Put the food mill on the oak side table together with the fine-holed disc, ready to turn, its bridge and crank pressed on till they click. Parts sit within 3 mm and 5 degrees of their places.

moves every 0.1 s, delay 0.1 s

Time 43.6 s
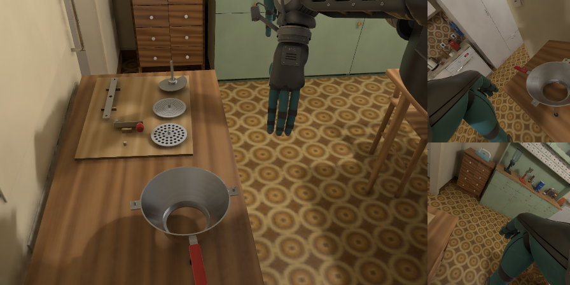C541 R543614515498600498515502599096t515488623i521606624m504606625r487607622e593545560 L534618414500600502517498599096t515512623i521394624m504394625r487393622e596545372

hold
Rm500498500
Ri498500500m500481499r500489501
Ri496500500m500456485r500458494
Ri495500500m502445462r502437467
Rm502459456r503449447
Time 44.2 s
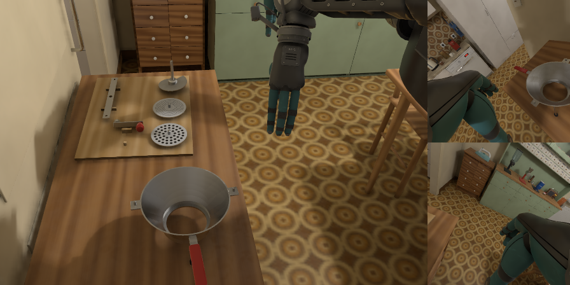C541 R543614515498600498515502599086t515488623i518605624m504573618r487578620e593545560 L534618414500600502517498599096t515512623i521394624m504394625r487393622e596545372

Ri498500500m502482469r502477457
Rr501496479
Rm500499493r500499493
Rr500500495
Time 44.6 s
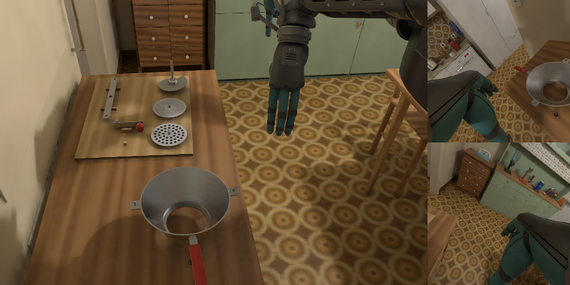C541 R543614515498600498515502599072t515488623i516605624m506544579r490540571e593545560 L534618414500600502517498599096t515512623i521394624m504394625r487393622e596545372

B501500505
Rr500501498 B505500516
B510500532
B516500548
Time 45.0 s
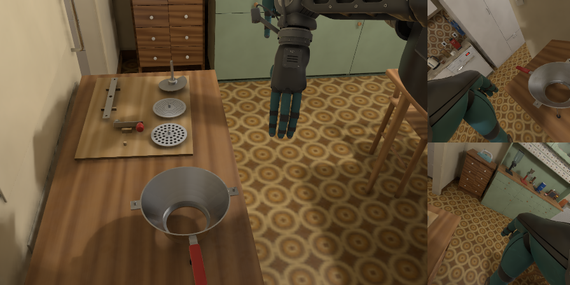C541 R539614511499600498511502599072t515488623i516605624m506543575r490540566e587545557 L534618409500600502513498599096t515512623i521394624m504394625r487393622e597545370

B520499561
B522498570
B523497574
B523496574
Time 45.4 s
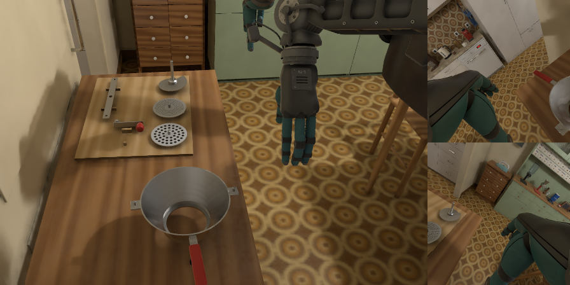C541 R524613491499600498495502600072t515488623i516605624m506543575r490540566e568545547 L536618390499600502496498600096t515512623i521394624m504394625r487393622e604545362

B522495570
B519495562
B514495550
B509496534
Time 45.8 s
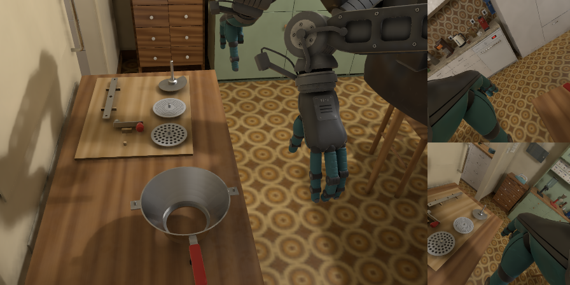C541 R511613466499600498476502597072t515488623i516605624m506543575r490540566e543545528 L542617370499600502477498597096t515512623i521394624m504394625r487393622e614545355

B505498517
hold
hold
hold
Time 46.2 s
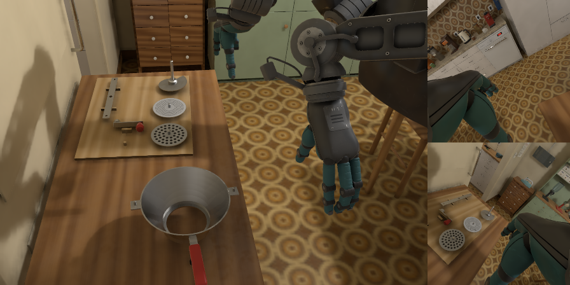C541 R509614461499600498471502596072t515488623i516605624m506543575r490540566e536545522 L544617365499600501473498596096t515512623i521394624m504394625r487393622e618545354

hold
hold
hold
R500501499499500500500
R500504497498500499500
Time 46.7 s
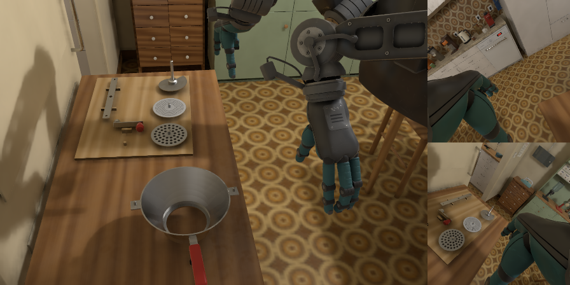C541 R509614461499600498471502596072t515488623i516605624m506543575r490540566e536545522 L544618366499600501473498596096t515512623i521394624m504394625r487393622e618545354

R501509494496501499500
R502513491493501499500
R503516488490501498500
R503518486488502497500
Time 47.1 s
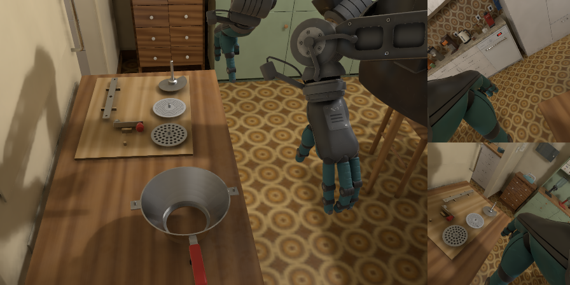C541 R509617458500600492472508596072t515488623i516605624m506543575r490540566e535547523 L544618366499600501473498596096t515512623i521394624m504394625r487393622e618545354

R504521483486503496500e488517507
R506523479484504496500e487520508
R508525477482506495500e486522509
R510524474480508494500e487523511
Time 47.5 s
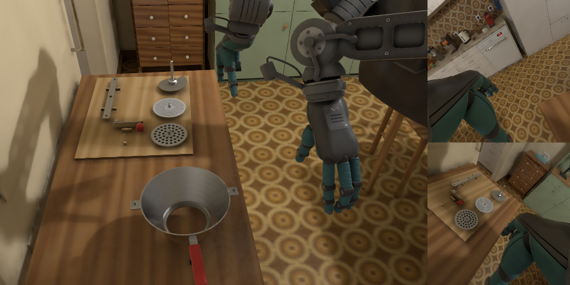C541 R511625450504596473477527593072t515488623i516606624m506543575r490540566e530553525 L544618366499600501473498596096t515512623i521394624m504394625r487393622e618545354

R511523473478510492500e488525513
R512522471476511491500e489527514
R512518470475513489500e490528516
R512515470474516487500e491532518
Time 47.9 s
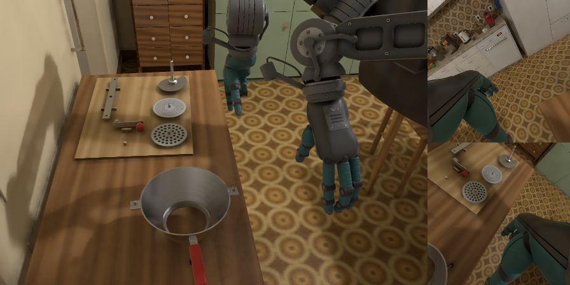C541 R515634438508583445493555583072t515488623i516606624m506543575r490540566e525563530 L544618366499600501473498596096t515512623i521394624m504394625r487393622e618545354

R511510470473519486500e493534520
R509505471472521484500e495536522
R506500474472522483500e498535523
R502496478472524481500e502535525
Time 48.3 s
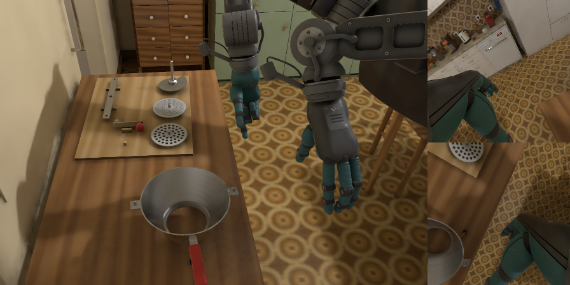C541 R520637424503556417524580555072t515488623i516606624m506543575r490540566e522576537 L544618366499600501473498596096t515512623i521394624m504394625r487393622e618545354

R498490482472526479500e505535525
R492485485472527477500e508531527
R487479488472528474500e509528523
R481475491471528471500e510525521
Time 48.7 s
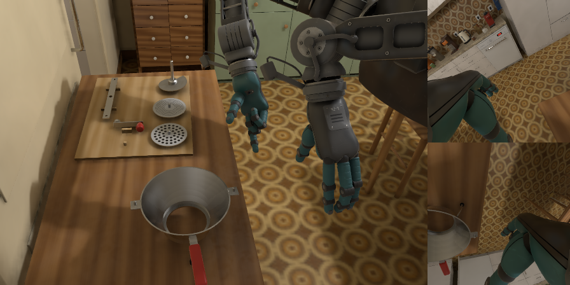C541 R518632416481523404559581508072t515488623i515606624m506543575r490540566e524589546 L544618366499600501473498596096t515512623i521394624m504394625r487393622e618545354

R473470494471529469500e509522517
R464469498471530467500e508518513
R455470503472531466500
R446477512473533465500
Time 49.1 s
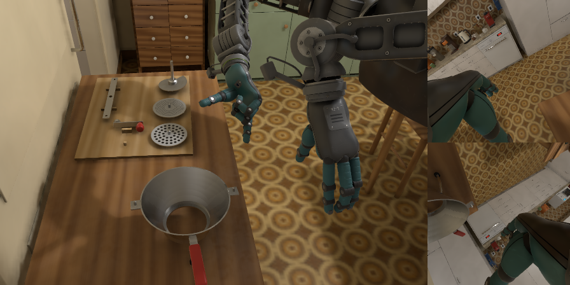C541 R506620413448501414578542453072t515488623i515606624m506543575r490540566e527597553 L544618366499600501473498596096t515512623i521394624m504394625r487393622e618545354

R440486521475535465500
R437497531477537465500e506511507
R437508540480538466500e506510507 Le501501500
R440520549482539466500e507510507
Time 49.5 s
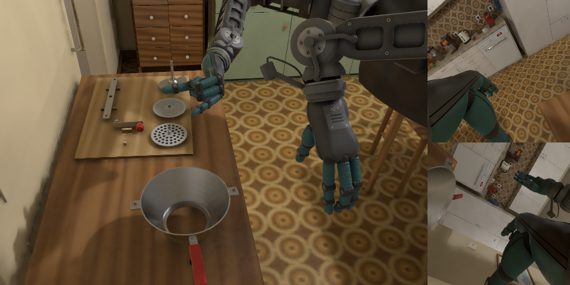C541 R481614423416510447551483416072t515488623i515606624m506543575r490540566e530602556 L544618366499600501473498596096t515512623i521394624m504394625r487393622e618545354

R446527556484540467500e506507506
R454531560484540468500e506506506
R462531562482540469500e505505505
R470527563480541470500e505504505
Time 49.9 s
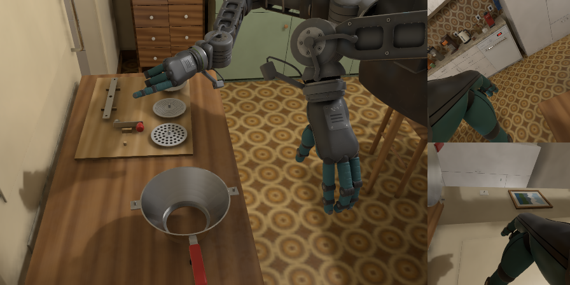C541 R459625446411545489486452413072t515488623i515606624m506543575r490540566e532605559 L544618366499600501473498596096t515512623i521394624m504394625r487393622e618545354

R478522561478541472500e504506503
R486519558476541475500
R492516555476540479500
R498513551478539482500
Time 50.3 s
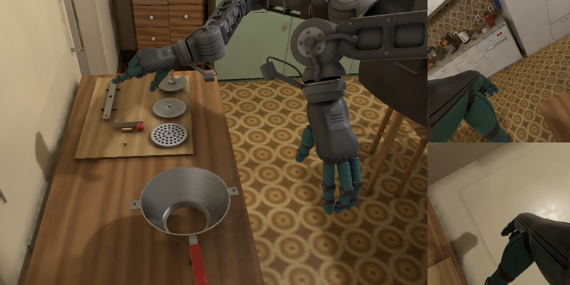C541 R451637472438577513427449456072t515488623i515606624m506543575r490540566e534607561 L544618366499600501473498596096t515512623i521394624m504394625r487393622e618545354

R503511547480538484500e503502502
R508510543482537486500e502504501
R512510539485535487500e502503502
R514508535488532489500e501500501
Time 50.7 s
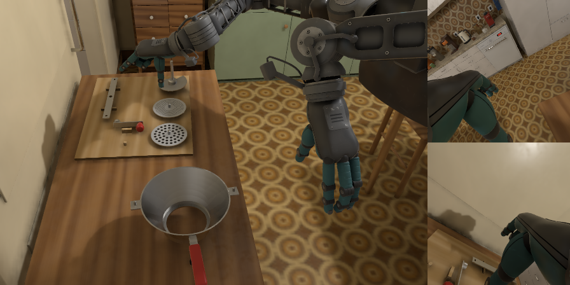C541 R453642491466593513408464515072t515488623i515606624m506543575r490540566e536607563 L544617366499600501473498596096t515512623i521394624m504394625r487393622e618545354

R515505531490529490500e501501500
R515503527492526492500e501502500
R515503523493524493500
R514502519495521494500
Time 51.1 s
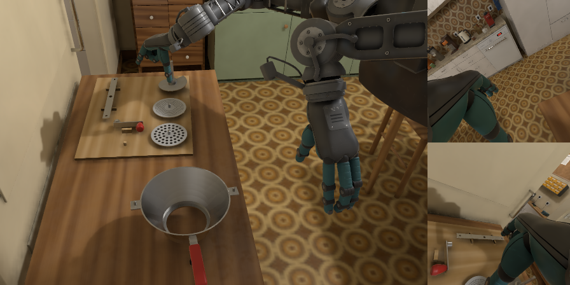C541 R459645504484598509419482556072t515488623i515606624m506543575r490540566e537607564 L544618366499600501473498596096t515512623i521394624m504394625r487393622e618545354

R513500516496517494500
R511499512498514495500
R509499510498511497500
R507500506499508498500
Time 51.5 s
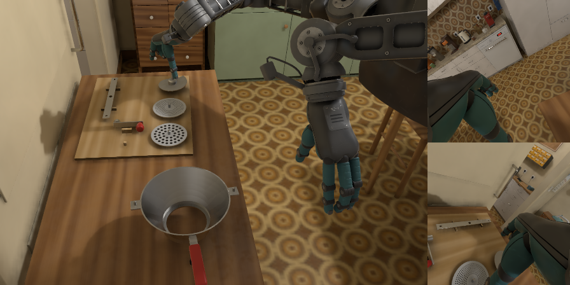C541 R465645511494600505435492576072t515488623i515606624m506543575r490540566e538607564 L544618366499600501473498596096t515512623i521394624m504394625r487393622e618545354

R505500505500505498500
hold
hold
R500502499t500501500i500499500
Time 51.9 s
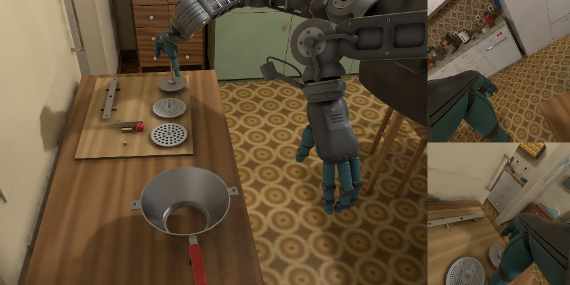C541 R468645513496600505441494581072t515488623i515606624m506543575r490540566e538607564 L544618366499600501473498596096t515512623i521394624m504394625r487393622e618545354

R500511500t500512501i500489501
R500524500t500512501i500488501
R500538500t500513499i500485495
R500549500499501500500t500511493i500486487
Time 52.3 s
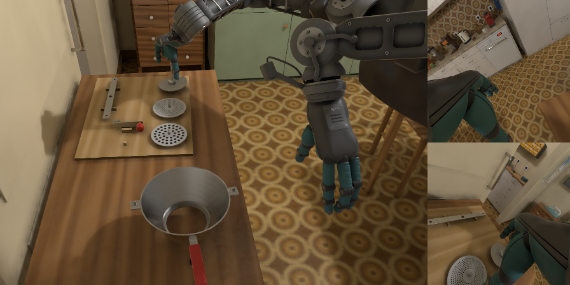C541 R468650513497600505441494581057t515497624i516596625m506543575r490540566e538607564 L544618366499600501473498596096t515512623i521394624m504394625r487393622e618545354

R501553500t500513486i500486483
R501552500t501511484i501489488
R501542500t501512489i501490495
R500531500t501512494i501490499
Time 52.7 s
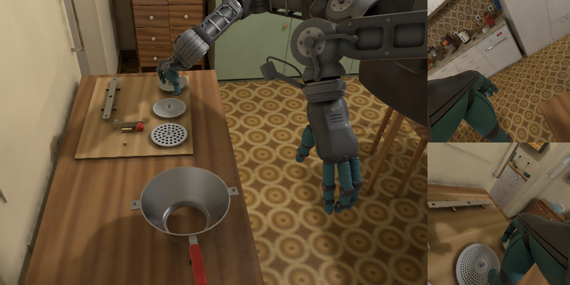C541 R468670513497600504442495581032t516513612i516577609m506543575r490540566e538611564 L544618366499600501473498596096t515512623i521394624m504394625r487393622e618545354

R500516500t501510498i501495500
Rt501509499i501495500
Rt500499500i500498499
Rt500503498i501491496m500500497r500500498
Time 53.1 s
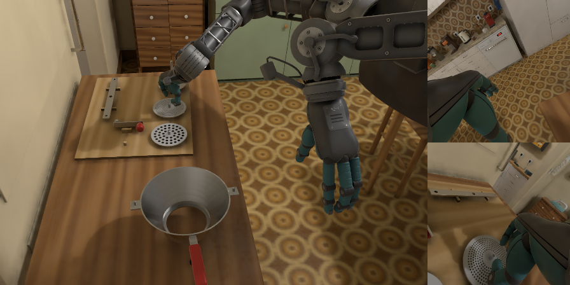C541 R468679513497600504442495581015t517526606i517569608m506543575r490540566e537614563 L544618366499600501473498596096t515512623i521394624m504394625r487393622e618545354

Rt500499500i500498500m501500500r501500500
Rt500502500m500500501r500500501
Rt500502500i500498501m500500501r500500501
R499503501t500500501i500501501
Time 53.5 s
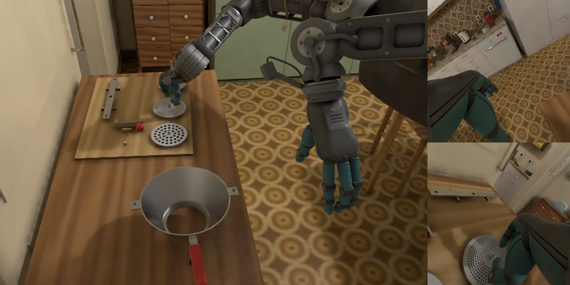C541 R468678513497600504442495581012t517527606i518565607m506543574r490540566e537614563 L544618366499600501473498596096t515512623i521394624m504394625r487393622e618545354

R498511502500499500500t500500501
R498518503500499499500t501501501
R499519502
R500516500t500501500
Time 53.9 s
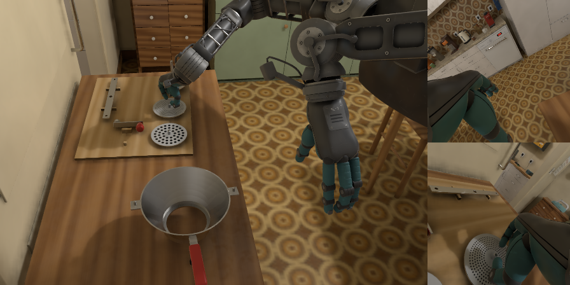C541 R467682514497600504442495581011t517528607i518565608m506543574r490540566e537615562 L544618366499600501473498596096t515512623i521394624m504394625r487393622e618545354

R500509500
hold
hold
R500500500t500505500i500495500
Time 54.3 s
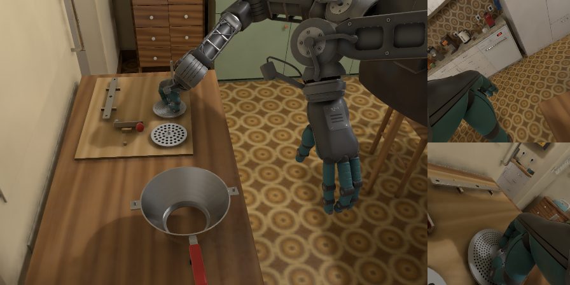C541 R467686514497600504442495581011t517529607i518565608m506543574r490540566e537616562 L544618366499600501473498596096t515512623i521394624m504394625r487393622e618545354

hold
Ri500495500
Ri501494500
hold
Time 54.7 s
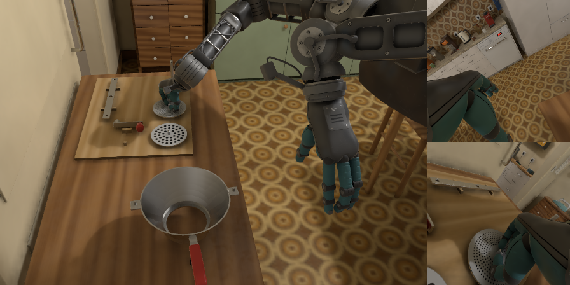C541 R467687514497600504441495581003t517533607i518561608m506543574r490540566e537616562 L544618366499600501473498596096t515512623i521394624m504394625r487393622e618545354

Rt500501500i501494500
Rt500503500i500494500
Ri500494499
Rt500499499i500498499
Rt501502498i501496497m500500499r500500499
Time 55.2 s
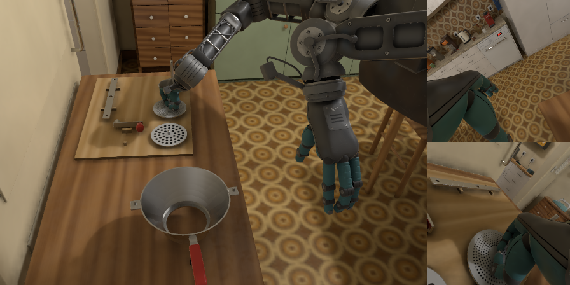C541 R467686514497600504441495581000t517534607i519554609m506543574r490540566e537616562 L544618366499600501473498596096t515512623i521394624m504394625r487393622e618545354

Rt501505496i501494495m500500497r500500497
Rt501507496m500500497
Rt501508496i502493496m500500497r500500497
Ri501493497m500500497r500500497
Rm500500497
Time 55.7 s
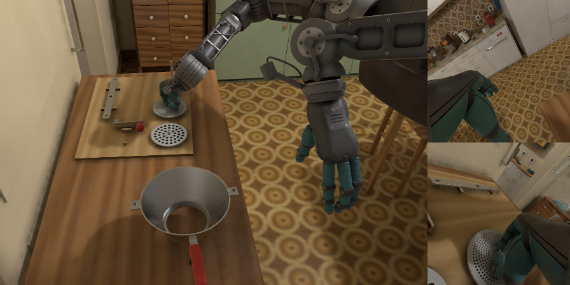C541 R467687514497600504441495581000t518535606i520553608m506543570r490540563e537616562 L544618366499600501473498596096t515512623i521394624m504394625r487393622e618545354

Rm500500497r500500497
hold
R500497500m500500497r500501497
R500487500
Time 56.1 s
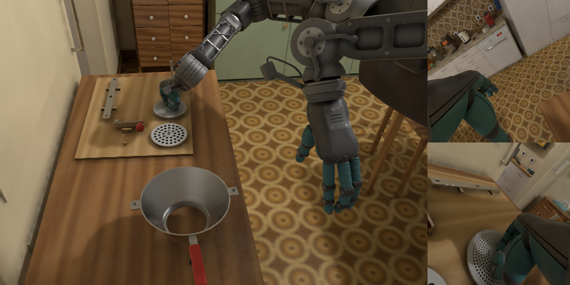C541 R467686514497600504441495581000t518535606i519553608m506543567r490540559e537616562 L544618366499600501473498596096t515512623i521394624m504394625r487393622e618545354

R500477496500498500500
R502470485500493500500m500501498r500501498
R504469473500487500500
R505470465500483500500
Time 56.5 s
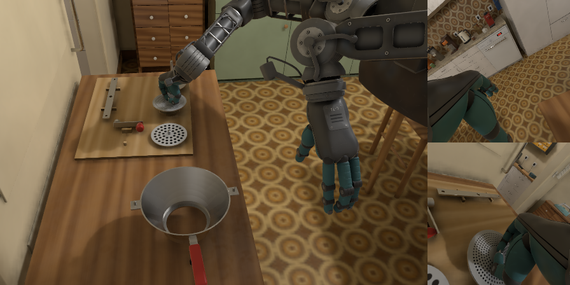C541 R468677510497600504436495577000t518535606i519553608m506544564r490542557e537614563 L544618366499600501473498596096t515512623i521394624m504394625r487393622e618545354

R506473463500481500500
R506473462499481500500
R506475461499481500500
R507476459500481500500
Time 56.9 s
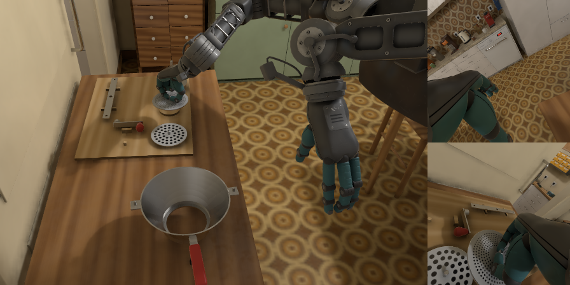C541 R470666495496600502418495558000t518535606i519553608m506544563r490542556e535614561 L544618366499600501473498596096t515512623i521394624m504394625r487393622e618545354

R507479457500481500500
R507482455500481500500
R508484453499481500500
R509487450499481500500
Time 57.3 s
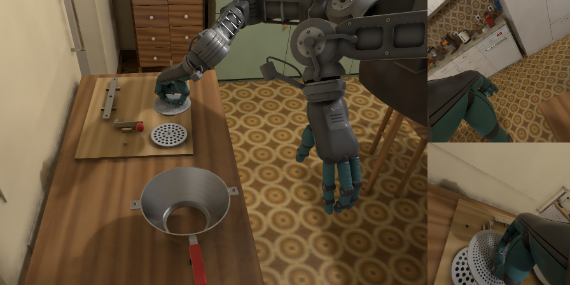C541 R473657477495600502406495533000t518535606i519553608m506544563r490542556e531617555 L544618366499600501473498596096t515512623i521394624m504394625r487393622e618545354

R509490447500481500500
R509495445500482500500e483511467
R509497445499482500500
R509498446499483500500
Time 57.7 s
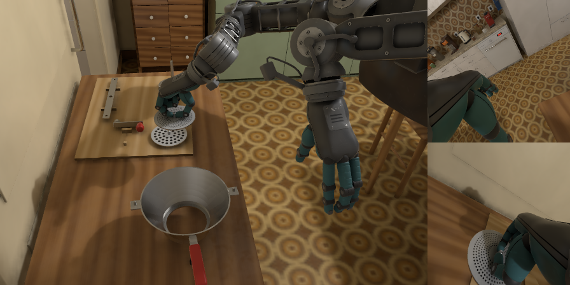C541 R476654455495600500400495508000t518535606i519553608m506544563r490542556e524623544 L544618365499600501473499596096t515512623i521394624m504394625r487393622e618545354

R509500446500483500500
R509500445500483500500
R509500445499483500500t500507497i501493495m500501499r500501500
R509500446499483500500
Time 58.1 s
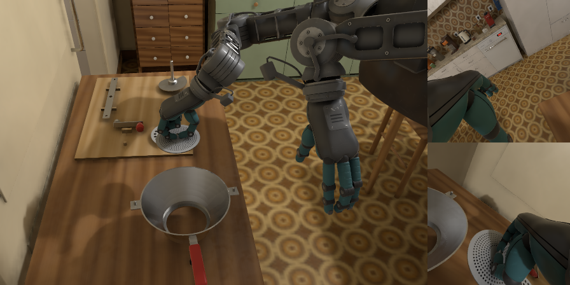C541 R480653433495600499402495483000t518535606i519553608m506544563r490542556e519627529 L544618365499600501473499596096t515512623i521394624m504394625r487393622e618545354

R510500445499483501500e493502463
R510500445500483501500
R509500446499483500500
R508502448499483500500
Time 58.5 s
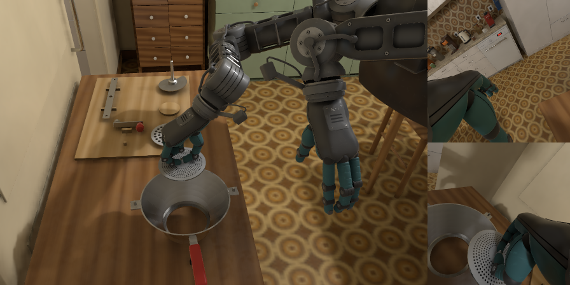C541 R483653410495600498408494460000t517535606i519553608m506545562r490543556e516629513 L544618366499600501473498596096t515512623i521394624m504394625r487393622e618545354

R508506456499485500500
R506513472500488500500
R502516488500492500500
R500512498
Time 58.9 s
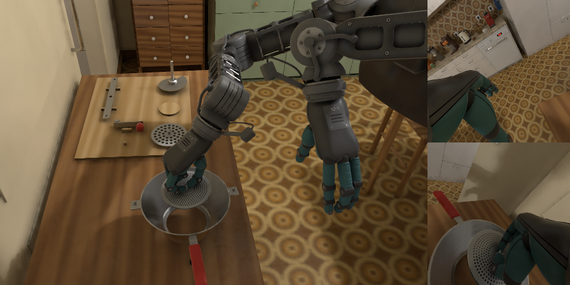C541 R486657395495600497418494443000t517535606i519553608m506545562r490543556e516630500 L544617365499600501473499596096t515512623i521394624m504394625r487393622e618545354

R500504500499499500500
hold
hold
R499509500500500501500
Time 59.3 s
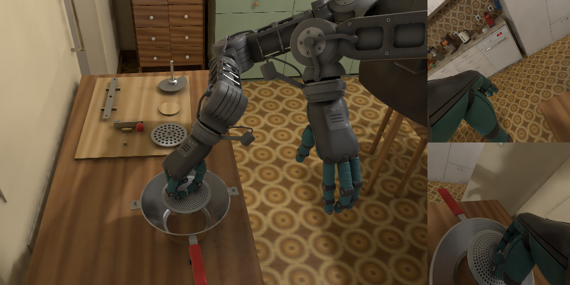C541 R486659394495600496419494442000t517535606i519553608m506545562r490543556e517631501 L544618366499600501473498596096t515512623i521394624m504394625r487393622e618545354

R498519500499500502500e502505504
R499529500499500503500e504509505
R499533500499500503500e505511505
R500536500
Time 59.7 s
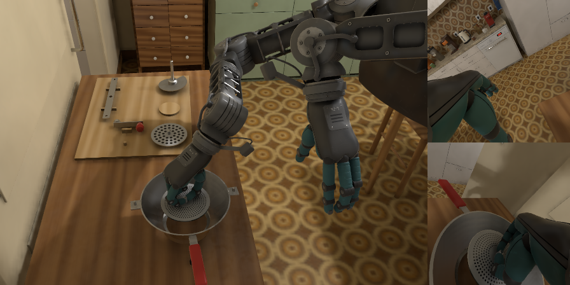C541 R485667394492600495419491442000t517535606i519553608m506545562r490543556e518633502 L544618366499600501473498596096t515512623i521394624m504394625r487393622e618545354

R500532500
R500525500
R500518500
R500513500
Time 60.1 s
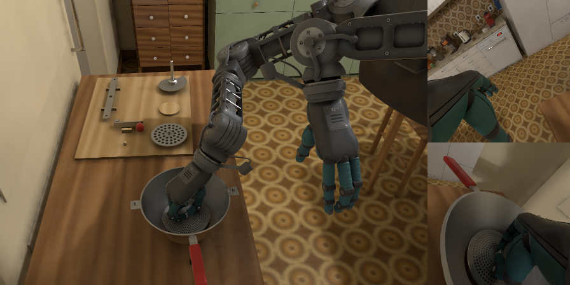C541 R485679394492600495419490442000t517535606i519553608m506545562r490543556e520638503 L544618366499600501473498596096t515512623i521394624m504394625r487393622e618545354

R500510500
R500506500
R500503500
hold
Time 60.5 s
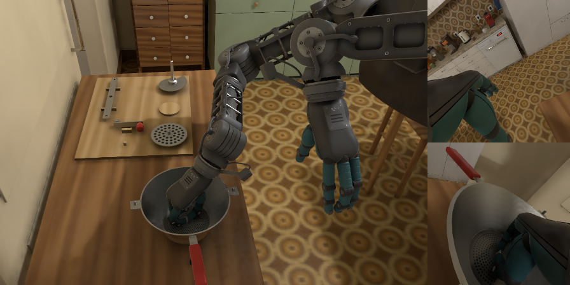C541 R485683394492600494419490442000t517535606i519553608m506545562r490543556e521640503 L544618366499600501473498596096t515512623i521394624m504394625r487393622e618545354

hold
Rt501503499i501496498
Rt500499500i500499500
Rt500498500i500502500
Rt500496501i499505500
Rt500491501i499512499m500499503r500499502
Ri499511499m500499506r500498506
Ri499507499r500497507
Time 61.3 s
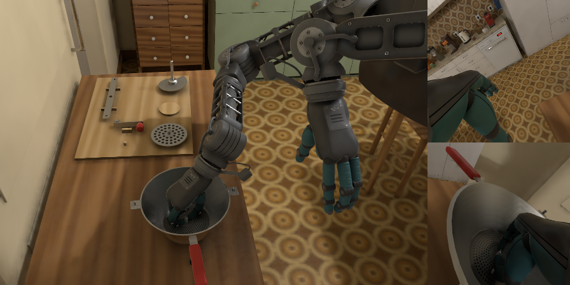C541 R485683394492600494419490442006t517531607i518559608m506545563r490543556e521640503 L544618366499600501473498596096t515512623i521394624m504394625r487393622e618545354

Rt500497500m500500506r500498506
R500495500m500500506r500499504
R500484500i500499501r500500503
R499468500t500502500m500500503
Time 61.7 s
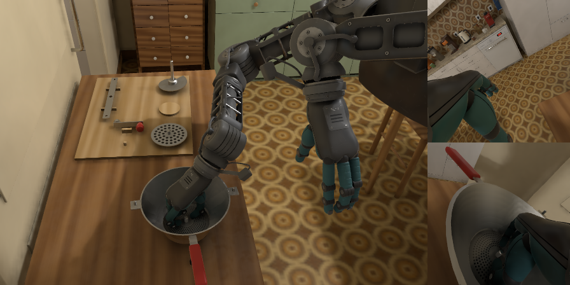C541 R485682394492600495419490442015t517525607i517566607m506544571r490540564e521640503 L544618366499600501473498596096t515512623i521394624m504394625r487393622e618545354

R499455500t500504500e491482499
R499447501e490478499
R498444505499501500500m500500501e491479501
R497450516498502499500e493482512
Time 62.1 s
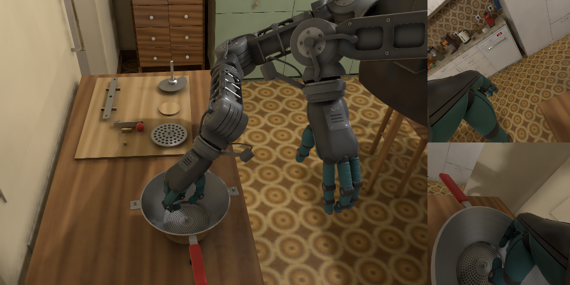C541 R485666395491599494419490442012t517528607i517565608m506544574r490540566e518634503 L544618366499600501473498596096t515512623i521394624m504394625r487393622e618545354

R496462533496504498500e496488530
R494476547494506497500t500499500i500502500e500493546
R493489555493507497500e506496556
R494496557493507497500
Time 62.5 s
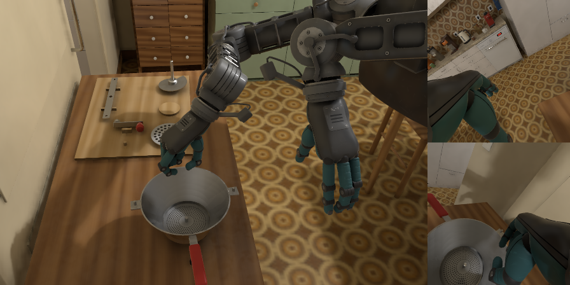C541 R484650406493599489416488447011t517528607i517565608m506544574r490540566e516628513 L544618365499600501473498596096t515512623i521394624m504394625r487393622e618545354

R494499558493507497500
R493500558493507497500
R493500559493507497500
R493499558493507497500
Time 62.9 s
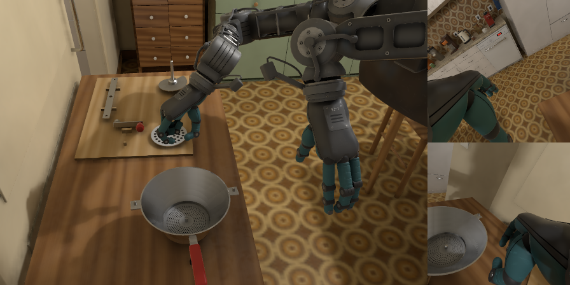C541 R481649429495598479411486457013t517528607i517567608m506544574r490540566e523626538 L544618366499600502473498596096t515512623i521394624m504394625r487393622e618545354

R493499558492507497500
R493499558492507497500
R494499558493507497500
R494499558493506497500
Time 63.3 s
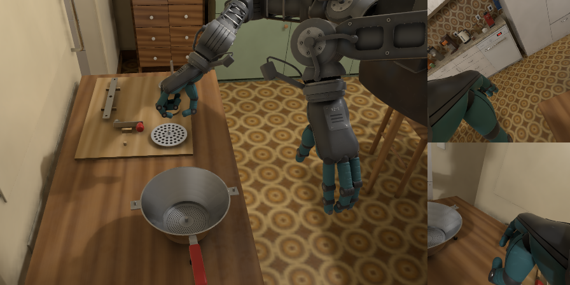C541 R479648453496595469407486467013t517528607i517567608m506544574r490540566e536613562 L544618366499600502473498596096t515512623i521394624m504394625r487393622e618545354

R493499558493506497500e543446532
R493499559492507497500e542450522
R494499558492507497500
R495500558493507496500
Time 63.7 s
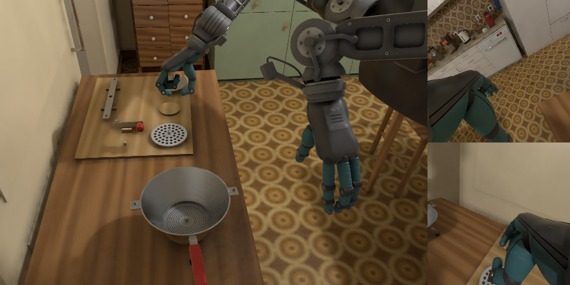C541 R476648476496591459403486478013t517528607i517567608m506544574r490540566e553591575 L544618366499600502473498596096t515512623i521394624m504394625r487393622e618545354

R494500558493507496500
R493499558493507497500e531476505
R493500558493507497500e530495509
R494500558492507497500e531515514
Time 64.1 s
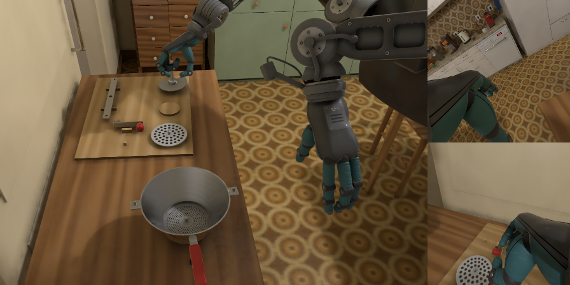C541 R474647499496587451401489489013t517528607i517567608m506544574r490540566e567576578 L544618366499600501473498596096t515512623i521394624m504394625r487393622e618545354

R495500558492507497500e531525515
R495500557492507497500
R495500556493507497500
R494504555493507497500
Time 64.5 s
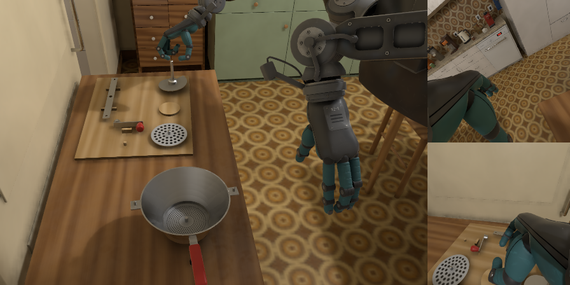C541 R472647523493581441400492500013t517528607i517567608m506544574r490540566e580585583 L544618366499600502473498596096t515512623i521394624m504394625r487393622e618545354

R494510552493507497500
R495519546493506497500
R496527537494506497500
R496531527495505498500
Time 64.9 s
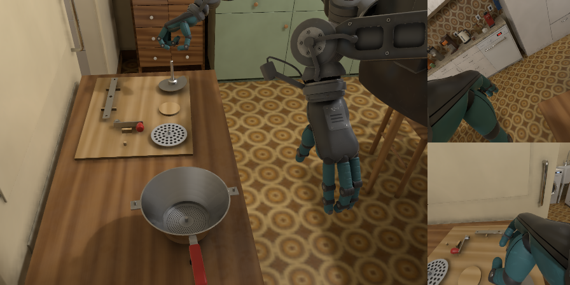C541 R469650544491574434401497510013t517528607i517567608m506544574r490540566e585594585 L544618366499600501473498596096t515512623i521394624m504394625r487393622e618545354

R497528518496504499500
R498520510
hold
hold
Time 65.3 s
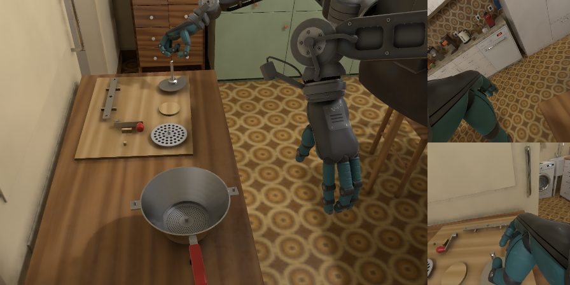C541 R468661552488570430401499516013t517528607i517567608m506544574r490540566e584602585 L544618366499600501473498596096t515512623i521394624m504394625r487393622e618545354

R500500500
hold
R498503497500501500500
R495507492500502501500
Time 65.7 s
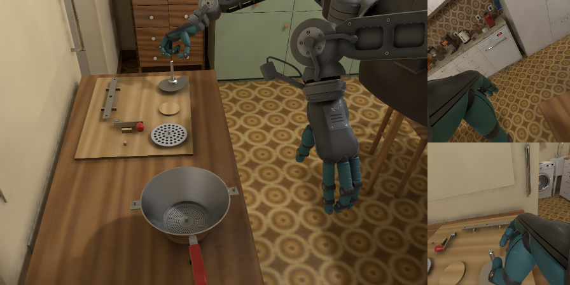C541 R468662552488571430401499516013t517528607i517567608m506544574r490540566e583602585 L544618366499600501473498596096t515512623i521394624m504394625r487393622e618545354

R493511487499502502500
R495512487
R497510490
R499505495
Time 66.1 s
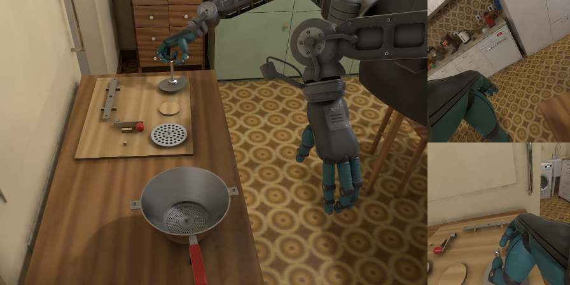C541 R466666548486570430402498518013t517528607i517567608m506544574r490540566e581603585 L544618365499600501473498596096t515512623i521394624m504394625r487393622e618545354

hold
hold
Rt500505500i500494500
hold
Ri501494500
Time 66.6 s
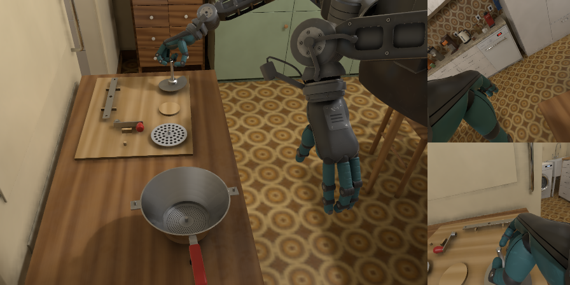C541 R465667547486570430402498518011t517528607i517566608m506544574r490540566e580604585 L544618366499600501473498596096t515512623i521394624m504394625r487393622e618545354

Ri501494500
Ri501494500
Rt500502500i500494500
Rt500503499i500494499
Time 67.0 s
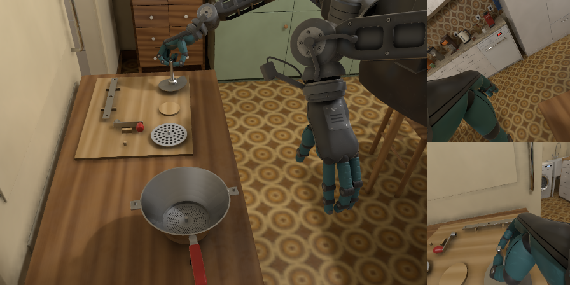C541 R465667547486570430402498518003t517533607i519558609m506544574r490540566e580604585 L544618366499600501473498596096t515512623i521394624m504394625r487393622e618545354

Rt500500499i500498499
Rt501502498i501497497m500500499r500500499
Rt501505497i501495496m500500497r500500497
Rt501507497i501494496
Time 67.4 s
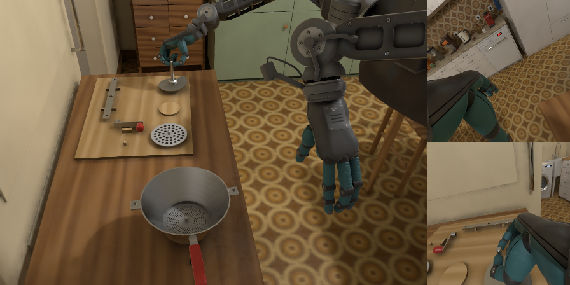C541 R465667547486570430402498518001t517533606i519555608m507544574r490540566e580604585 L544618366499600501473498596096t515512623i521394624m504394625r487393622e618545354

Ri501493497m500500497r500500497
Rt501506498m500500497r500500497
Rm500500497
Rt501506497m500500497r500500497
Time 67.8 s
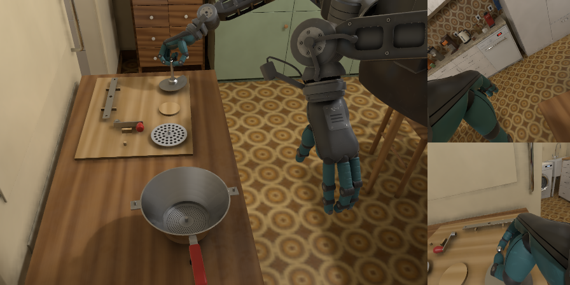C541 R465667547486570430402498518000t517535606i519554608m507544570r490540562e580604585 L544618366499600501473498596096t515512623i521394624m504394625r487393622e618545354

R500494500
R500484500m500500497r500501497
R500474492500499500500
R502468479501498500500m500500497r500501498
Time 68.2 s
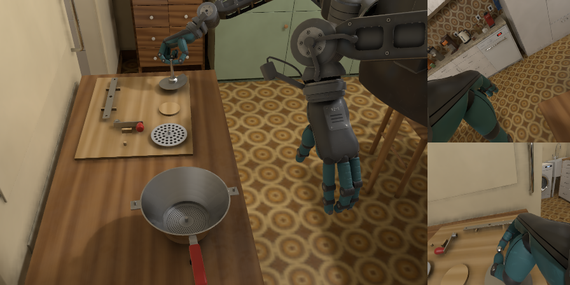C541 R465664547486570430402498518000t517535606i519554608m507544567r490540559e581602585 L544618365499600501473498596096t515512623i521394624m504394625r487393622e618545354

R504467465500497500500
R505468457500497500500m500501498r500501499
R505469454500497500500
R505469453500497500500
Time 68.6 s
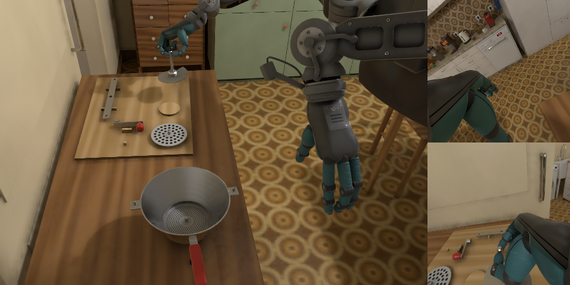C541 R467651535488570430401498515000t517535606i519554608m507544564r490542557e581593585 L544618366499600501473498596096t515512623i521394624m504394625r487393622e618545354

R506470453499497499500m500500499r500501499
R506472452499497499500
R506475451500497500500e485468488
R506478450500497500500e482465485
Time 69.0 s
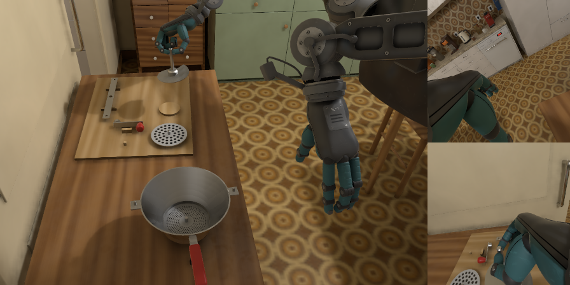C541 R469639515491570429401499511000t517535606i519554608m507545563r490543556e578582582 L544618366499600501473498596096t515512623i521394624m504394625r487393622e618545354

R506481449500497500500e479463480
R506484447e477464477
R506488450499498500500e477466474
R506492456499498500500e480476479
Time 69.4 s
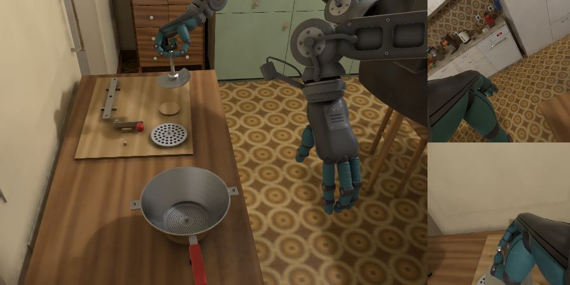C541 R472632495494571430400499507000t517535606i519554608m507545563r490543555e569567574 L544618366499600501473498596096t515512623i521394624m504394625r487393622e618545354

R505496462499498500500i502493495e482502493
R505497461499498500500
R505497455499498500500
R505498452
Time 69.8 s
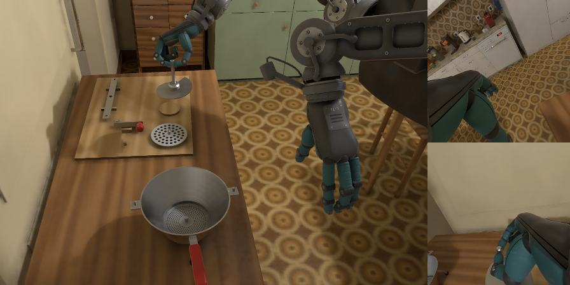C541 R474630478497570429400499504000t517535606i520554608m507545563r490543555e561566570 L544618366499600501473498596096t515512623i521394624m504394625r487393622e618545354

R505499455500499500500
R505499461500499500500
R504500466
R503500470499499500500e476584487
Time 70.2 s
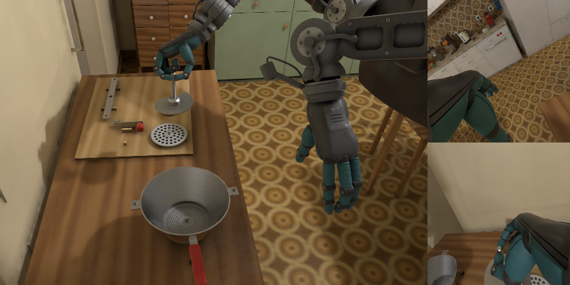C541 R477629459498570429400499502000t517535606i520554608m507545563r490543555e548587571 L544618366499600501473498596096t515512623i521394624m504394625r487393622e618545354

R503500471e478579477
R504499471e480561472
R505500466500499500500e479549466
R506500457500498500500e476548454
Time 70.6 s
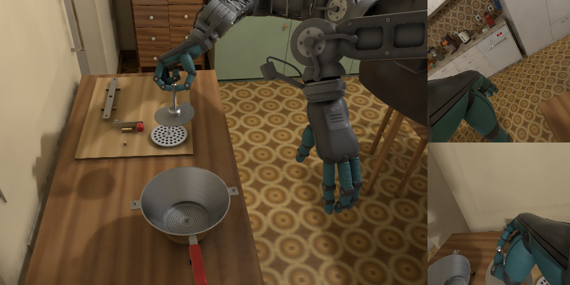C541 R478629447499570428400499500000t517535606i520554608m507545563r490543555e539618563 L544618366499600501473498596096t515512623i521394624m504394625r487393622e618545354

R507500448500497500500e475545444
R508500444
R508500444500498500500
R508500445500498500500
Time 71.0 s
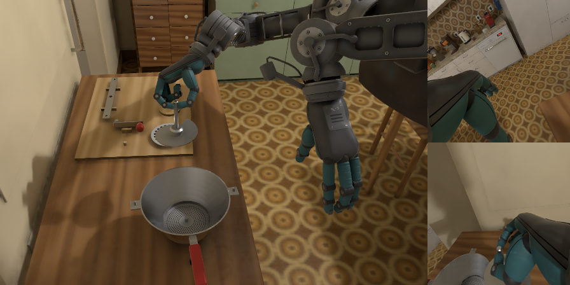C541 R481629428502570429400500497000t517535606i520554608m507545563r490543555e529635543 L544618365499600501473499596096t515512623i521394624m504394625r487393622e618545354

R507502446500498500500
R507507448500498500500
R507515454500498500500
R506524463e501510473
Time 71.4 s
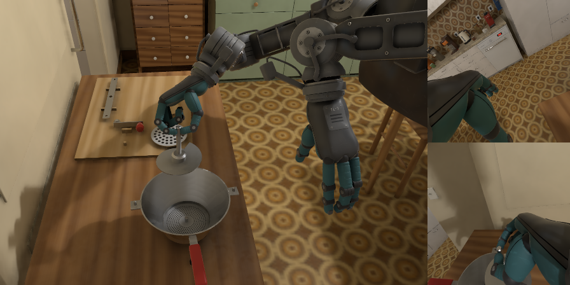C541 R483630406504570429400500494000t517535606i520554608m507545563r490543555e523641520 L544618365499600501473499596096t515512623i521394624m504394625r487393622e618545354

R504532474499499500500e505511485
R502537485e508513495
R502537492500499500500
R501532497
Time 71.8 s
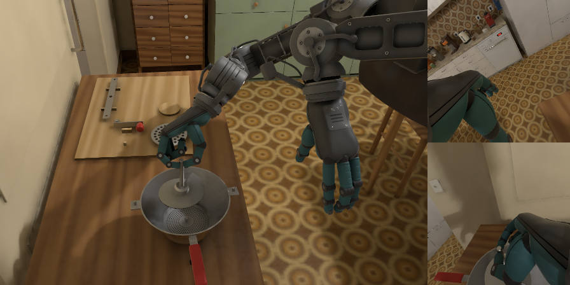C541 R485642393506570429400500492000t517535606i520554608m507545563r490543555e525646512 L544618366499600501473498596096t515512623i521394624m504394625r487393622e618545354

R500523500
R500512501
hold
hold
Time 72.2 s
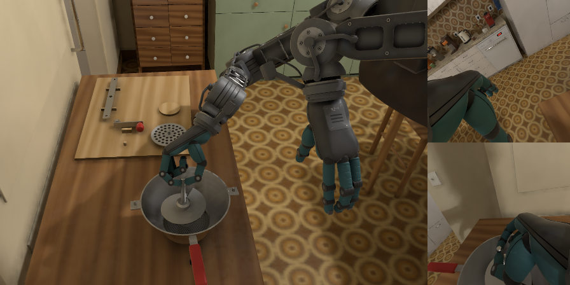C541 R485652393506570429400500492000t517535606i520554608m507545563r490543555e527649514 L544618366499600501473498596096t515512623i521394624m504394625r487393622e618545354

R501505500501500499500
R501511500501500497500
R501514499501500497500
R501512499t502506498i500493496
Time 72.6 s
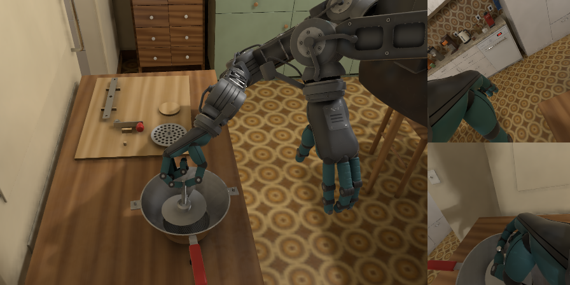C541 R486654393507570429400502492000t517535606i520554608m507545563r490543555e528650514 L544618366499600501473498596096t515512623i521394624m504394625r487393622e618545354

R501510500
R500510500
R500510500
R500512500
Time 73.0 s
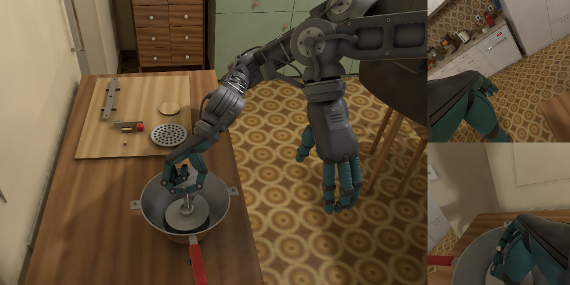C541 R486658392508570429400503492000t518535606i519554608m507545563r490543555e529651514 L544618366499600501473498596096t515512623i521394624m504394625r487393622e618545354

R501511501
Rt499505498i500496499
hold
Ri501496499
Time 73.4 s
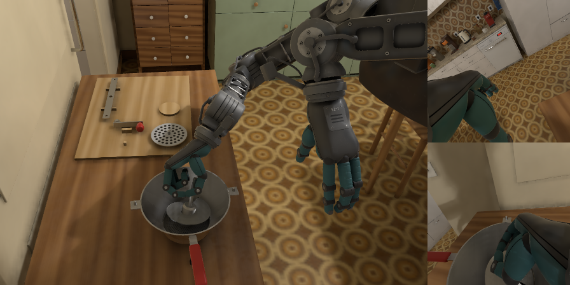C541 R486661393508571430400503492000t519538605i520550605m507545563r490543555e530653514 L544618366499600501473498596096t515512623i521394624m504394625r487393622e618545354

Rt500505498i501495498
R500496500i501496498r500500501
R500488500t500499501i499503500m500499504r500499504
R500479501t499492501i497513501m500498508r500497507e493491500
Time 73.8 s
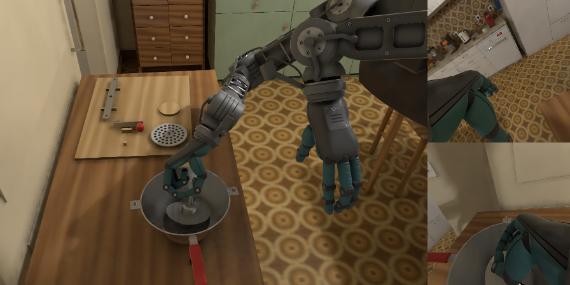C541 R486661393508571430400503492000t518538605i520549606m507545563r490543556e530652514 L544618366499600501473498596096t515512623i521394624m504394625r487393622e618545354

R501474504499500502500t499490500i497518501m499499507r500499506
R503477510498500505500t499489501m499500505r500499506
R505488517497500508500t500494500r500500504
R508500521497499510500m500500504r500499503
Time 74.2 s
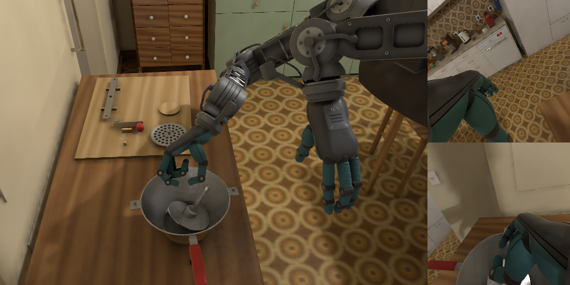C541 R486651394505570429400500492010t517529606i517566607m506543570r490541563e528649516 L544617365499600501473498596096t515512623i521394624m504394625r487393622e618545354

R509504523497499511500t500499500
R508504521496499510500
R506503518496500509500
R505503513497500507500
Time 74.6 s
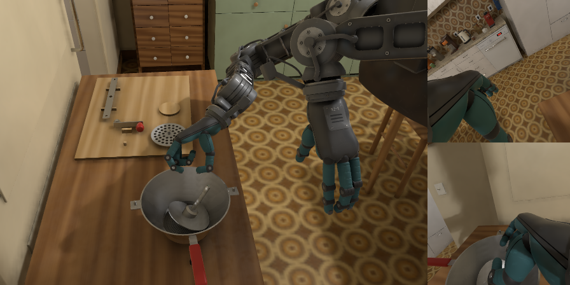C541 R489651403496567425402485492014t517526606i517568607m506543574r490540566e532651527 L544618366499600502473498596096t515512623i521394624m504394625r487393622e618545354

R503501507
hold
hold
hold
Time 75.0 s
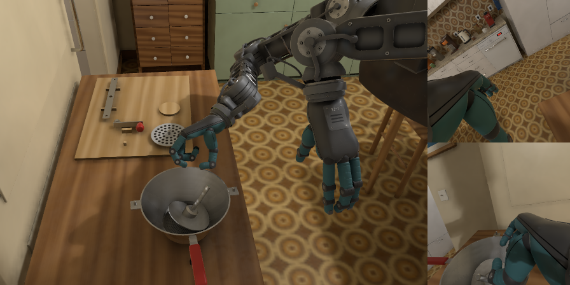C541 R490652407492564424403478492014t517526606i517568607m506543574r490540566e535652532 L544618366499600501473498596096t515512623i521394624m504394625r487393622e618545354

R503501498501503500500
R504502497501507500500
R506502496501510500500e503510485
R506502497501511499500
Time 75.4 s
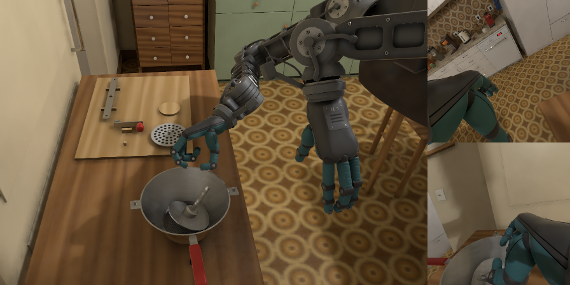C541 R491652406489565425402479496014t517526606i517568607m506543574r490540566e535653530 L544618366499600501473498596096t515512623i521394624m504394625r487393622e618545354

R506501497501512500500
R507501496501513500500
R507501496501513500500
R507502496502513500500
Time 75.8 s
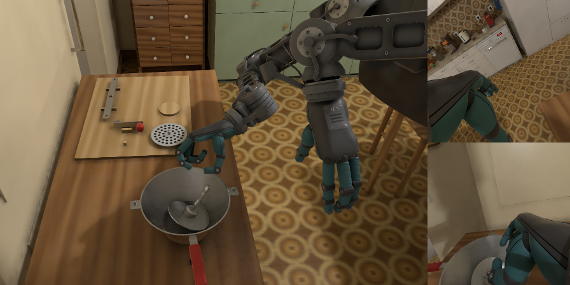C541 R493653405477566428403479512014t517526606i517568607m506543574r490540566e537658522 L544618366499600501473498596096t515512623i521394624m504394625r487393622e618545354

R506502496502513500500
R506502495502512500500e503507475
R506502495501512499500e502505476
R506501496501513500500
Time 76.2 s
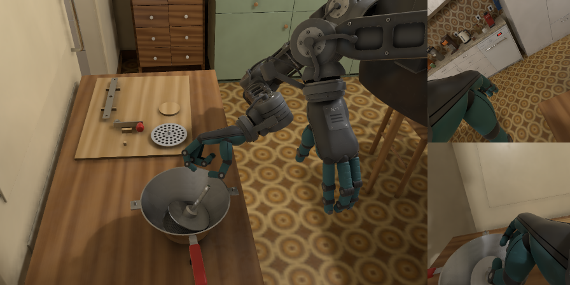C541 R495654403465568435406479529014t517526606i517568607m506543574r490540566e539662512 L544618366499600501473498596096t515512623i521394624m504394625r487393622e618545354

R507502496501513500500
R507502495502512500500
R506502496502512499500
R505501496502512500500
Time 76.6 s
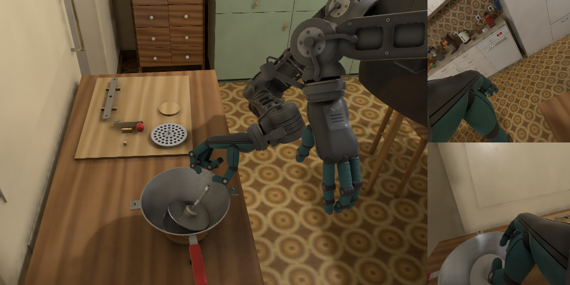C541 R497655402455569443413479544014t517526606i517568607m506543574r490540566e541665502 L544618366499600501473498596096t515512623i521394624m504394625r487393622e618545354

R505502496501511500500
R504502497501509500500
R502501498
hold
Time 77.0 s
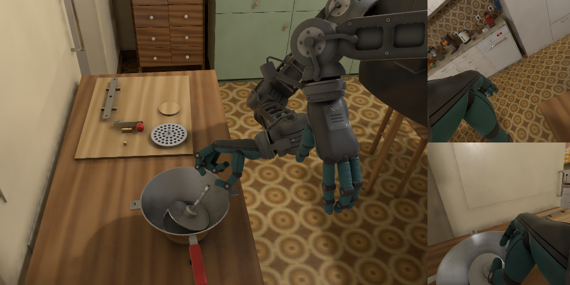C541 R499656401447570452420479557014t517526606i517568607m506543574r490540566e543665493 L544618365499600501473498596096t515512623i521394624m504394625r487393622e618545354

R500500500
R500500500500500500500
hold
R498503499
R496507498
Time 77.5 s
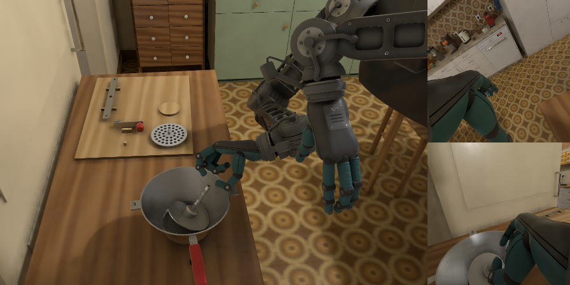C541 R499656400446570453421478558014t517526606i517568607m506543574r490540566e544665492 L544618366499600501473498596096t515512623i521394624m504394625r487393622e618545354

R495510497
R495511496e499499500
R495510496
R494509497
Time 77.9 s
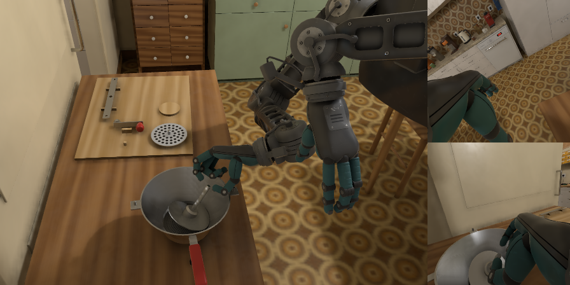C541 R497659399446570453421478558014t517526606i517568607m506543574r490540566e544666492 L544618366499600501473498596096t515512623i521394624m504394625r487393622e618545354

hold
hold
R500500500
Rt500505500i500495500
hold
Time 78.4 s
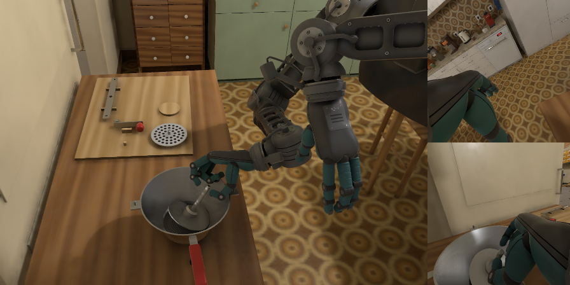C541 R496661398446570453421478558014t517526606i517568607m506543574r490540566e544665492 L544618366499600501473498596096t515512623i521394624m504394625r487393622e618545354

hold
Ri500495500
Rt500501500
Rt500502500i500495500
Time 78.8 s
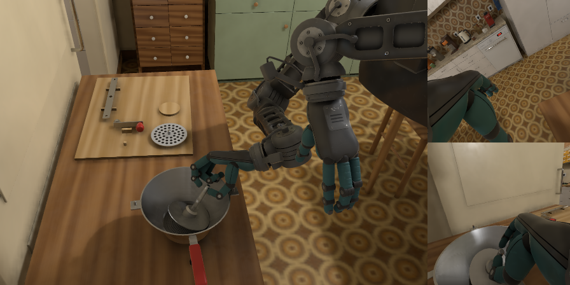C541 R496662398446570453421478558007t517531606i518563608m506543574r490540566e544665492 L544618366499600501473498596096t515512623i521394624m504394625r487393622e618545354

Rt500503500i500495500
Rt500503500i500495500
Rt501503500i501495500
hold
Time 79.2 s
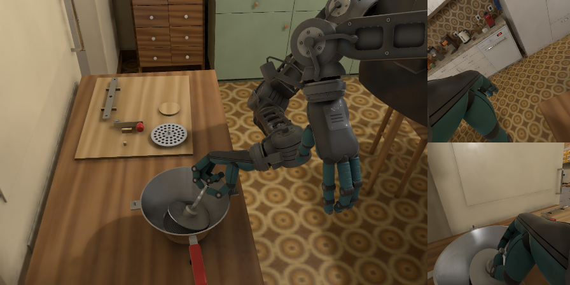C541 R496662398446570453421478558002t517534607i518557608m506543574r490540566e544665492 L544618366499600501473498596096t515512623i521394624m504394625r487393622e618545354

Rt501501498i501498498
Rt500504497i501495496m500500497r500500497
Rt500506496i501494495
Rm500500497r500500497
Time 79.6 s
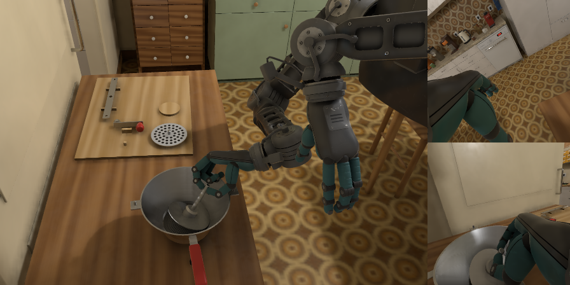C541 R496662399446570453421478558001t518534606i519556608m506543574r490540565e544665492 L544618366499600501473498596096t515512623i521394624m504394625r487393622e618545354

Rt500507497i501493496m500500497r500500497
Rm500500497r500500497
Rm500500497r500500497
Rm500500497r500501497
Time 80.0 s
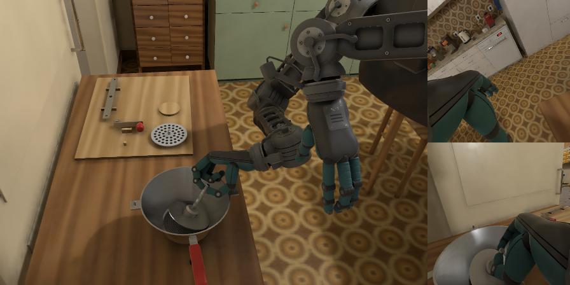C541 R496662399446570453421478558000t517535606i519556608m506543569r490540561e544665492 L544618366499600501473498596096t515512623i521394624m504394625r487393622e618545354

hold
R499499499501500498500m500500497r500501498
R496497498502500495500
R493496496504501491500m500501497r500501498
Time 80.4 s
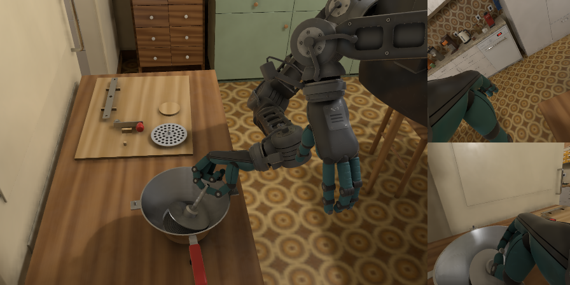C541 R496661399447571453421479558000t517535606i519556608m506543566r490541558e544665492 L544618366499600501473498596096t515512623i521394624m504394625r487393622e618545354

R490494495505501489500
R489494495506500487500
R489495495506500487500m500501499r500501499
R489496495506500486500
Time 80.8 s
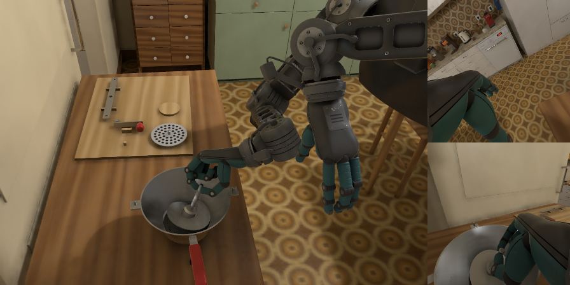C541 R492660397457580459419486557000t517535606i519556608m506544563r490542556e542663486 L544618366499600501473498596096t515512623i521394624m504394625r487393622e618545354

R489496495506500486500e491485481
R489496495506500487500
R488497495506500487500
R490498495506500488500
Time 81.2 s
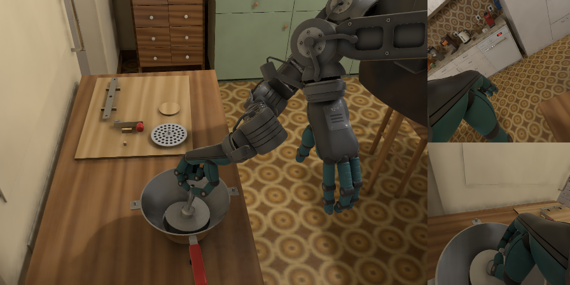C541 R488659395474590466417497556001t517535606i519556608m506545563r490543555e539657478 L544618366499600501473498596096t515512623i521394624m504394625r487393622e618545354

R492498496505500490500
R495498498503500493500
hold
R500500500
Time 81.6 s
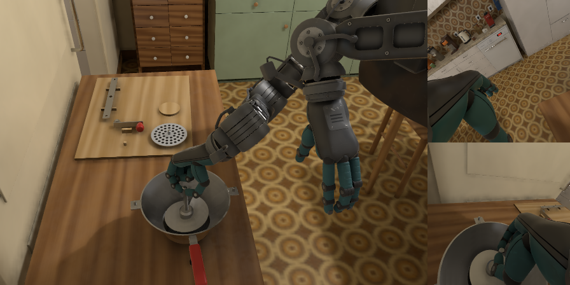C541 R485658394487595472417505556001t517535606i519556608m506545563r490543555e537652472 L544618366499600501473498596096t515512623i521394624m504394625r487393622e618545354

hold
hold
R500500500500500501500
R500501500
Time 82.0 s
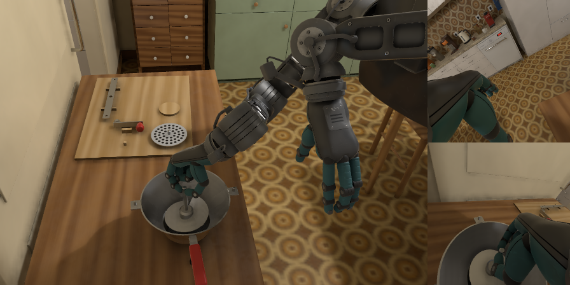C541 R485658394488595472418506556001t517535606i519556608m506545563r490543555e537652472 L544618366499600501473498596096t515512623i521394624m504394625r487393622e618545354

R500501500500500501500
R500501499500500501500
R500502499
R501504500500500501500
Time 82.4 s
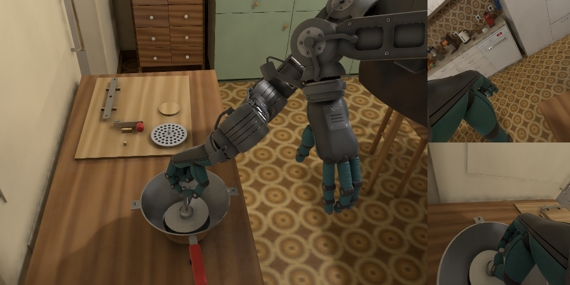C541 R485659394486595472417504556001t517535606i519556608m506545563r490543555e537652472 L544618366499600501473498596096t515512623i521394624m504394625r487393622e618545354

R501505500
R500506500
hold
hold
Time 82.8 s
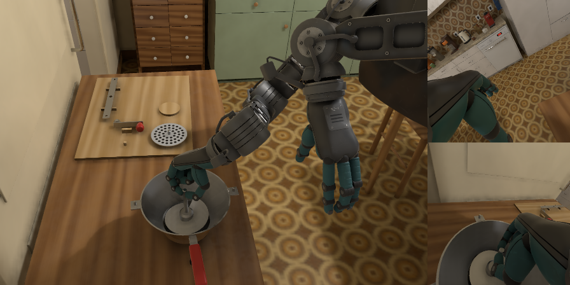C541 R485661394485595473417503556001t517535606i519556608m506545563r490543555e538653472 L544618366499600501473498596096t515512623i521394624m504394625r487393622e618545354

R500500500
hold
Rt501504498i501494497
Rt500501499i500498499
Rt500499500i500501500
Rt500496501i500503500
Rt500494501i500505500
Rt500491502i499510500m500499505r500498505
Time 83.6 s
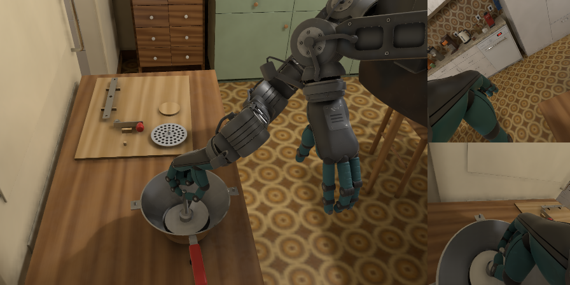C541 R485661394485595473417504556003t517533606i519557608m506545563r490543555e538653473 L544618366499600501473498596096t515512623i521394624m504394625r487393622e618545354

Rt500495501m500498507r500499505
Rt500499500i499505500m500499508r500499505
R500498500t500501499m500500506r500499506
R501489501m500500505
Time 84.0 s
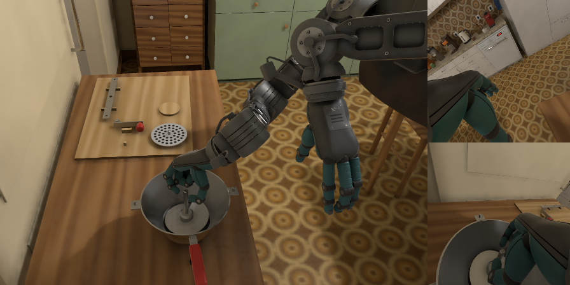C541 R485661394485595472417504556014t517526607i518567608m506543569r490542560e538653473 L544618366499600501473498596096t515512623i521394624m504394625r487393622e618545354

R500478504r500499504
R496470513500499500500e500498497
R490470524501497500500t499495500i499505500e513509495
R483483537500495500500e512517508
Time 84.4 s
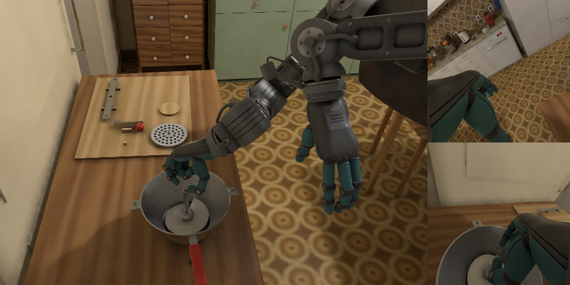C541 R485653396485595472417503556013t517527607i517567608m506543574r490540566e537652472 L544618365499600501473498596096t515512623i521394624m504394625r487393622e618545354

R477499546500494500500
R472507551500494500500
R472506551500494501500e489509547
R473507549500493501500e490506548
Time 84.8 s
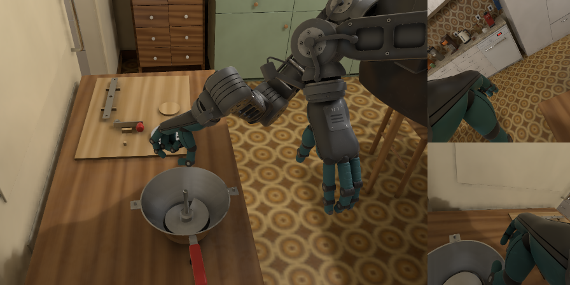C541 R477650413488595471413504549020t517522607i517572608m506543574r490540566e539658480 L544618366499600502473498596096t515512623i521394624m504394625r487393622e618545354

R473507550500493500500e494505546
R473507550500493500500
R473506550500493500500
R473507549500493500500
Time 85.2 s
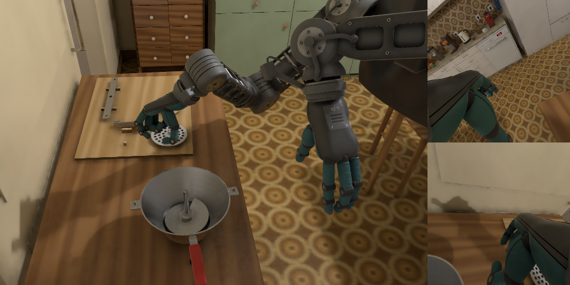C541 R466653433490595470409503540020t516522607i517572608m506543574r490540566e537661499 L544618366499600502473498596096t515512623i521394624m504394625r487393622e618545354

R473507550499494500500
R473507550499494500500
R473506550500493501500
R473506549500493501500
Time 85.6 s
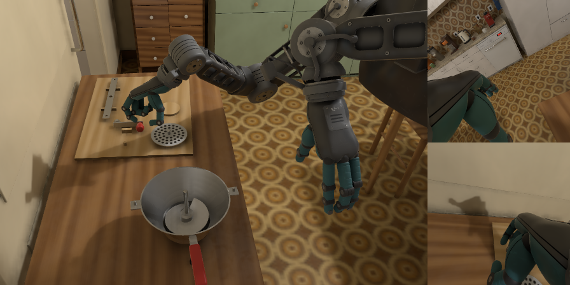C541 R455655454493594468405503531020t516522607i517572608m506543574r490540566e538661513 L544618366499600501473498596096t515512623i521394624m504394625r487393622e618545354

R473507550500493500500e501493531
R473507550499493500500e500491529
R473506550499493500500
R473506549500494501500
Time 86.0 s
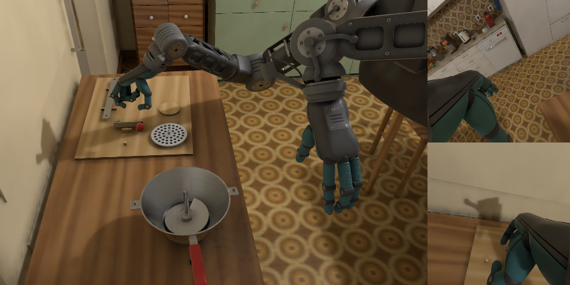C541 R444658474495594467402503521020t516522607i517572608m506543574r490540566e539659526 L544618366499600501473498596096t515512623i521394624m504394625r487393622e618545354

R473507549500494501500
R473507550500493500500
R473507550499493500500
R473506549499493500500
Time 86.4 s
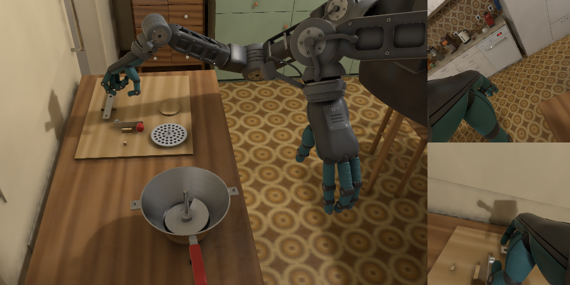C541 R432661497499594466401502510020t516522607i517572608m506543574r490540566e537652535 L544618366499600501473498596096t515512623i521394624m504394625r487393622e618545354

R474507548500493501500
R475511547500494501500
R477516544500494501500
R480522537500495500500
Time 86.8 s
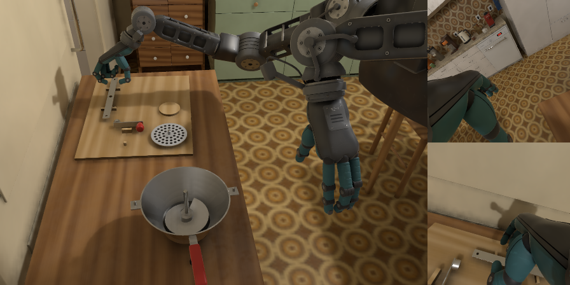C541 R423664514501594465400502502020t516522607i517572608m506543574r490540566e533646537 L544618366499600501473498596096t515512623i521394624m504394625r487393622e618545354

R483526531500495500500
R488526522500496500500
R492522516500497501500
R496513508
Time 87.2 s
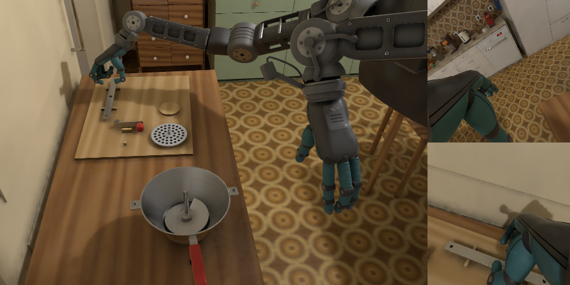C541 R416673528503594465400502495020t516522607i517572608m506543574r490540566e527638535 L544618366499600501473498596096t515512623i521394624m504394625r487393622e618545354

R498505503
hold
hold
R500508497
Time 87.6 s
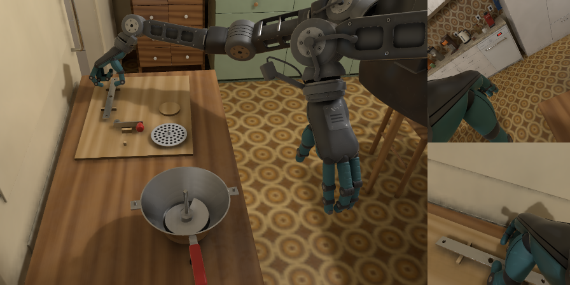C541 R414677530503594465400501493020t516522607i517572608m506543574r490540566e525636534 L544618366499600501473498596096t515512623i521394624m504394625r487393622e618545354

R501515495500499501500
R501521494
R501521495500499501500
R500518497500500501500
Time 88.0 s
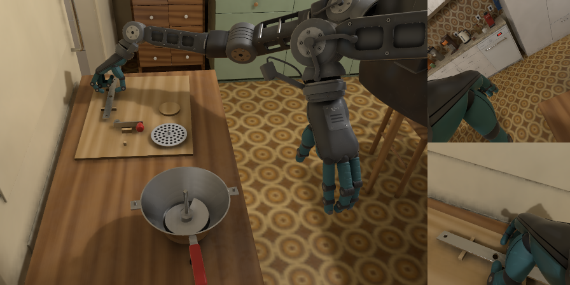C541 R415683528502594465400500493020t516522607i517572608m506543574r490540566e526638533 L544618366499600501473498596096t515512623i521394624m504394625r487393622e618545354

R500515498
R500509499
hold
hold
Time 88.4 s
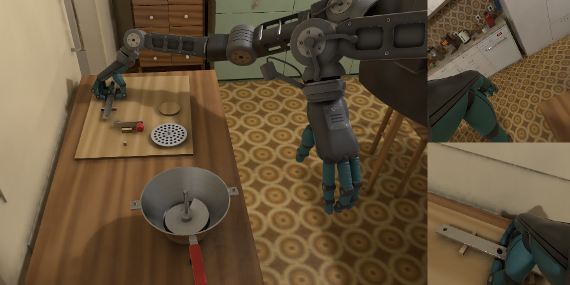C541 R414688527502594465400499493020t516522607i517572608m506543574r490540566e526639532 L544618366499600501473498596096t515512623i521394624m504394625r487393622e618545354

Rt501505500i501495500
hold
Ri501495500
Rt500502500i500495500
Ri500495500
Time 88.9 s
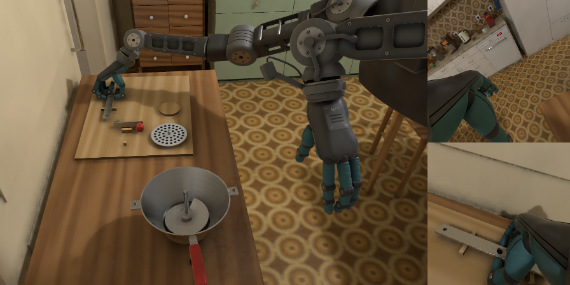C541 R414688527502594465400499493014t517526607i518567608m506543574r490540566e526639532 L544618366499600501473498596096t515512623i521394624m504394625r487393622e618545354

Rt500502500i500495500
Rt500503500i501494500
Rt500500499i500499499
Rt500502499i500497498
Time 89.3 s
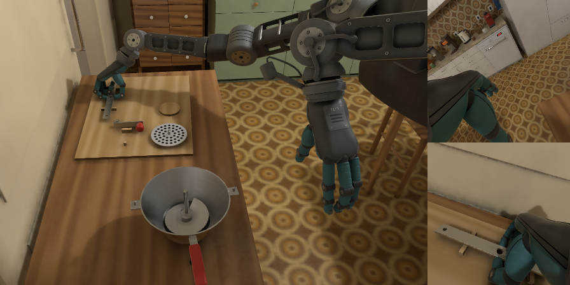C541 R414688527502594465400499493010t517528606i518562608m506543574r490540566e526639532 L544618366499600501473498596096t515512623i521394624m504394625r487393622e618545354

Rt501504498i501495497m500500497r500500497
Rt500506498i501494497
Rt500505498m500500497r500500497
R500500500t500506498i501492497m500500497r500500497
Rt500504498i501494498m500500497
Rm500500497r500500497
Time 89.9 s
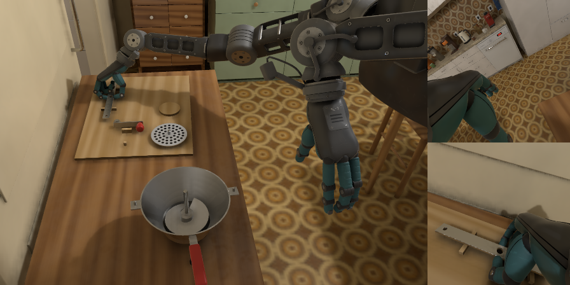C541 R415688527502594465400499493008t518530607i518562608m506543569r490540561e526639532 L544618366499600501473498596096t515512623i521394624m504394625r487393622e618545354

Rt500501499i501496499m500500497r500501497
Rm500501498r500501498
R500494500i501495498r500501499
R500484499r500501501
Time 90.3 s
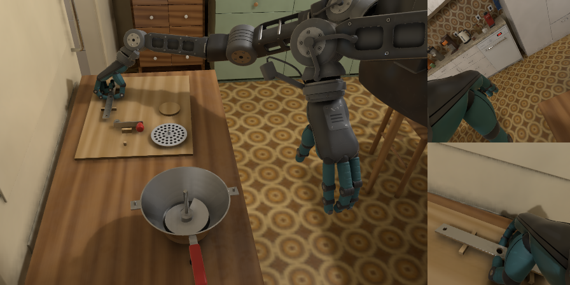C541 R415688527502594465400499493008t518529607i518562609m506544566r490541558e526639532 L544618366499600501473498596096t515512623i521394624m504394625r487393622e618545354

R503474493500496500500
R508467482500491500500
R515466470500485500500t500502498
R519466463499482500500t500503498i501494497r500500499
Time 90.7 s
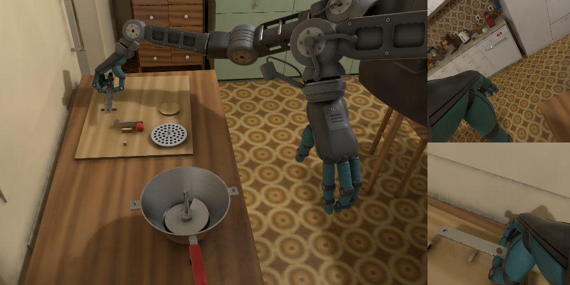C541 R417677522504594466401499485009t518529607i518562609m506544566r490542559e527640534 L544618366499600501473498596096t515512623i521394624m504394625r487393622e618545354

R520468461499481499500t500504498i501493497m500500499r500500498
R520468460499481499500i501493496m500501498
R520469458500480500500t500505498i501492496r500501498
R522471457500480500500m500500498
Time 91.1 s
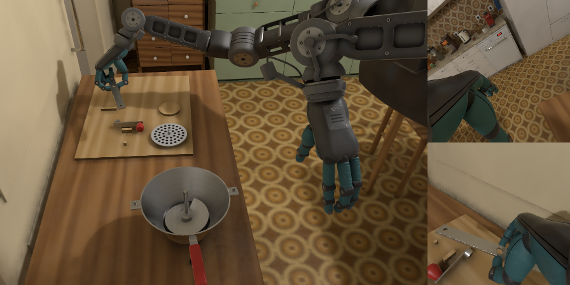C541 R425664507513594468409499459008t518530607i518562608m506545565r490542558e528641533 L544618366499600501473498596096t515512623i521394624m504394625r487393622e618545354

R523473456499480499500
R523476455499481499500m500500499r500500499
R523480453499481499500
R525484451499482499500
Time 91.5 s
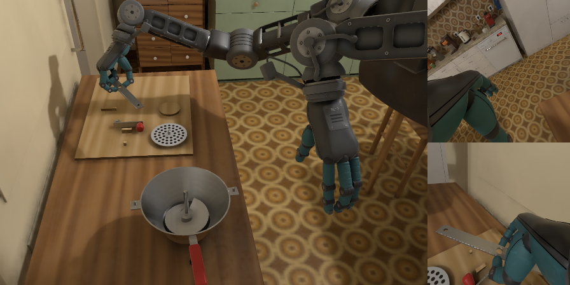C541 R435654489521594473423499436008t518530607i518562608m506545563r490543556e526641529 L544618366499600501473498596096t515512623i521394624m504394625r487393622e618545354

R526487450500483499500
R526491450500483500500
R526494450500484500500
R526497451499485499500
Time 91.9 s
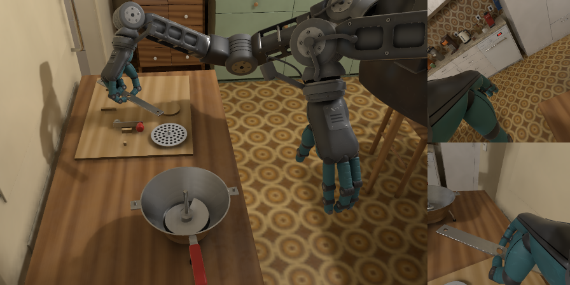C541 R446649469527594479441499419008t518530607i518562608m506545563r490543556e524642521 L544618366499600501473498596096t515512623i521394624m504394625r487393622e618545354

R526498450499485499500
R527500450500485500500
R527500450500485500500
R527499450500485500500
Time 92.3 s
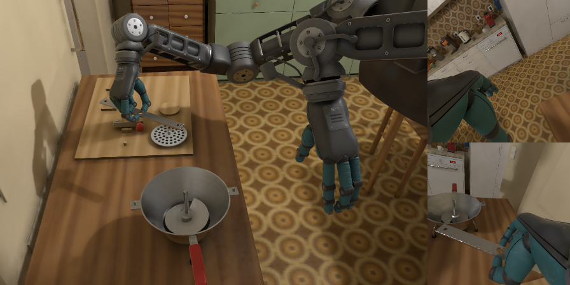C541 R457649449531594486459499409008t518530607i518562608m506545563r490543556e523643512 L544618366499600501473498596096t515512623i521394624m504394625r487393622e618545354

R526499450499485499500
R526499450499486500500
R527500450500486500500
R527500450500485500500
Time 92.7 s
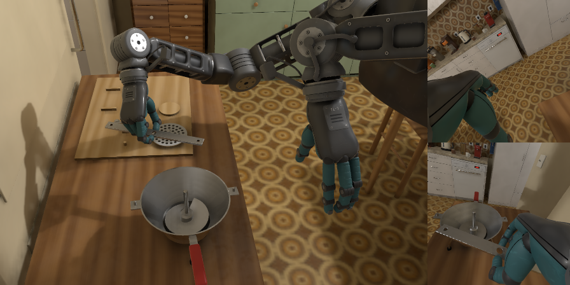C541 R467648428533594492479499402008t518530607i518562608m506545563r490543556e523643500 L544618366499600501473498596096t515512623i521394624m504394625r487393622e618545354

R527500450500485499500
R527499450500485500500
R527500451500486500500
R526502453499486500500e500483472
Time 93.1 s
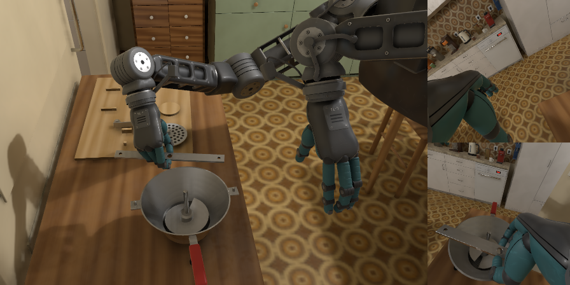C541 R479648408534594500500500400008t518530607i518562608m506545563r490543556e523639486 L544618366499600501473498596096t515512623i521394624m504394625r487393622e618545354

R520507463499487500500e497481482
R511515479500489500500e496485492
R504516492500493500500e498493497
Re499498501
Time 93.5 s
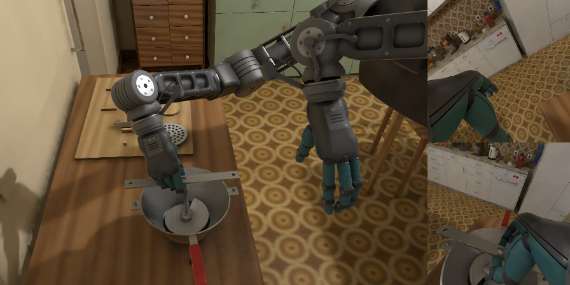C541 R486652395534594506518500402008t518530607i518562608m506545563r490543556e522633477 L544618365499600501473498596096t515512623i521394624m504394625r487393622e618545354

R500501500
hold
hold
R501504498499500499500
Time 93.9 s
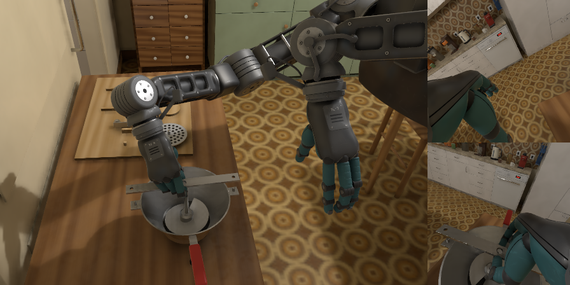C541 R486654395533594506519499402008t518530607i518562608m506545563r490543556e522632477 L544618366499600501473498596096t515512623i521394624m504394625r487393622e618545354

R502508496498499499500
R502510496e500501501
R501510498e498499504
R499509501
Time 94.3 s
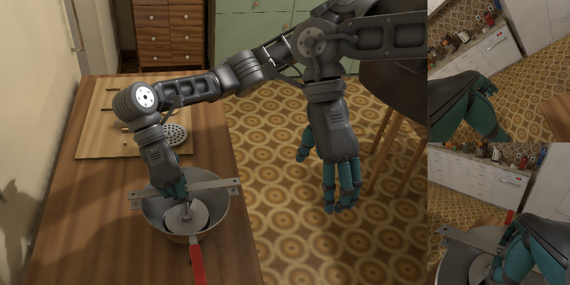C541 R486657394534594505520497402008t518530607i518562608m506545563r490543556e522633477 L544618365499600501473498596096t515512623i521394624m504394625r487393622e618545354

R499509501
hold
hold
R499500500
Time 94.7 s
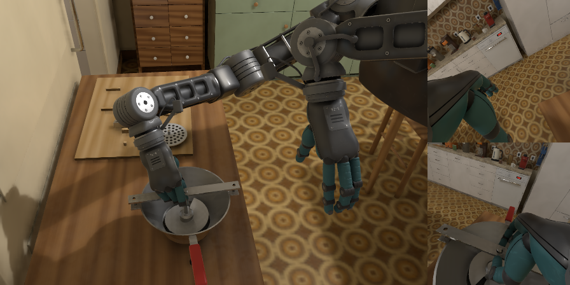C541 R486660394534594504520497402008t518530607i518562608m506545563r490543556e522633478 L544618366499600501473498596096t515512623i521394624m504394625r487393622e618545354

hold
R500500500
hold
R500500500500499499500
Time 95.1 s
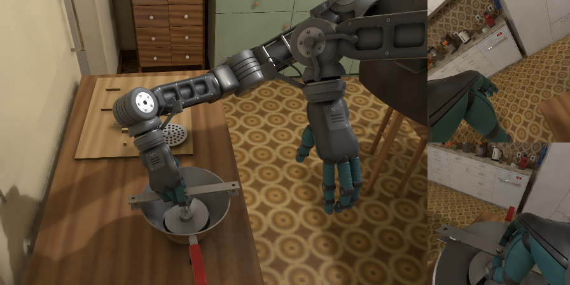C541 R486660394534594504520497402008t518530607i518562608m506545563r490543556e522633478 L544618366499600501473498596096t515512623i521394624m504394625r487393622e618545354

R500500500500499498500
R500500500500500498500
Rt499505497
R500503500500500499500
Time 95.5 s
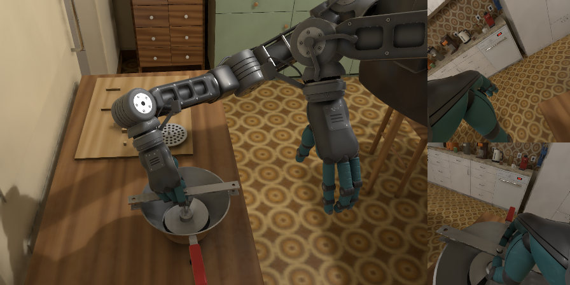C541 R486660394536593504520497402008t518530607i518562608m506545563r490543556e522633478 L544618366499600501473498596096t515512623i521394624m504394625r487393622e618545354

R500504500
R500504500
R500504500
hold
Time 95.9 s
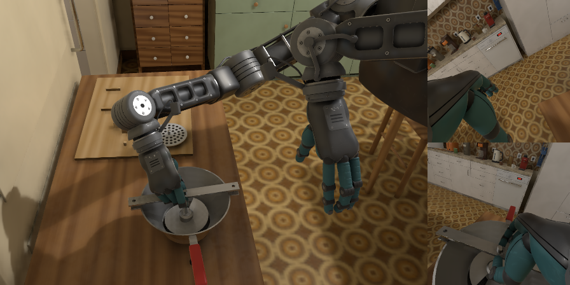C541 R486661394537593504520497402008t517530606i518562608m506545563r490543556e522633477 L544618366499600501473498596096t515512623i521394624m504394625r487393622e618545354

hold
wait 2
R500503501500501499500
hold
hold
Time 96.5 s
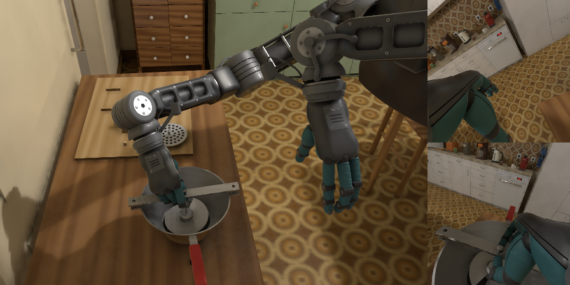C541 R486661394537593504520496402008t518530606i518562608m506545563r490543556e522633478 L544618366499600501473498596096t515512623i521394624m504394625r487393622e618545354

R500503501500501499500
hold
R501502502
R501502502500501500500
hold
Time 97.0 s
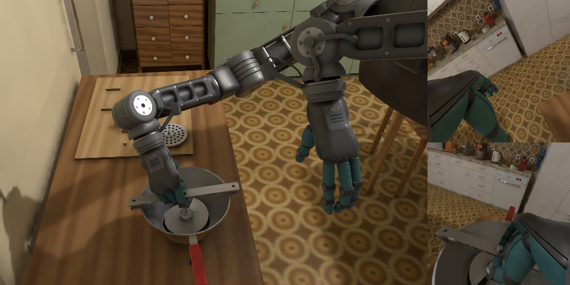C541 R486661394537593503519496402008t518531606i518562608m506545563r490543556e523634478 L544618365499600501473498596096t515512623i521394624m504394625r487393622e618545354

hold
hold
hold
R500501499500501499500
hold
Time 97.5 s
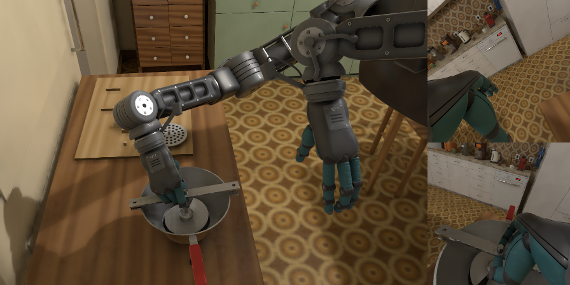C541 R486662394537593503519496402008t517531606i518562608m506545563r490543556e523635479 L544618366499600501473498596096t515512623i521394624m504394625r487393622e618545354

hold
hold
R500501499
hold
R500500500500501500500
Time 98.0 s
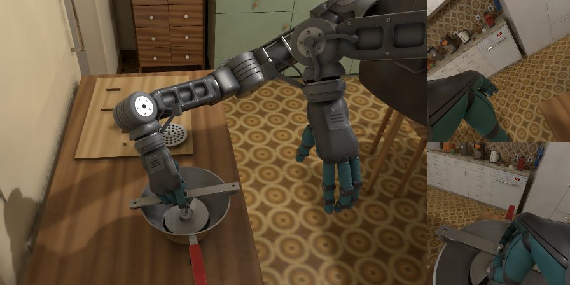C541 R486662394538593502518495402008t517531606i518562608m506545563r490543556e523635479 L544618366499600501473498596096t515512623i521394624m504394625r487393622e618545354

hold
hold
R500503500
R500505500t500503499i501493497
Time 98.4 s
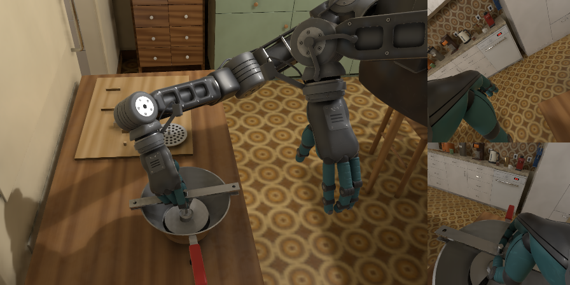C541 R486662394538593502517495402008t517531606i518562608m506545563r490543556e523635479 L544618366499600501473498596096t515512623i521394624m504394625r487393622e618545354

Rt500501500i501498499
Rt500499500i500501500
R500501500500500500500t500498500i500502500
hold
Rt500499499
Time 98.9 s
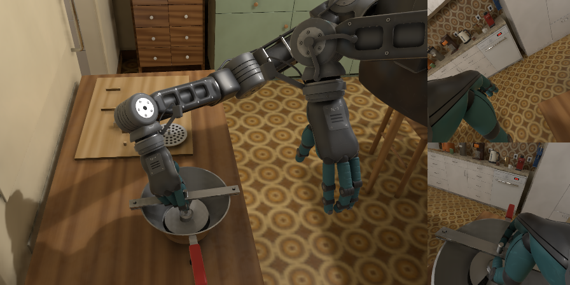C541 R486663394537593502517495402011t517528607i518564609m506545563r490543556e523635479 L544618366499600501473498596096t515512623i521394624m504394625r487393622e618545354

R500502500
R500504500
R501507500
R501510501
R501513501
R501516501
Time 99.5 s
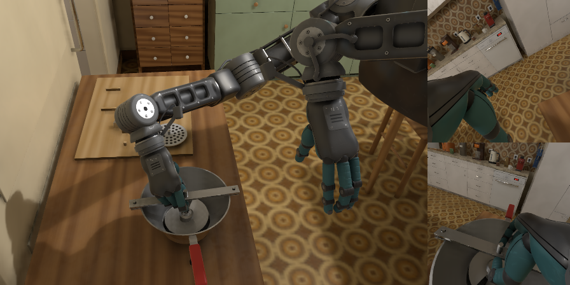C541 R486663394537593501517494402012t517528606i518564609m506545563r490543555e523636479 L544617366499600501473498596096t515512623i521394624m504394625r487393622e618545354

R501517502r500500502
R502517503t499501500
R503516504
R503512504r500500503
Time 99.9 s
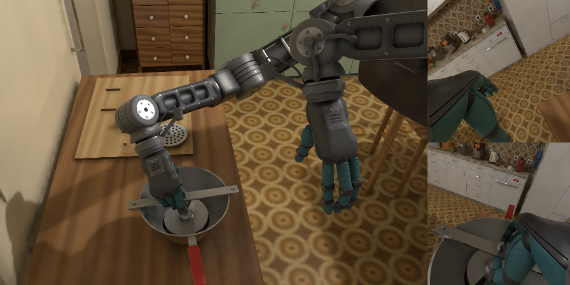C541 R486664393535594500518493402012t517527606i518564609m506545563r490543554e523636479 L544617365499600501473498596096t515512623i521394624m504394625r487393622e618545354

R503506504
R502501503r500500504
R501497502i501494499m500499511r500498513
R501497501r500498511
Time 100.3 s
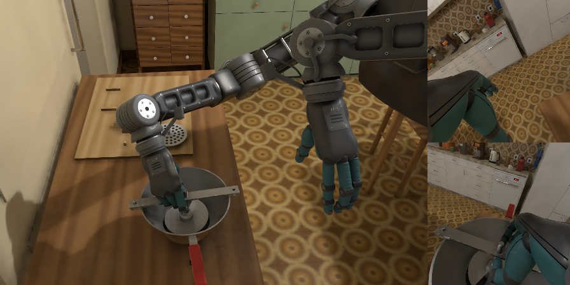C541 R486664394535594501517494402012t517528607i518564609m506545563r490542555e523636480 L544618366499600501473498596096t515512623i521394624m504394625r487393622e618545354

Rt501501500i500499499
Rt501503499i500498498m500500502r500500501
Rt501506498i501495497m500500497r500500497
Rt501506497i501493496
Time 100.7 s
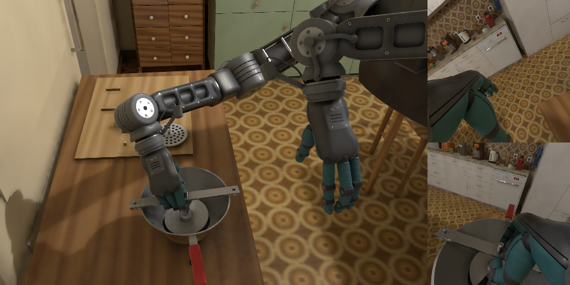C541 R486663394537593502517495402010t517529607i518563609m506544574r490540566e523636479 L544617366499600501473498596096t515512623i521394624m504394625r487393622e618545354

Rm500500497r500500497
R500498500t501506498i501492497m500500497r500500497
R500496499m500500497
Rm500500497r500500497
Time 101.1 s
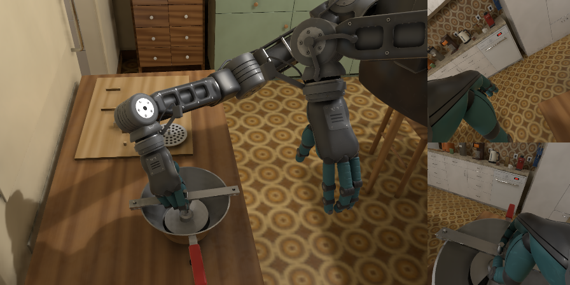C541 R486663394538593502517495402008t517530606i518562608m507544570r490540562e523636479 L544618366499600501473498596096t515512623i521394624m504394625r487393622e618545354

Rm500500497r500501497
hold
Rm500500497r500501497
Rt500505498i501494497r500500499
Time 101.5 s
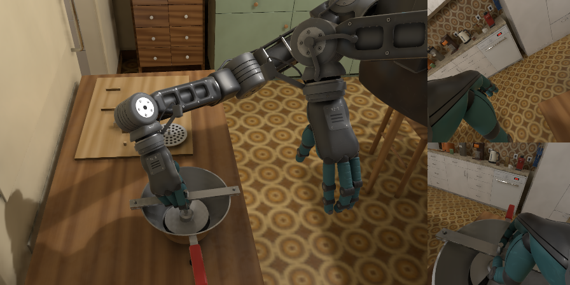C541 R487663394538593502517495402008t517530607i518562609m507544566r490541558e523635479 L544618366499600501473498596096t515512623i521394624m504394625r487393622e618545354

R499500500t500502499i500498499m500500501
R499501500t500499500i500501500r500500502
Rt500497500i500503500
R501499500t500495499i500505499r500500501
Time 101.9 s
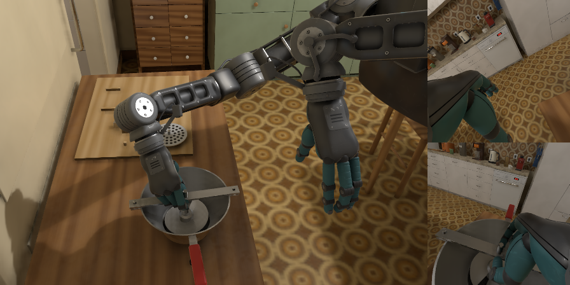C541 R486663394538593502517495402010t517529608i517563609m507544566r490541558e523635479 L544618366499600501473498596096t515512623i521394624m504394625r487393622e618545354

R501490500t500490500i499511499m500500504r500499503
R499479501i499508499m500500506r500499505
R496469506501503502500t499497499i499504499m500500506r500499506
R493467512502506505500t500501499m500500504
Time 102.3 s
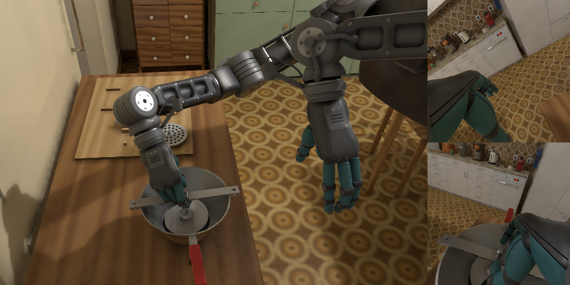C541 R486657394538593502517495402024t517519607i517573608m507544571r490540562e522634479 L544618366499600501473498596096t515512623i521394624m504394625r487393622e618545354

R491480521504511507500t500502499
R489495527505514509500m500500501r500500501
R488504530505515510500t500501500r500500501
R488505530505515510500m500500501e498510536
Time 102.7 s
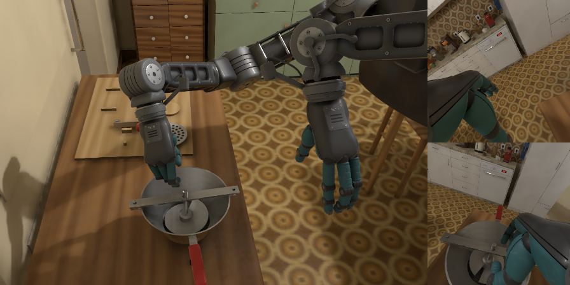C541 R482651403527596502501502400022t517521606i517573608m507544573r490540565e520636488 L544618366499600501473498596096t515512623i521394624m504394625r487393622e618545354

R488505529505515510500e499507536
R488505530506515510500
R487504530506515510500
R487505529505515510500
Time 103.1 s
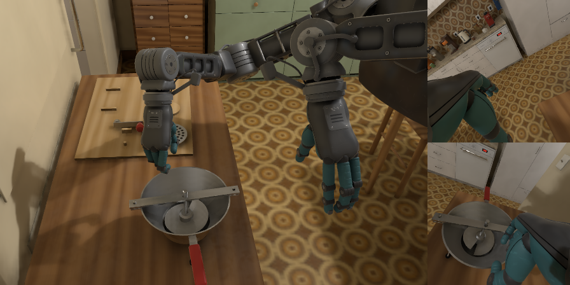C541 R477653416514599505479508403022t517522606i517573608m507544574r490540566e520639503 L544618366499600502473498596096t515512623i521394624m504394625r487393622e618545354

R488504529505515510500
R488505530505515510500
R487505529505515510500
R487505529505515510500
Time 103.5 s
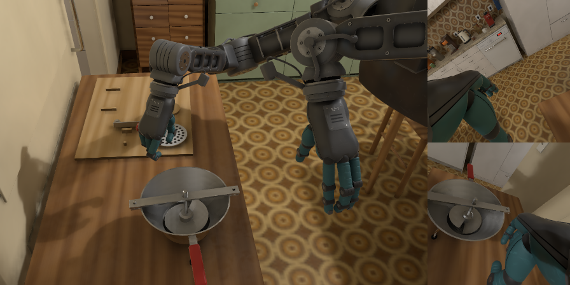C541 R471655428502599510457510410022t517522606i517573608m507544574r490540566e522640514 L544618366499600501473498596096t515512623i521394624m504394625r487393622e618545354

R488504529506515510500
R488505529506515510500
R487505529506515510500
R487505529506515510500
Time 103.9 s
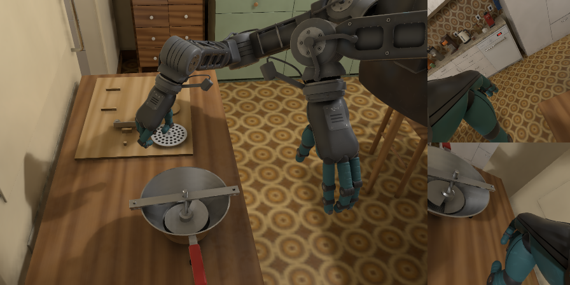C541 R466657440491598519437509423022t517522606i517573608m507544574r490540566e524640524 L544618366499600501473498596096t515512623i521394624m504394625r487393622e618545354

R487505529506515510500
R488505528505515511500
R487506528505515511500
R487505528505515510500
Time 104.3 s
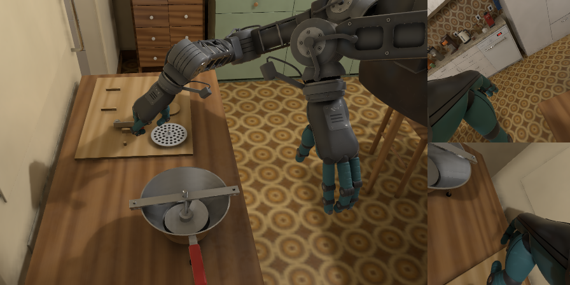C541 R460659452483594529421504439022t517522606i517573608m507544574r490540566e526640531 L544618366499600501473498596096t515512623i521394624m504394625r487393622e618545354

R487505528506515510500
R487505529506516510500
R487507529506515510500
R487508528506515510500
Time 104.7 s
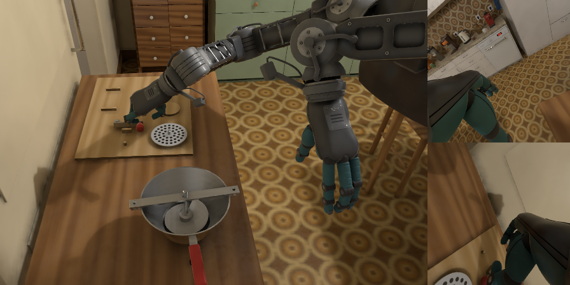C541 R455661465478589540409496458022t517522606i517573608m507544574r490540566e527640535 L544618366499600501473498596096t515512623i521394624m504394625r487393622e618545354

R488513527505514510500
R488519526505514510500
R489527525505513509500
R490531521504511508500e504506500
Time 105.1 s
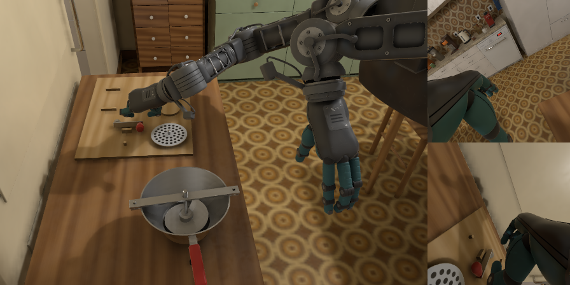C541 R449667476475582551404486476022t517522606i517573608m507544574r490540566e529641537 L544618366499600501473498596096t515512623i521394624m504394625r487393622e618545354

R493530516503508506500
R494523512503506504500
R497514506
hold
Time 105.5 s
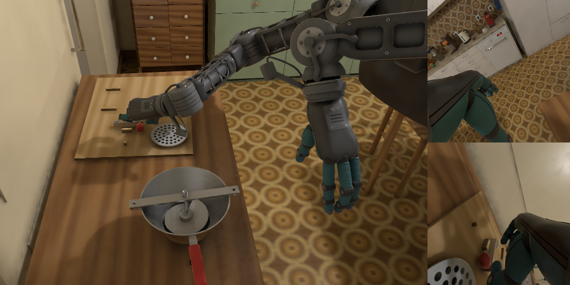C541 R447678483476578558403480487022t517522606i517573608m507544574r490540566e531644536 L544618366499600501473498596096t515512623i521394624m504394625r487393622e618545354

hold
hold
R500501501499497500500
R500502502499493500500
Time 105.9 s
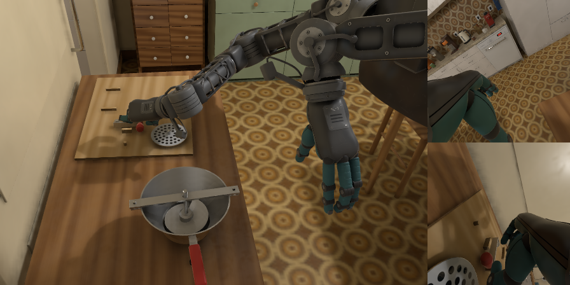C541 R447678483476578558403480486022t517522606i517573608m507544574r490540566e531644536 L544618366499600501473498596096t515512623i521394624m504394625r487393622e618545354

R501503504498490499500
R501503504498489499500
R501503504498488499500
R500503503498488500500
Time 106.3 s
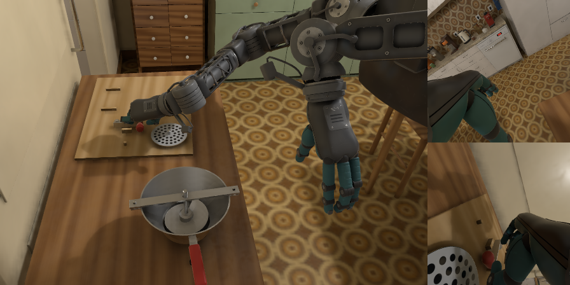C541 R447679484469580552406480474022t517522606i517573608m507544574r490540566e533642542 L544618366499600501473498596096t515512623i521394624m504394625r487393622e618545354

R500503503498488499500
R500504503498488499500
R501504504498488499500
R501504504498488499500
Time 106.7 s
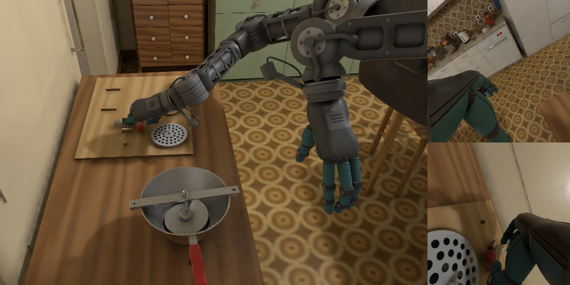C541 R446681485461581544411480458022t517522606i517573608m507544574r490540566e536637550 L544618366499600501473498596096t515512623i521394624m504394625r487393622e618545354

R500503504498490499500
R500502503498492500500
R500501501499495500500
hold
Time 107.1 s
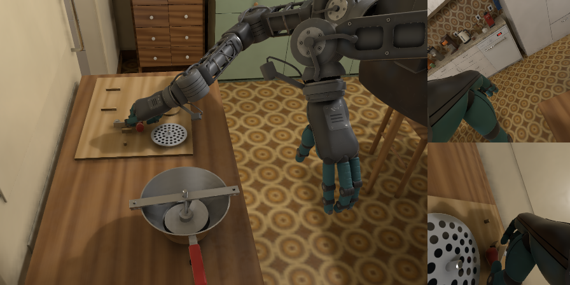C541 R446682486456582536417479447022t517522606i517573608m507544574r490540566e538632556 L544618366499600501473498596096t515512623i521394624m504394625r487393622e618545354

hold
hold
R498504502
R496508503
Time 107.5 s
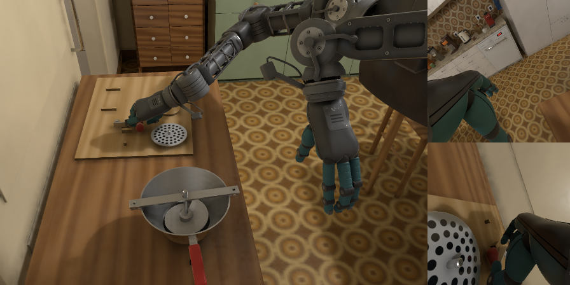C541 R446682486456582536418479447022t517522606i517573608m507544574r490540566e538632557 L544618366499600501473498596096t515512623i521394624m504394625r487393622e618545354

R495510503501501501500
R495509502
R497506501
hold
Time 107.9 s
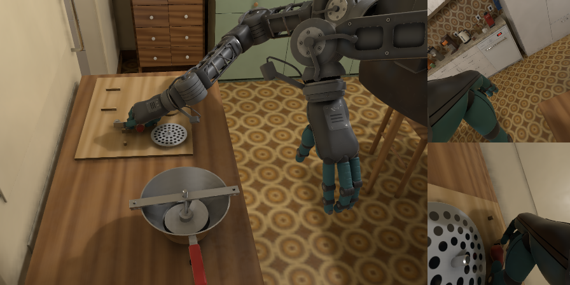C541 R444686487456582537418479447022t517522606i517573608m507544574r490540566e538634555 L544618366499600501473498596096t515512623i521394624m504394625r487393622e618545354

hold
R500500500t501505500i501495500
hold
Ri501495500
Rt500502500i500495500
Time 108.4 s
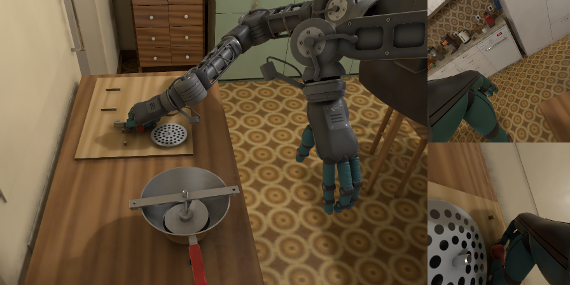C541 R444686487456582537418479447016t517525606i517569608m507544574r490540566e538634555 L544618366499600501473498596096t515512623i521394624m504394625r487393622e618545354

Ri500495500
Rt500502500i500495500
Rt500503500i501495500
Rt500502498i501497498m500500499r500500499
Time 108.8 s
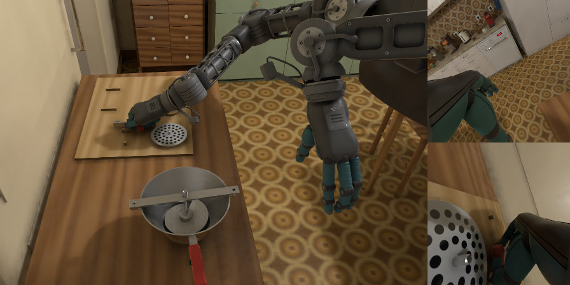C541 R444686487456582537418479447012t517527607i518564608m507544574r490540566e538634555 L544618366499600501473498596096t515512623i521394624m504394625r487393622e618545354

Rt500506497i501494496m500500497r500500497
Rt501510495i502491494
Ri501491496m500500497r500500497
Rt502511495i502489496m500500497r500500497
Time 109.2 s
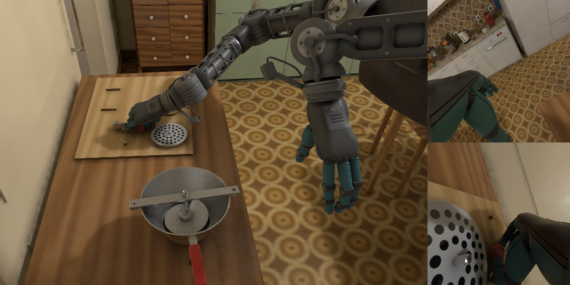C541 R444686487456582537418479447010t517528607i518563607m507544572r490540563e538634555 L544618366499600501473498596096t515512623i521394624m504394625r487393622e618545354

Rm500500497
Rm500500497r500500497
hold
R500499500m500500497r500501497
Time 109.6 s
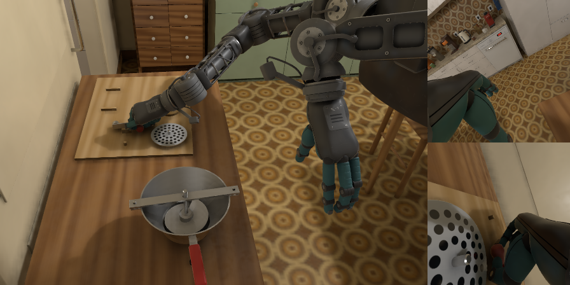C541 R444686487456581537418479447010t517528607i518563608m507544568r490540560e538634555 L544618366499600501473498596096t515512623i521394624m504394625r487393622e618545354

R500489500
R500477498499500500500m500500497r500501498
R504464491494501499500
R511458483489501497500
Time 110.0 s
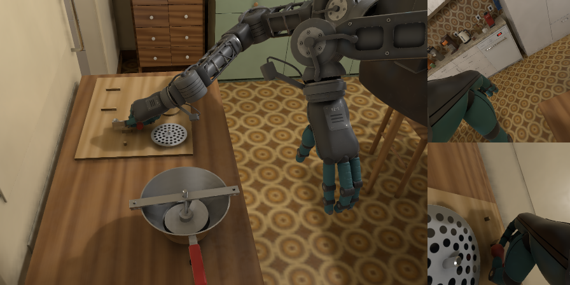C541 R444682487456582537418479447010t517529607i518563608m507544565r490541557e538632556 L544618366499600501473498596096t515512623i521394624m504394625r487393622e618545354

R516455476485500497500m500501498r500501499
R517454473483500497500e497485505
R518454472482500496500
R518455472482500496500
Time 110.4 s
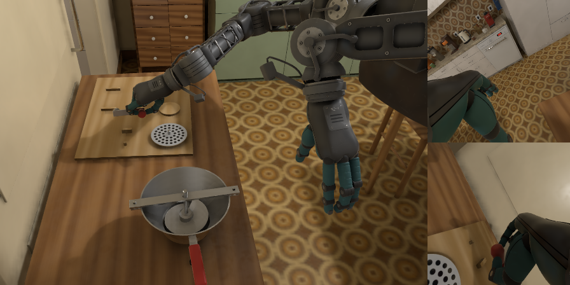C541 R450664477459589521417472452010t517529607i518563608m507545563r490542556e537627558 L544618366499600501473498596096t515512623i521394624m504394625r487393622e618545354

R520459469481500496500
R522463466481500496500
R524468464481501496500
R525473462481501496500
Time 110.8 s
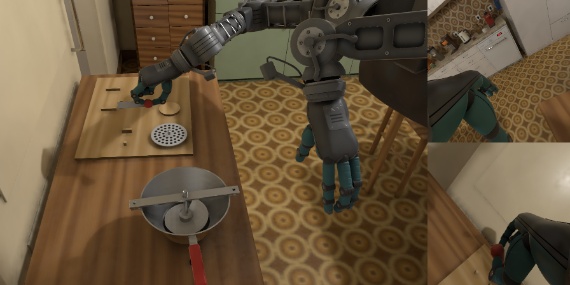C541 R458647464464593497415465461010t517529607i518563608m507545562r490542556e536625558 L544618366499600501473498596096t515512623i521394624m504394625r487393622e618545354

R527479459480500496500
R528485456480500496500
R529491455481500496500e496525476
R530496454482500497500e497527473
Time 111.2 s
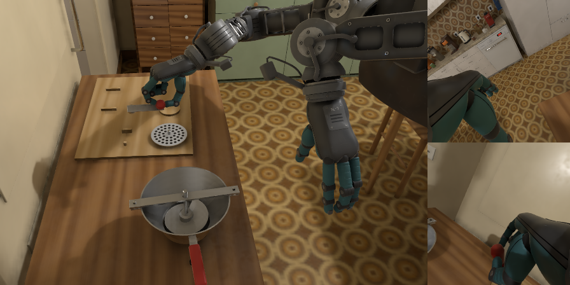C541 R469638447469591471413461471010t517529607i518563608m507545562r490542556e533633551 L544618366499600501473498596096t515512623i521394624m504394625r487393622e618545354

R530499454482500497500e500529471
R531501454482500497500e503533468
R530501454483500497500e505533465
R530502454483500497500e508533463
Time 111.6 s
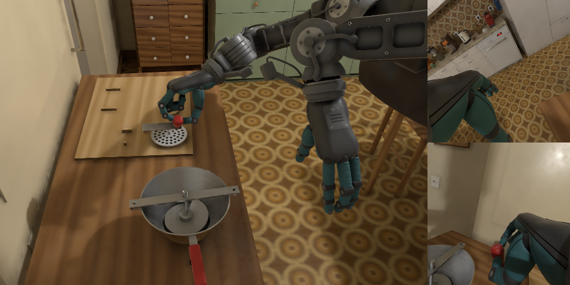C541 R482637427473582449411459482010t517529607i518563608m507545562r490542556e533645539 L544618366499600501473498596096t515512623i521394624m504394625r487393622e618545354

R530502454482500496500e511532462
R531502454482500496500e515531462
R530503455483500497500e518529462
R527504458484500497500e521526466
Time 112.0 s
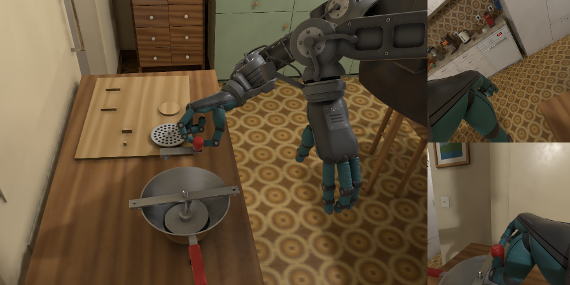C541 R494637407477568431408460492010t517529607i518563608m507545562r490542556e537658523 L544618366499600501473498596096t515512623i521394624m504394625r487393622e618545354

R519512472486500498500e522522481
R510517486490500498500e520516496
R503515497495500499500e512509503
hold
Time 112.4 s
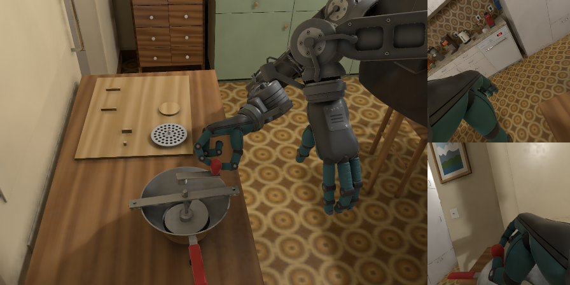C541 R502640394479555419407463500010t517529607i518563608m507545562r490542556e545667515 L544618365499600501473498596096t515512623i521394624m504394625r487393622e618545354

hold
hold
hold
hold
R501504503501500499500
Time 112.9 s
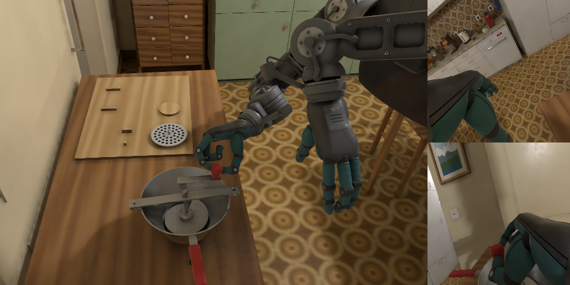C541 R502642394479553418407463500010t517529607i518563608m507545562r490542556e546668515 L544618366499600501473498596096t515512623i521394624m504394625r487393622e618545354

R503508506501500497500
R503511507501500497500
R501510504
R500506501
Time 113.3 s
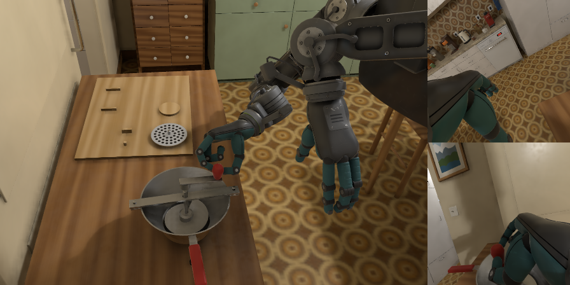C541 R503644396480555419406466500010t517529607i518563608m507545562r490542556e547668517 L544618366499600501473498596096t515512623i521394624m504394625r487393622e618545354

hold
hold
hold
R500503500
R500506500
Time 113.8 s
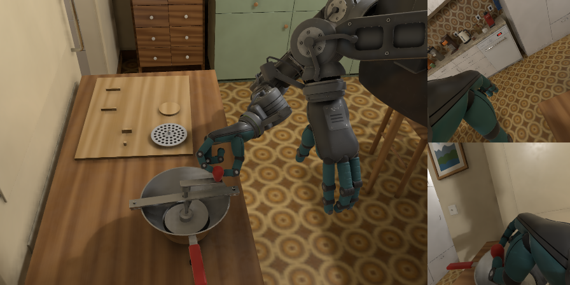C541 R503646396480555419406466500010t517529607i518563608m507545562r490542556e548668518 L544618366499600501473498596096t515512623i521394624m504394625r487393622e618545354

R500508500
R500508500
R499508500499500500500t502511494r500501500
R499507500
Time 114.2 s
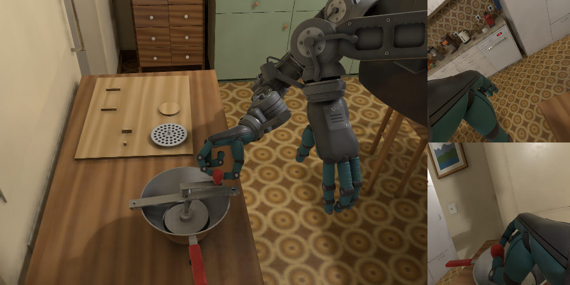C541 R503649396480555419406466500010t517529607i518563608m507545562r490542556e549669518 L544618366499600501473498596096t515512623i521394624m504394625r487393622e618545354

R500505500
R500502500
hold
hold
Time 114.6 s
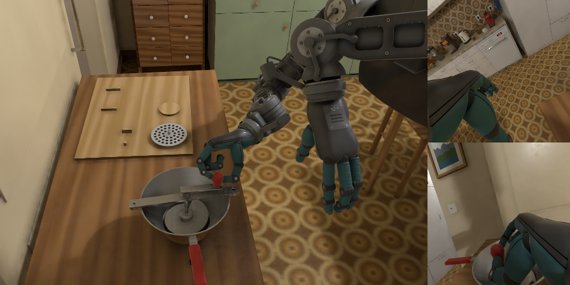C541 R503651396480554418406466500010t518529607i518563608m507545562r490543556e551670519 L544618366499600501473498596096t515512623i521394624m504394625r487393622e618545354

Rt501506497i500494498
Rt499500500i500499500
Rt500498500i500502500
Rt500495501i500505500
Rt499490500i499511499m500499503r500499502
Rm500499507r500498506
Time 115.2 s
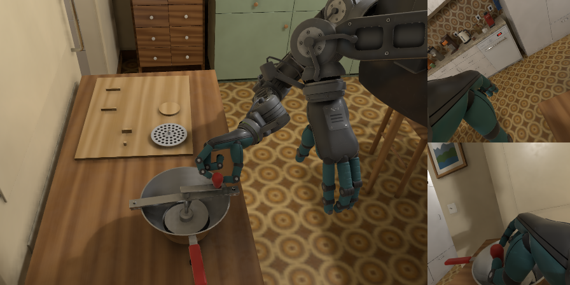C541 R503651396480554418406466500015t517525608i518567608m507545563r490543556e551670519 L544618366499600501473498596096t515512623i521394624m504394625r487393622e618545354

Rt499496499m500498507r500497507
Ri499501500m500499507r500498506
R500494500501499500500t500501499m500500505r500499504
R500484500501498500500r500500503e487492499
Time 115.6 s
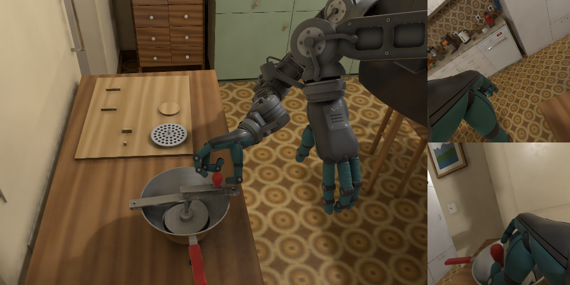C541 R503651396480554418406466500024t516519607i517574608m507543571r490540564e551670519 L544618366499600501473498596096t515512623i521394624m504394625r487393622e618545354

R498470500502496501500e479486498
R498457500503494501500m500500501e472480495
R497457500505491502500e469476497
R494470499507488503500e470473504
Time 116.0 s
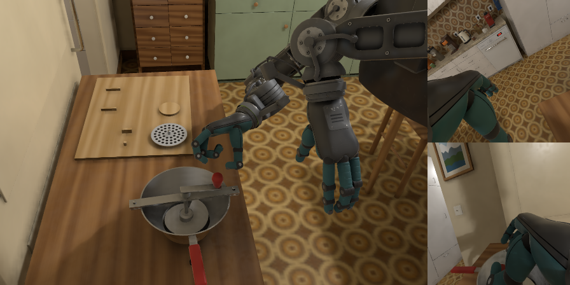C541 R503638396485557419407465492024t517520606i516574608m507543574r490540566e543665518 L544618366499600501473498596096t515512623i521394624m504394625r487393622e618545354

R492484499508485503500
R492492499508483503500
R492497499509483504500
R492498499509483504500
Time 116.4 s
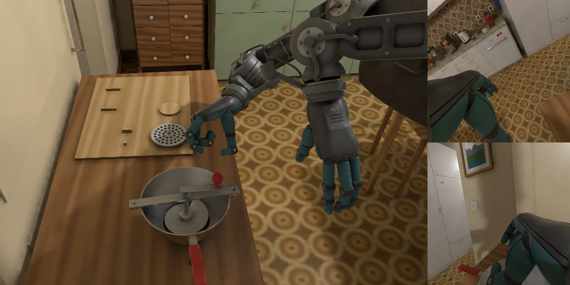C541 R501632396499565424413463469024t516520606i516574608m507543574r490540566e532653521 L544618366499600501473498596096t515512623i521394624m504394625r487393622e618545354

R491498499508483504500
R491498499508483503500
R491500499508483503500t500504500i500495500
R491500498509483503500
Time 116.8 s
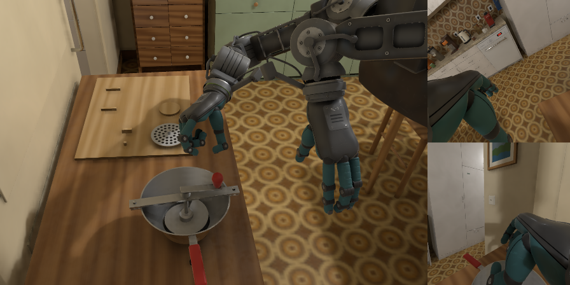C541 R498631396512574434425463445024t516520606i516574608m507543574r490540566e525643524 L544618366499600501473498596096t515512623i521394624m504394625r487393622e618545354

R491501498509483504500i500495500
R491501498508484504500t501503500i501495500
R492503498508484503500i501495500
R492502498509483503500t501502500i501495500
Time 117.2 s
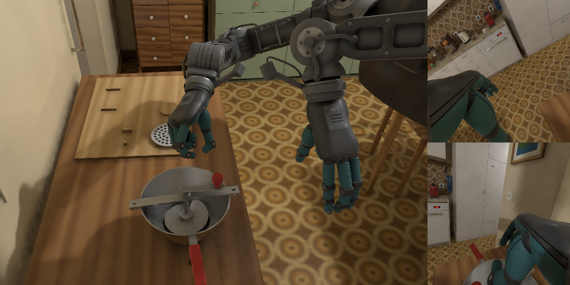C541 R494632396521582447442467426016t517524606i517567608m507543574r490540566e520635522 L544618366499600501473498596096t515512623i521394624m504394625r487393622e618545354

R492502498509483504500t500503500i500495500
R492502497509483504500t500503500i500495500
R492502498508483504500t500504500i500495500
R492502498508483504500t500504500i501495500
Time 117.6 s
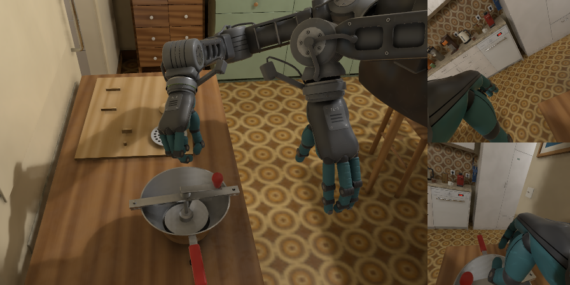C541 R491633395527589464463475410009t517528606i518561608m507543574r490540566e517630514 L544618366499600501473498596096t515512623i521394624m504394625r487393622e618545354

R491502498509484504500t500504500i501495500
R492502497509484504500t500504500i501495500
R493503497509484503500t500504500i500495500
R493506498508484503500t500504500i500495500
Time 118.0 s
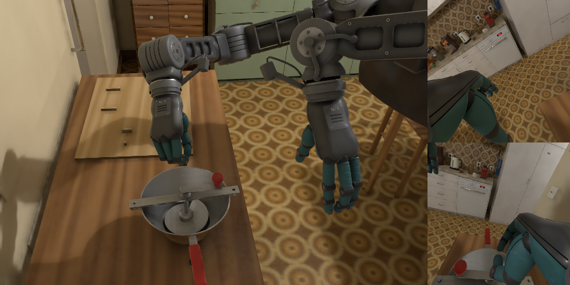C541 R488634395529594481486485402001t517533607i519555608m507543574r490540566e515626504 L544618366499600501473498596096t515512623i521394624m504394625r487393622e618545354

R495512498508485503500t500504500
R497520498507487503500t500504500
R499526499505490503500t500504500
R500529500504493502500t500504500
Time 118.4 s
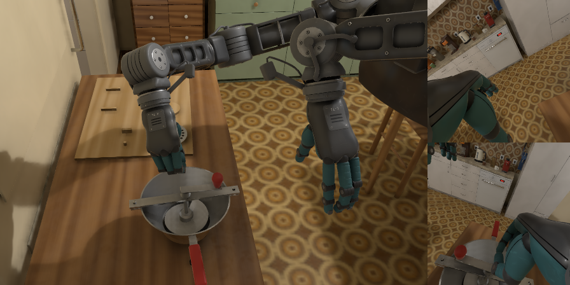C541 R486640395527596497507495400000t517537607i519551608m507543574r490540566e514622493 L544618366499600501473498596096t515512623i521394624m504394625r487393622e618545354

R500528500503495502500t500505499
R500525499503495501500t500502499i500498499
R500518499502496501500t501502498i501497498m500501498r500500498
Rm500500497r500500497
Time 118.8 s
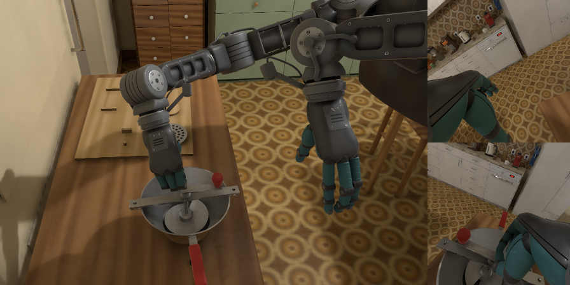C541 R485651395525597503515499401000t517540607i519551609m507543574r490540566e516624490 L544618366499600501473498596096t515512623i521394624m504394625r487393622e618545354

Rm500500497r500500497
R500500500m500500497r500500497
R500500500t500502499r500501498
R501503499499500500500m500500498r500501498
R502507497498501500500e500503504
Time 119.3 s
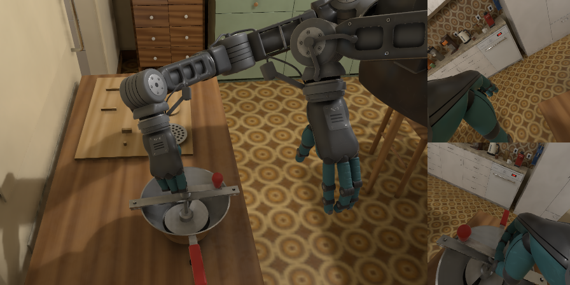C541 R485652395524597504515500401000t518539606i520551608m507544570r490541562e516625489 L544618366499600501473498596096t515512623i521394624m504394625r487393622e618545354

R503510496498501500500e501504504
R502510498
R500510499499500500500
R500511500t500504499i500497498
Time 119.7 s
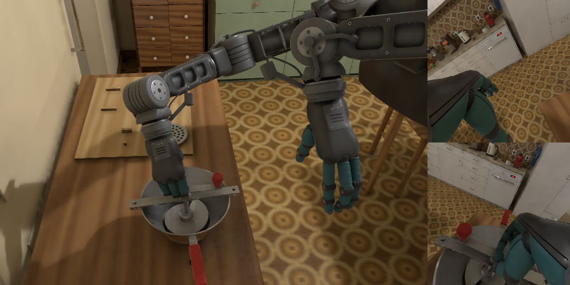C541 R486655394524597501514498401000t518539606i520551608m507543569r490541561e516626490 L544617366499600501473498596096t515512623i521394624m504394625r487393622e618545354

R501515500t501507497i501494496m500501499
R501518501t501510496i502492495m500500498r500501498
R502519501m500500497r500501497
Ri501492496m500500497
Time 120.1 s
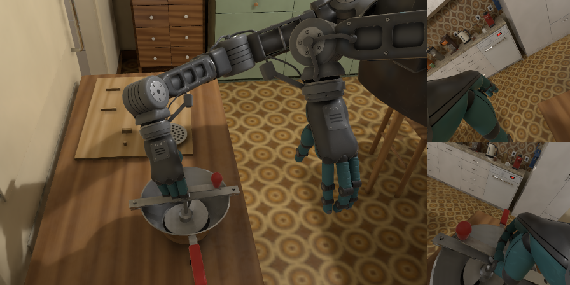C541 R486656393524597500514496401000t519539604i520550606m507544568r490542560e516627490 L544618366499600501473498596096t515512623i521394624m504394625r487393622e618545354

R503514501m500500497r500501497
R503508501m500501498
R503502500m500501498
R503496500
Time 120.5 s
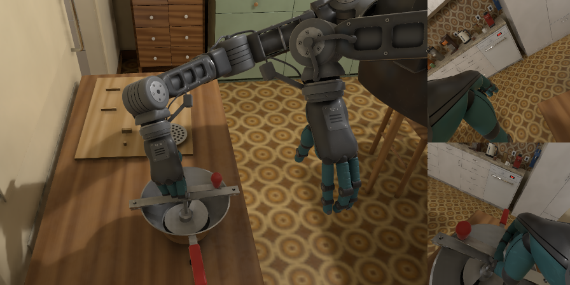C541 R485656393524597500514497401000t519539605i520550606m507544564r490543556e516626490 L544618366499600501473498596096t515512623i521394624m504394625r487393622e618545354

R502493500t500507497i501495497m499500500r500500501
Rt499498501i499505500m500498503r500498504
R499497500t499489502i498516501m500500506r500497507
Rt499484501i498520501m500499507r500499506
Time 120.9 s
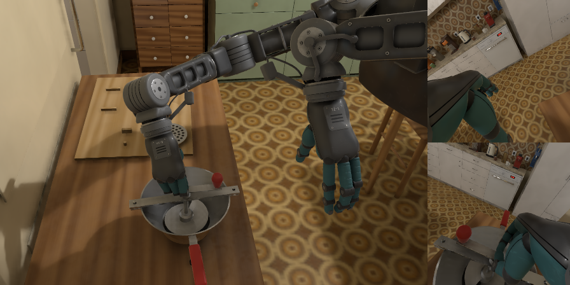C541 R486654393524597501514497401000t518540606i519551607m506544564r490543557e516626490 L544618365499600501473498596096t515512623i521394624m504394625r487393622e618545354

Ri498515501r500499506
Rt499492501i499506500m500500506
Rt500498500m500500504
Rr500500501
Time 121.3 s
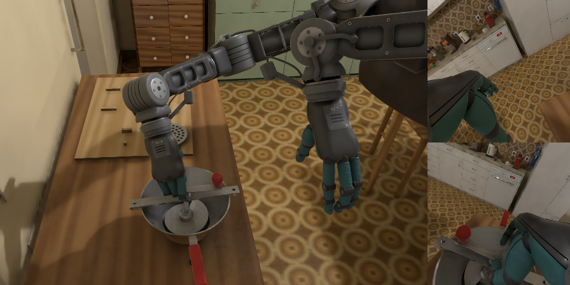C541 R486654393524597501514497401017t517525607i517570608m506543571r490540565e516626490 L544617366499600501473498596096t515512623i521394624m504394625r487393622e618545354

R500502500t500500499
R500505501
R500508501
R499508501
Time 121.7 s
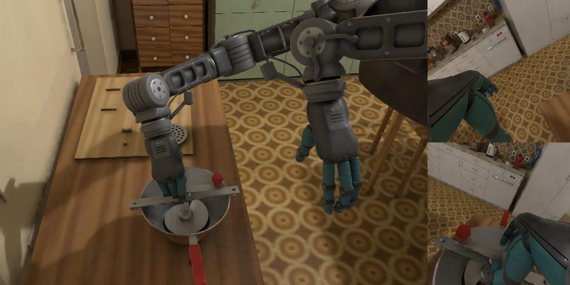C541 R486654394524597501515497401018t517524607i517570608m506543574r490540566e516626490 L544618366499600501473498596096t515512623i521394624m504394625r487393622e618545354

R499506500
R500504500
hold
hold
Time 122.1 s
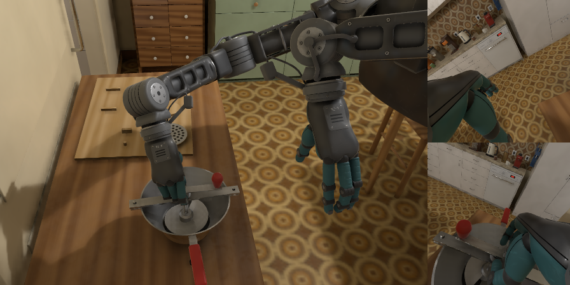C541 R486657394524597501514497401018t517524607i517570608m506543574r490540566e517627490 L544618366499600501473498596096t515512623i521394624m504394625r487393622e618545354

Rt501505500i501495500
hold
Rt500504500i500495500
Rt500502500i501495500
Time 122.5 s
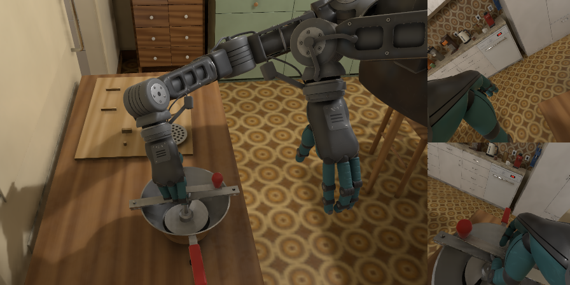C541 R486657394524597501514497401013t518527607i518566608m506543574r490540566e517627490 L544618366499600501473498596096t515512623i521394624m504394625r487393622e618545354

Ri501495500
Rt500497500i501495500
Rt500499500i500499500
R500500500t500504498i500497498m500500499r500500499
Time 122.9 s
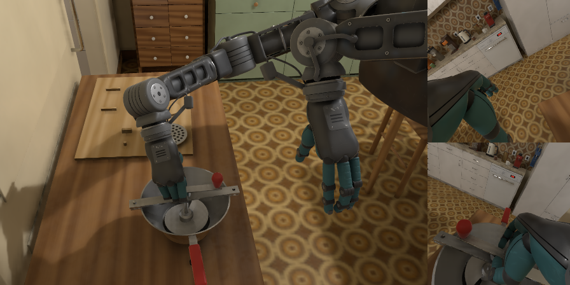C541 R486657394524597501514497401009t518528607i518561608m506543574r490540566e517627490 L544618366499600501473498596096t515512623i521394624m504394625r487393622e618545354

R500499500t500504498m500500497r500500497
R500496500t500505498i500496498
R500495500i501495498m500500497r500500497
Rt500504498i501494497m500500497r500501498
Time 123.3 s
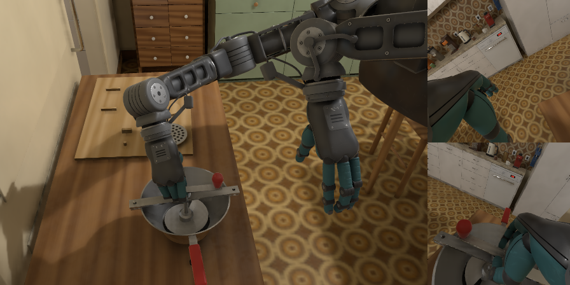C541 R486657394525597501514497401008t518530606i518561608m507543572r490540564e516627490 L544618366499600501473498596096t515512623i521394624m504394625r487393622e618545354

Rt500505498i501493497m500500497r500501498
hold
Rt500506497i502491496m500500497r500501497
R500501500t500507496i502490495
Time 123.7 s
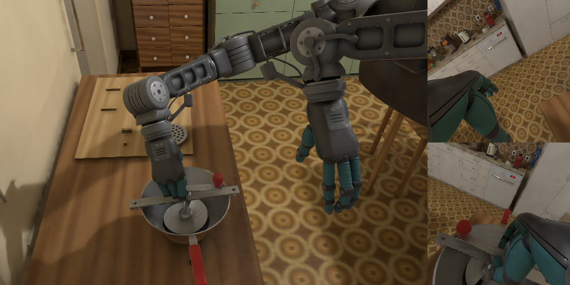C541 R486656394524597501514497401007t518530607i518561608m507543568r490541561e516627490 L544618366499600501473498596096t515512623i521394624m504394625r487393622e618545354

R500503500
R500504500t500504498i501495497
Rt501500500i499500500m500500501r500499502
Rt500498500i500502500
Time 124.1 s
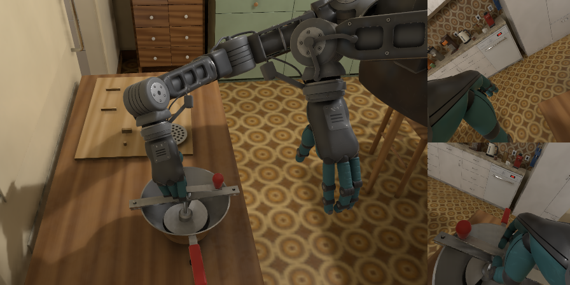C541 R486656394524597501514497401007t518530607i518561609m507543566r490542559e517627490 L544618366499600501473498596096t515512623i521394624m504394625r487393622e618545354

Rt500495501i500504500r500500501
Rt499491500i499510500m500500503r500500502
Rt499495499i499508499m500500505r500499503
Ri499505499m500500505r500499504
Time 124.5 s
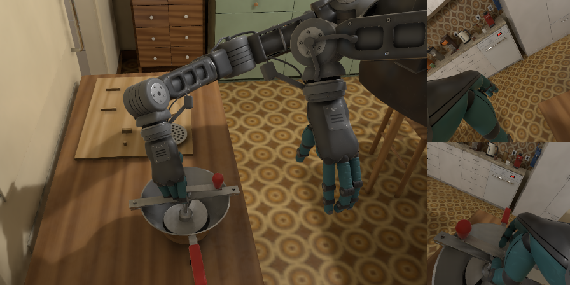C541 R486657394524597501514497401015t518525608i518566609m507543568r490541561e517627490 L544618366499600501473498596096t515512623i521394624m504394625r487393622e618545354

Rm500500504r500499503
R499494500r500500502
R498485500r500500502
R496472499m500500501
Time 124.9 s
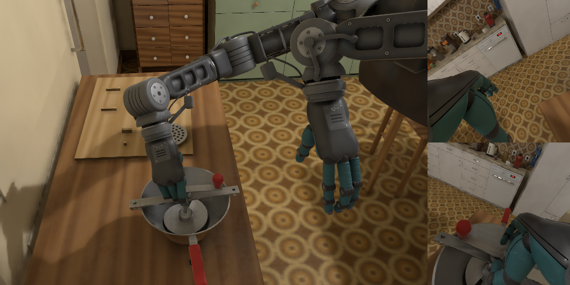C541 R486656394525597501514497401019t517523606i517571608m507543573r490540565e516627490 L544618366499600501473498596096t515512623i521394624m504394625r487393622e618545354

R494462499
R492454499t499491502i499508501e494473490
R490449499e495468489
R488448499i499507501
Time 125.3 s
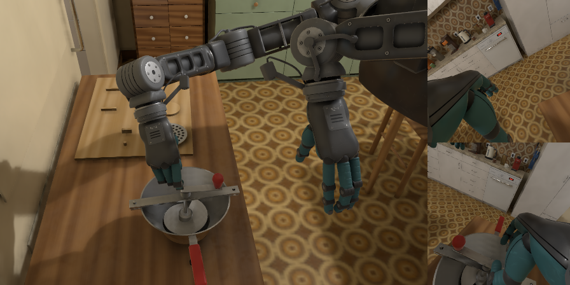C541 R484642394525597501515497401022t517521607i517573608m507543574r490540566e515620488 L544618366499600501473498596096t515512623i521394624m504394625r487393622e618545354

R487450499
R489457499
R492466500
R496479500
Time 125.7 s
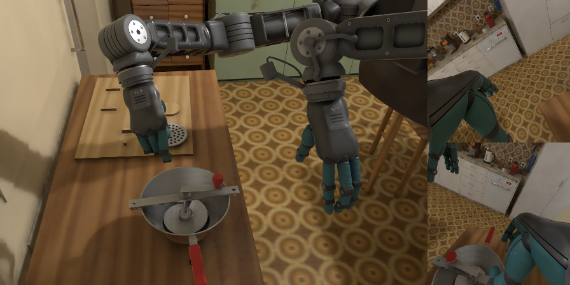C541 R479622393525597501515497401032t516514608i516579609m507543574r490540566e514607481 L544618366499600501473498596096t515512623i521394624m504394625r487393622e618545354

R498491500
hold
R500500500
hold
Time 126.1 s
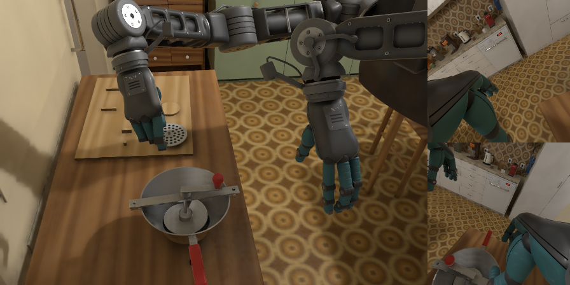C541 R478617393525597501515497401032t516514608i516579609m507543574r490540566e515603479 L544618366499600501473498596096t515512623i521394624m504394625r487393622e618545354

hold
hold
hold
hold
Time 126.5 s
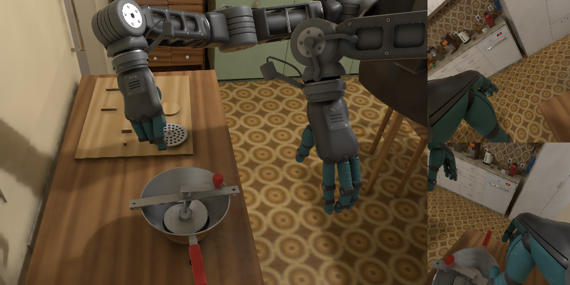C541 R478616393524597501515497401032t516514608i516579609m507543574r490540566e515603479 L544618366499600501473498596096t515512623i521394624m504394625r487393622e618545354

hold
hold
hold
hold
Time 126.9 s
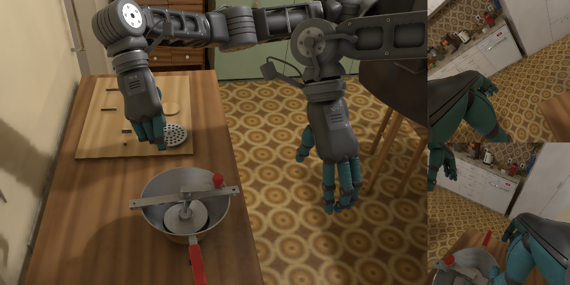C541 R478616394524597501515497401032t516514608i516579609m507543574r490540566e515603479 L544618366499600501473498596096t515512623i521394624m504394625r487393622e618545354

done
